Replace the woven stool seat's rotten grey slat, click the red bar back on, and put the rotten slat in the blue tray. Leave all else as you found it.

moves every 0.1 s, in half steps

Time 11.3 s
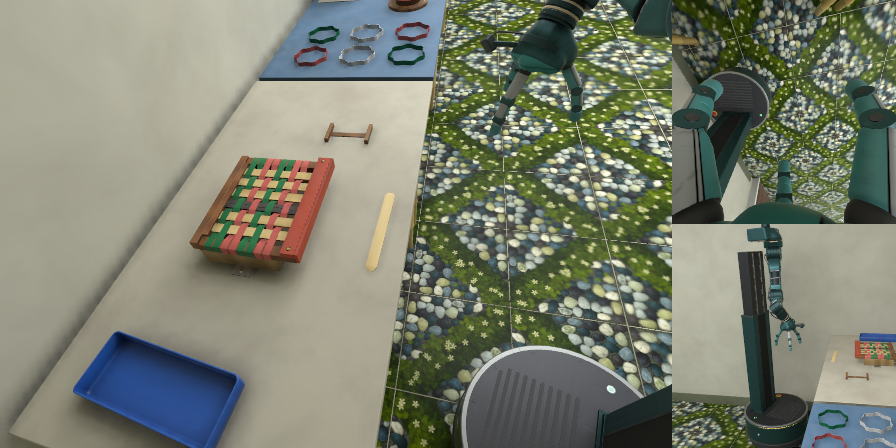C550 R577609403500600501582499557148t500416653i573542653m427542653e592545346

hold
B501500494
B504500480
B509500462
R501500502 B512499447
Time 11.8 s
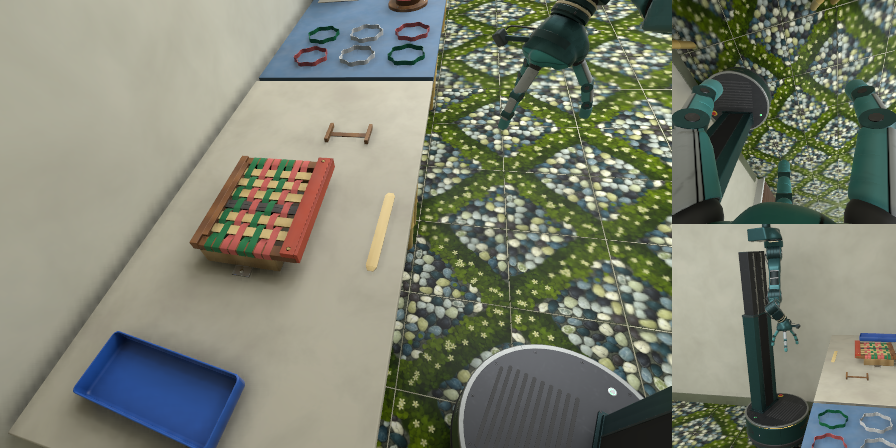C550 R584609406500600501586499551148t500416653i573542653m427542653e594545348

R502502504 B513499441
B512499444
B510500455
R501498497 B506500470
hold
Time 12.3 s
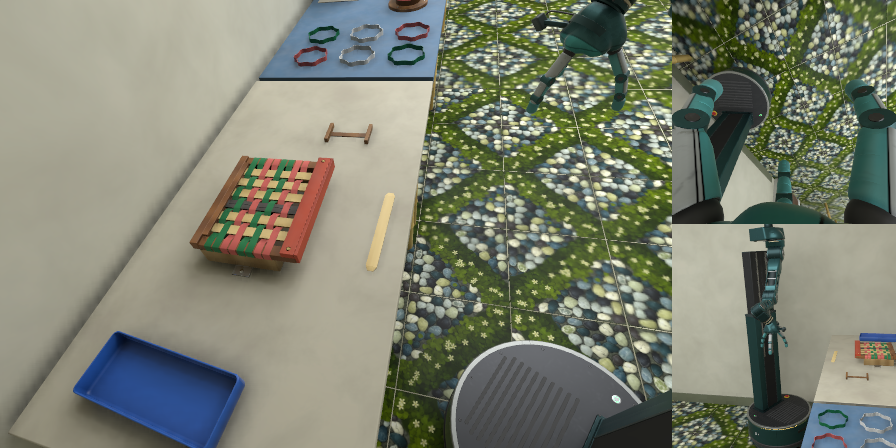C550 R601609412500600501593499536148t500416653i573542653m427542653e602544353

R498498497
hold
R497500499
hold
hold
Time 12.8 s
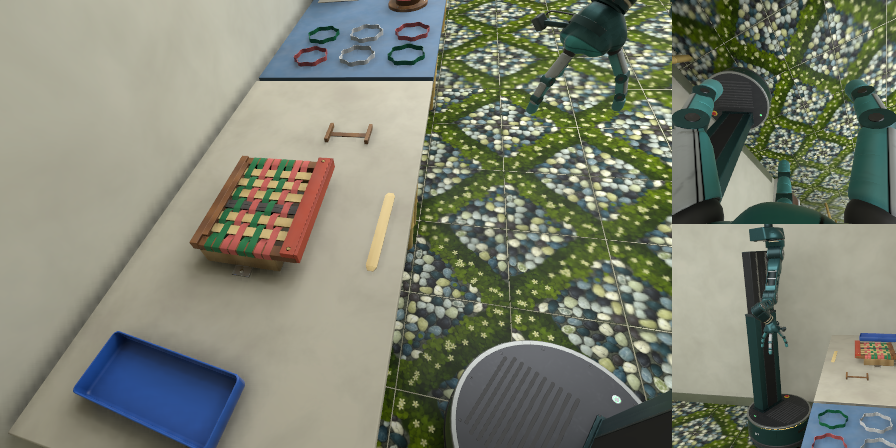C550 R601609411500600501593499536148t500416653i573542653m427542653e602545353

hold
hold
R484502498506494501500t500504500i497498500m503498500
R464506500510488500500t500509500i492495500m508495500
R443510502516482502500t500512500i490494500m510494500
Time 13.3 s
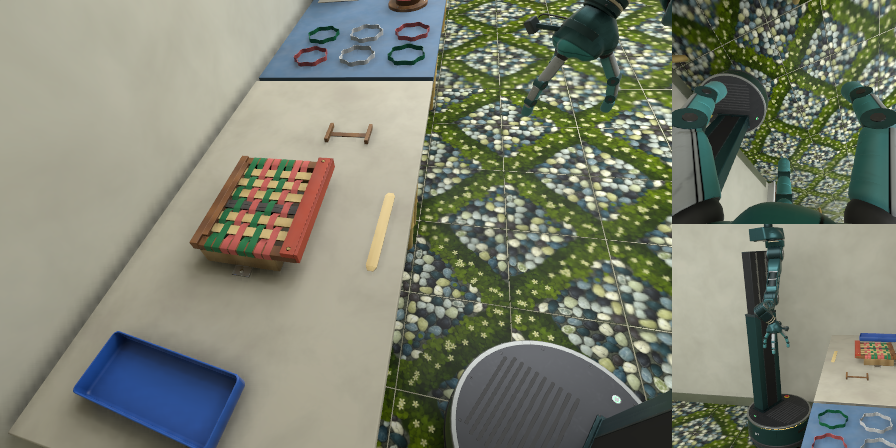C550 R596610411500600506591498542139t500422653i567539653m433539653e600546351

R429512502519476504500t500510500i491495500m509495500
R420512499522474504500t500507500i491495500m509495500
R418512497522474504500t500505500i491495500m509495500
R420514496523472506500t500505500i491495500m509495500
R421514493524472508500t500506500i491495500m509495500
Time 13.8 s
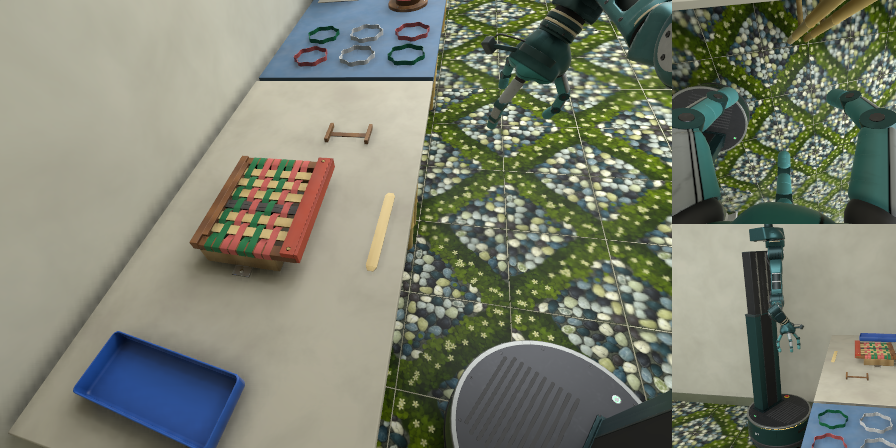C550 R574613412492596525578490562110t500434653i554531653m446531653e591553343

R420514489523472509500t500507500i490494500m510494500
R418514486523472509500t500508500i490494500m510494500
R418514483521474510500t500508500i490494500m510494500
R422514481521474510500t500508500i490494500m510494500
R422514478522472511500t500508500i491495500m509495500
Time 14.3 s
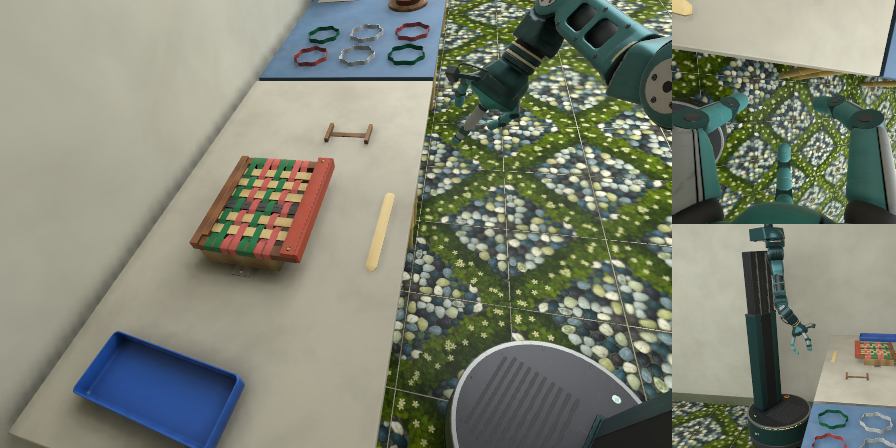C550 R552617408476588541561482577080t500446653i539523653m461523653e586557334

R422514473521472513500t500508500i495497500m505497500
R424514470521472513500t500510500i496498500m504498500
R425514468519472514500t500504500
R426516466520472515500t500509498i486492496m514492496
R426514463518472516500t500502500i499500500m501500500
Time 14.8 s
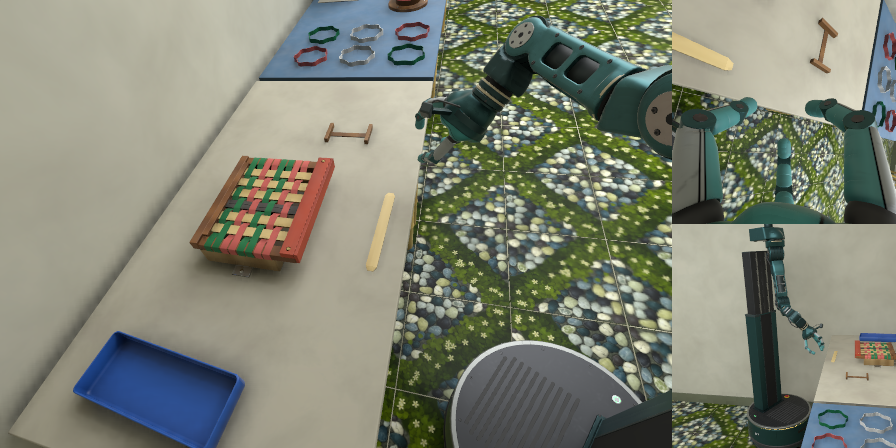C550 R530621400454575547543472586057t500457652i529517651m471517651e583560326

R428516457517472515500t500505500i502501500m498501500
R429514456518472516500
R432516454517472518500
R433514451515472519500
R435514447515472519500
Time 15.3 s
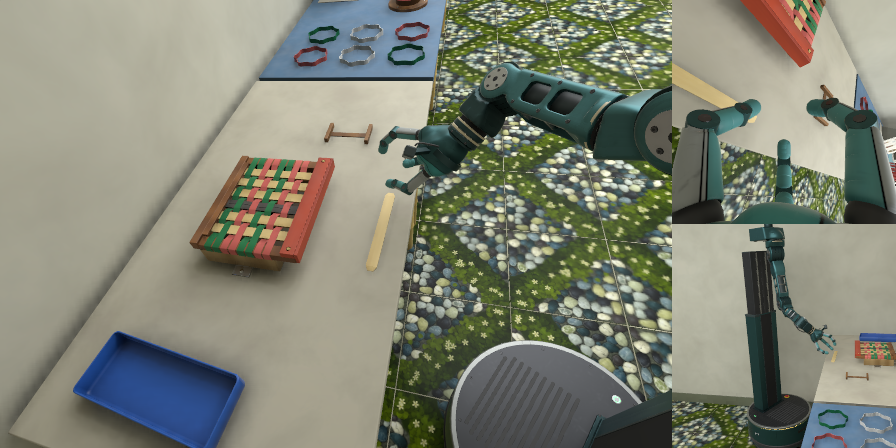C550 R512624388434561544527465590062t500460653i534520652m466520652e580561322

R437514446515472519500
R439516442513472520500
R441514441512472521500
R445514443511474519500
R450512447511476517500
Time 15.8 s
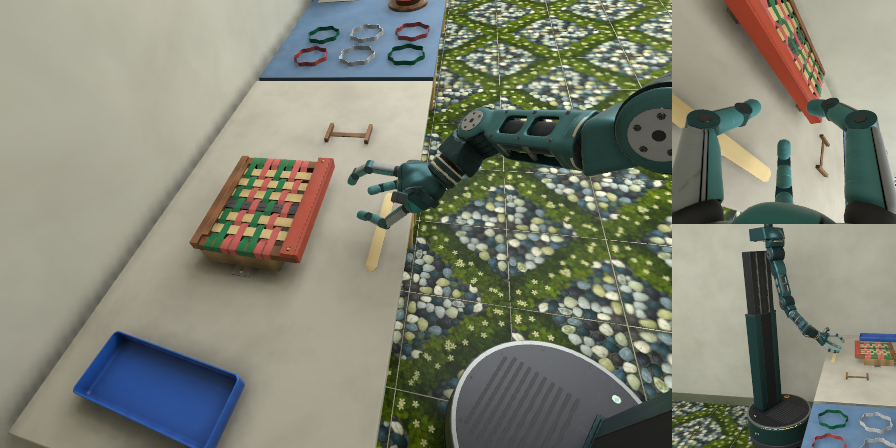C550 R495627373415542531511457589062t500460653i534520652m466520652e575560323

R461510457509480513500
R474506472507486510500
R487504485
hold
hold
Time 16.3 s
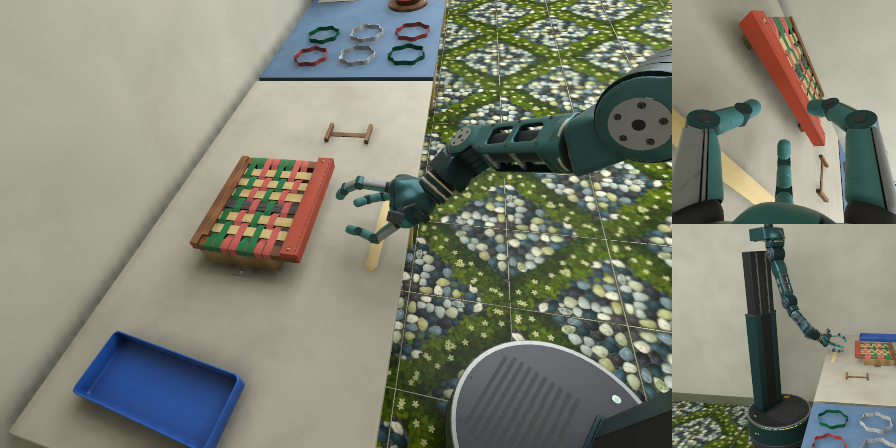C550 R489629366409534524505453588062t500460653i534520652m466520652e571558326

hold
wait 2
R498498501e502508496
Re508516490
Re510522486
Re512526485
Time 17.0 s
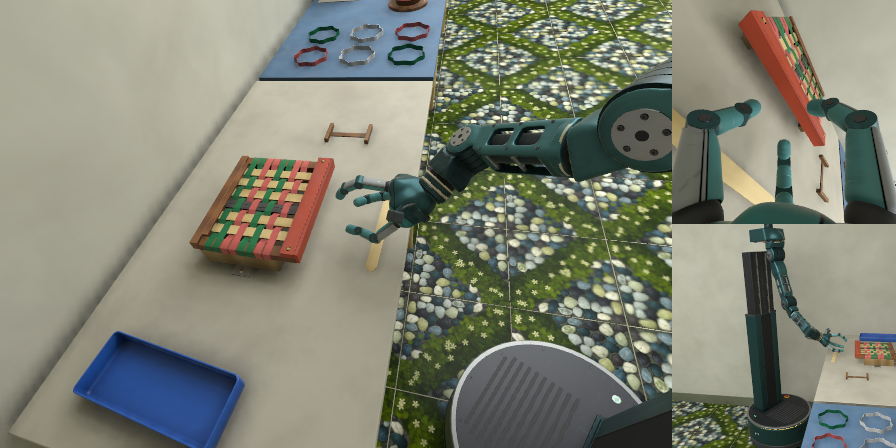C550 R489629366409534524505453588062t500460653i534520652m466520652e573561325

Re513530484
Re514534481
R500498500e514538481
Re514540481
Re513542484
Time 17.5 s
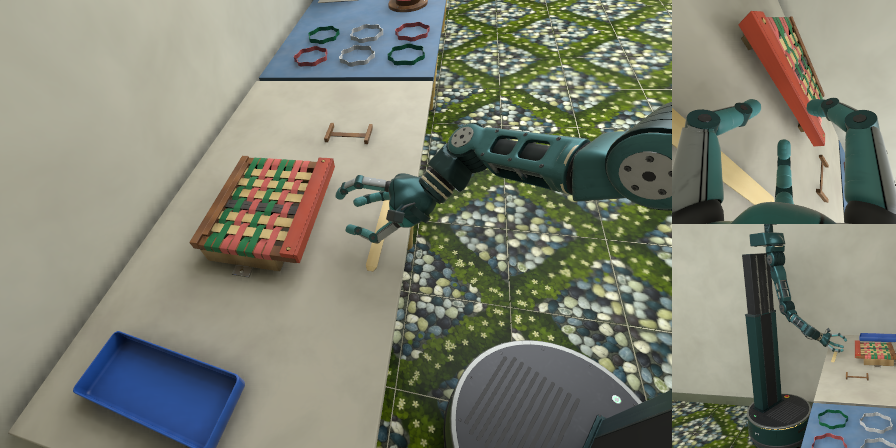C550 R489629366409534524505453588062t500460653i534520652m466520652e576570320

Re512544485
Re510544486
Re509544489
Re508544490
Re508544490
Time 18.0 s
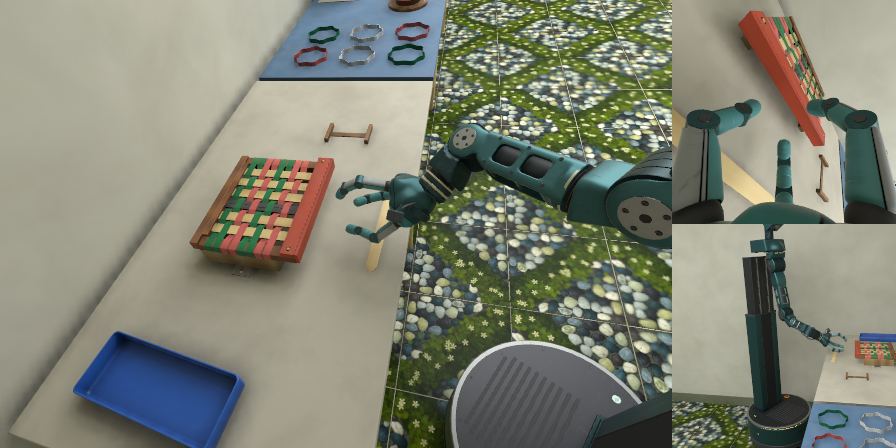C550 R489629366409535524505453588062t500460653i534520652m466520652e579582316

Re506544491
Re505544494
Re504544495
Re502542496
Re502540499
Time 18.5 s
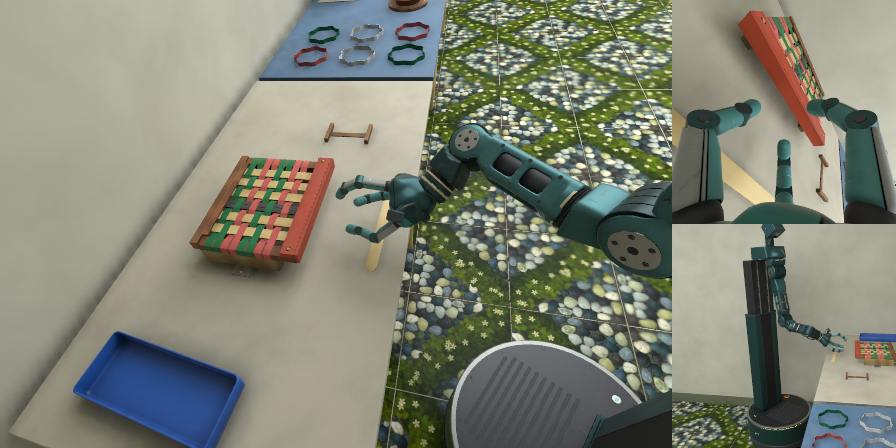C550 R489629366409535524505453588062t500460653i534520652m466520652e580594314

Re502540499
Re500540500
Re500540500
R500500500e499540503
Re498540504
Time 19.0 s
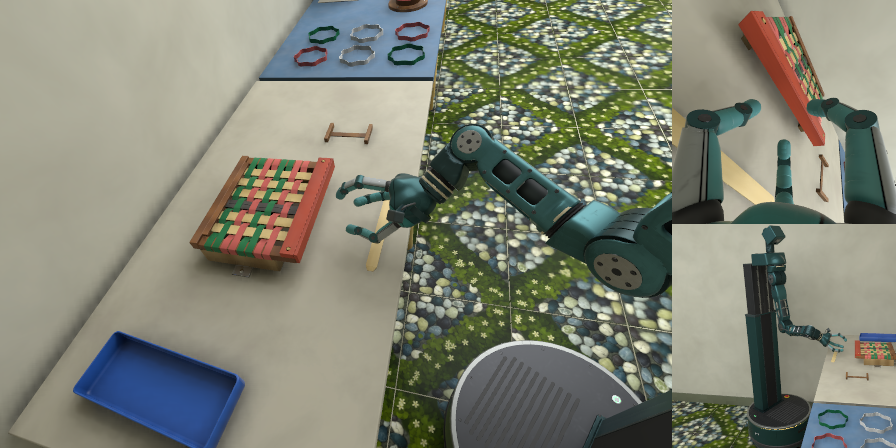C550 R489629366409535524505453588062t500460653i534520652m466520652e580604313

Re498540504
Re496536505
Re496530505
Re498522504
R500502500e498516504
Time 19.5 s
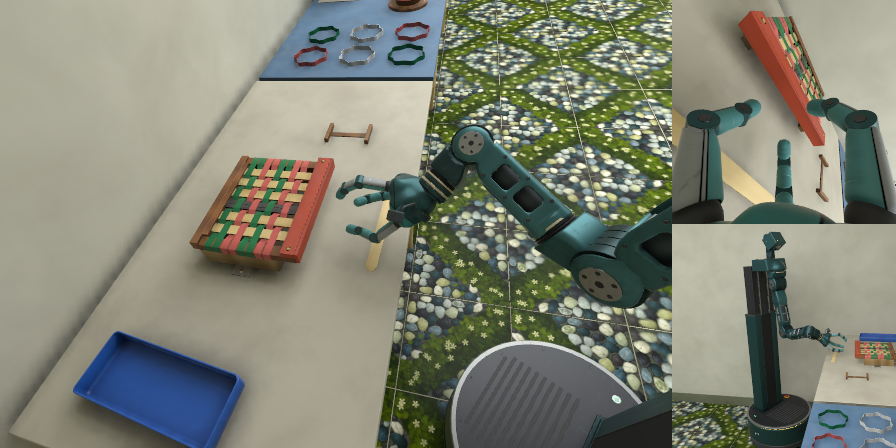C550 R489629366409534524505453588062t500460653i534520652m466520652e580613314

Re499512503
hold
hold
hold
hold
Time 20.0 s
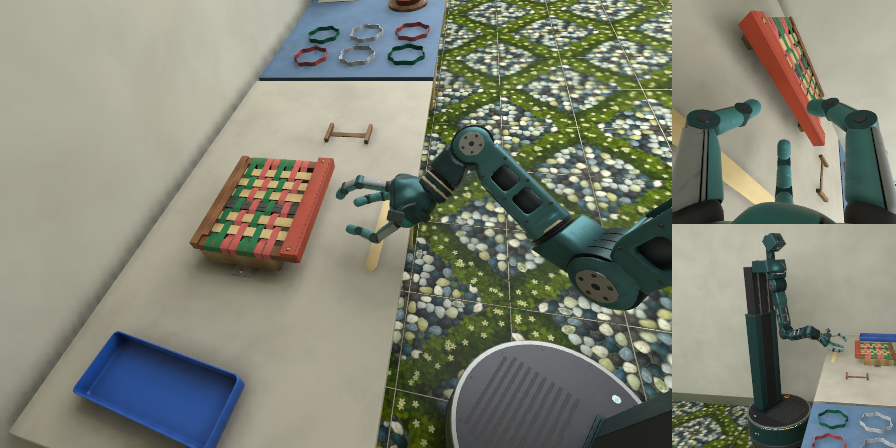C550 R489629366409534524505453588062t500460653i534520652m466520652e579615315

R491506504500498507500
R481512511502498513500
R472516516505500518500
R466518518506500523500
R462520519506500523500
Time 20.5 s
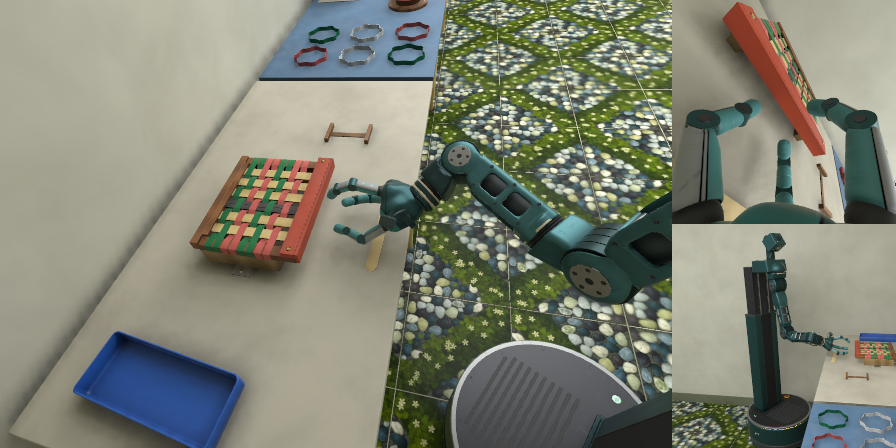C550 R482632369405519524512451586062t500460653i534520652m466520652e578614317

R459518518505500521500
R460514515505500514500
R461508514502500506500
R468500510
R477492506
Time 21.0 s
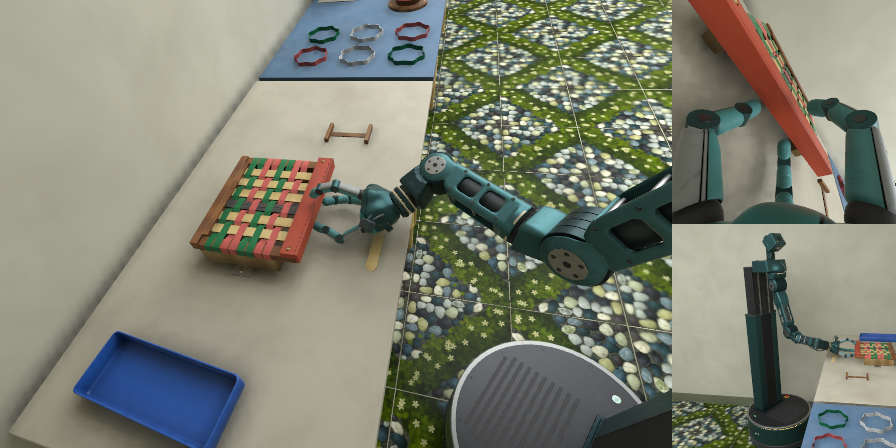C550 R472634373403510524516451585062t500460653i534520652m466520652e572612323

R489494502
R497498499
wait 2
R500500500i491495500
Ri491495503
Ri491495503
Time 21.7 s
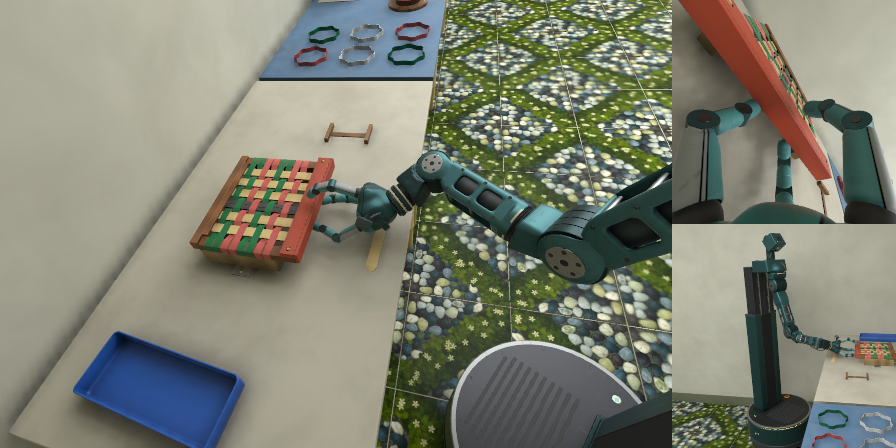C550 R471633373403510524516451585059t500460653i529517653m466520652e571611323

Ri489494501
Ri486492498
Ri485491497
Ri485491496
Ri484491494
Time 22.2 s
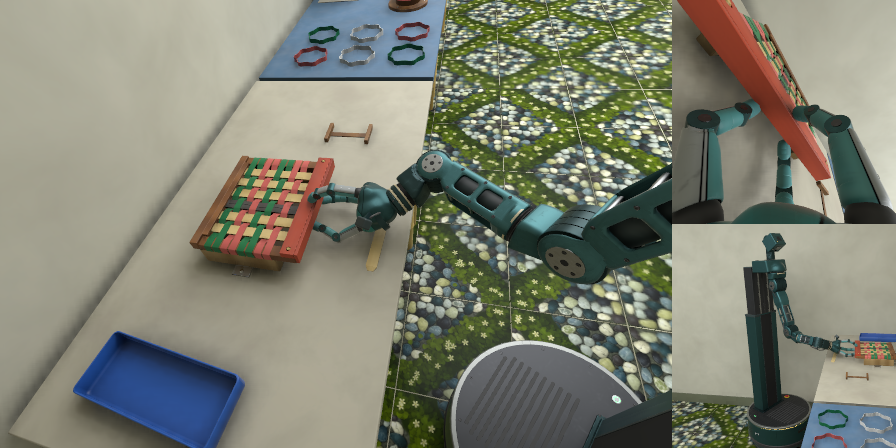C550 R471633373403510524516450585051t500460653i518510655m465520652e571611323

Ri484491494m501500500
Rt500501500m502499500
hold
Rt500502500
R498502501
R500488500
R498470501501500497500
R496446501500500493500
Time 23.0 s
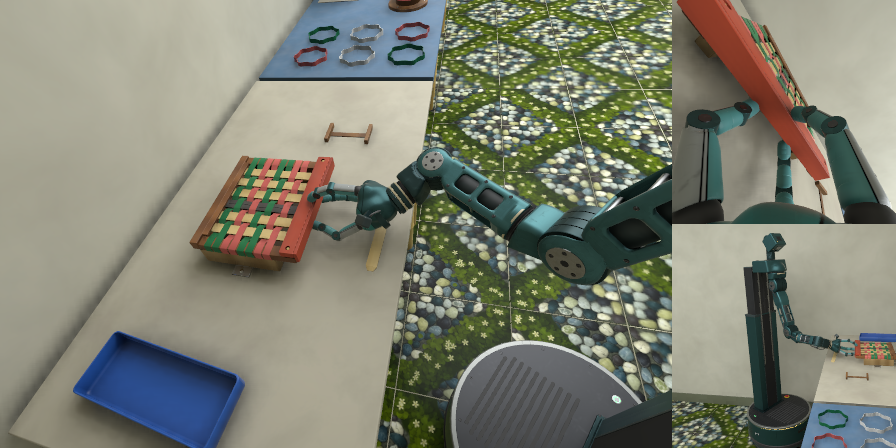C550 R471630373403511524515450585051t500459653i516509656m465520653e571612323

R493440500495502486500
R479458505494500477500
R468480510493500471500
R462490511490500468500
R461492510492500467500
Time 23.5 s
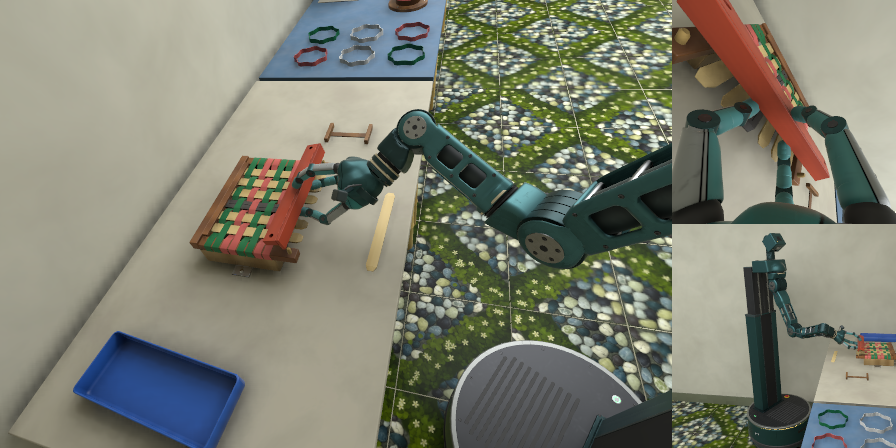C550 R465622375408533523505453588051t500459653i516509656m465520653e563607329

R461490510492500467500
R461492510492500467500
R456496510492500467500
R453500513492500467500
R453504513491500470500
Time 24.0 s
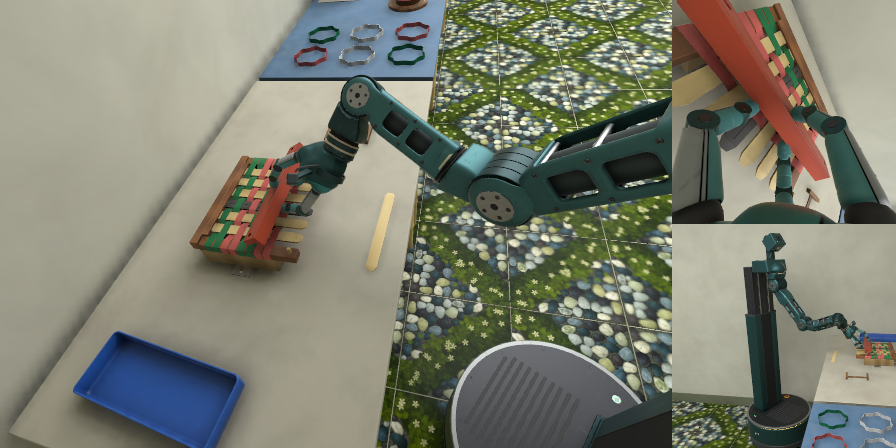C550 R454621377423561519492460591051t500459653i516509656m465520653e545593339

R456508510493500471500
R468514507495500479500
R483516504498500489500
R496512501499500496500
hold
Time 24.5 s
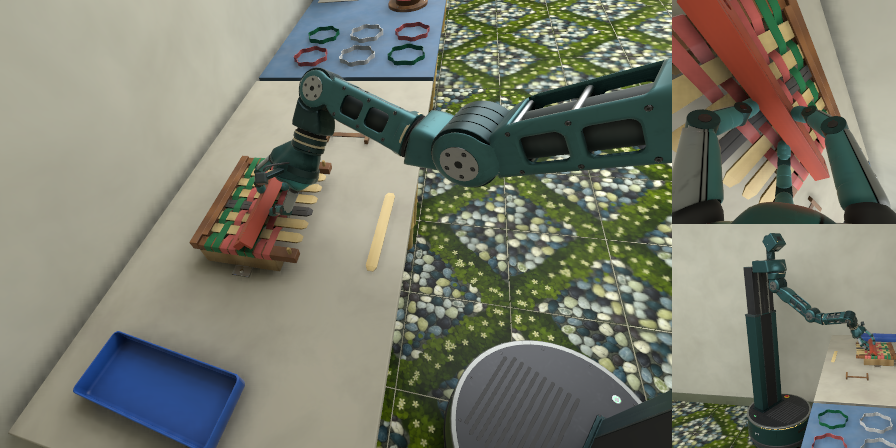C550 R447625379434573517486466593051t500459653i516509656m465520653e534579344

hold
R500500500
hold
Rt500502500i489494495m502499500
Rt500501500i496498499m501500500
Rt500499500i501500500m499500500
Rt500498500m499501500
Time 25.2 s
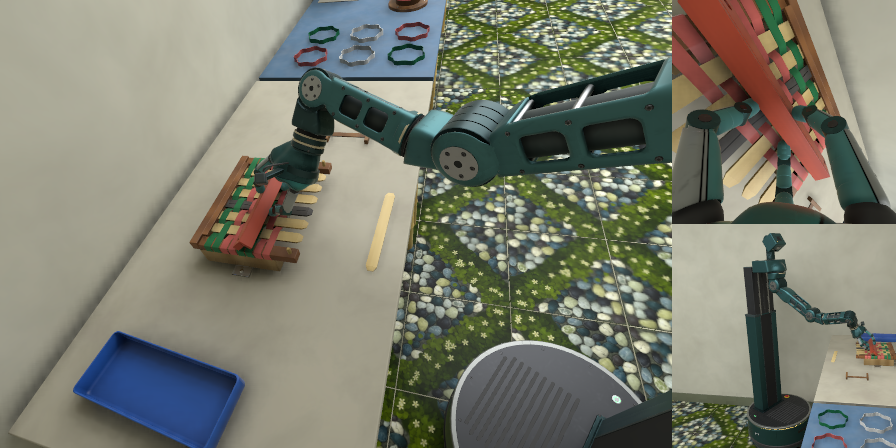C550 R447625379434573517486466593052t500459653i518510657m464521653e534579344

Rt500497500i501501499m498501500
R509500499t500497500i501501499m497502500
R518500495t500494500i505503499m494503500
R526498492t500494499i506504497
R532496490t500494499i509505497m497502499
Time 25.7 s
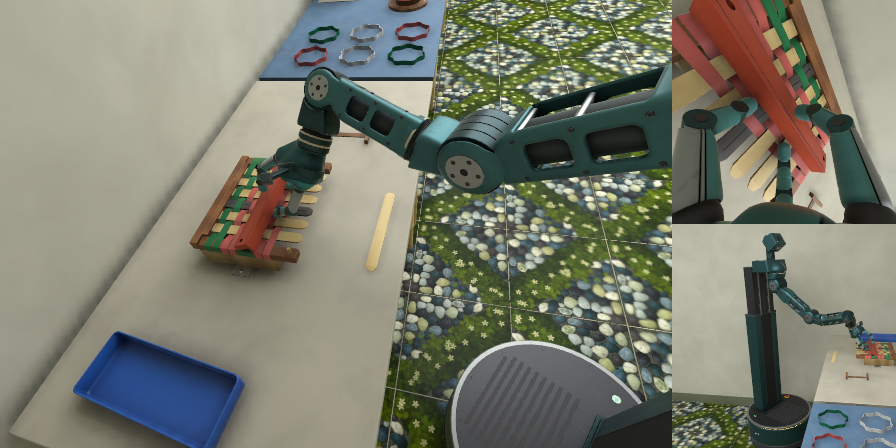C550 R451625378434573517486466593062t500454653i522512655m460523653e537583343

R549494486502500506500t500499500i511506498m500500499
R564492481502500513500t500503500i511506499
R567500474506500523500t500505500m503498500
R561508473507500532500t500506500m504498501
R557512473508500533500t500505500m504498500
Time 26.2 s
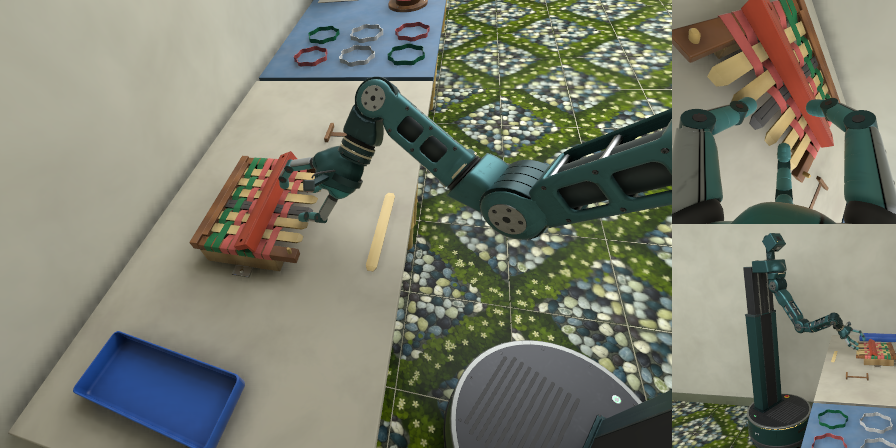C550 R466624373424562519491461592069t500456652i534520653m461522652e554601334

R554514473508500533500t500504500m504498500
R548520475509500535500m504498500
R543524481509500535500
R531530489508500533500t500501500
R520534494509500530500
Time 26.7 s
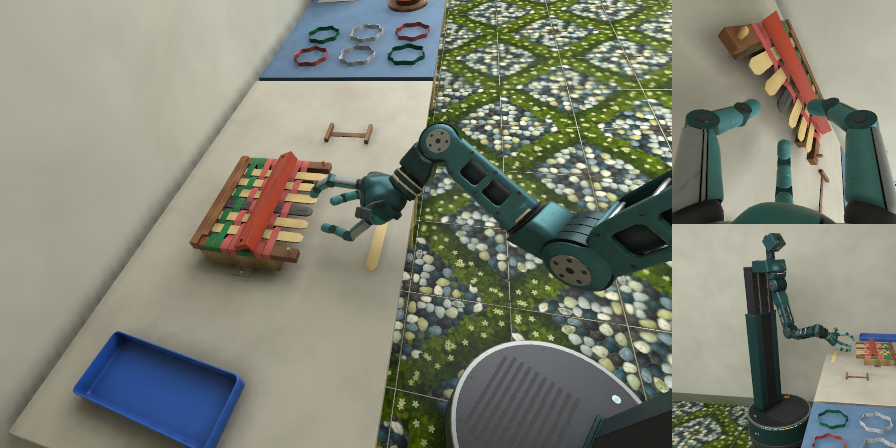C550 R477629367409533523505453588063t500460653i534520653m466520653e573613320

R512530497506500523500
R506520498503500515500
R502510499
R502504499501500502500
hold
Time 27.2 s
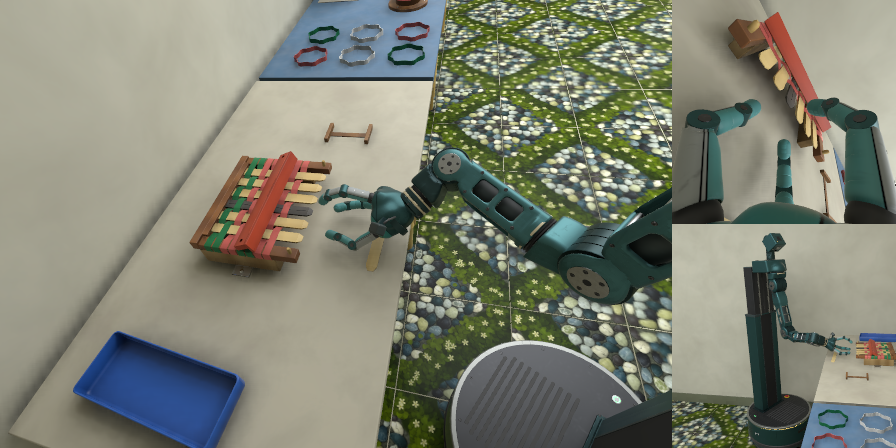C550 R479633367405521524511451587063t500460653i534520653m466520653e577614316

hold
R480502506t500503500i497498500m503498500
R461506510t500505500i495497500m505497500
R450506512t500505500
R450504512t500505500i495497500m505497500
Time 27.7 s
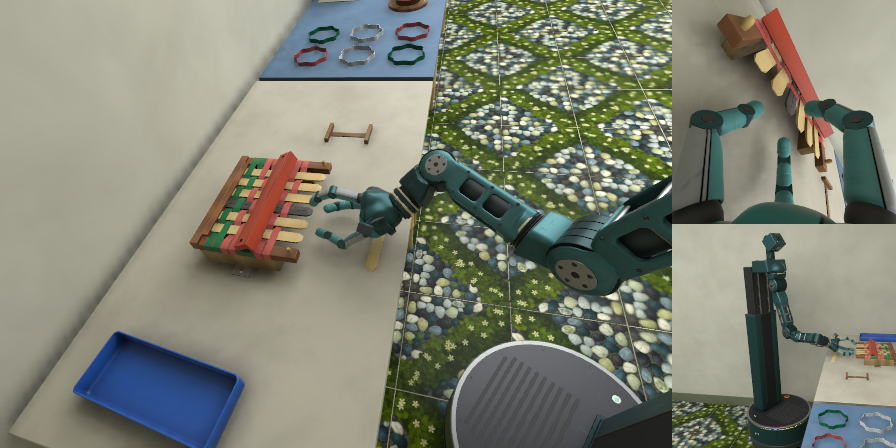C550 R472634368405521524511451586054t500465653i531518653m470517653e572612320

R456502510t500505500i496497500m505497500
R467500508t500505500i496497500m505497500
R482500505t500505500i495497500m505497500
Rt500505500i496497500m505497500
Rt500505500i495497500m505497500
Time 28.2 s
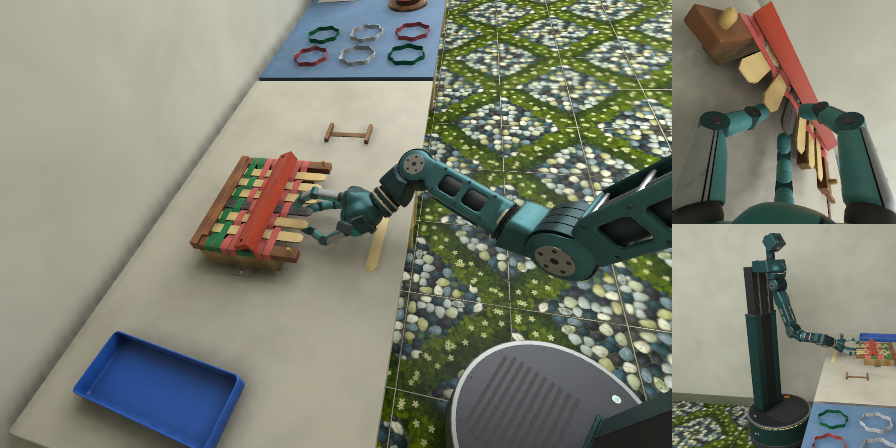C550 R465635370405521524511451587039t500472653i524514653m477513653e567610324

Rt500505500i495497500m505497500
Rt500505500i495497500m505497500
Rt500505500i495497500m505497500
Rt500505500i495497500m505497500
Rt500505500i495497500m505497500
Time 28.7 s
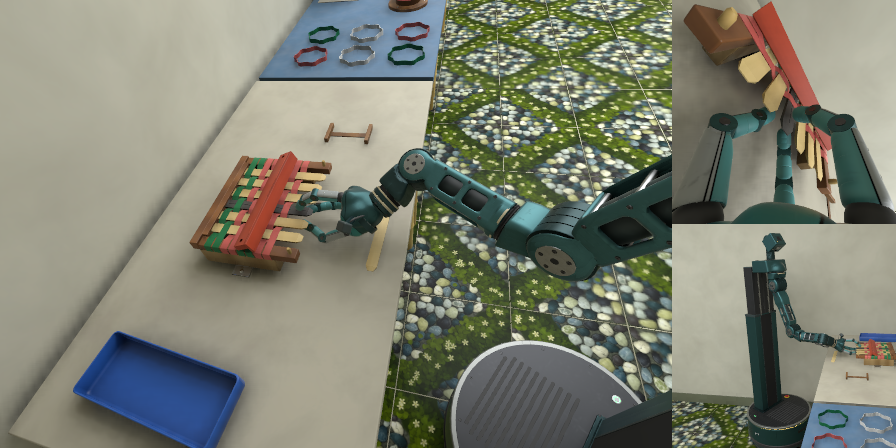C550 R465634370405521524511451586023t500480653i517510653m484509653e567610324

Rt500505500i495497500m505497500
Rt500505500i495497500m505497500
Rt500505500i495497500m505497500
Rt500505500i495497500m505497500
Rt500505500i499500499m505497499
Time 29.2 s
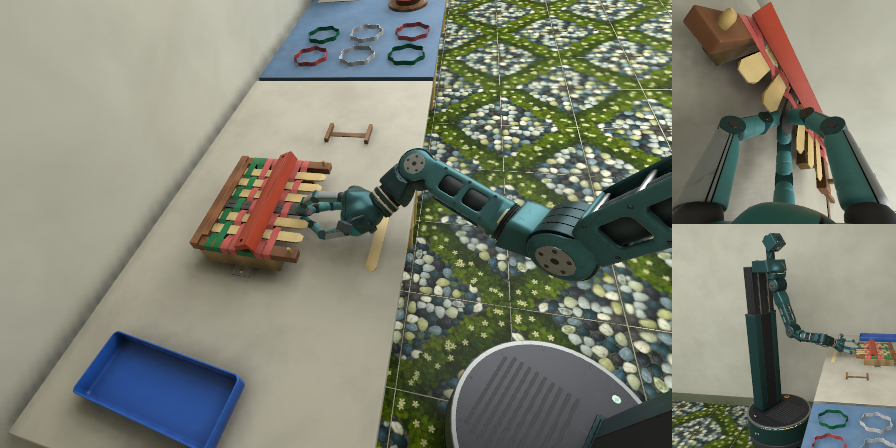C550 R465634370405521524511451586008t500487653i512507654m491505653e567610324

Rt500505500m506497499
Rt500505500
R502500499t500505499
R517498496t500506497i490494496m508495495
R538498491t500511493i483490490m515491489
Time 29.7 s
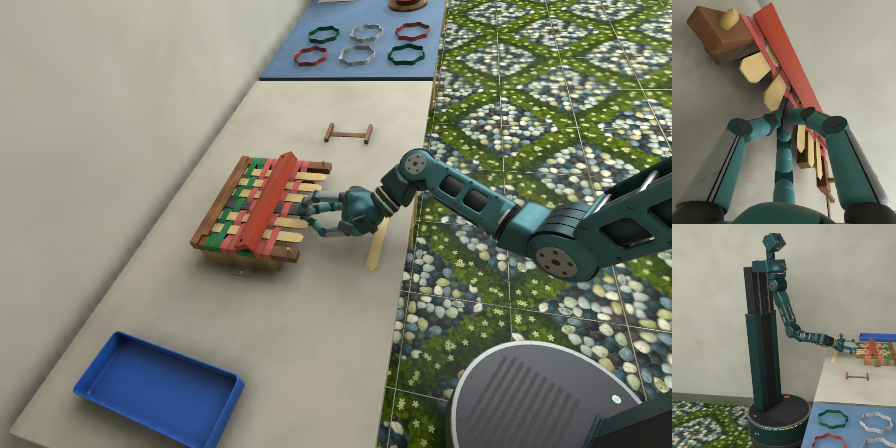C550 R466634370405521524511451586004t500492653i513507653m494504653e568611323

R559500484t500515490i478487486m521488484
R576500480
R585500479t500515491i479488486
R586500478
R586502478
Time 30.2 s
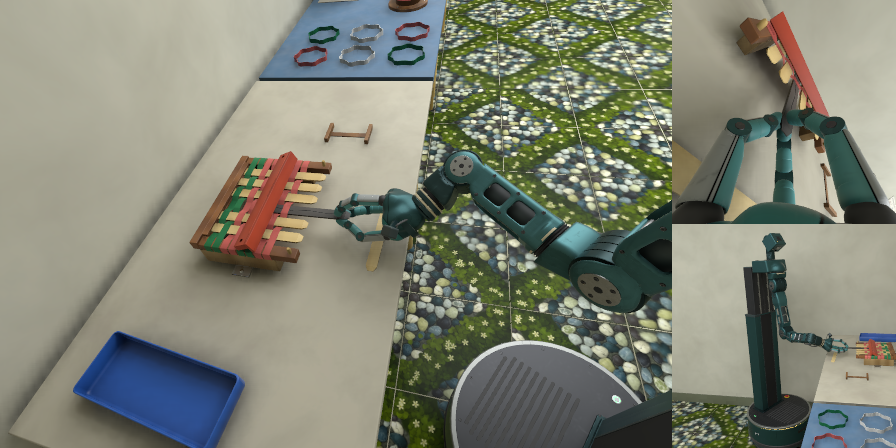C550 R486634365405521524511451587000t500493652i511506652m495503652e581615312

R586502478
R580504479499500498500
R569508480499502496500
R532510473498508494500
R496512462497516492500
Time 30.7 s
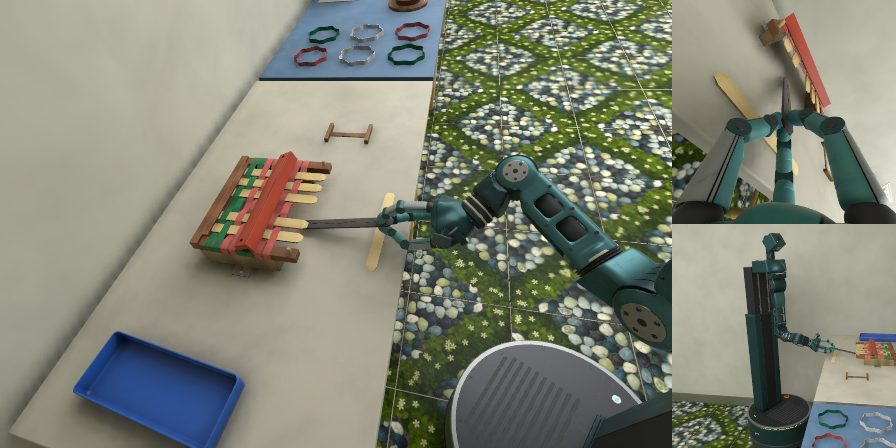C550 R505636359406524526512452587000t500493652i510506652m495503652e590617300

R478510450498524494500
R473504443498528497500
R472502441499528498500
R472502441499528498500
R472502441499528498500
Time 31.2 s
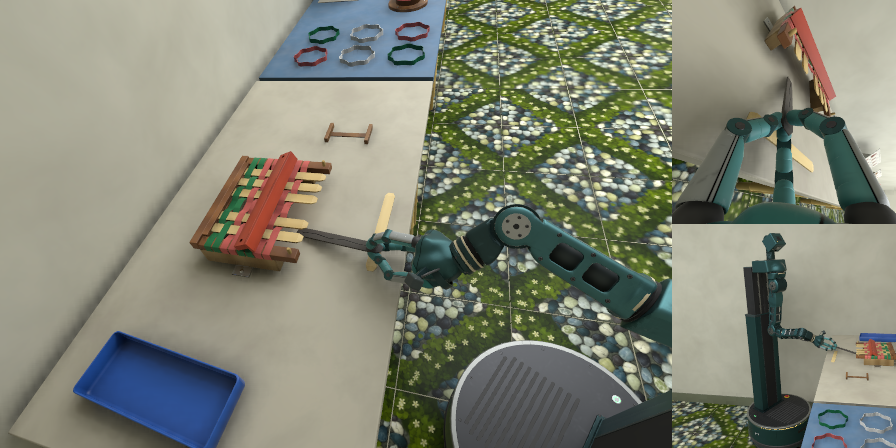C550 R498637345417528548531452582000t500493652i510506652m495503652e602615290

R472504441499528498500
R472502441499528498500
R472502444497524499500
R479504461494516495500
R490510482488510489500
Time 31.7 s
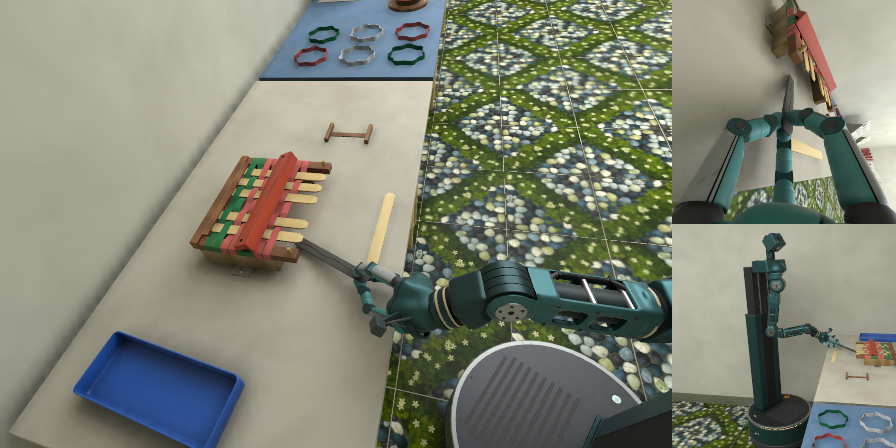C550 R491638331431531565548452574000t500493652i510506652m495503652e605615298

R497512495485504486500
R499512498489500488500
R500506500493500493500
hold
hold
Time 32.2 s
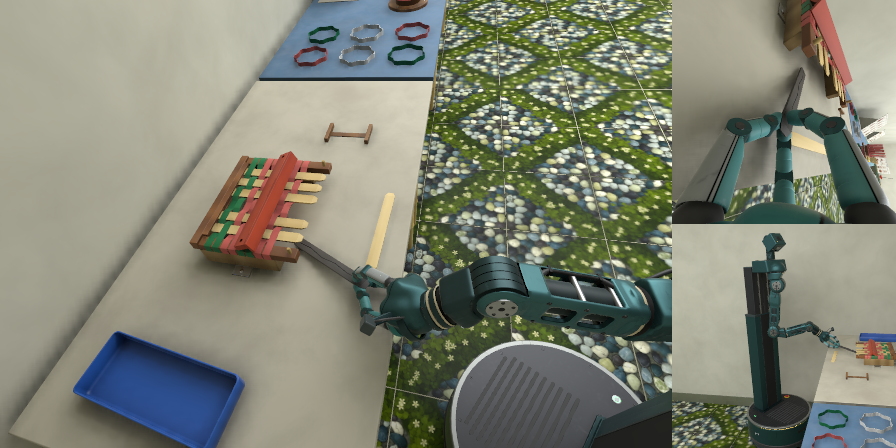C550 R491641330435542563546455577000t500493652i511506652m495503652e602616298

hold
Rt500512492i482489488m517490487
Rt500501497i493496495m505497494
Rt500488500i505503499m490506499
Rt500484501i509505501m485509501
Rt500485502i510506502m484509502
hold
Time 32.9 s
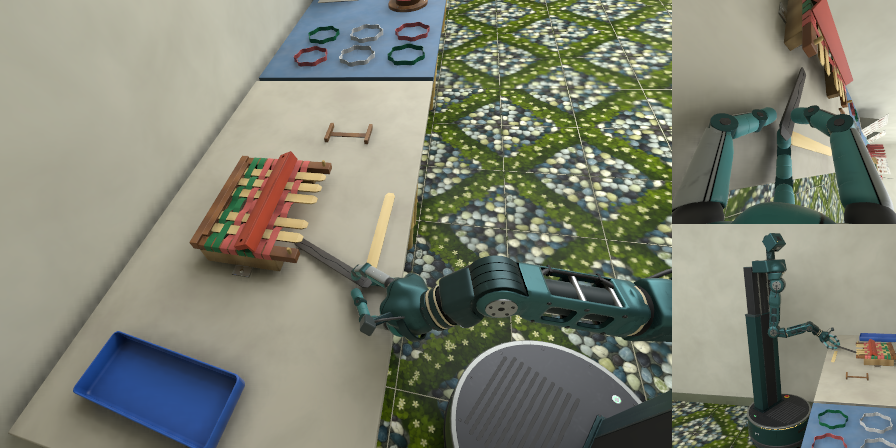C550 R491641330435542563545455577025t500478652i518510652m483510652e602616298

Rt500498500i503502500m497502500
hold
R505500494
R516498484498500497500
R523484480494500495500
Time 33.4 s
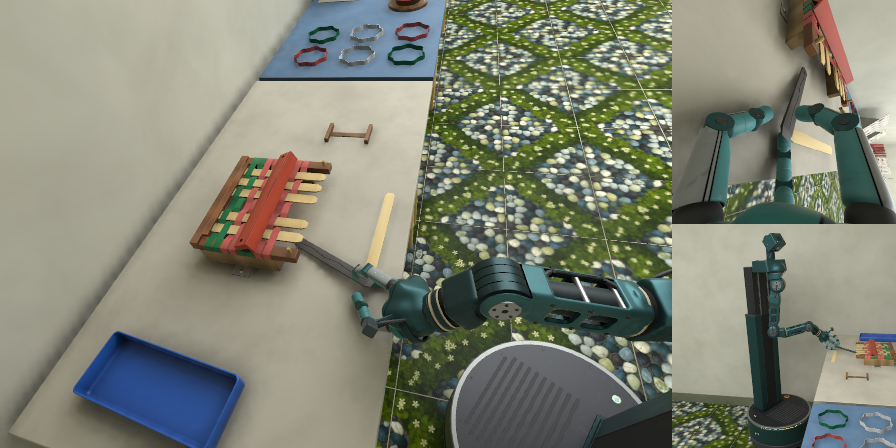C550 R493641329435543563545455577032t500476652i521512652m479512652e603616299

R519464482492500491500
R502444499490500490500
R476430521492500491500
R461428536493500493500
R458432541493500493500
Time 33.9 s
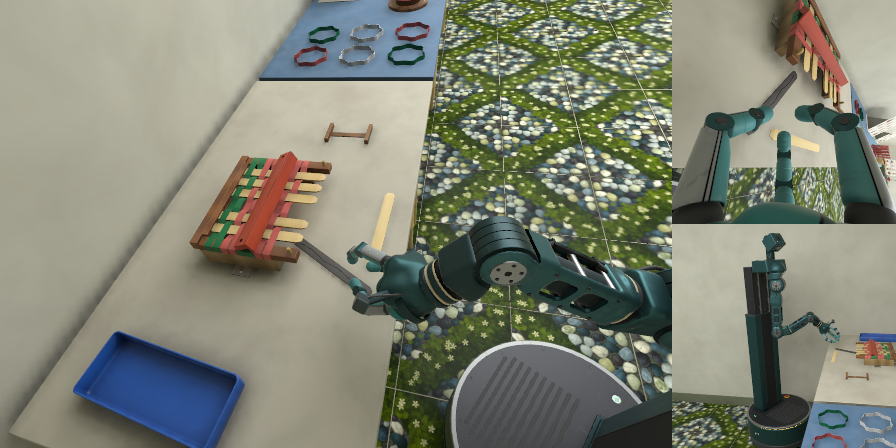C550 R491626330439553559541458581031t500476652i521512652m479512652e592617300

R464442536494500492500
R475458527
R486476515498502497500
R495490506
hold
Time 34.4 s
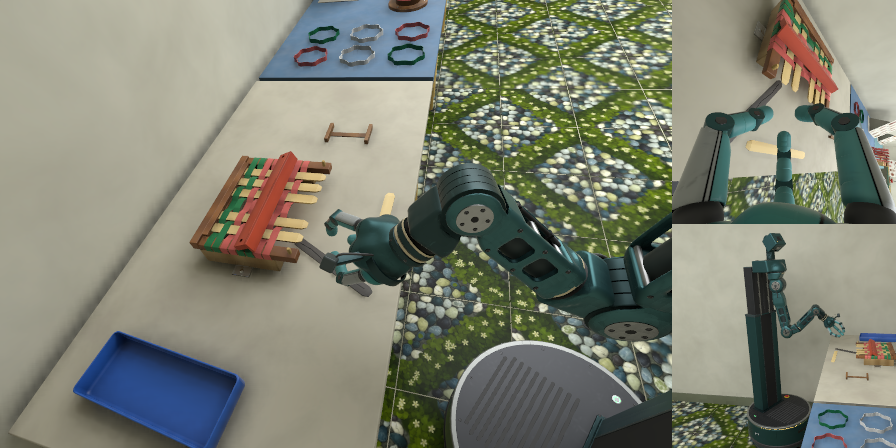C550 R485617336441557557540459582031t500476652i521512652m479512652e577616304

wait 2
Rt500491503i507504503m493504503
Rt500472506i524514506m476514506
Rt500453503i541524503m459524503
Rt500453498i544526497m456525497
Rt500466494i532518494m468518494
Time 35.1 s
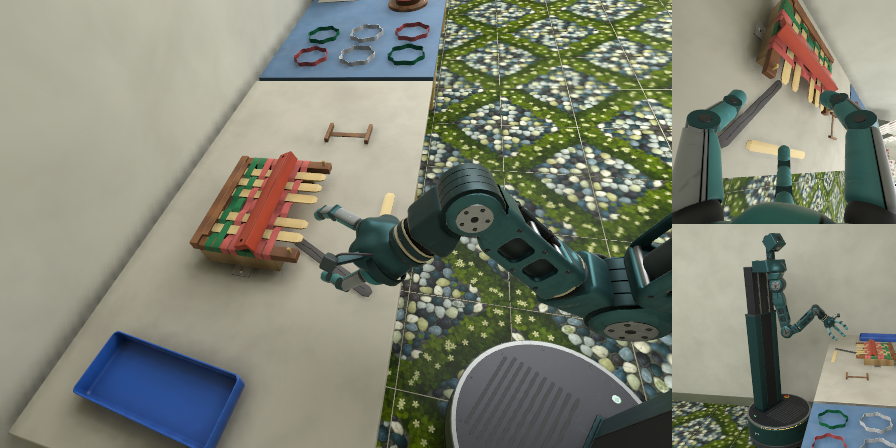C550 R485617336441557557540459582115t500433657i556533657m444533657e577616304

Rt500482495
Rt500493498
hold
hold
hold
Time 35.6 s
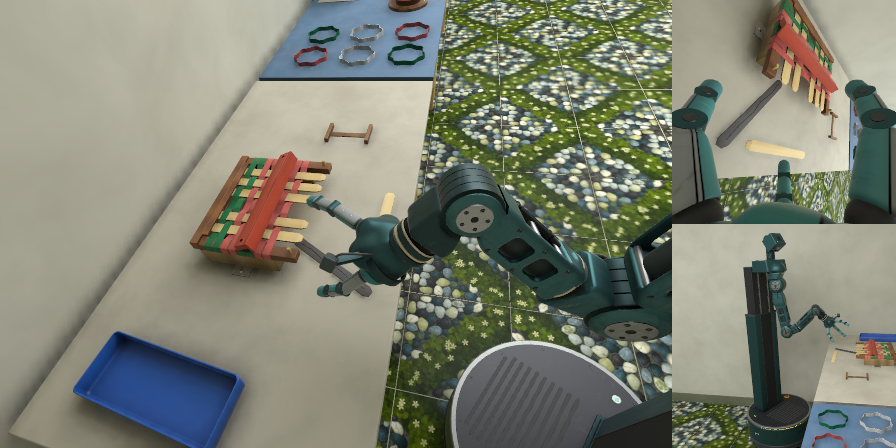C550 R485617336441557557540459582148t500416652i573542652m427542652e577616304

R501500502496506501500t500506500i497498500m503499500
R502502503491512501500t500512500i492495500m507496500
R505504504486518500500t500512500i489494500m510494500
R506506505482524498500t500509500i490494500m510494500
R507506507480528499500t500506500i490494500m510494500
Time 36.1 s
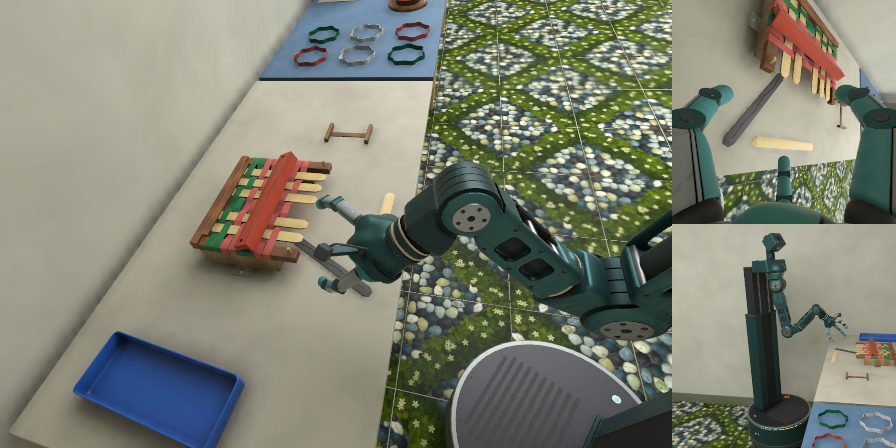C550 R486618337449563558550467580127t500429653i562536652m437536653e575615304

R508506509480530499500t500505500i489494500m510494500
R508506509480530499500t500505500i489494500m510494500
R508506509480530499500t500506500i490494500m510494500
R508506509480530499500t500507500i489494500m510494500
R508506509480530499500t500508500i489494500m510494500
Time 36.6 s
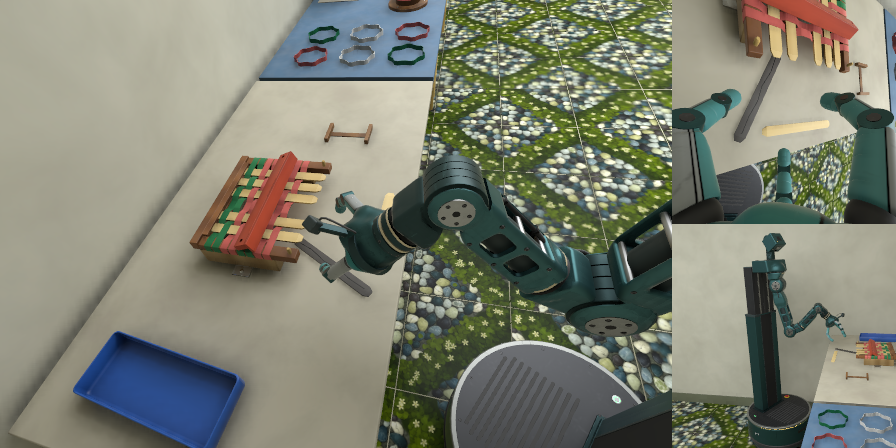C550 R489620340466575557571481567098t500438653i547527652m452528653e571614305

R508506509480530499500t500508500i490494497m510494499
R508506509478530500500t500509500i490494492m510494495
R507506510478528500500t500509500i490494488m510494490
R510506510480528499500t500509500i491495487m511494486
R510504510480530499500t500512494i496498493m504498493
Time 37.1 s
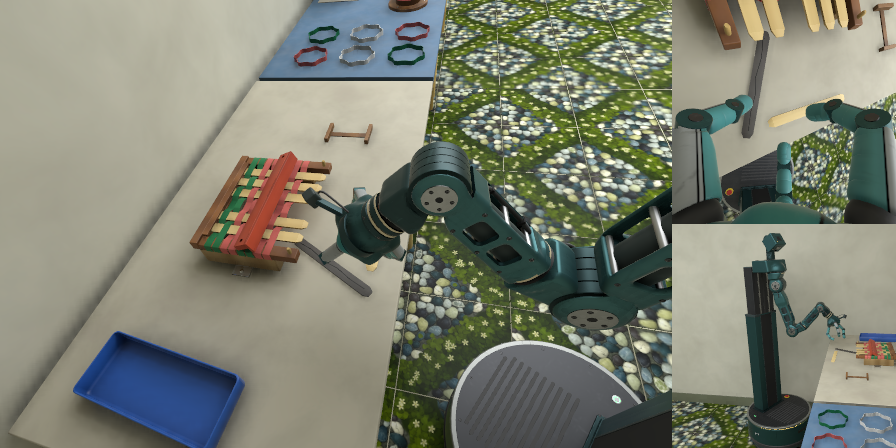C550 R492622342481585548587492548064t500451653i530517641m468518643e566613307

R508506509479530502500t500512490i498499496m503498494
R507506510479530502500t500511487m502499497
R510506510480530499500t500510491i497498497m503498497
R510506510480528499500t500511498i489493494m511494494
R510506510479528502500t500499500i500500499m500500499
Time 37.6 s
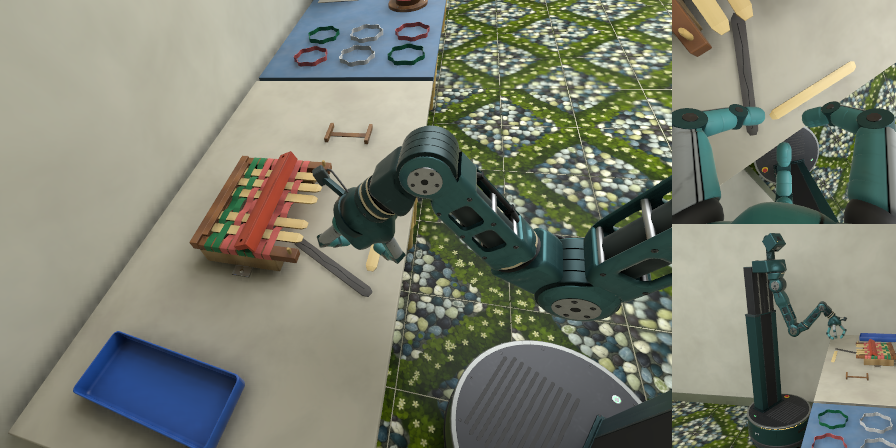C550 R494624344493594535597499523043t500469640i525514635m474515636e563612310

R508506509479530502500t500500497i502501501m499500500
R510506510481530501500t500496497i506503503m495503502
R510508510481528501500t500500498
R508506509481526501500t500500499
R506504505486520500500
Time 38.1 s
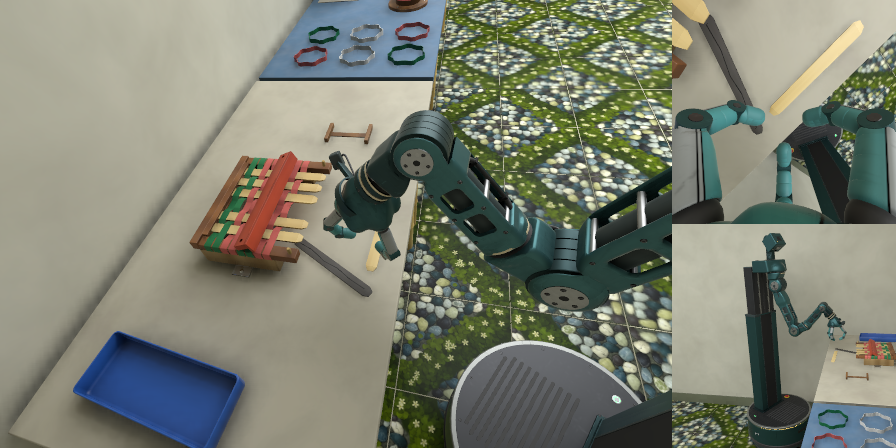C550 R497626346498598519600502498047t500468638i527516636m473516636e562611313

R503502505491514501500
R502502503496506501500
hold
hold
hold
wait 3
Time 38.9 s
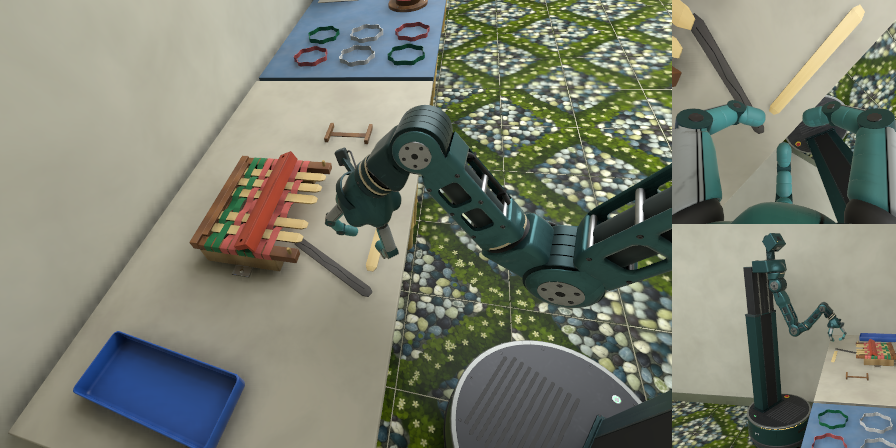C550 R498626347500599513599502490047t500468637i527516636m473516636e561611314

R500502500e507490496
Re513484494
Re513480494
Re513480494
Re514478493
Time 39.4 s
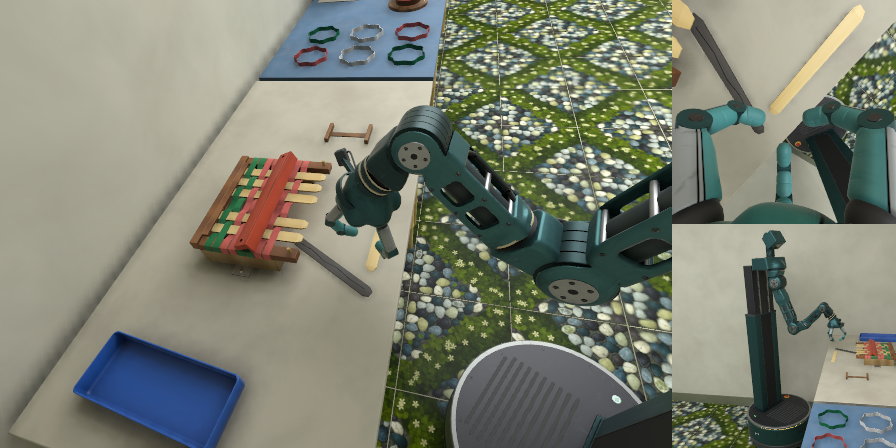C550 R498626347500599513599502490047t500468637i527516636m473516636e564607313

Re516474492
Re518470490
Re518468490
Re518466490
Re516464492
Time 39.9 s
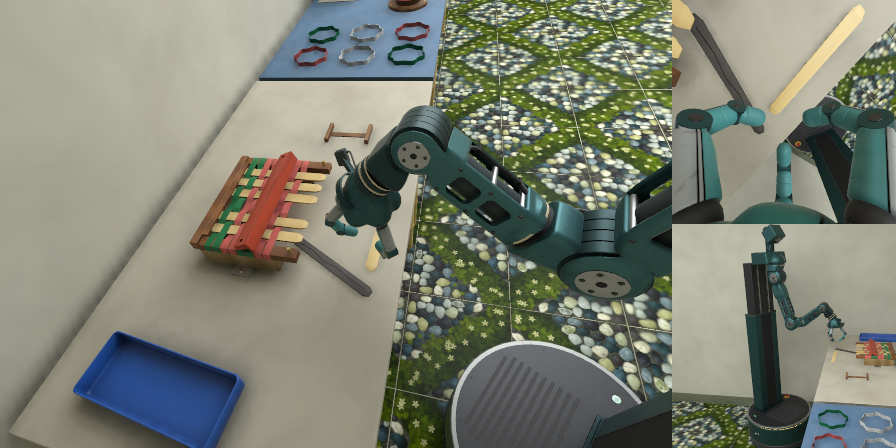C550 R498626347500599513599502490047t500468637i527516636m473516636e568599311

Re516464492
Re514464493
Re514464493
Re513462494
Re511462495
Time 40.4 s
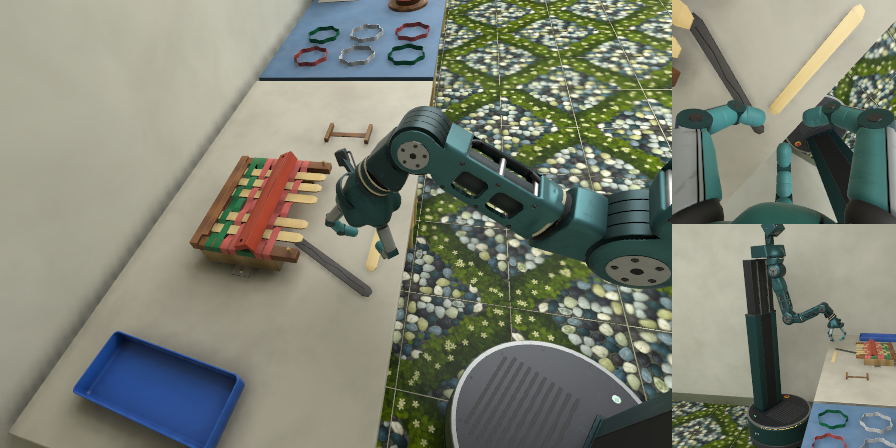C550 R498626347500599513599502490047t500468637i527516636m473516636e572589309

Re511462495
Re509462496
Re507462496
Re507462496
Re505460497
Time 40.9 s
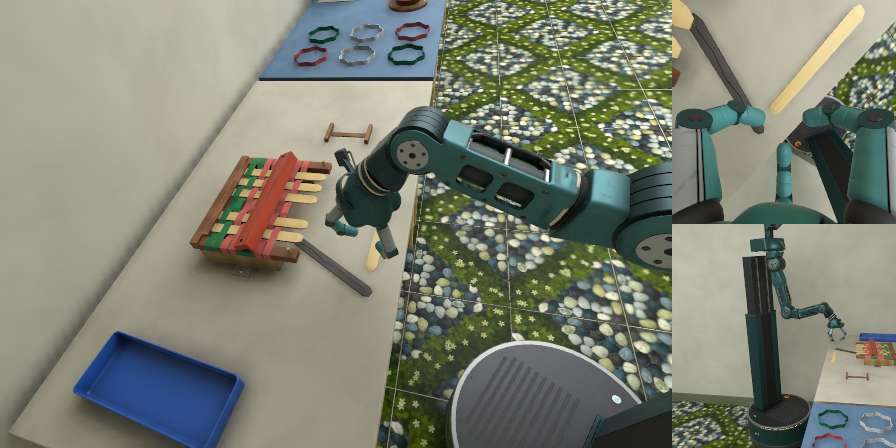C550 R498626347500599513599502490047t500468637i527516636m473516636e574578308

Re503458498
Re503458498
Re502466499
R500498500e502474499
Re502482499
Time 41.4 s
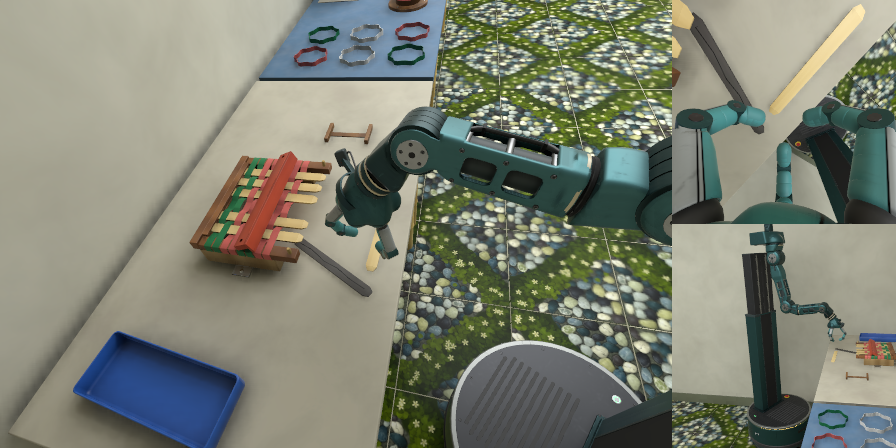C550 R497626347500599513599502490047t500468637i527516636m473516636e574568308

Re500486500
hold
R500498500e500492500
hold
hold
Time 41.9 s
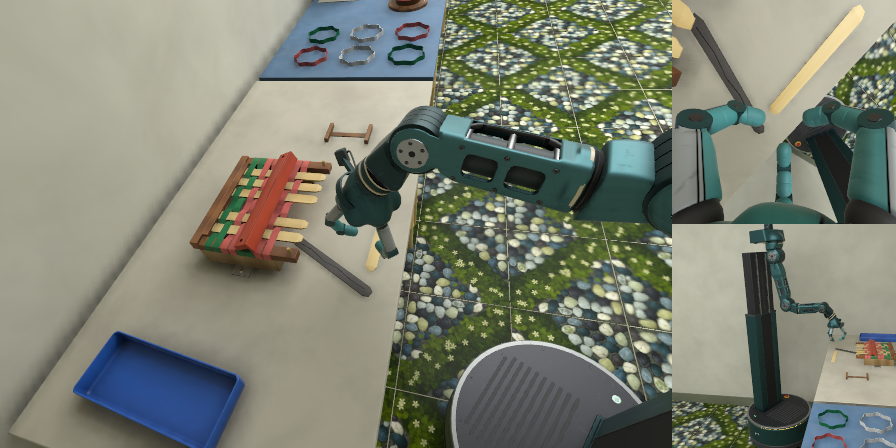C550 R497626347500599513599502490047t500468637i527516636m473516636e574566308

hold
R500498500500502500500
R503500501497506499500
R505502504493512500500
R507504507487518502500
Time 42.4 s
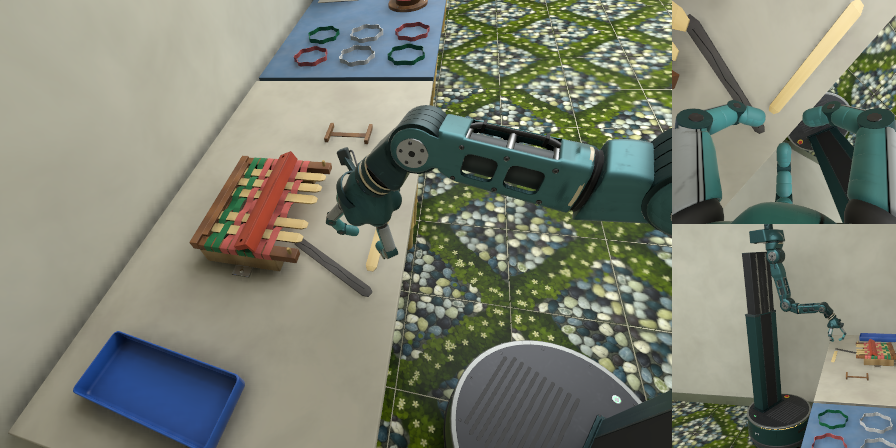C550 R498626347500599511599501485047t500468637i527516636m473516636e574566308

R507504507484522501500
R504504507486518500500
R503502505491514501500
R503502501496508501500
R502500499
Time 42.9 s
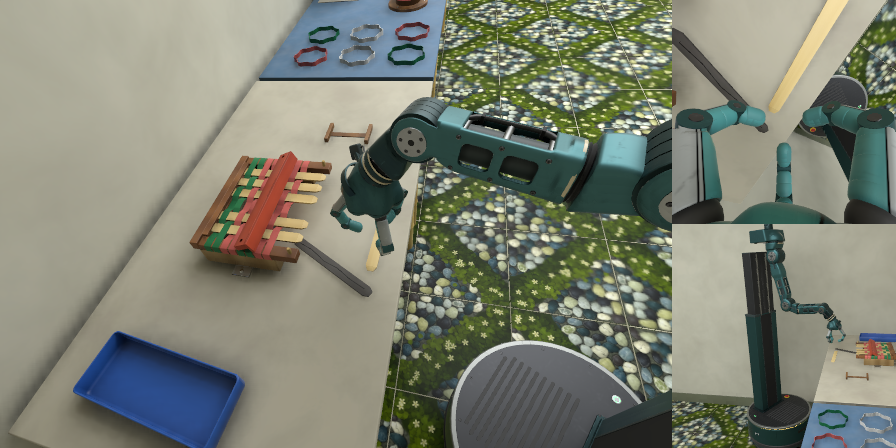C550 R499627348500600500596500471047t500468637i527516636m473516636e573565310

hold
hold
R502514506
R505532514
R505550521
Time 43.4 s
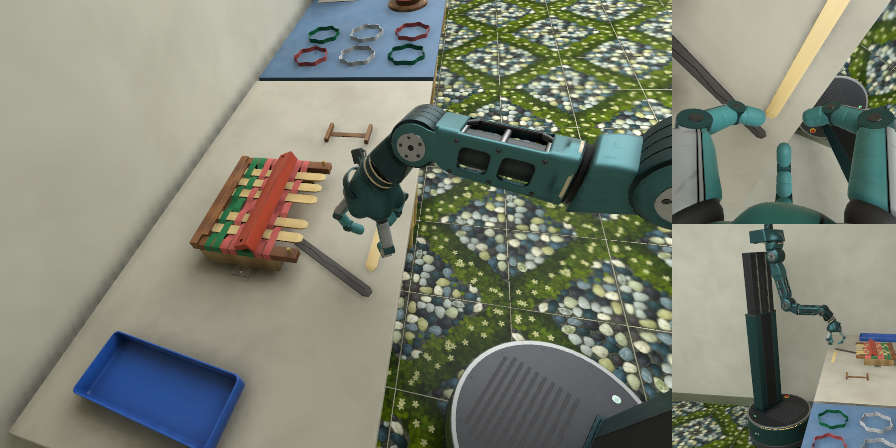C550 R500632350500600500596500471047t500468637i527516636m473516636e573565310

R506564527500498500500
R504564524
R504556517
R503542508
R502528503
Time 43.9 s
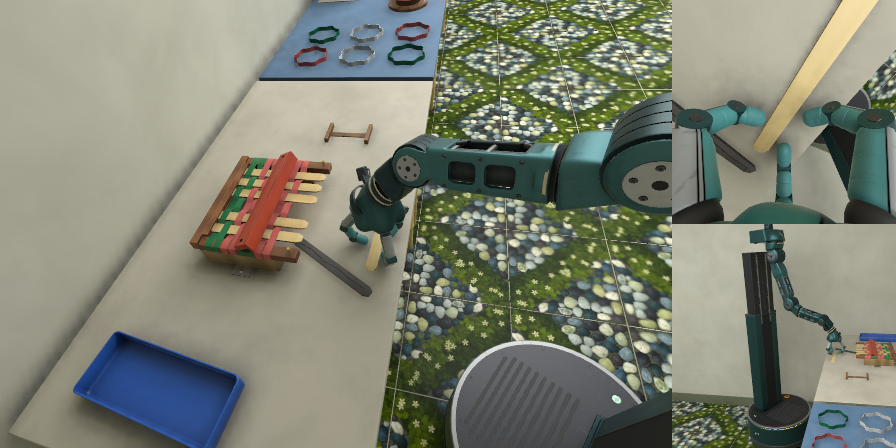C550 R501646354501600500596499472047t500468637i527516636m473516636e568563315

R500512500
R500504500
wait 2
Rt500502500i498499500m502499500
Rt500507500i493496500m507496500
Rt500511500i490494500m510494500
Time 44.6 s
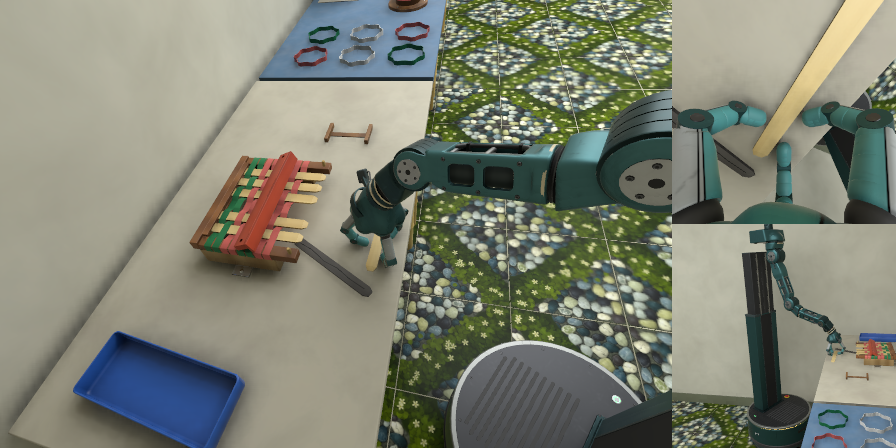C550 R501648354500600500596500472045t500469637i527515636m473515636e568563315

Rt500512500i490494500m510494500
Rt500501499i498499499m502499499
Rt500502498i497498497m503498497
Rt500502497m503498496
Rt500504498i497498498m504498498
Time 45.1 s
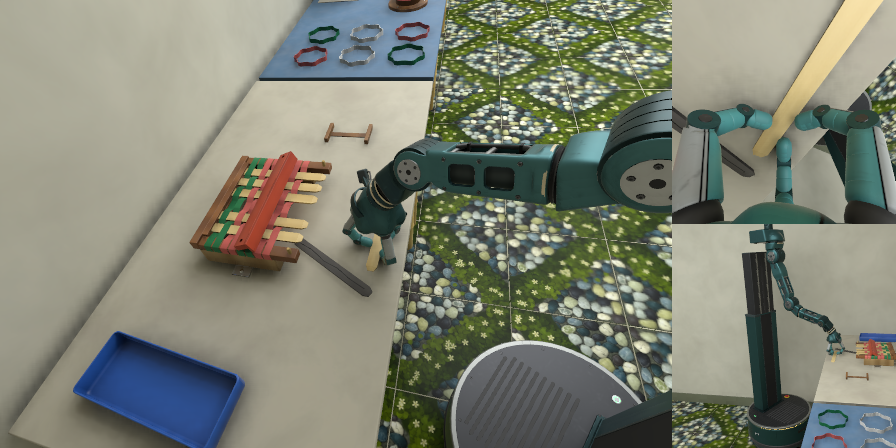C550 R501648354500600500596500472029t500476636i519511636m481511636e568563315

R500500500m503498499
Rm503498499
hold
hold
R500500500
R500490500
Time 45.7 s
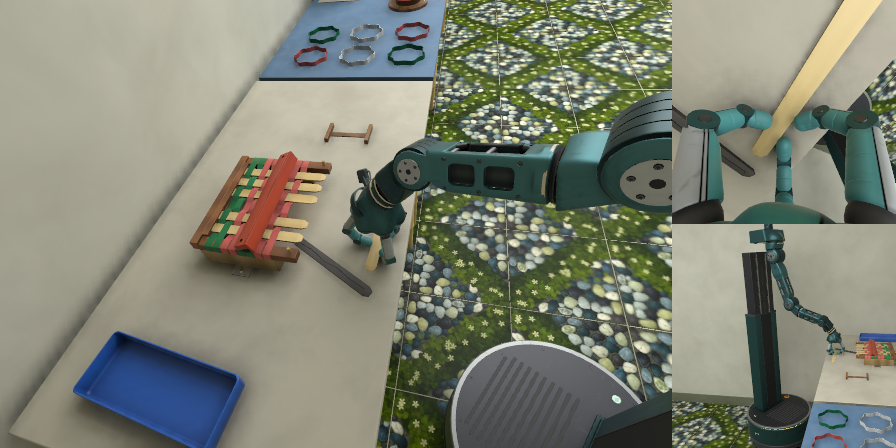C550 R501648354500600500596500472028t500476636i518511635m482511636e568563315

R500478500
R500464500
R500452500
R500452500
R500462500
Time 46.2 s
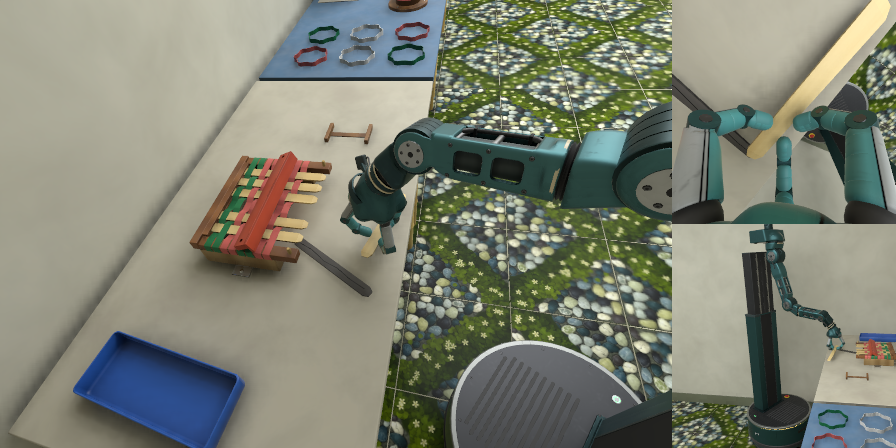C550 R501638354500600500596500472025t500478636i517510635m482510635e571564313

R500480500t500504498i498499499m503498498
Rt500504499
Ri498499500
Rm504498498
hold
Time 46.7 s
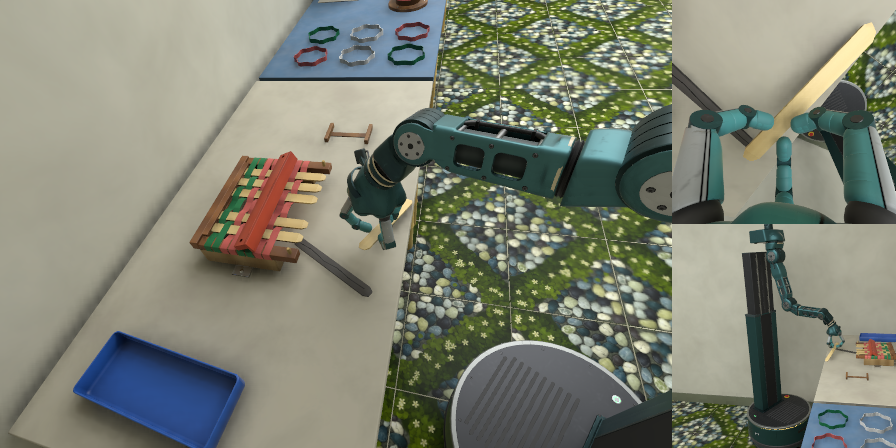C550 R501635354500600500596500472023t500478637i515509634m482510635e571564313

R503498498500492500500
R510498493501484502500
R517498489501476502500
R520498487501468502500
R522496485501464502500
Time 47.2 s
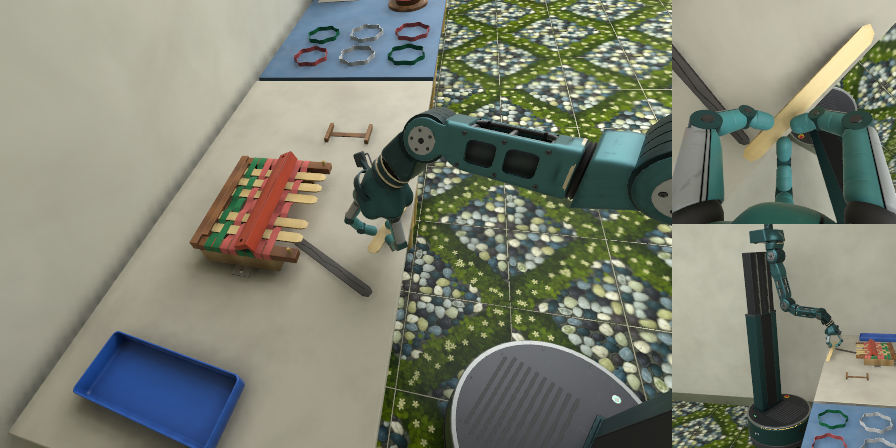C550 R504635352499600501599501489023t500478637i515508634m482510636e574565311

R523498484501464502500
R522498485502464503500
R522498485501462504500
R522496485499462503500
R523496487501464502500
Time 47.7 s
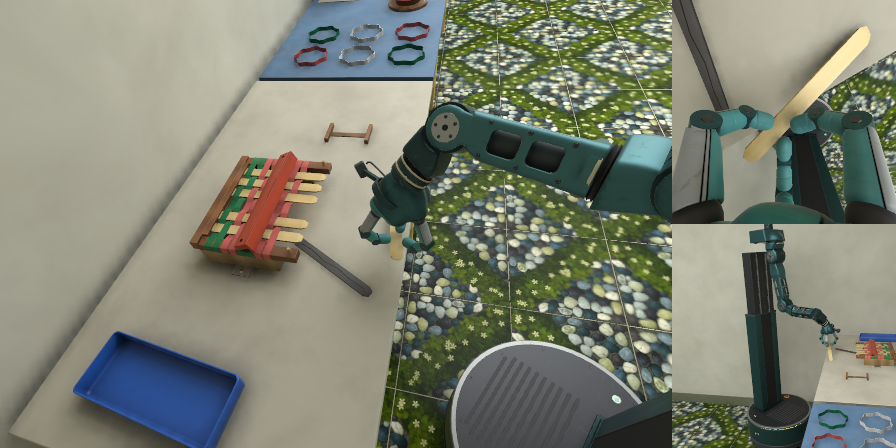C550 R510634348496600502597504524023t500478637i515508634m482510636e579566309

R523498484501464502500
R523498484501464502500
R522496485501464502500
R522496485501462502500
R524498486501462502500
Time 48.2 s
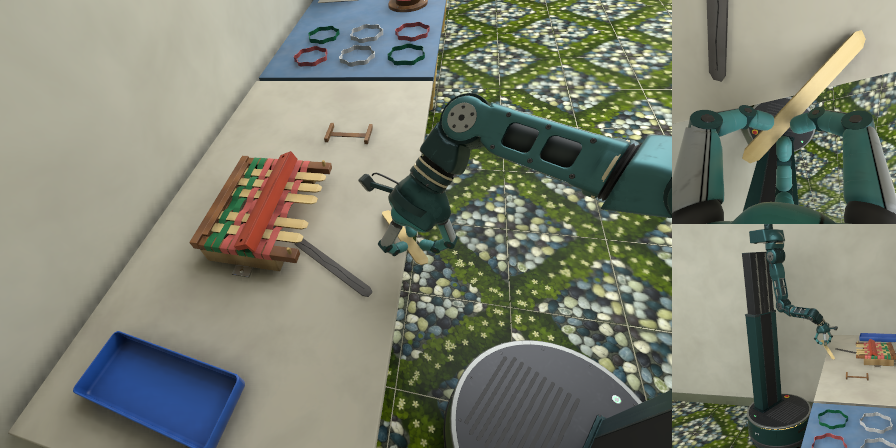C550 R516633344493600502583505555023t500479637i515508634m482510636e582567308

R524498486501464502500
R522498485501464502500
R522496485501464502500
R523496484501464502500
R523498484501464502500t500503498m504499499
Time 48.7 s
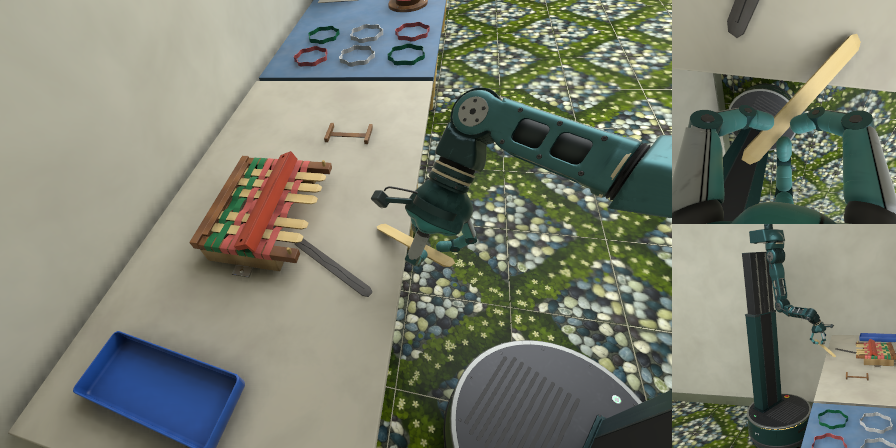C550 R522632341490600500562506578023t500479637i515508634m482510636e583567307

R523498484501462502500m504499499
R523498487501462502500m504499498
R523498487503464501500t500504498i499499500m506498498
R522498485503464501500m506498497
R522496485501464502500m506498497
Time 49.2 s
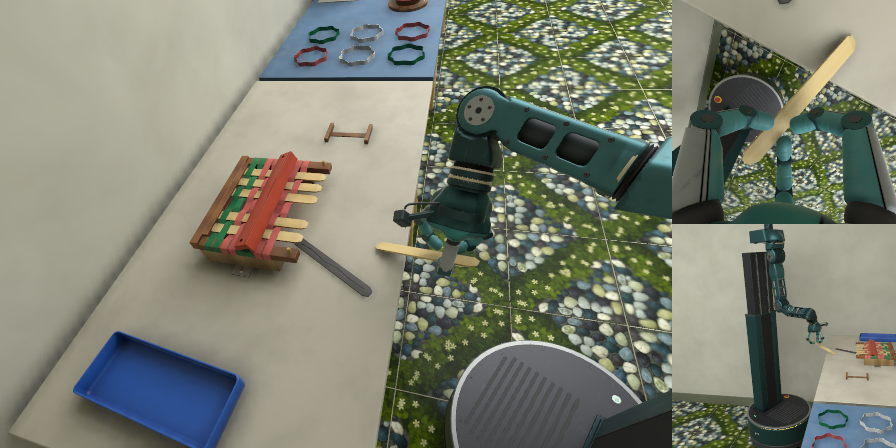C550 R528632336488599499528505596022t500479637i514508634m482510637e585567306

R520496487500468500500m506499497
R515498490500476500500m506499497
R510500493500482500500m506499497
Rm506499497
Rm506499497
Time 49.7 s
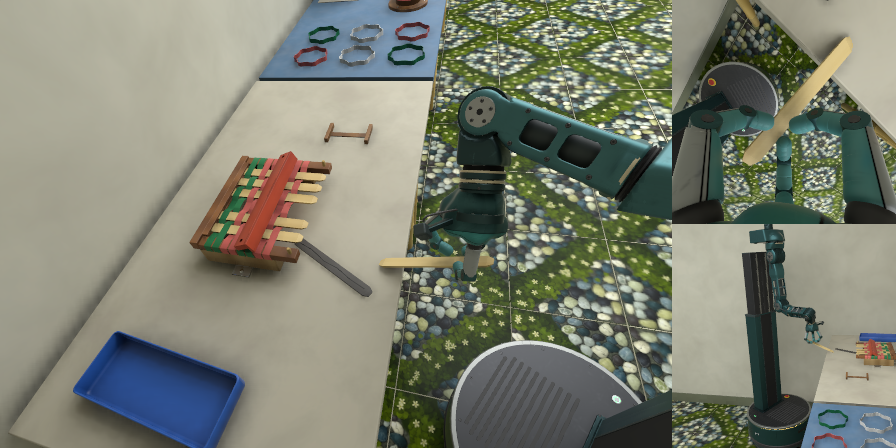C550 R532631334488599496508504600022t500479637i514508634m482510636e585567305

R500498500500500500500m506499497
Rm506499497
Rm506499497
Rm506499497
Rm506499497 B508500500
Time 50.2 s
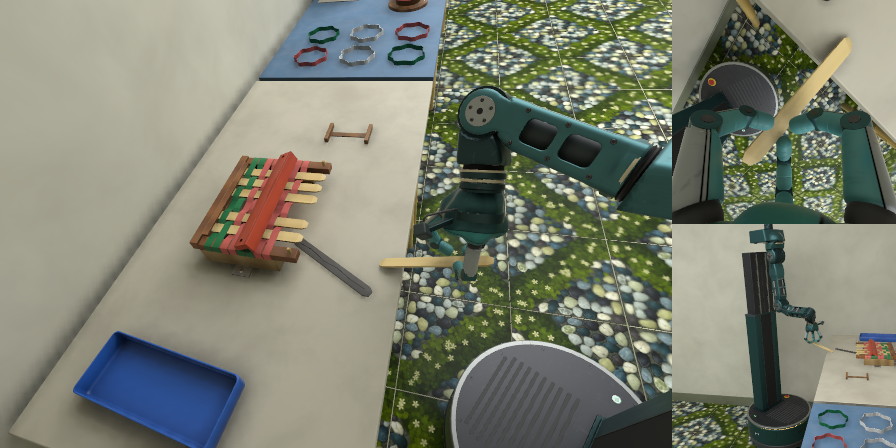C550 R532631334488599497508504600022t500479637i514508634m482510636e585567305

Rm506499497 B522500500
Rm506499497 B536500498
Rm506499497 B547500496
Rm507499497 B556500496
Rm506499497 B559499497
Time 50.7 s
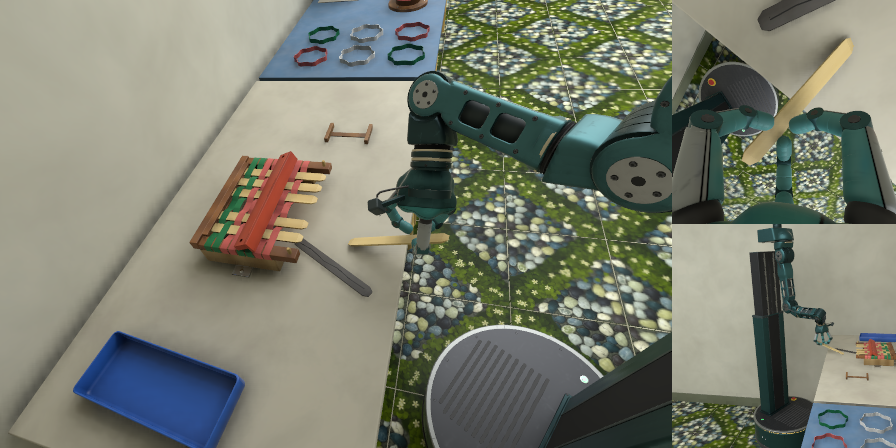C550 R514631349488599497508504600022t500479637i514508634m482510636e570567318

Rm506499497 B557499498
Rm506499497 B550500500
Rm506499497 B540500501
Rm506499497 B527500500
Rt500504498m506499497 B512500500
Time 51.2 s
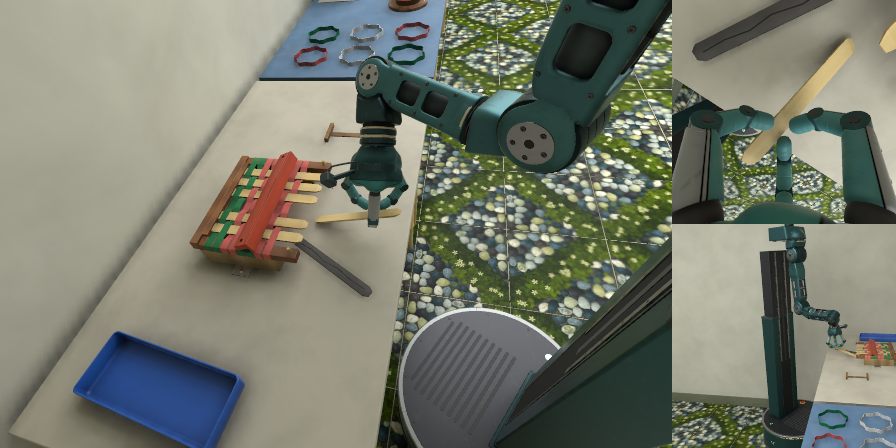C550 R499631364488599496508505600022t500479637i514508634m482510636e552567335

Rm507499497
Rm507499497
Rm507499497
Rm506499497
Rm506499497
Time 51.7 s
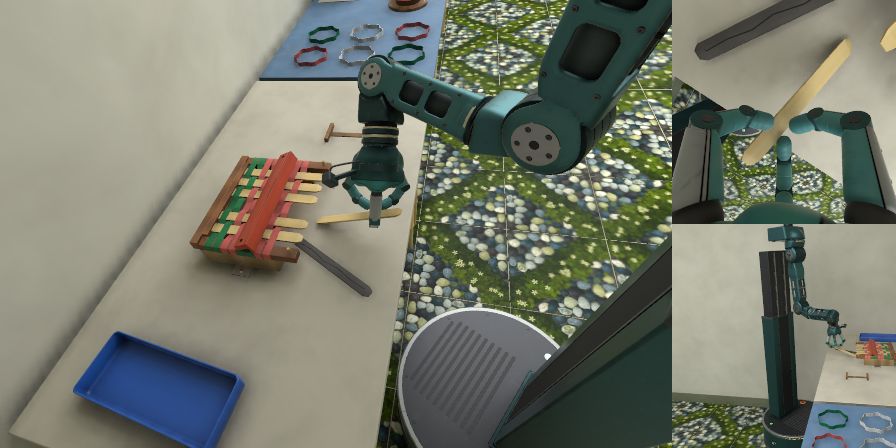C550 R499631364488599497508504600022t500479637i514508634m482510636e552567335

Rm506499497
Rm506499497
Rm506499497
Rm506499497
R500502500m506499497
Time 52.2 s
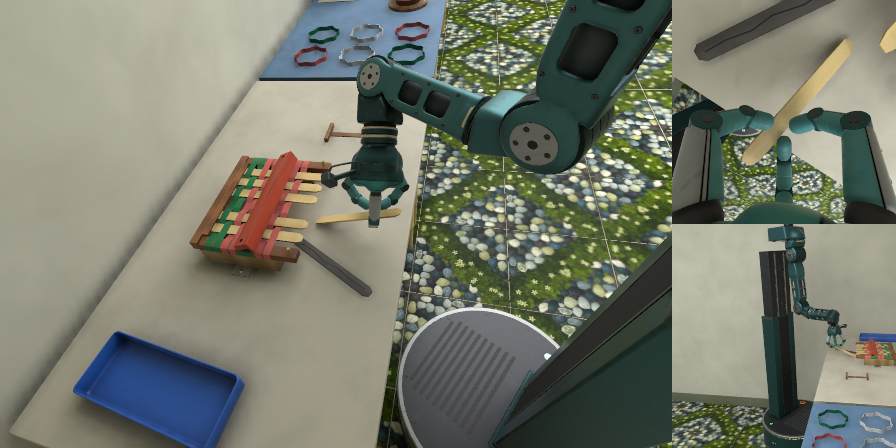C550 R499631364488599497508504600022t500479637i514508634m482510636e552567335

R504512499m506499497
R509526496m506499497
R516536492m506499497
R520542491m506499497
R517542493m506499497
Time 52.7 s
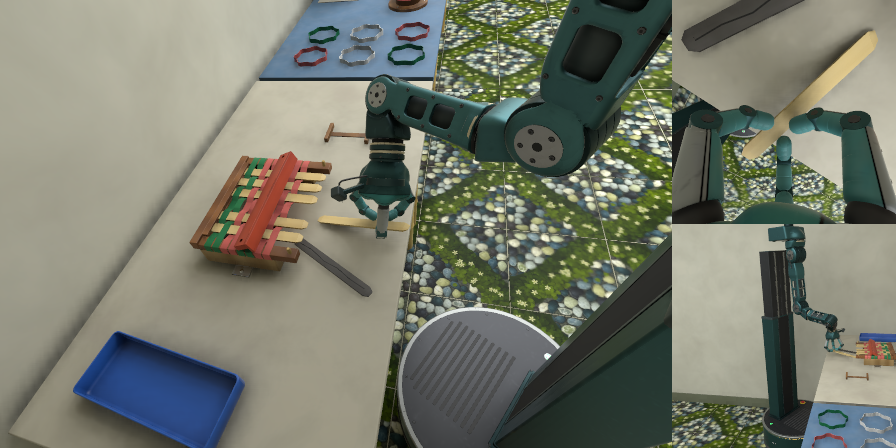C550 R502639362488599496508505600022t500479637i514508634m482510636e553567334

R511540495m507499497
R506532498m506499497
R503524501m506499497
R500514500m506500497
Rm506499497
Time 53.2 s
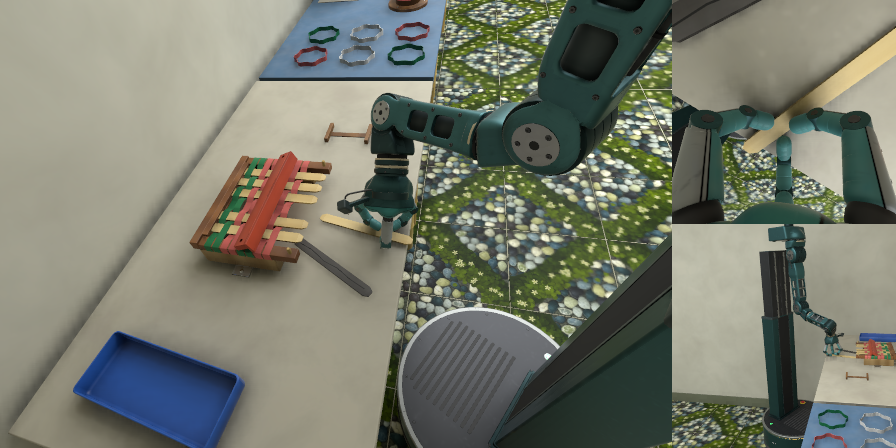C550 R503646362488599496508505600022t500479637i514508634m482510636e553567335

Rm506499497
Rm506499497
Rt500503499m505500498
Rt500501499m502500499
Rt500499500m499500500
Ri501501500m499501500
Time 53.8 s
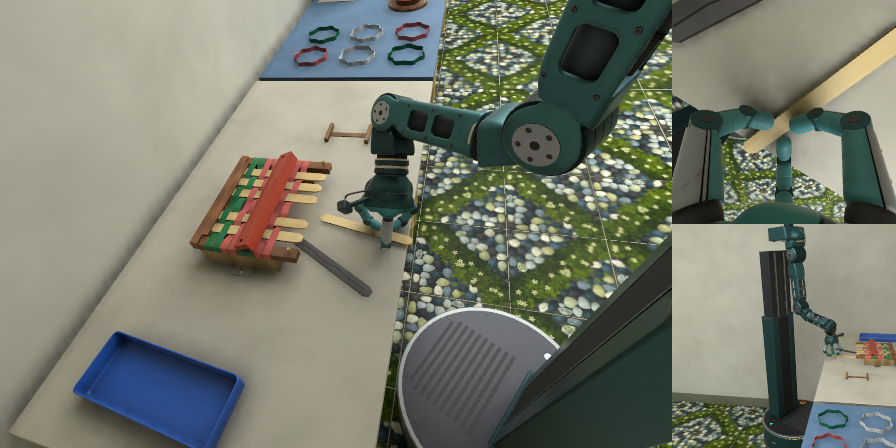C550 R503646362488599497508504600022t500478637i514508634m482510636e553567335

Rt500498500i502501500m498501500
Rt500495500i506504501m496503500
Rt500491500i511507502m491505500
Rt500491500i511507502
Rt500495499
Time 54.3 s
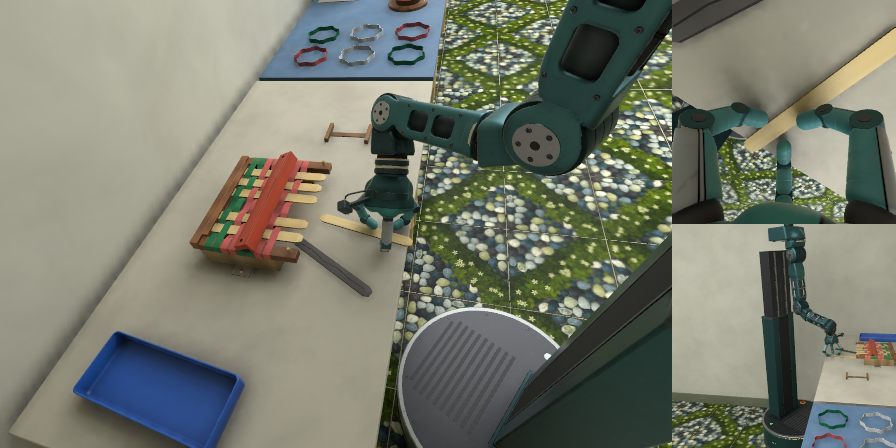C550 R503646362488599497508504600041t500470637i523513636m475514636e553567334

hold
Ri502501500
hold
hold
R500500500501506497500
R501500502499512496500
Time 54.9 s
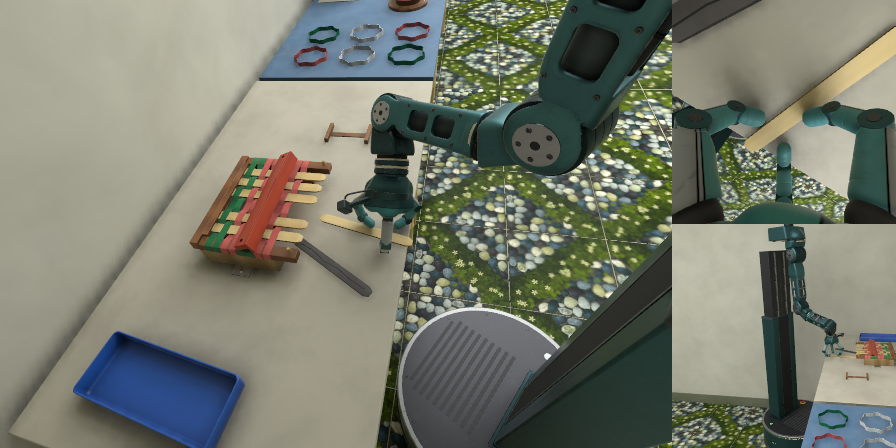C550 R503646362489599497510504599047t500468636i527516636m473516637e553567334

R503500501499514496500
R503502501501516494500
R501502502501518494500
R501500502501518494500
R501500502501518494500
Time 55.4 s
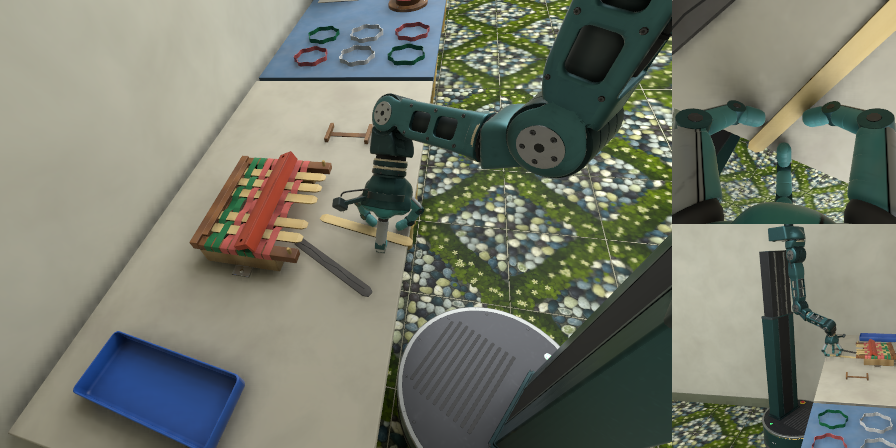C550 R504646362493600499525503597047t500468636i527516636m473516637e554567333

R501502502501516494500
R501502502501516494500
R503500501501518494500
R501500502501516494500
R500502500499512496500
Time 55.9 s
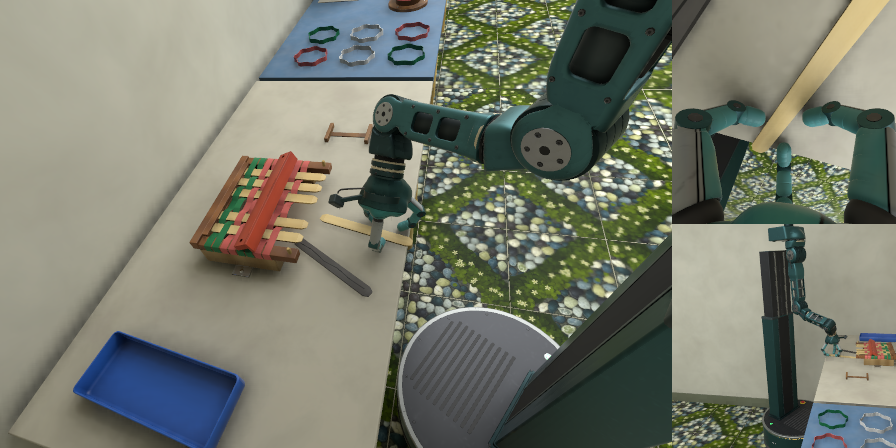C550 R505647363499600500540501592047t500468636i527516636m473516637e554567333

R500502500501508497500
hold
hold
hold
R500502500
R496506501
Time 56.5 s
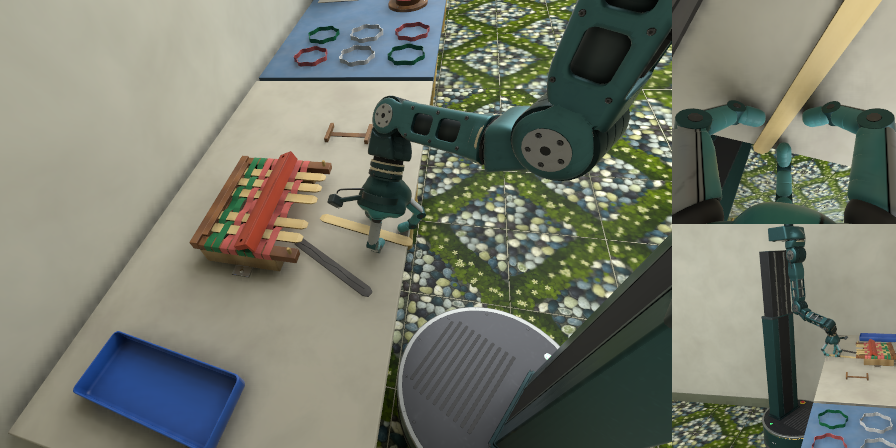C550 R505647363500600500543500590047t500468636i527516636m473516637e554567332

R494508502
hold
hold
R500502500
R500504500
hold
Rm499501501
R500504500t500500501i501501501
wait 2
Rt500504501i496498501m504498501
Rt500510500i491495500m509495500
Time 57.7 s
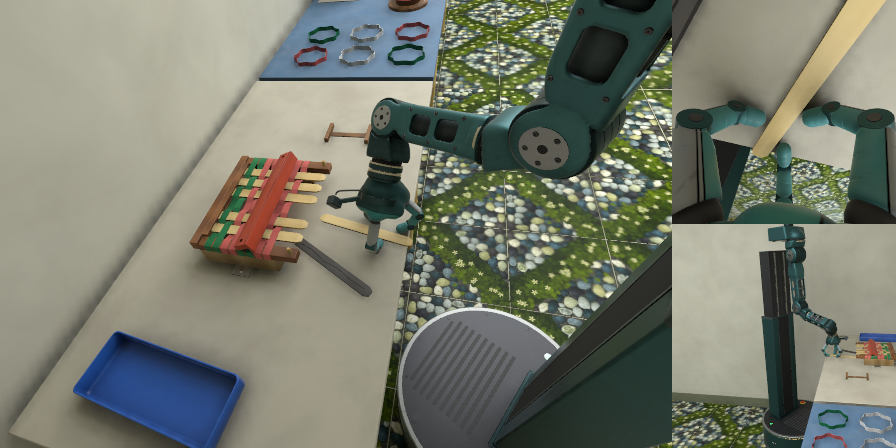C550 R504648363500600500543500590046t500469636i527515636m473516636e554567333

Rt500512500i490494500m510494500
Rt500505500i495497500m505497500
R500502500t500500499i498499499m501499499
Rt500501498i497498497m502499497
hold
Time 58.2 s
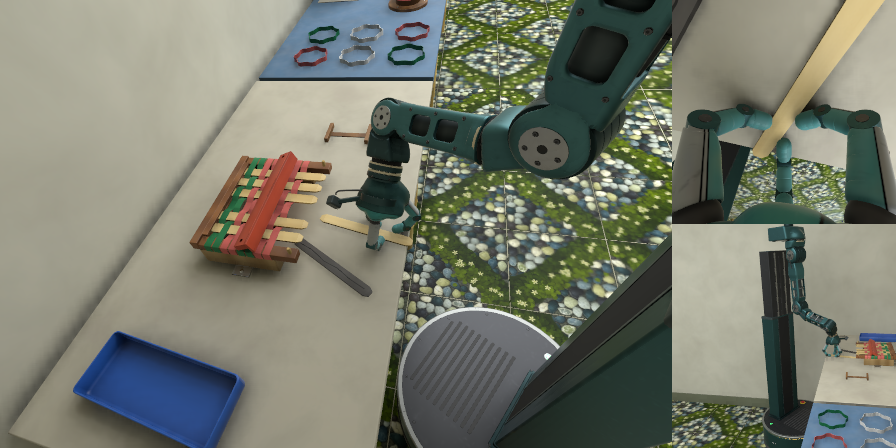C550 R504648363500600500543500590030t500476636i520511636m480511635e554567333

Rt500503499i497498498m503498499
Ri497498499
R500502500
Ri498498499m502499499
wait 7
R500490500i498498499m501498499
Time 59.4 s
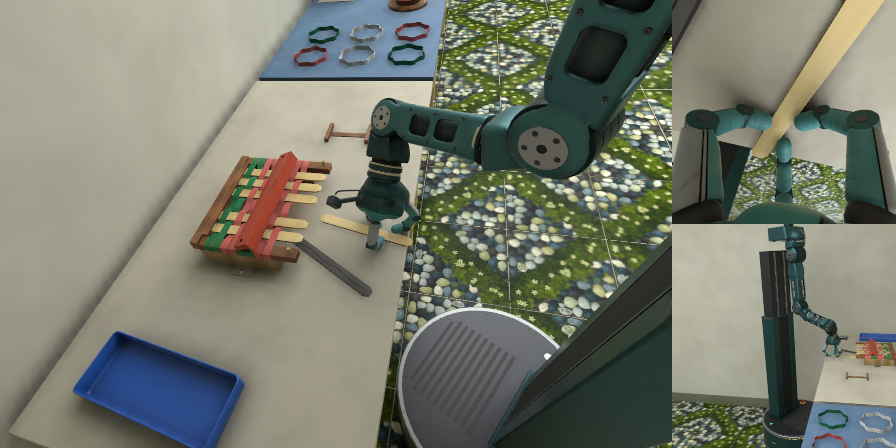C550 R504648363500600500543500590029t500476635i519511635m481511635e554567333

R503480501500498500500i498497499m501498499
R507476500500490500500
R513478498500484500500
R514480500500480500500
R514478500499480498500
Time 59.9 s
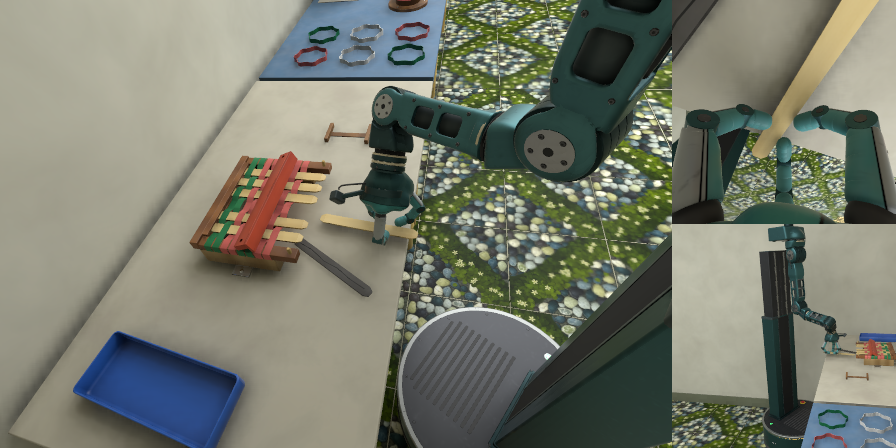C550 R506643363500600500534500594028t500476636i518510635m481511635e555567332

R510468500499482498500
R502458499500486500500
R486456500
R471460500
R463476506
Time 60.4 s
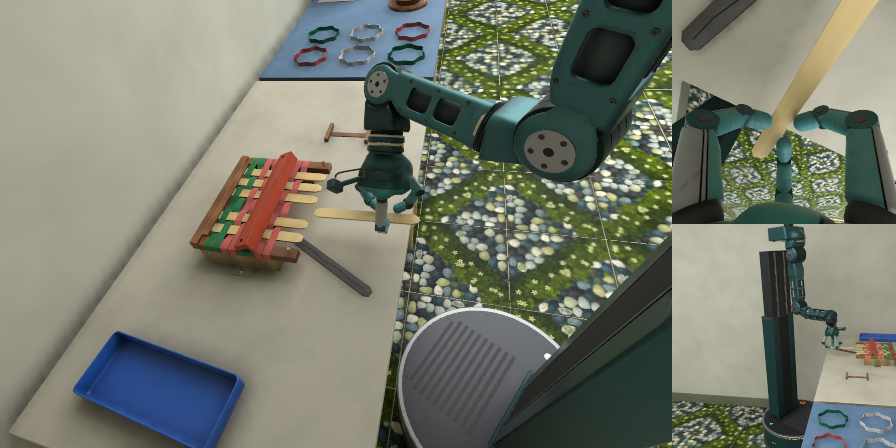C550 R506633363500600500524500597028t500476636i518510635m482511635e554567332

R464492508
R477500506
hold
R500500500
hold
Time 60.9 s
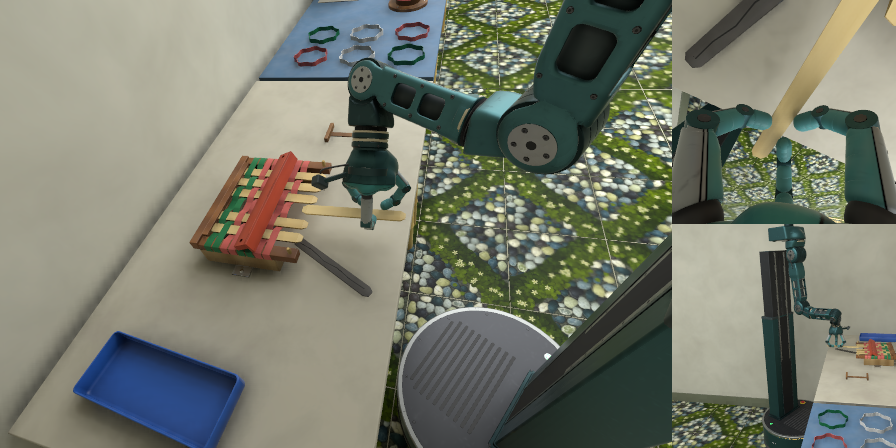C550 R500631364500600500524500597028t500476636i518510635m482511635e551567335

R500502500
R497514502497500502500
R493526505492502506500
R487526506492502506500
R482520505495502503500
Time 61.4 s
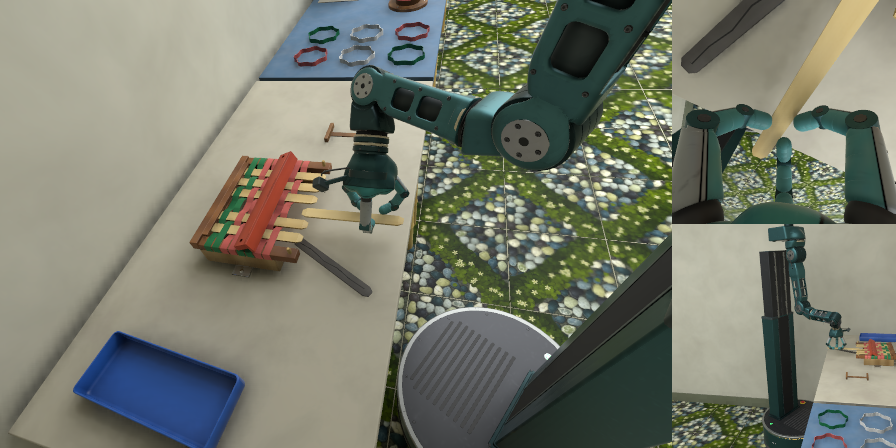C550 R499635364498600496525504597028t500476636i518510635m482511635e549567337

R473510506
R468502507499500503500
R467500508
R468500507
R479494505
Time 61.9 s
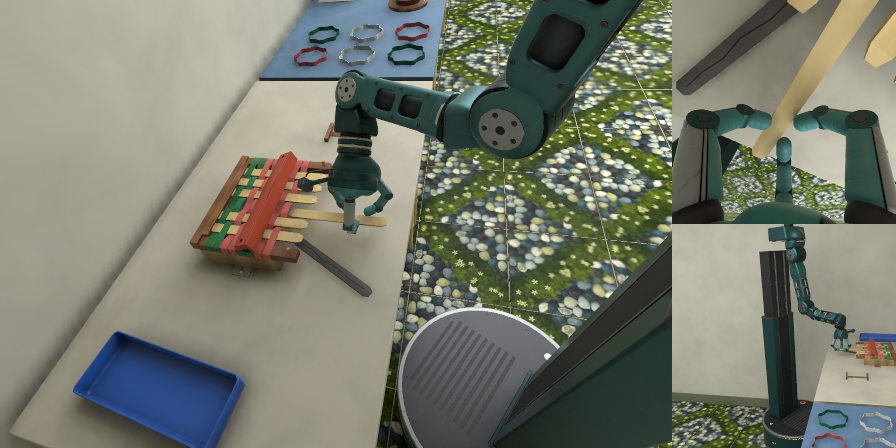C550 R490637366496600495525506597028t500476636i518510635m482511635e544566342

R492490503
R498488501
R498488501
hold
R498498501
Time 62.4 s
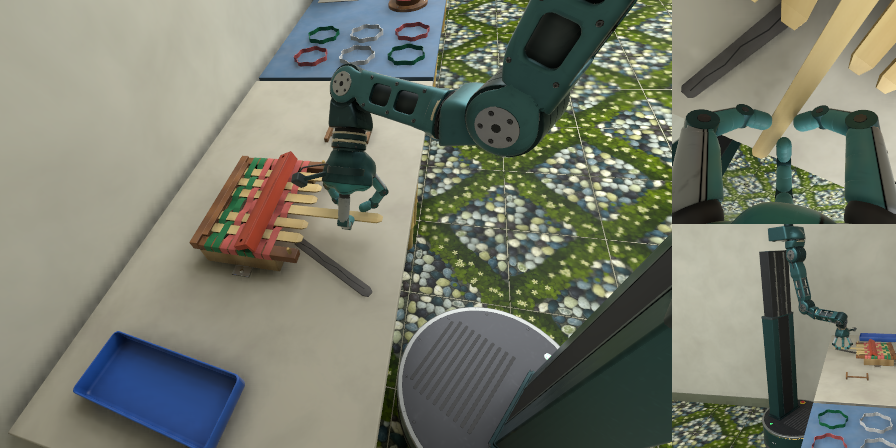C550 R489634367496600495525506597028t500476636i518510635m482511635e543566342

R492500503
R485500503
R479500505
R475500505
R471498508
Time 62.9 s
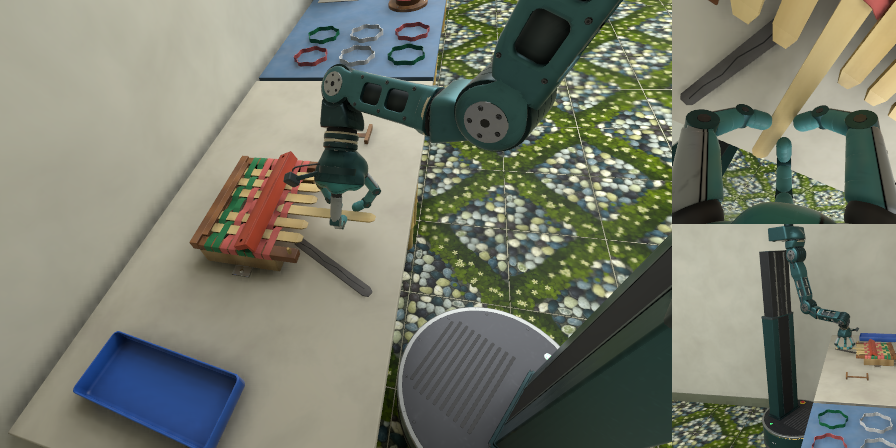C550 R484634368496600495525506597028t500476636i518510635m482511635e540565345

R468498510
R465498509
R467498508
R470498509
R471498508t500504498i499499499m501498500
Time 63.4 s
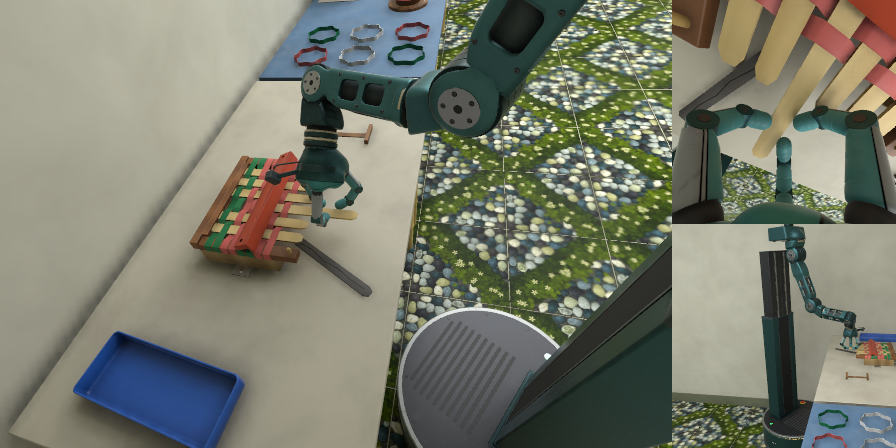C550 R476634370496600495525506597027t500476636i518510635m482511635e532562350

R479498505i499499499m501498500
R486498505i499499499m501498500
Ri499499499m501498499
Ri499499499m501498499
Rm501498499
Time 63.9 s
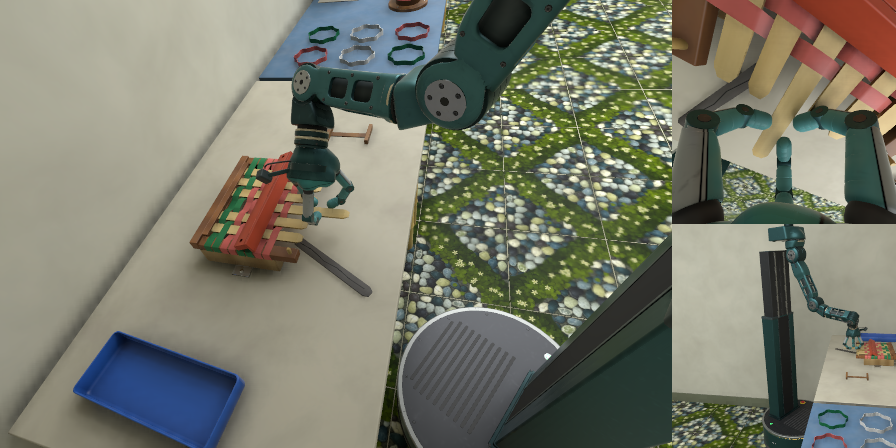C550 R472634371496600495525506597027t500476636i518510635m482511636e529560351

Ri500499500m501498499
R500500500t500503498i500499500m501498499
Rt500501499m500499500
Rt500499500i501500500m499500500
Rt500498500i501501500m499501500
Rt500497500i502501500m498501500
Rt500495500i506504500m494503500
Rt500494500i509505501m492505501
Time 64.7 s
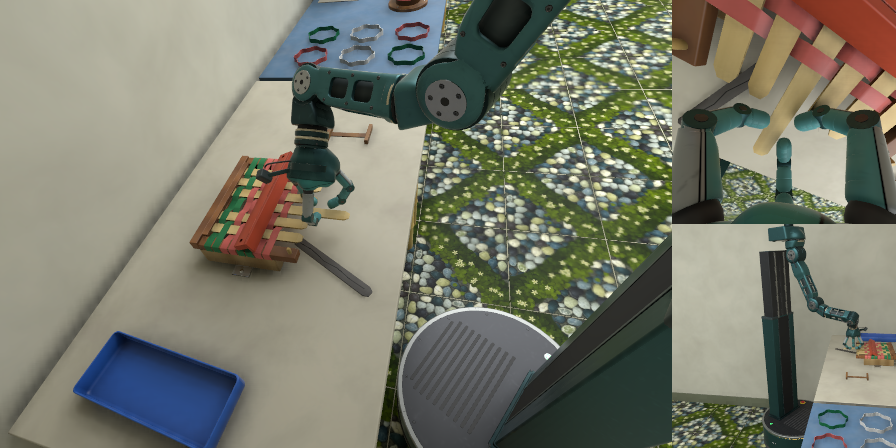C550 R472634371496600495525506597033t500473637i520511635m480512636e530560351

Rt500495500
hold
Ri503502501
R500498500i503502501
R500482500
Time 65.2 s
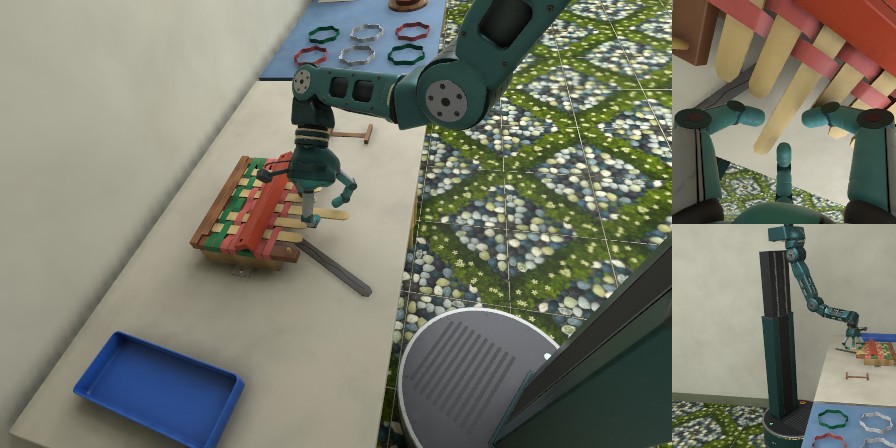C550 R472633371496600495525506597047t500468636i527516636m473516636e530560351

R503466498500504500500i502501501
R514472495501516502500i500500501
R525490490502526503500i499500500
R531500486502532506500
R531502486503534508500
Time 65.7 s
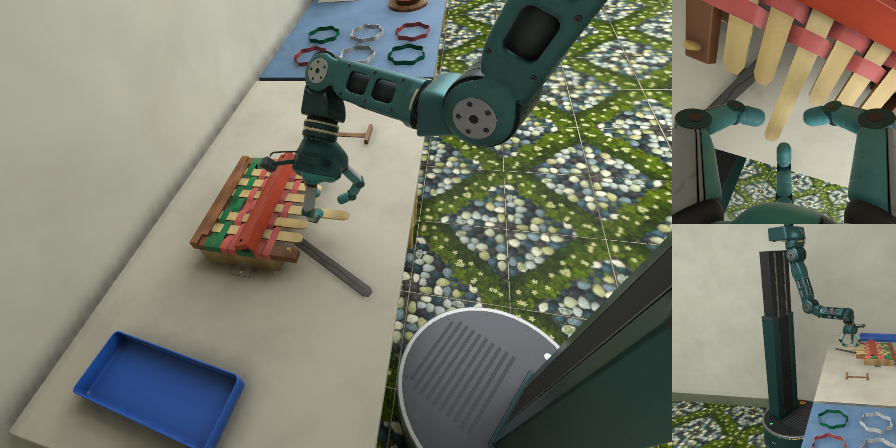C550 R476629369493600497538506592048t500468637i528516637m473516636e539564345

R530504487503534508500
R530504487503534508500
R531508489503534508500
R528512488504530509500
R514524493503518512500
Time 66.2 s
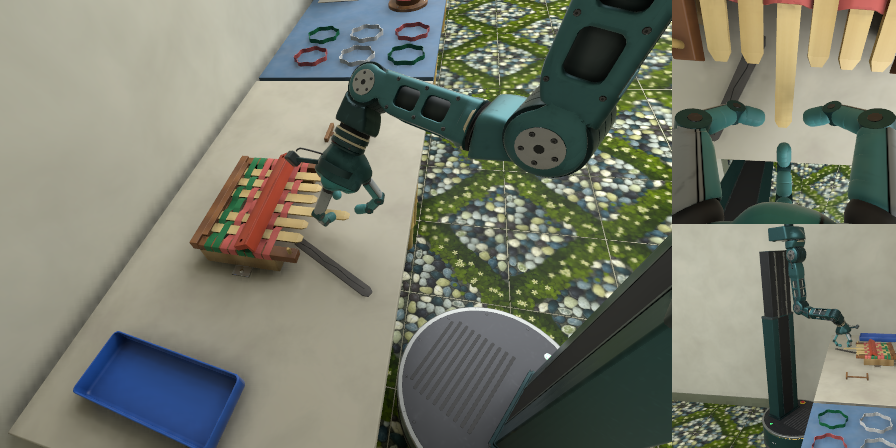C550 R485630366485599503567508574048t500468637i528516636m473516636e554567333

R497532499504506517500
R476522507505502518500
R459504511506500520500
R455494512505500521500
R456492510506500523500
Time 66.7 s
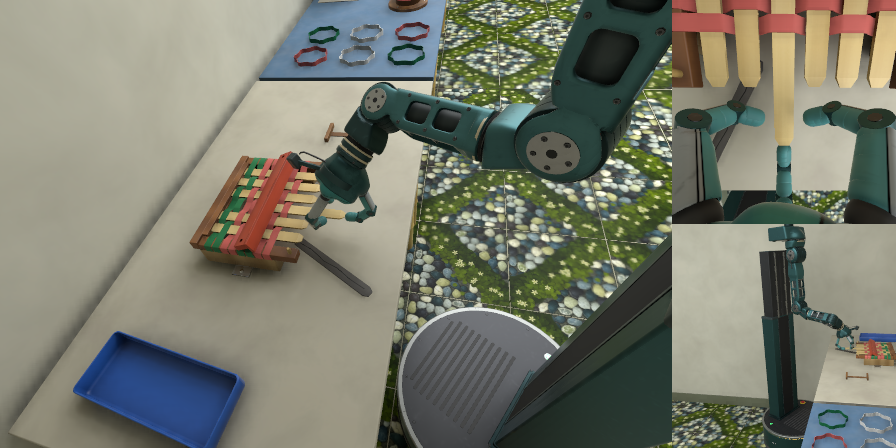C550 R477634368468595508567516573048t500468637i528516636m473516637e555567332

R455492512506500523500
R452492511505498518500
R455496512502498511500
R456498510501500504500
R462500509
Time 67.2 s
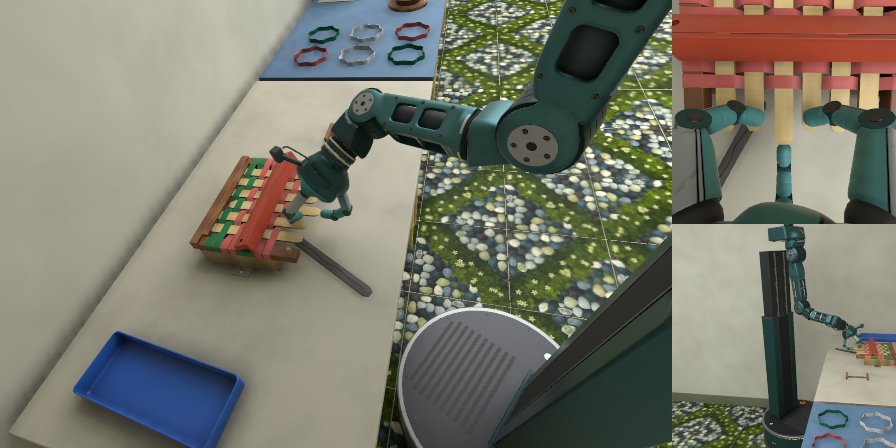C550 R465632371456589511564522573048t500468637i528516636m473516637e550567336

R473498506
R485498503
R496496501
R503478501499500498500
R506458501498500494500
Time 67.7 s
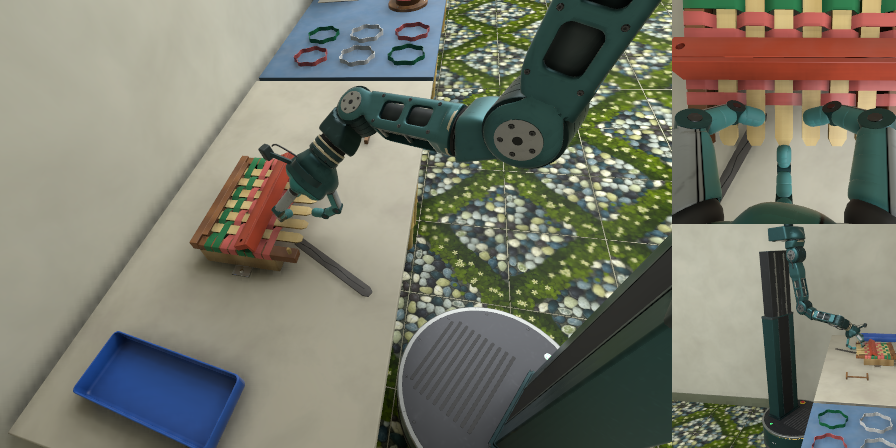C550 R461630371457589511564522573049t500468637i528516636m471516637e547567338

R498448504496500483500
R487448509494500473500
R470460516492500467500
R459476521491500465500
R455486523491500465500
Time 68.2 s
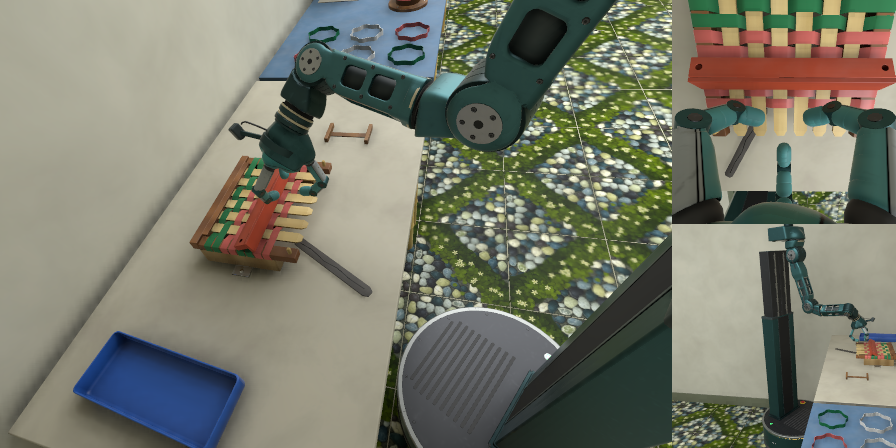C550 R458620374476597506568512572048t500468637i528516636m472516637e535563346

R458486524492500467500
R468488517494500473500
R480490509495500482500
R492494503
R498496501
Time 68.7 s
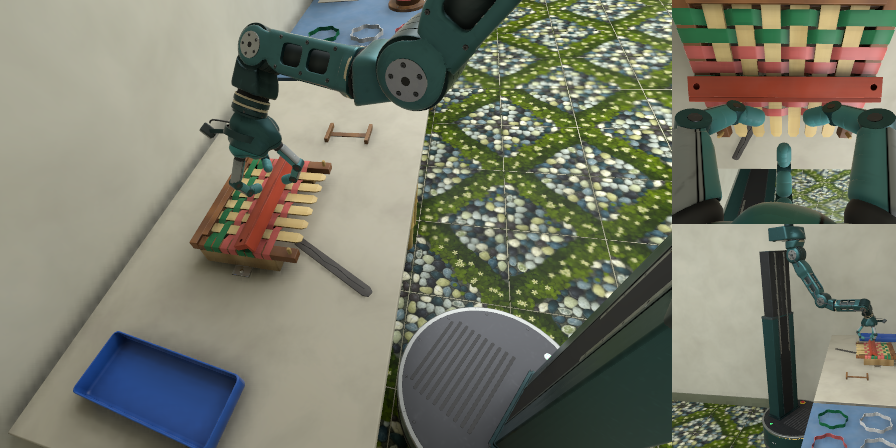C550 R450617378500600500569500572048t500468637i528516636m472516637e518554355

R501500502500500500500
hold
hold
hold
Rt500494506i505503506m495503506
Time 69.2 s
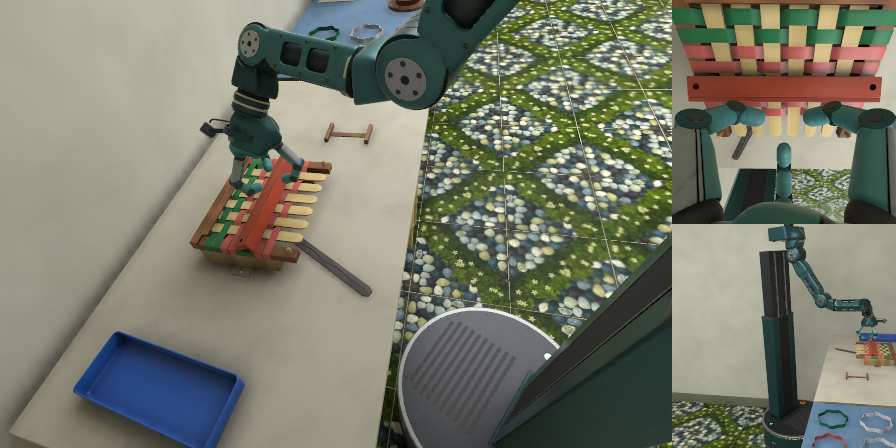C550 R450617378500600500569500572048t500468637i528516636m472516637e518554355

Rt500481514i519511515m481511515
Rt500462516i530517516m470518516
Rt500461510i535520510m465520510
Rt500470503m475515503
Rt500482499i517510499m483510499
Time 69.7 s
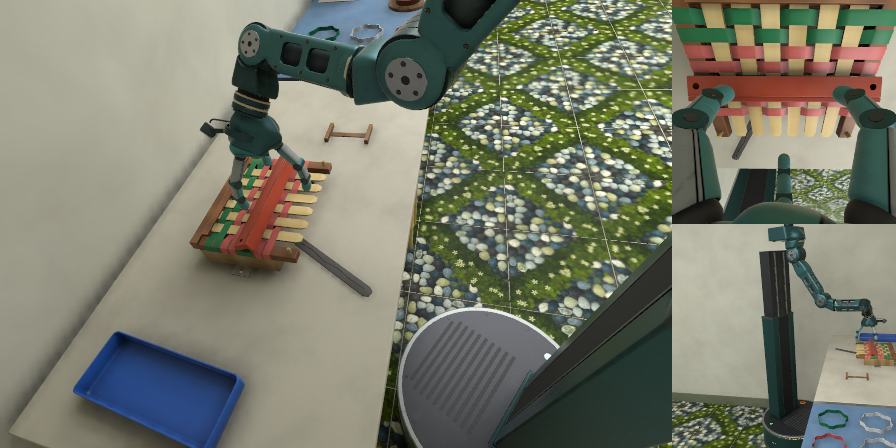C550 R450617378500600500569500572126t500428654i561535654m439535654e518554355

hold
hold
hold
R500500500502506499500t500506500i498499500m502499500
R497502499502514499500t500514500i492496500m507496500
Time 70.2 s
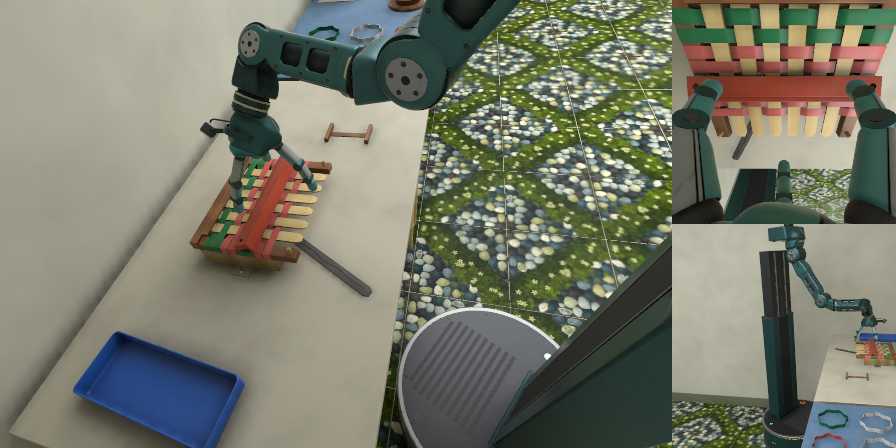C550 R450617378500600500571500571148t500417653i573542653m427542653e518554355

R496504501501524497500t500512500i490494500m510494500
R496504501501532497500t500509499i490494499m509495499
R496504501502534496500t500505499i491495499m509495499
R497506502501534494500t500504500i490494500m509495500
R496506501501536494500t500504500i489494500m510494500
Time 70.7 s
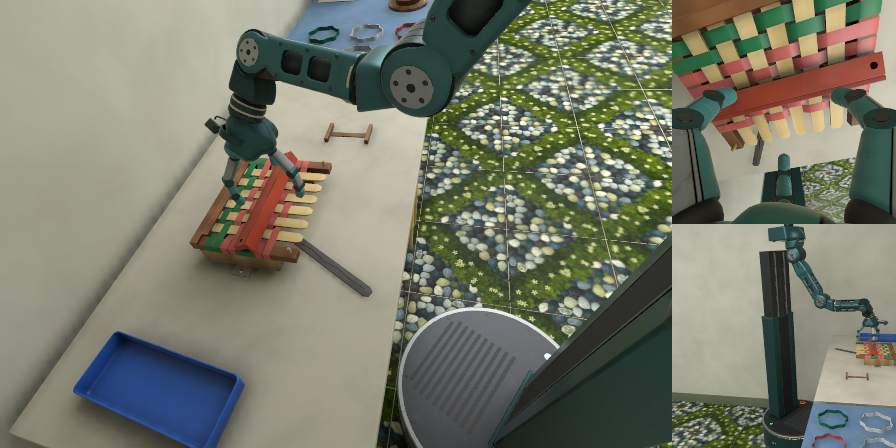C550 R449618379504600500587496549118t500432652i558533652m442534652e519555353

R496506501502536496500t500506500i489493500m511494500
R496504501502536496500t500507500i489494500m510494500
R494504502502536496500t500508500i489494500m510494500
R494506502502536496500t500508500i490494500m510494500
R497506502502536496500t500508500i496497500m509495500
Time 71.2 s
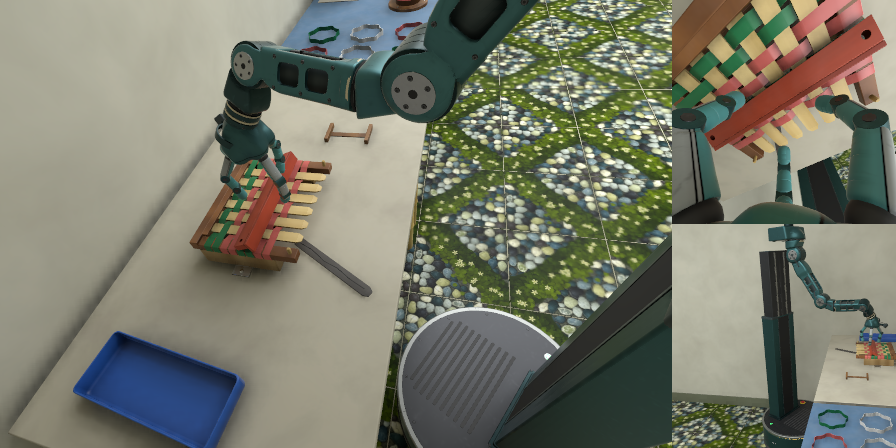C550 R448620379509600499598492516087t500442652i541524652m457525653e518556351

R497504502502534496500t500509500i496498500m504497500
R496504501502534496500t500509500m503498500
R494504502502536496500t500501500
R496506501502534496500t500505499i491495498m509495498
R498514501501526497500t500502500i499500500m501500500
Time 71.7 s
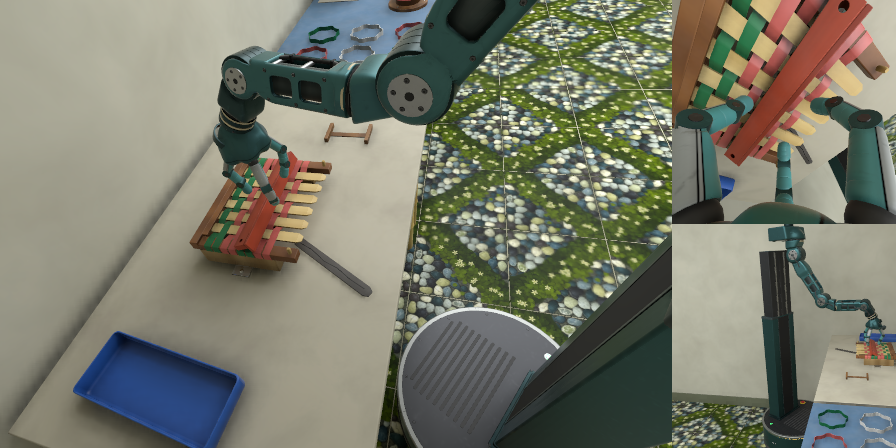C550 R447621379512599497598488483073t500451652i537521652m463521652e517555349

R498520501501516497500t500505500
R500522500502508499500t500503501
R500520500
R500520500t500501500
R500516500
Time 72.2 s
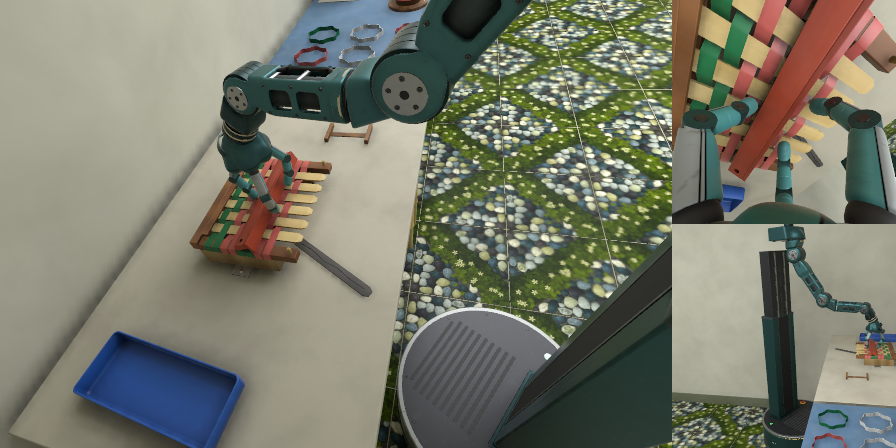C550 R447627379513599497596487476070t500456653i537521652m463521652e515554349

R500510500
hold
hold
Rt500502500i498499500m502499500
Rt500508500i493496500m507496500
Rt500511500i490494500m510494500
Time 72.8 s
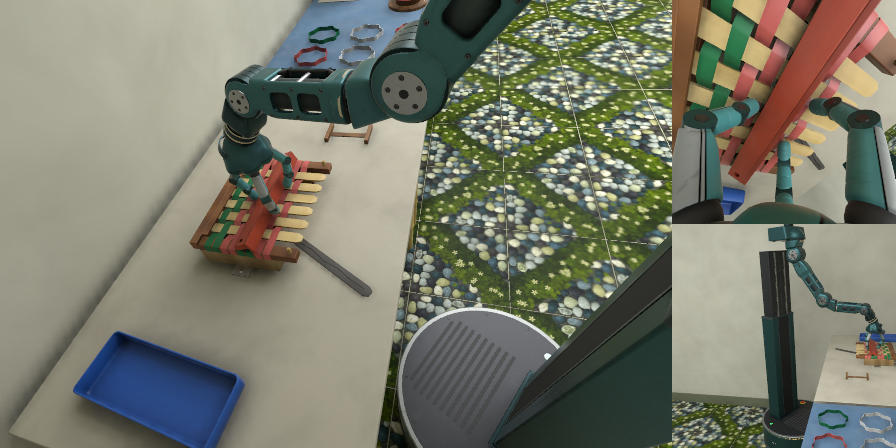C550 R446628380512599497596488476065t500459652i535520652m465520653e515554349

Rt500511500i490494500m510494500
Rt500501500i490494500m510494500
Rt500504499i496498498m506497498
Rt500512496i487493494m514492493
Rt500520493i480489489m521488488
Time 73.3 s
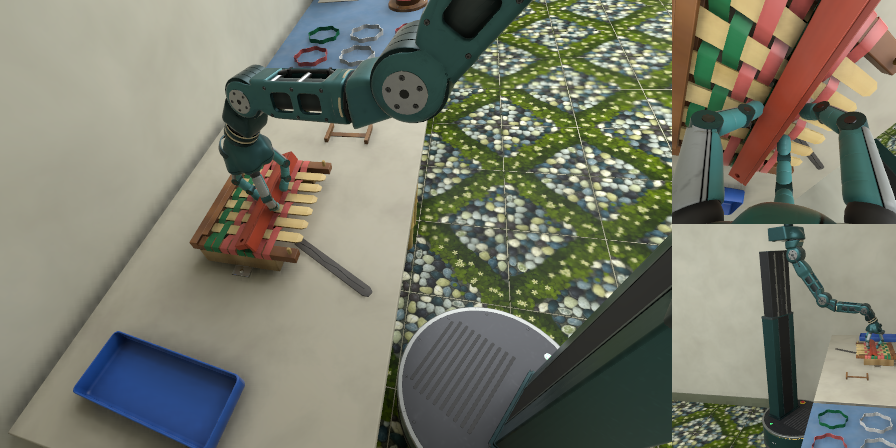C550 R447628380512599497596487475045t500465652i524514651m475515652e515554349

Rt500520493m520488490
Rt500522492i482489491m519489491
hold
hold
hold
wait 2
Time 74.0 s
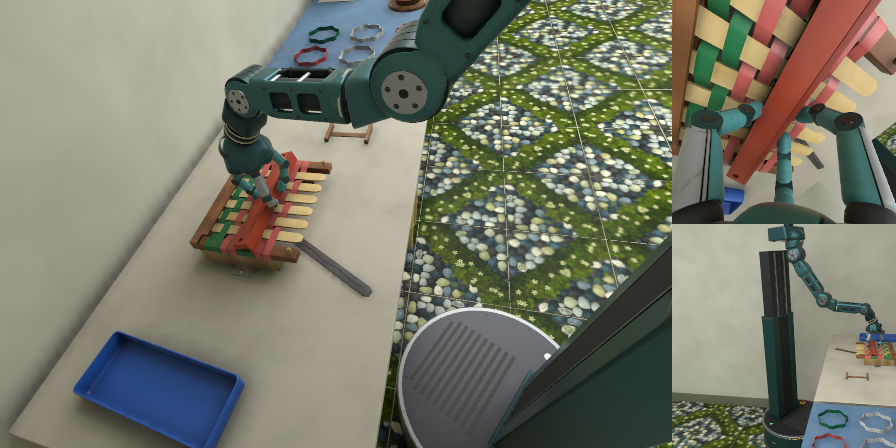C550 R447628379513599497596487476039t500464652i520512649m480512650e515554350

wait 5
R500500500
R500488500
R502474499
R517466496502500506500
R538470491503500512500
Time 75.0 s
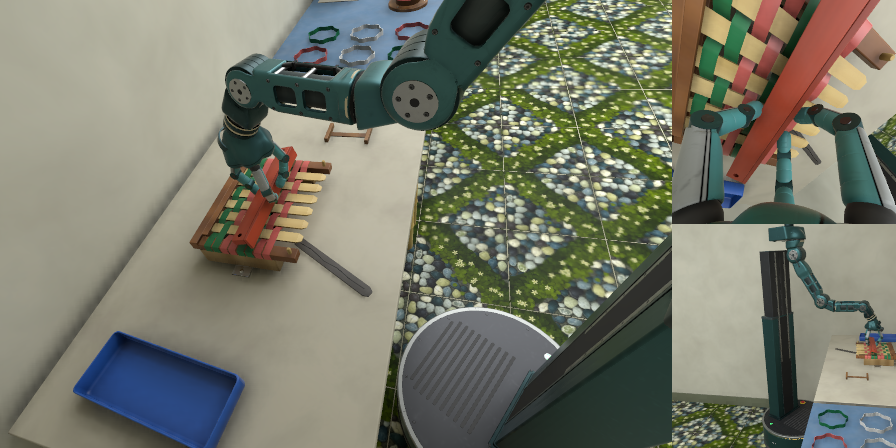C550 R449623379510599498596490476036t500464652i518511649m482511649e518556348

R559484487504500517500
R572498482506500523500
R577506481507500524500
R572506482506500523500
R556504486504500517500
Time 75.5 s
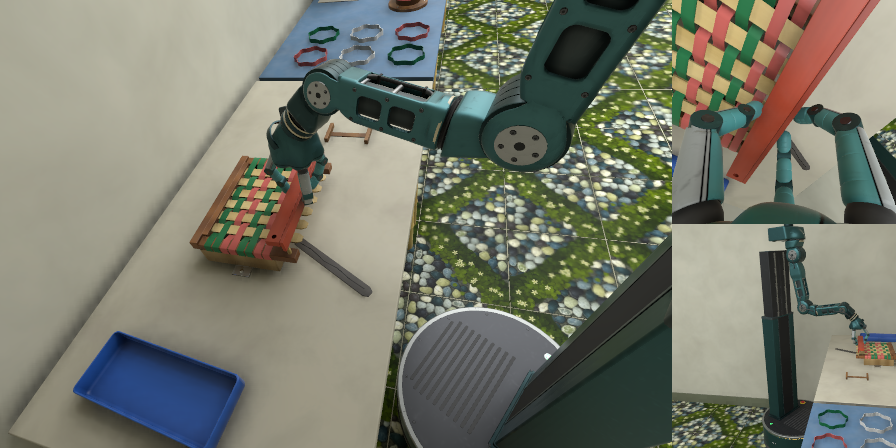C550 R467622374489599503596511476036t500464652i518510649m482511649e545566336

R539504490502500511500
R518502495502500506500
hold
hold
hold
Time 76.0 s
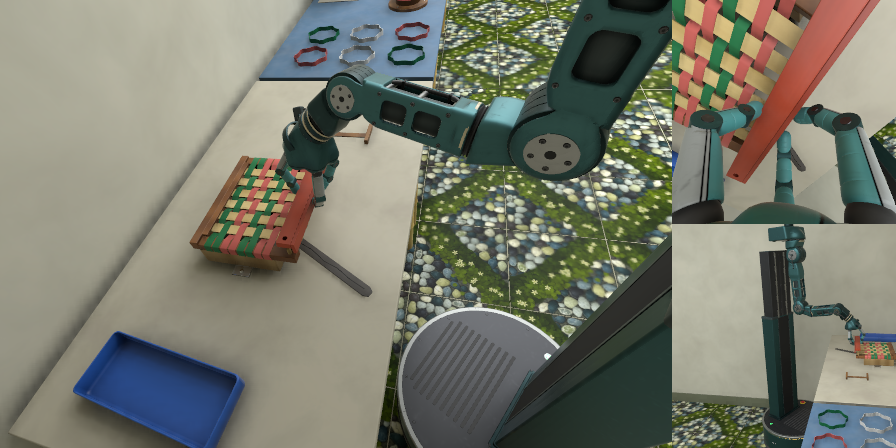C550 R471622374486599504596515476036t500464652i518510649m482511649e553567333

hold
R500506500497500495500
R500512500496500491500
R499514503495500489500
R499514503496500491500
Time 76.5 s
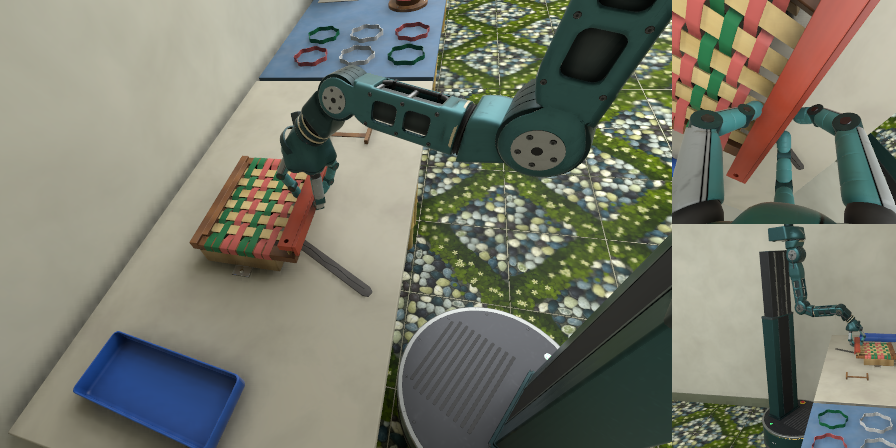C550 R471625374492600501597508475036t500464652i518510649m482511649e550567334

R499510503498500494500
R502510499
R499506498
R497506499
R496506501
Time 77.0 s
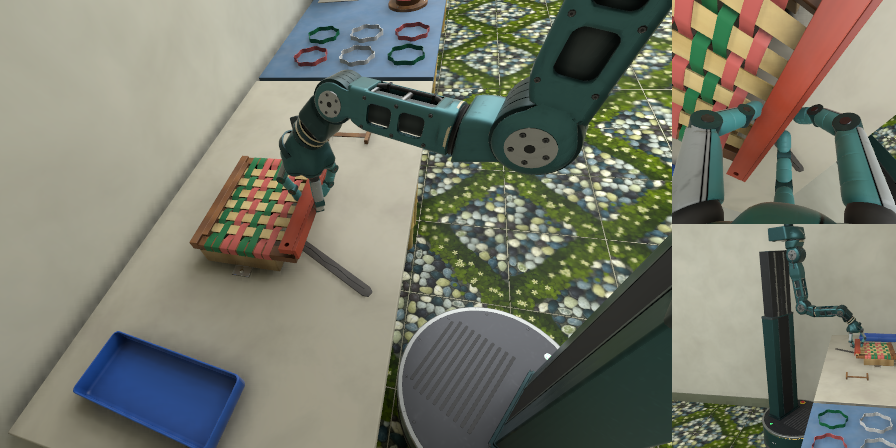C550 R470627374494600501597506475035t500464652i518510649m482510649e548567335

R496506501
R498508501
R503510501
R503508501
hold
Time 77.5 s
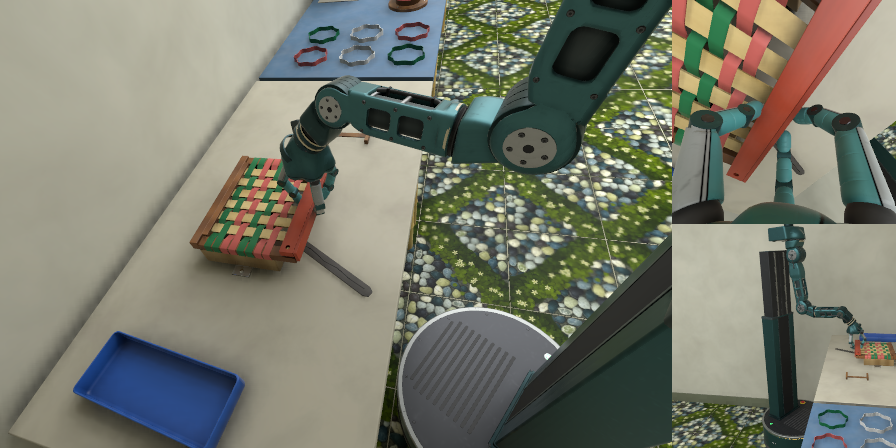C550 R470629374494600501597506475035t500464652i518510649m482510649e548567335

hold
R500506500t500528490i482490489m518490489
R500512500t500538482i471483478m530483477
R500516500t500540481i469482476m531482476
R501518502t500540480
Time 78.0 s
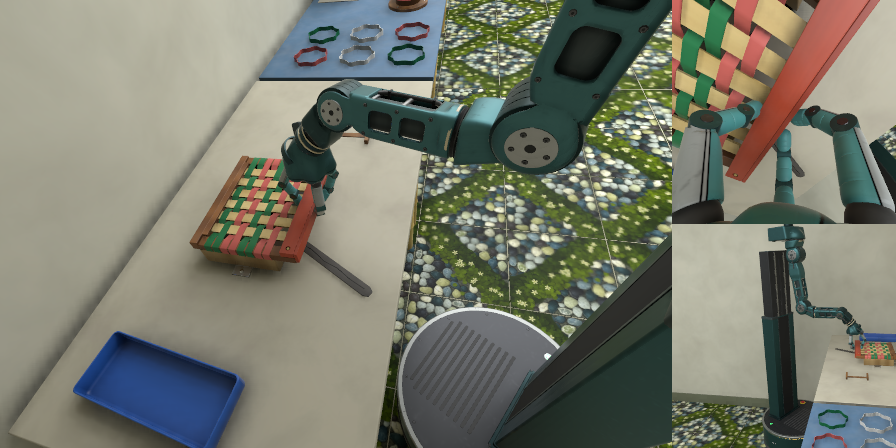C550 R470630374493600501597507475031t500463652i515508647m485508648e548567335

R500522500i473484479m527484478
R498528501
R498532501
R496532501
hold
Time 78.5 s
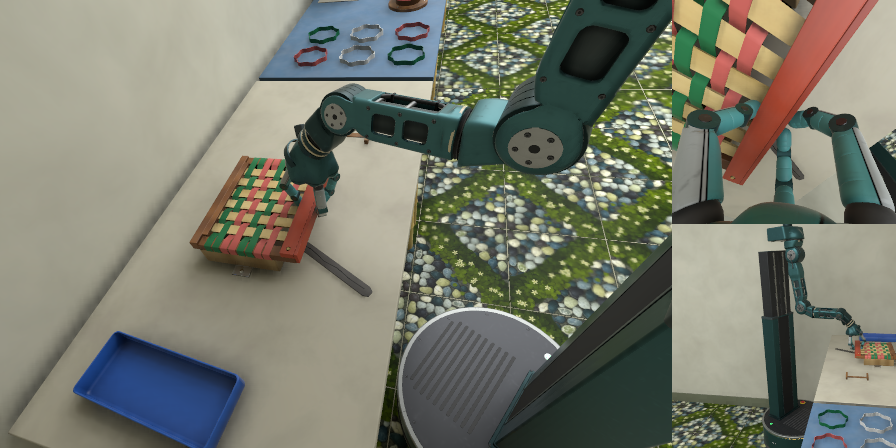C550 R471632373492600502597508475028t500461652i512507645m488507645e548567335

R494530502
hold
R494528502m524486483
R494526502
R494516502
R494506502
R494496502
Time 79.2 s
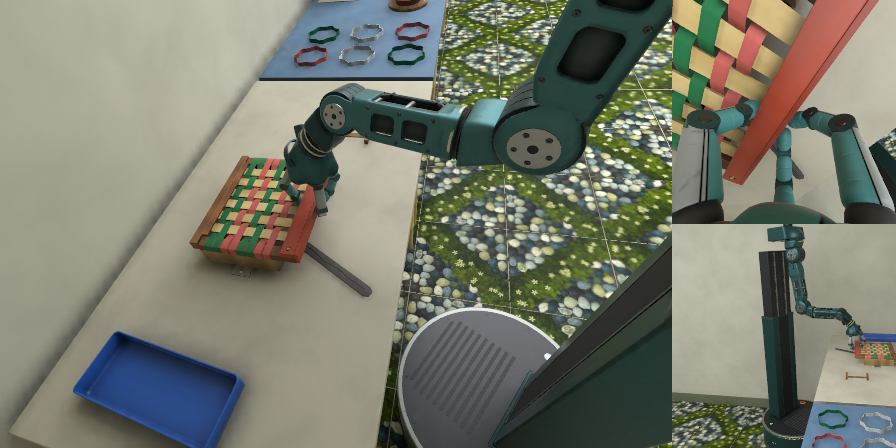C550 R471632373493600501597507476027t500461652i512507645m489507645e548567335

R494490502
R494488502m524486481
hold
hold
R497492502t500534487i481489485m519489485
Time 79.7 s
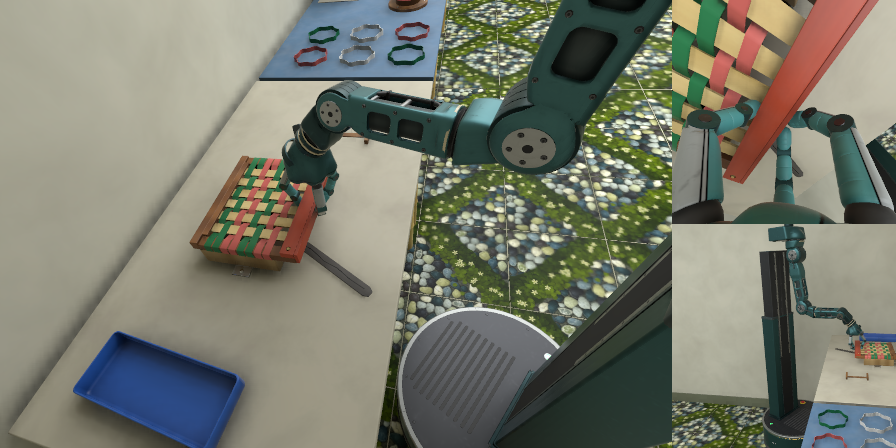C550 R471631373495600500597505476027t500461652i511506646m489506646e548567335

R498496501t500512497i493496496m507496496
R498498501t500499500i501500500m499500500
R500500500t500499500i501501500m499501500
Rt500499500i502501500m498501500
R500498500t500499499i502501500m498501500
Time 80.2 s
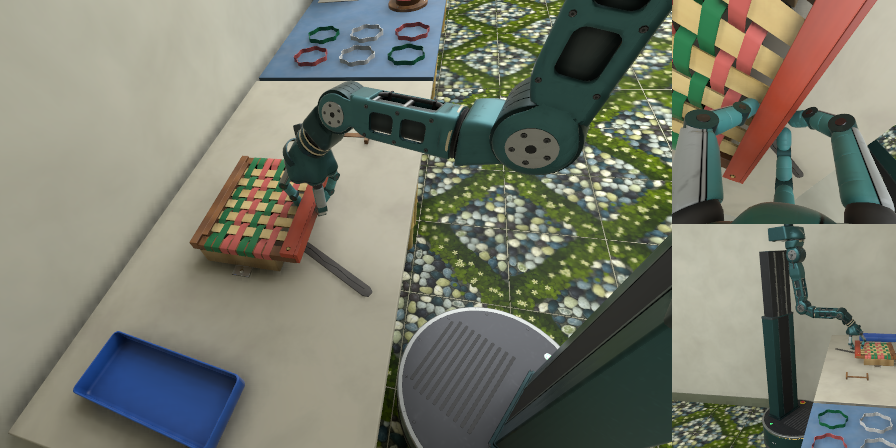C550 R471631373494600501597506475031t500458653i512507647m488507647e548567335

R500482500t500495500i508505502m492505502
R500464500t500488499i524514504m476514504
R502456499t500488500i531518504m469518504
R502462499t500493500i522512504m478513504
R500478500t500500501i510506502m490506502
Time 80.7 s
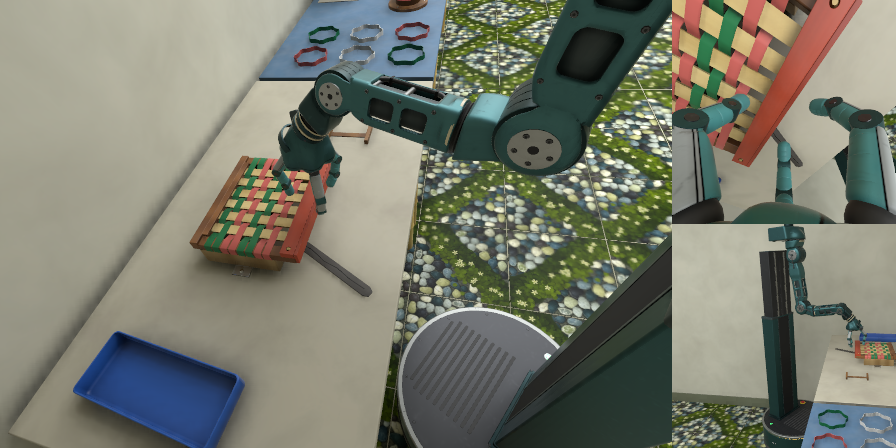C550 R471623373494600501597506475081t500446652i540523652m460523652e549567335

R500492500t500503500
Rt500505500
Rt500505500
Rt500503500
Rt500496501i504502501m496503501
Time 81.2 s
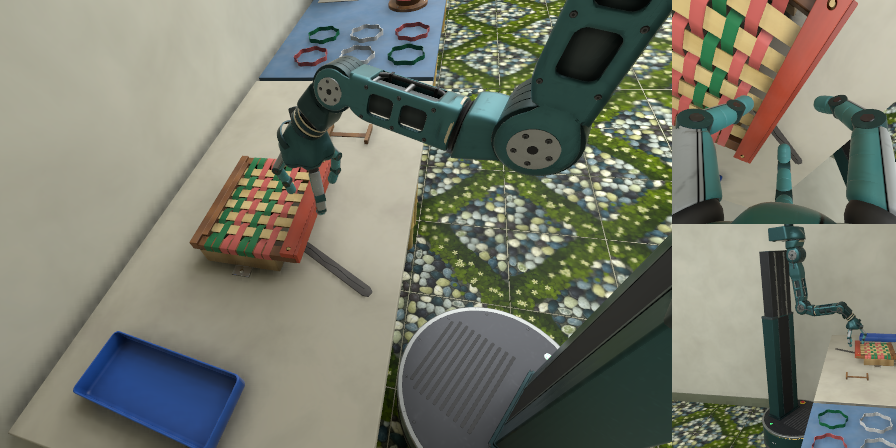C550 R471622373494600501597506475080t500452653i542524653m459524653e549567335

Rt500483503i514508503m485508503
Rt500475502i525514501m475514501
Rt500472499i527515499m474515499
Ri519511497m482511497
Rt500487498
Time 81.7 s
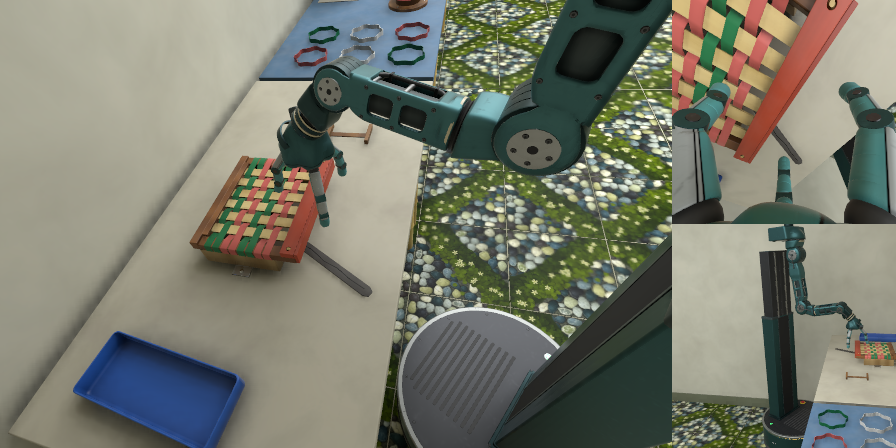C550 R471622373494600501597506475138t500423654i567539654m433539654e549567335

Rt500494499
Rt500497499
R500498500t500507500i498499500m502499500
R503492493500494500500t500514500i493496500m507496500
R504482485500484500500i490494500m510494500
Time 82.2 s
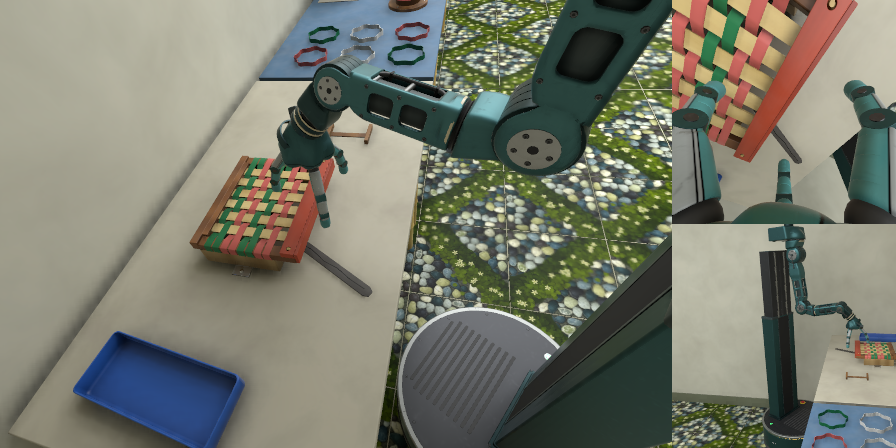C550 R471621373494600501597506477143t500422653i570540653m430540653e549567335

R509472474501474497500t500509500i490494500m510494500
R512468468501468497500t500505500i491495500m509495500
R511474463501466497500t500504500i490495500m509495500
R511484463501464497500t500504500i490494500m510495500
R511496463499464498500t500506500i490495500m509495500
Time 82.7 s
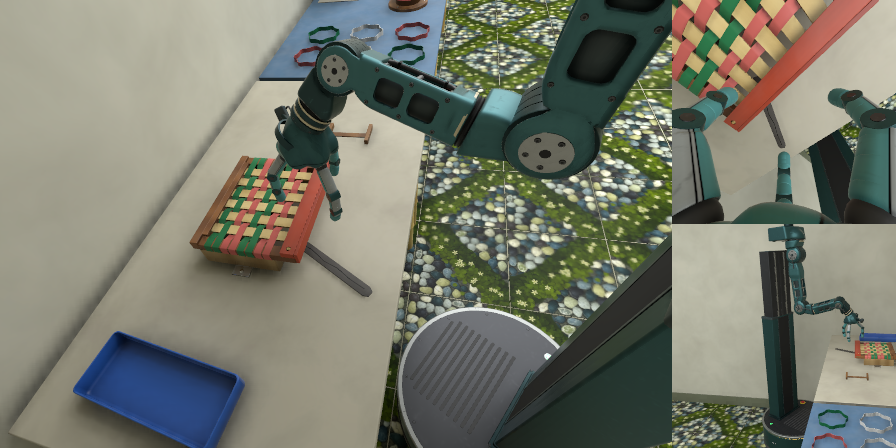C550 R474615365495600501600505502115t500433653i556532653m444532653e551567333

R513504462499464498500t500507500i490494500m510494500
R513508462501464497500t500508500i490494500m510494500
R513512462501464497500t500508500i490494500m510494500
R513520462501464497500t500508499i490494496m510494496
R513526462501464497500t500508499i490494491m510494491
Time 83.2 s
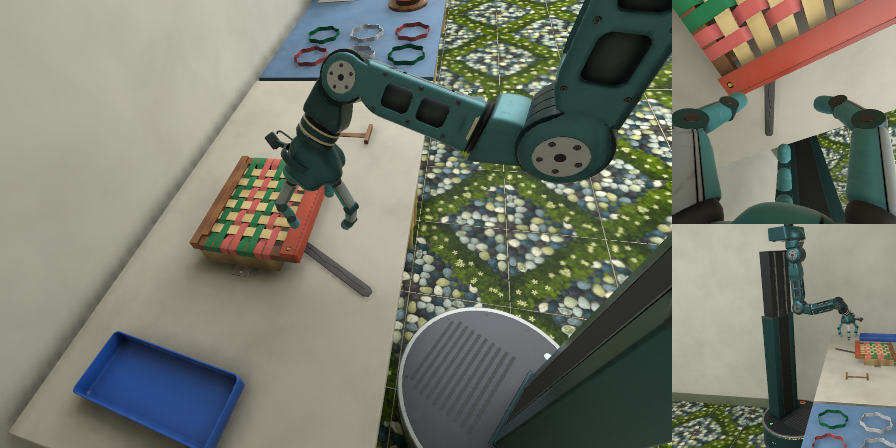C550 R478617354498600500592502539082t500445653i540523652m460523652e554567331

R511532463499464498500t500508499i490494487m510494487
R512542465499464498500t500510498i493496490m507496490
R512552465501464497500t500512492i496498493m504498493
R512558465501466497500t500511490i498499496m503498496
R508548473500474500500t500511487
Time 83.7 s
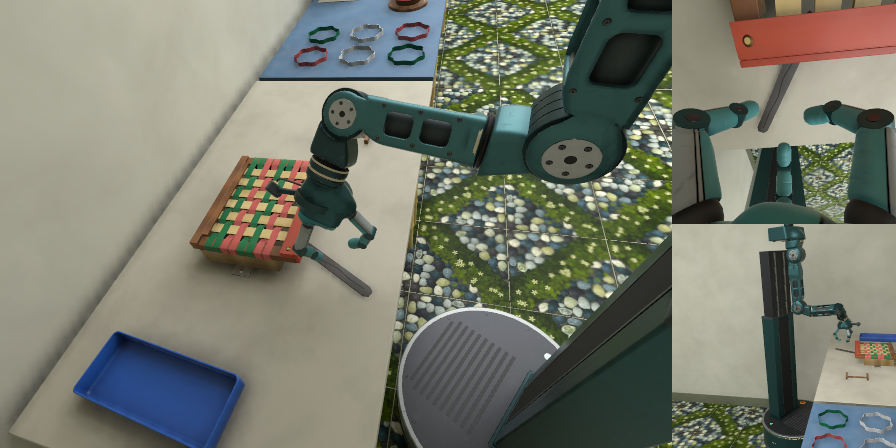C550 R481629344500600500574500567053t500461646i528516638m472516638e555567331

R505532482500484500500t500509495i496498497m504498497
R504516492500492500500t500509500i488493493m512493493
Rt500497503i500500499m499500500
Rt500499496i503502501
Rt500498496
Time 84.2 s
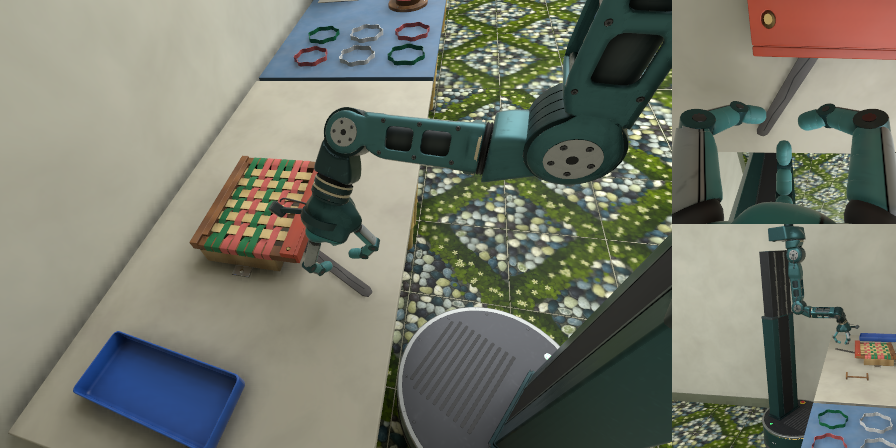C550 R482634342500600500568500573043t500468641i524514635m476514635e555567331

R500502500i503502502
R500518500t500500498
R498534501t500500499
R498548501
R498556501
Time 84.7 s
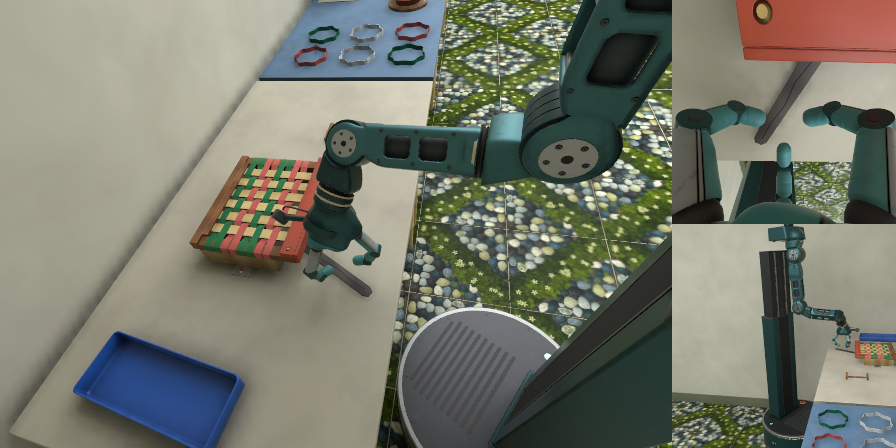C550 R482639342500600500568500573047t500468637i528516637m472516637e554567331

R501548502
R502532499
R502514499
R500504500
hold
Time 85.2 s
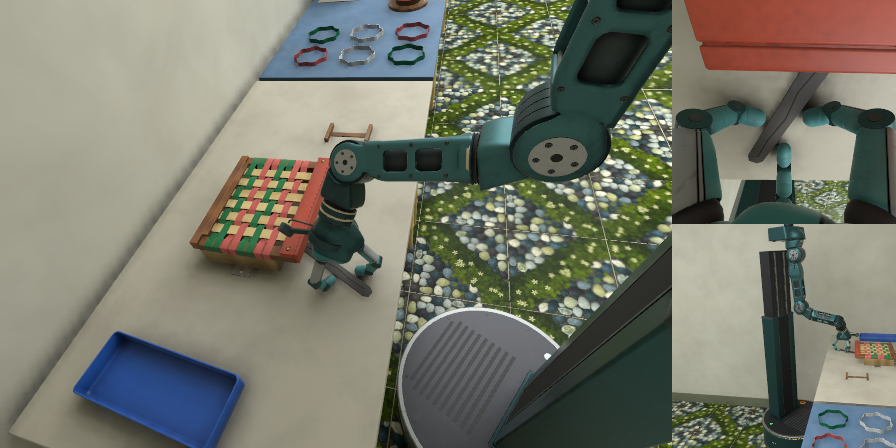C550 R482648342500600500568500573047t500468636i527516636m473516636e552567332

hold
Rt500505500i495497500m505497500
Rt500510500i490494500m510494500
Rt500511500i490494500m510494500
Rt500502500i498499500m502499500
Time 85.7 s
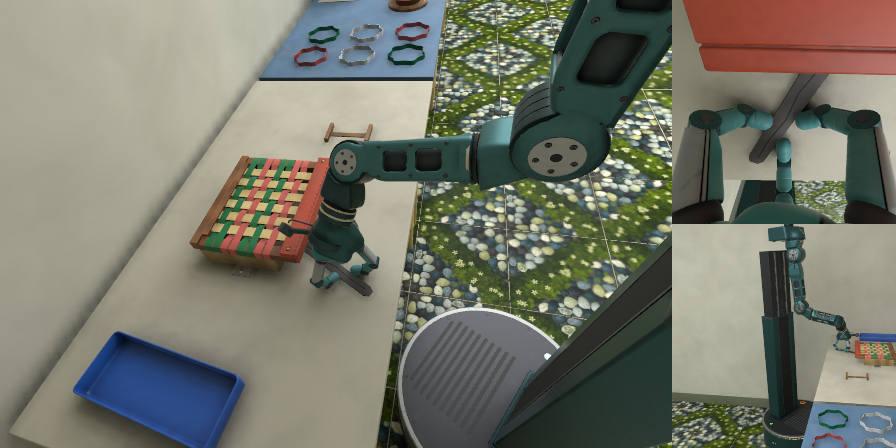C550 R482648342500600500568500573030t500477637i520512637m480512637e552567332

Rt500501499i498499498m501499498
Rt500502498i497498497m503499497
hold
Rt500503499m503498499
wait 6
R500496500
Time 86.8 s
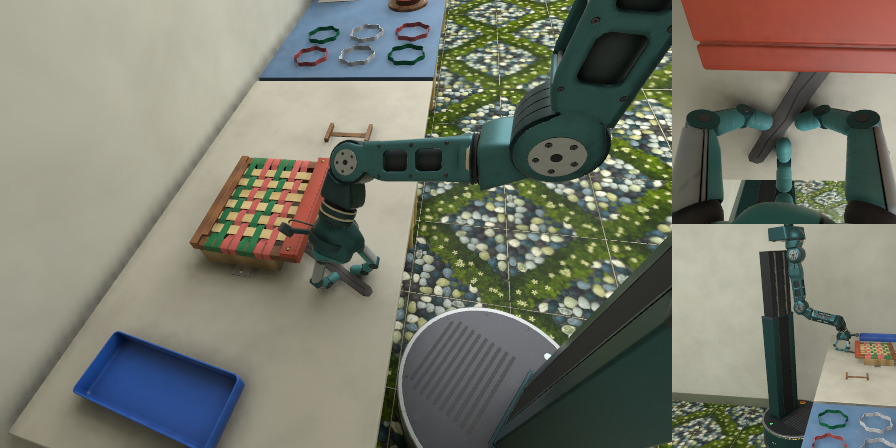C550 R482648342500600500568500573029t500476636i519511635m481511635e552567332

R500490500
R503482498
R507478493
R511480488
R514484485
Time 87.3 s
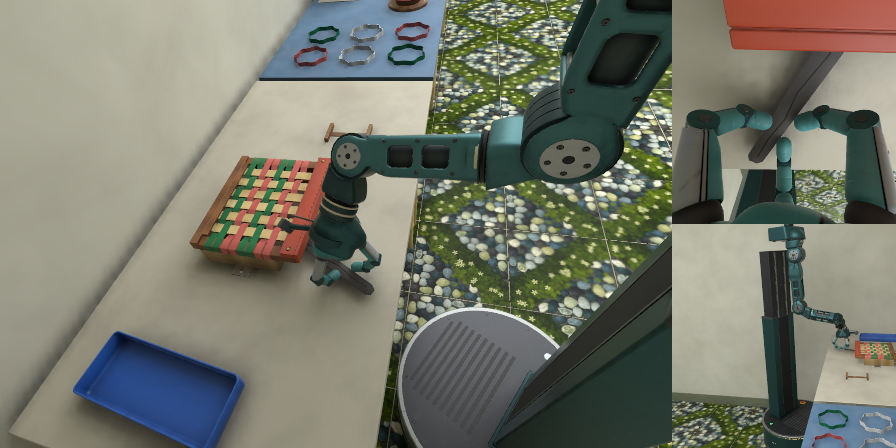C550 R483644341500600500568500573028t500476636i519511635m481511635e555567331

R510488490
hold
R500498500
R500500500
hold
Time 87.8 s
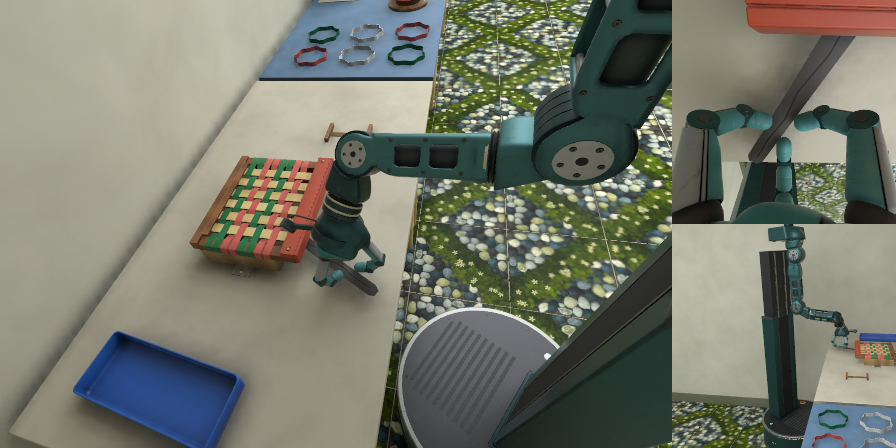C550 R485642339500600500568500573028t500476636i519511635m481511635e557567330

R509500492
R523498480
R536494461
R549484440
R538468428
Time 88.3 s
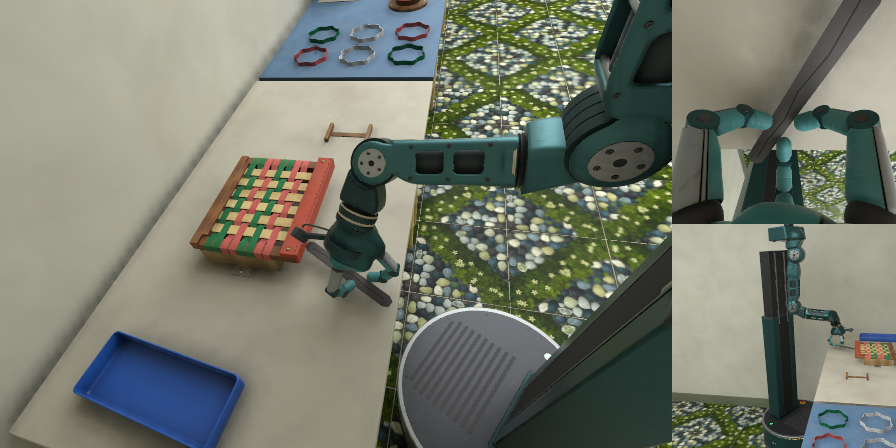C550 R492640331500600501568500573028t500476636i519511635m481511635e566567328

R514446425
R487432431
R466426443497498499500
R444430461497494499500
R426440480499492498500
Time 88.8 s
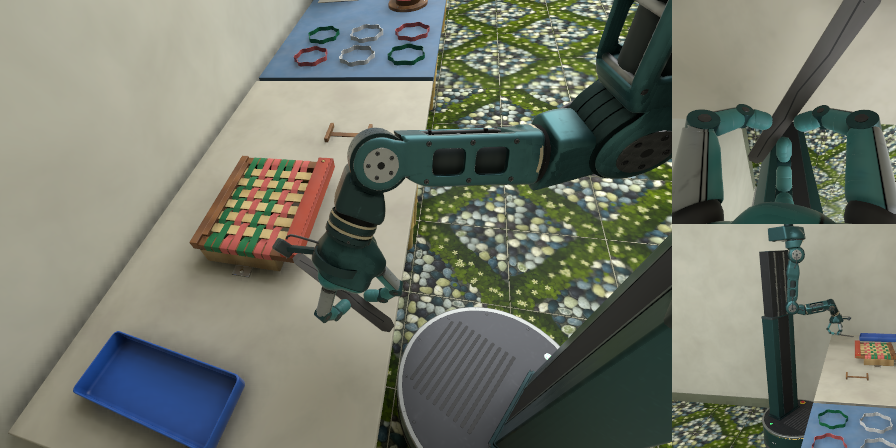C550 R487623315500600500567500574028t500476636i519511635m481511635e565567331

R411456493499490498500
R402476499499486498500
R398496499500486500500
R396510501500486500500
R399522501498486501500
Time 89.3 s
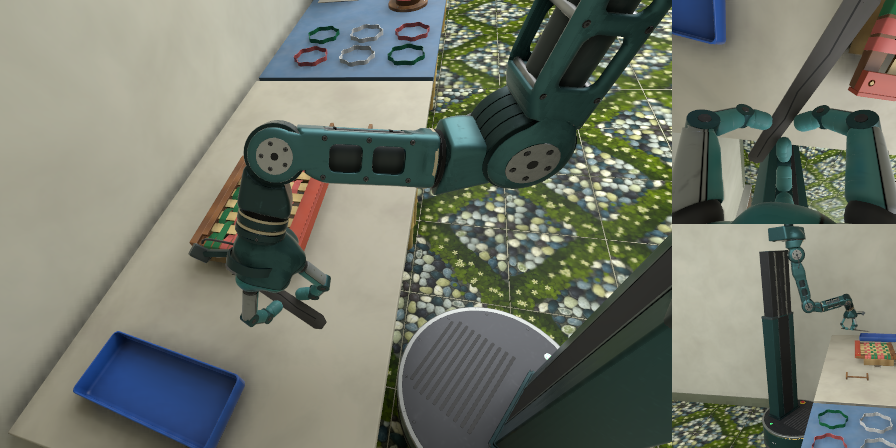C550 R461618314501600500558499582028t500476636i518511635m482511635e537565330

R403532500498488501500
R414544498501490502500
R424554499499490503500
R441554499499492503500
R460542501499494503500
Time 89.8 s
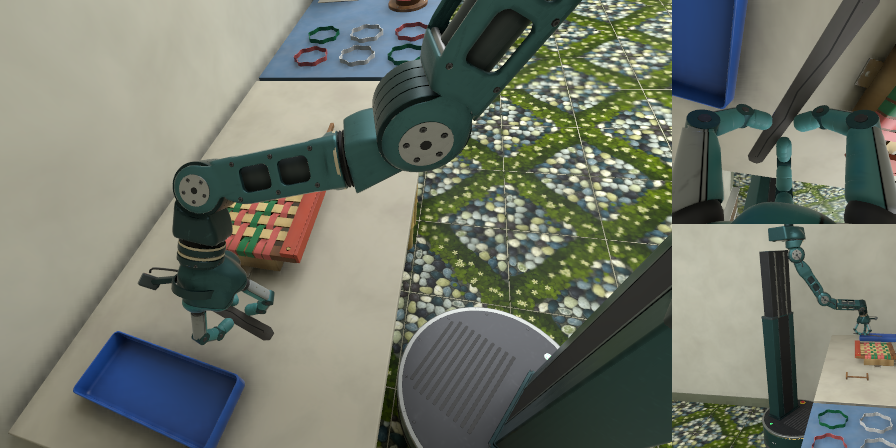C550 R441629314501600500550500587028t500476636i518511635m482511635e511555330

R476528500
hold
hold
hold
hold
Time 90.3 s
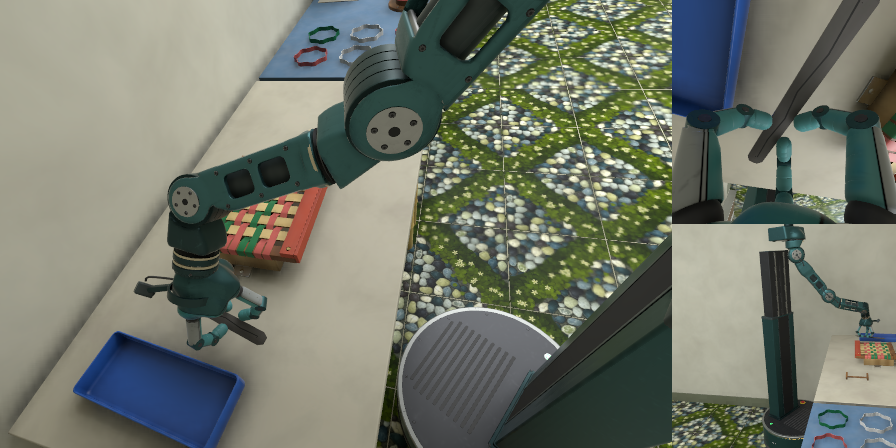C550 R436634314500600500548500588028t500476636i518511635m482511635e506551330

hold
hold
Re503510501
Re504518499
R500498500e507522500
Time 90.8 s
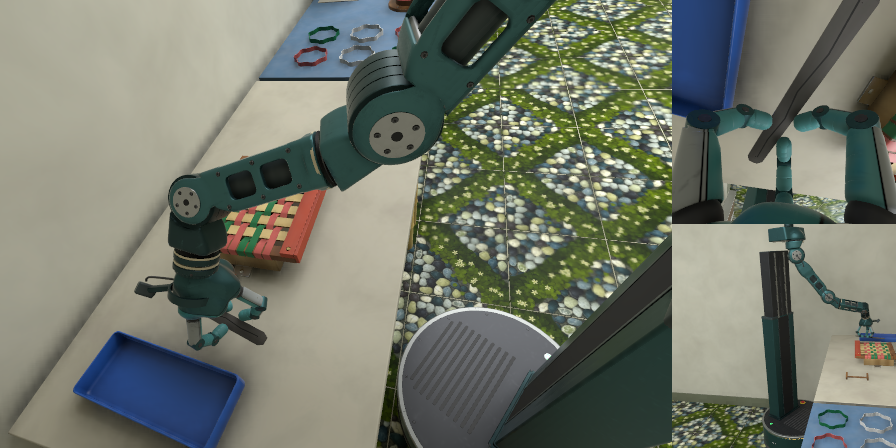C550 R436634314500600500548500588028t500476636i518511635m482511635e507553330

Re507526500
Re509530499
Re509534499
Re507536500
Re507538500
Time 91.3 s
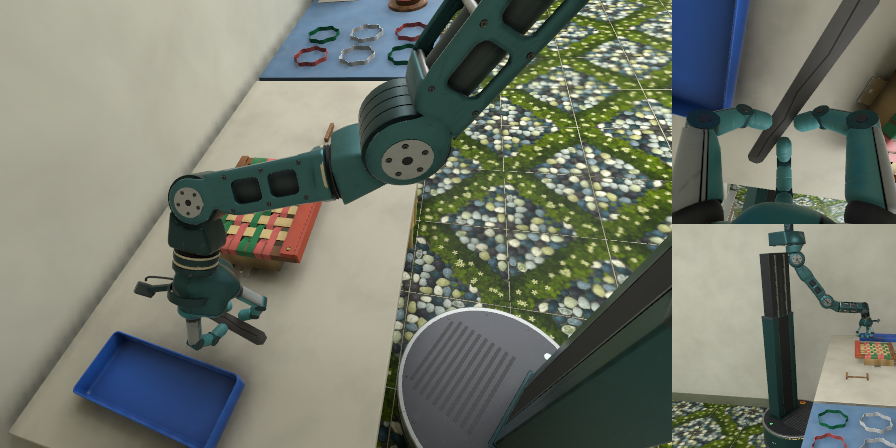C550 R436634314500600500548500588028t500476636i518511635m482511635e509561330

R500498500e507540500
Re504542499
Re503542501
Re502542499
Re500540500
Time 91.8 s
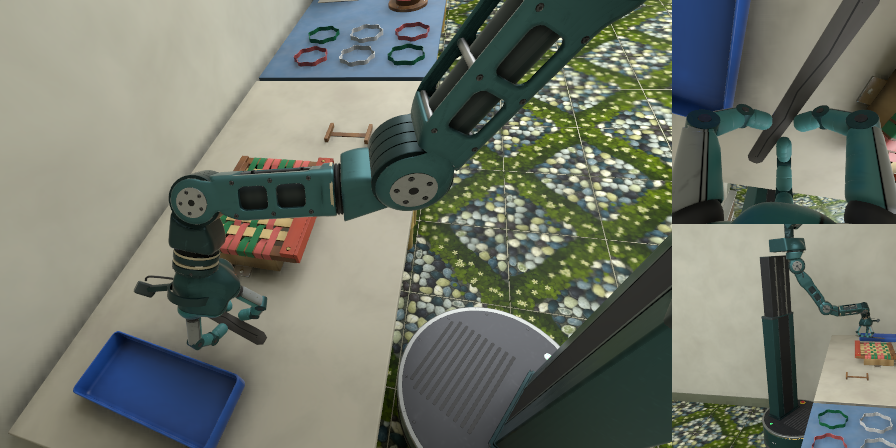C550 R436634314500600500548500588028t500476636i518511635m482511635e511572330

Re497538499
Re497538499
Re496538501
Re494538499
Re493536500
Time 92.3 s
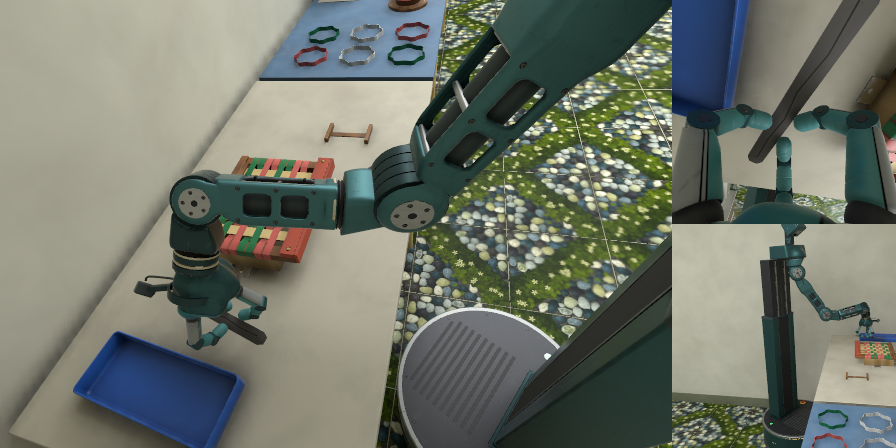C550 R436633314500600500548500588028t500476636i518511635m482510635e510583330

Re493536500
Re492536498
Re490536500
Re490534500
R500500500e488532501
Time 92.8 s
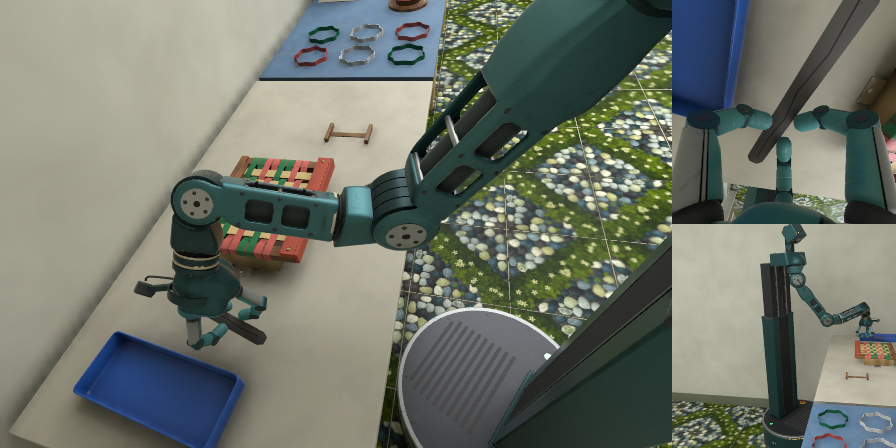C550 R436633314500600500548500588028t500476636i518511635m482510635e509593330

Re487532499
Re487532499
Re487532499
Re487528499
R500500500e488522501
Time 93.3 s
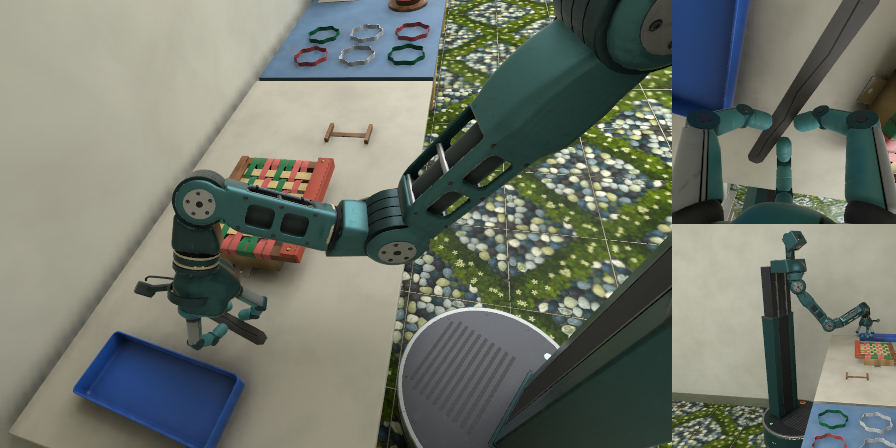C550 R436634314500600500548500588028t500476636i518511635m482510635e506602330

Re490516500
R500502500e493512500
Re494510499
hold
hold
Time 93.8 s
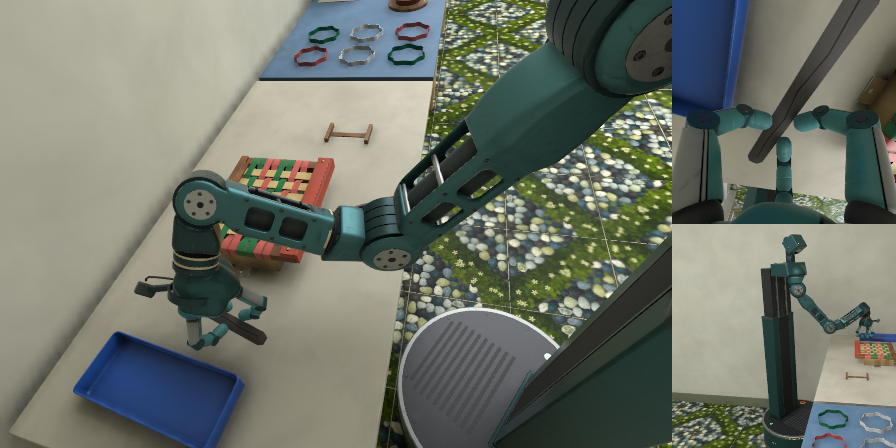C550 R436634314500600500548500588028t500476636i518511635m482510635e504605330

hold
hold
R489500488500496500500
R476496473500494500500
R460492455502492499500
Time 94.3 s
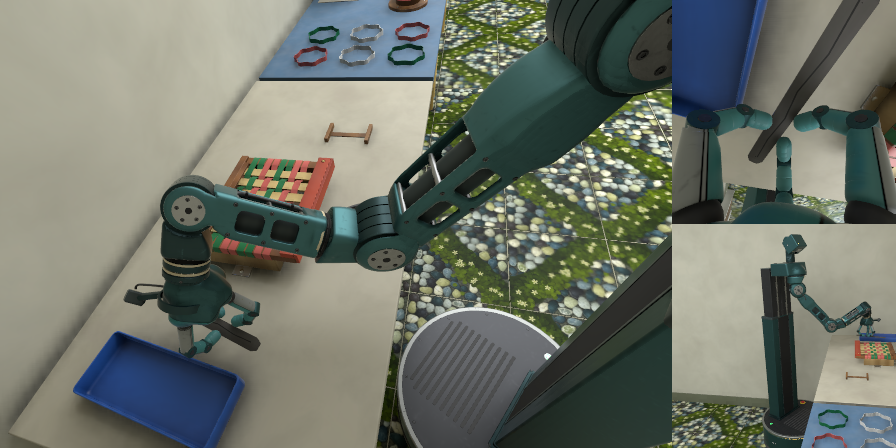C550 R433633310500600500546500589028t500476636i518511635m482510635e502603328

R448490441500490500500
R441488431500490500500
R438488431500490500500
R440486434499488503500
R448488441499490503500
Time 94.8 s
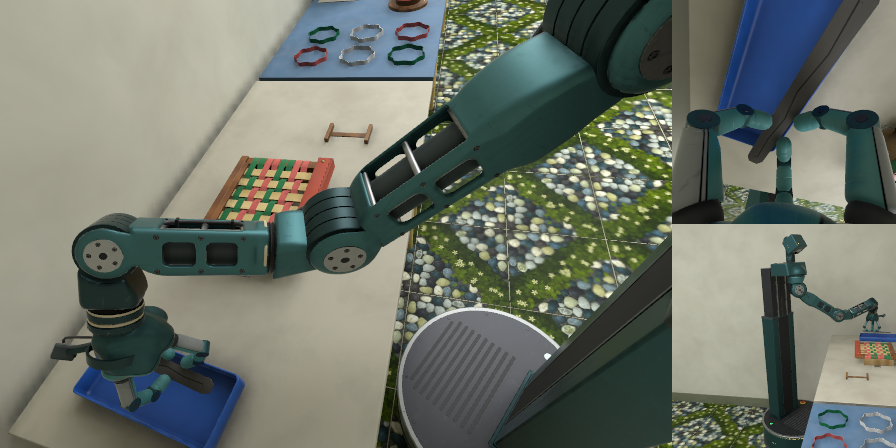C550 R417630292501600501536499593028t500476636i518511635m482510635e488587320

R460492455499492503500
R473494470
R488496486498498501500
R497498495
hold
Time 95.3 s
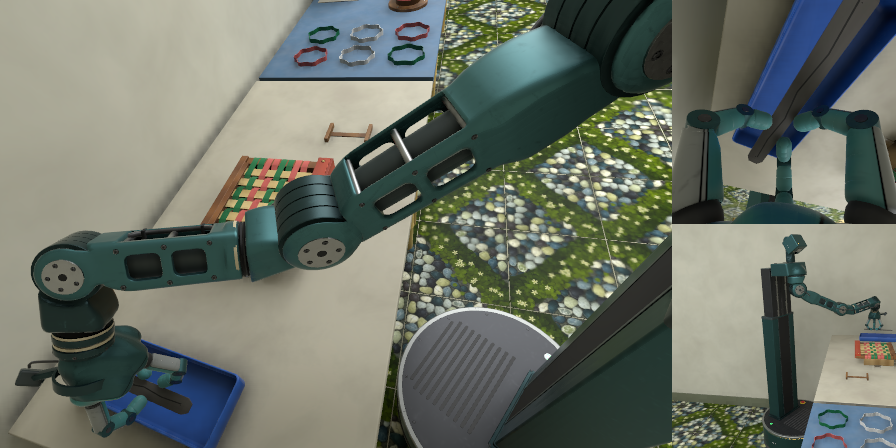C550 R412629286501600500533500594028t500476636i518511635m482510635e482577316

hold
R499506503494500502500
R502512506488500503500
R503520508481500504500
R503524508476500504500
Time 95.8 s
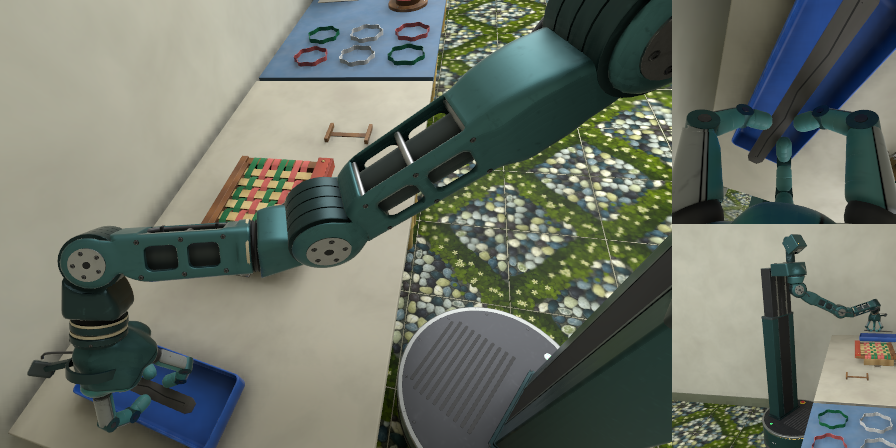C550 R412632287498599490533510594028t500476636i518511635m482510635e484581319

R504534509476500504500
R503540508479500502500
R502540503
R500536500
R502532499
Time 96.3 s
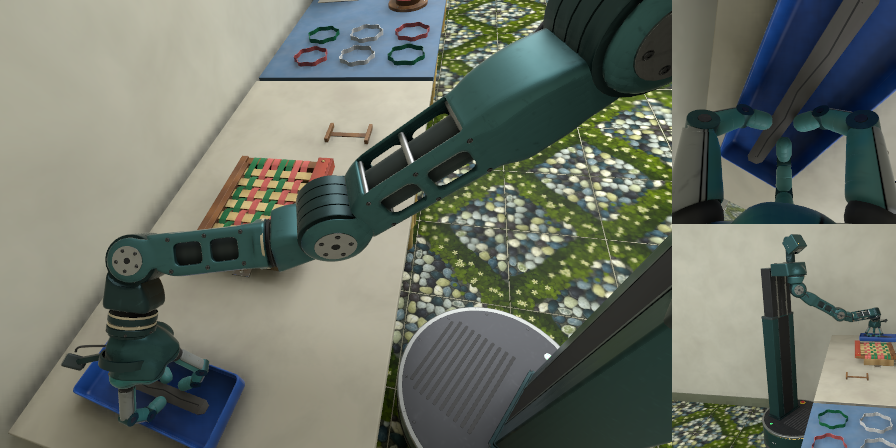C550 R413641288497598478533521592028t500476636i518510635m482510635e486585323

R500526500
R500516500
hold
hold
hold
Rt500502499i499500500m500500499
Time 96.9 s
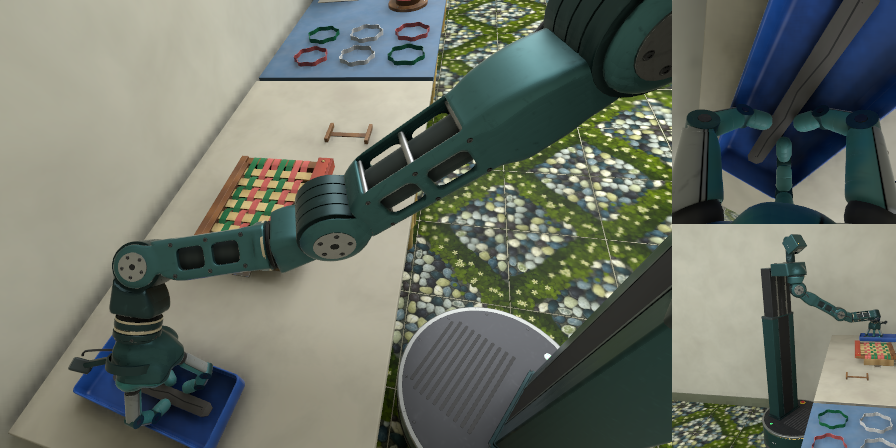C550 R413645288497598478533521592028t500476636i518510635m482510635e486585323

Rt500499500i502501501m498501501
Rt500498500i504502502m496502502
Ri505503502m495503502
Rt500498500m497502501
Ri502501500
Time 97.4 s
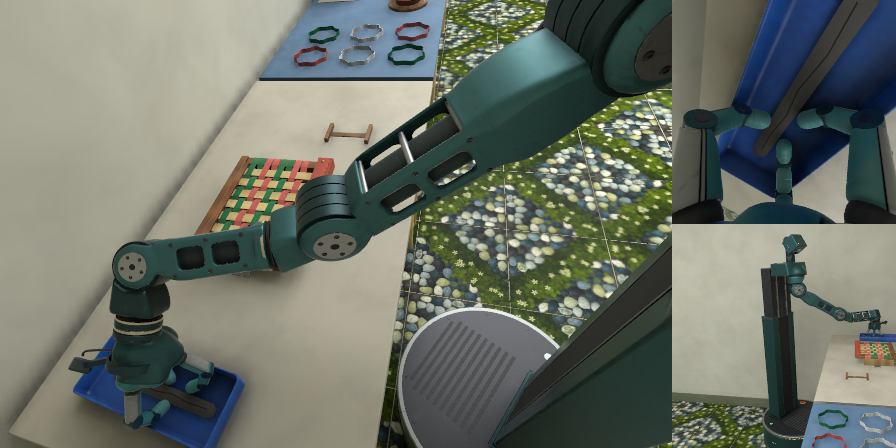C550 R413645288497598478533521592036t500474636i523513637m477513637e486585323

hold
R500496500
R500482500
R500466500
R500450500
R500442500
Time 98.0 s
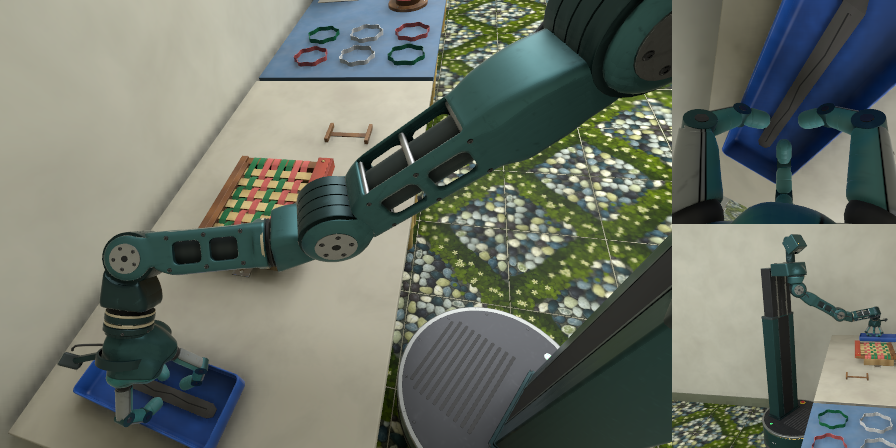C550 R413638288497598478533521592036t500474636i523513636m477513637e486586323

R500448500
R500462500
R500480500
hold
hold
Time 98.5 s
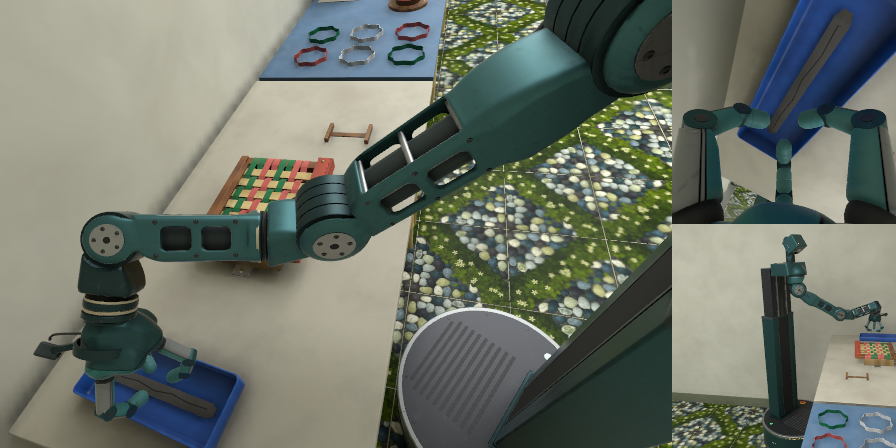C550 R413630288497598478533521592036t500474636i523513636m477513637e486585323

hold
R511494502497500507500t500495500i504502500m495503500
R525486505496500515500t500491504i509505506m491505506
R540478509497500524500t500487512i513508514m486508514
R550472509496500529500t500483515i512507513m488507513
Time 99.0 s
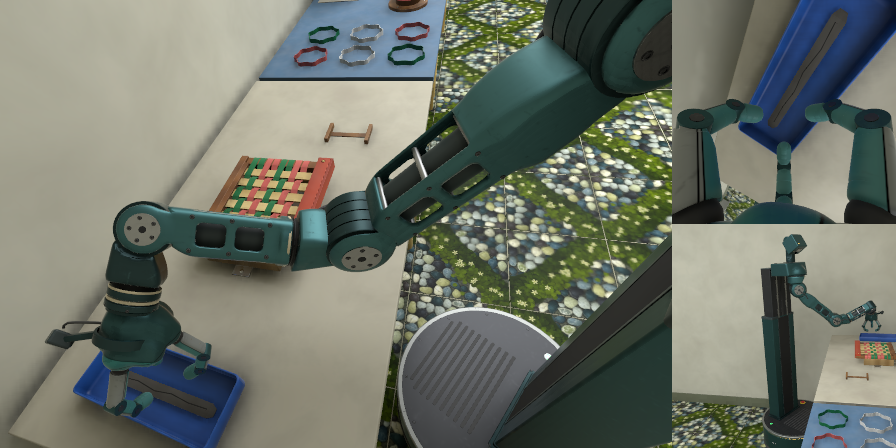C550 R417627288487596476531527591054t500465641i531518643m469518643e493595324

R557470509494498533500t500482511i516509510m484509510
R558468511492498534500t500481505i516509504m484509504
R558468511494500533500t500481501i517510502m483510502
R558468511494500533500i512507500m488507500
R557468509494500533500i507504500
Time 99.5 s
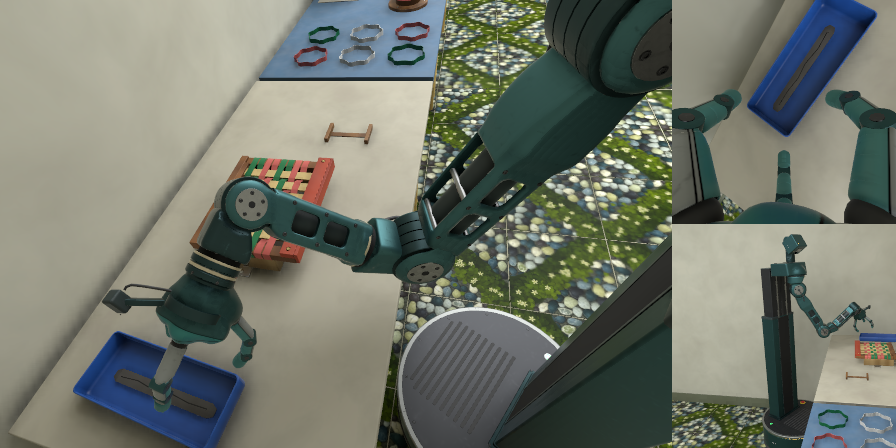C550 R433617291454584470518541589111t500436652i555532653m445532653e515612327

R557466509492500534500
R557468512492500534500
R556468510495500535500
R553470510495500532500
R550474509494500531500
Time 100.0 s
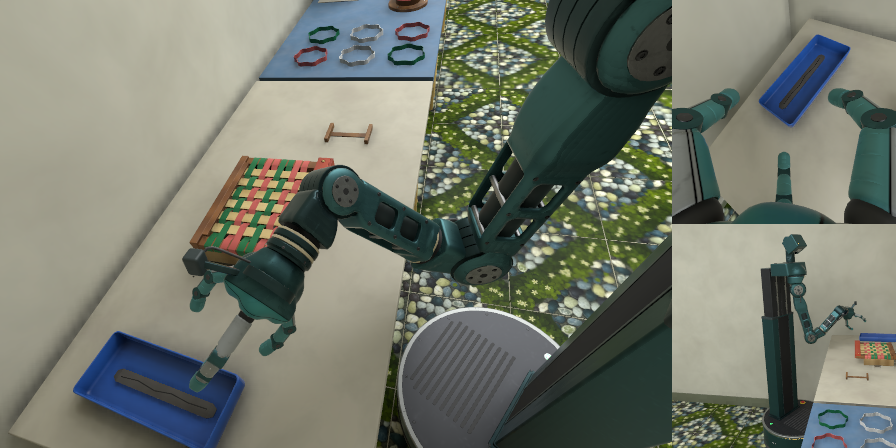C550 R446608294432566467505549587114t500435652i556533653m444533653e538621330

R538480506494500523500
R524486503497498517500
R511494502
hold
hold
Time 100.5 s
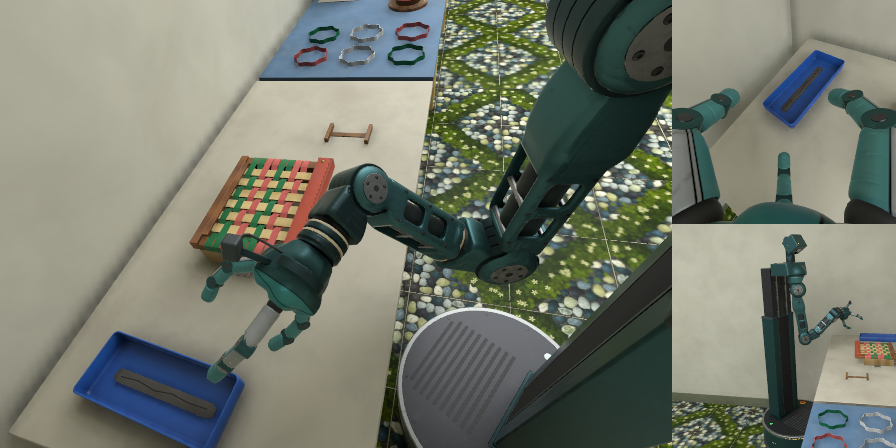C550 R452605295425555464497552586114t500435652i556533653m444533653e548622330

hold
hold
hold
hold
hold
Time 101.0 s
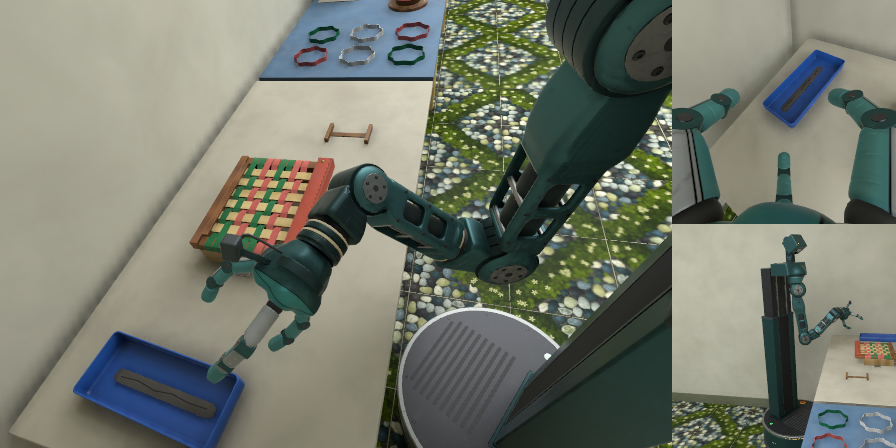C550 R452605295425555464498552586114t500435652i556533653m444533653e548622330

hold
hold
hold
hold
hold
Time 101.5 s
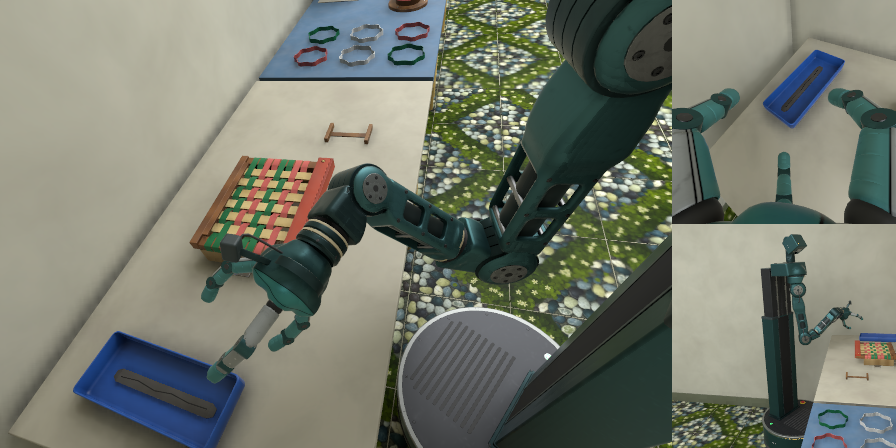C550 R452605295425555464498552586114t500435652i556533653m444533653e548622330

done
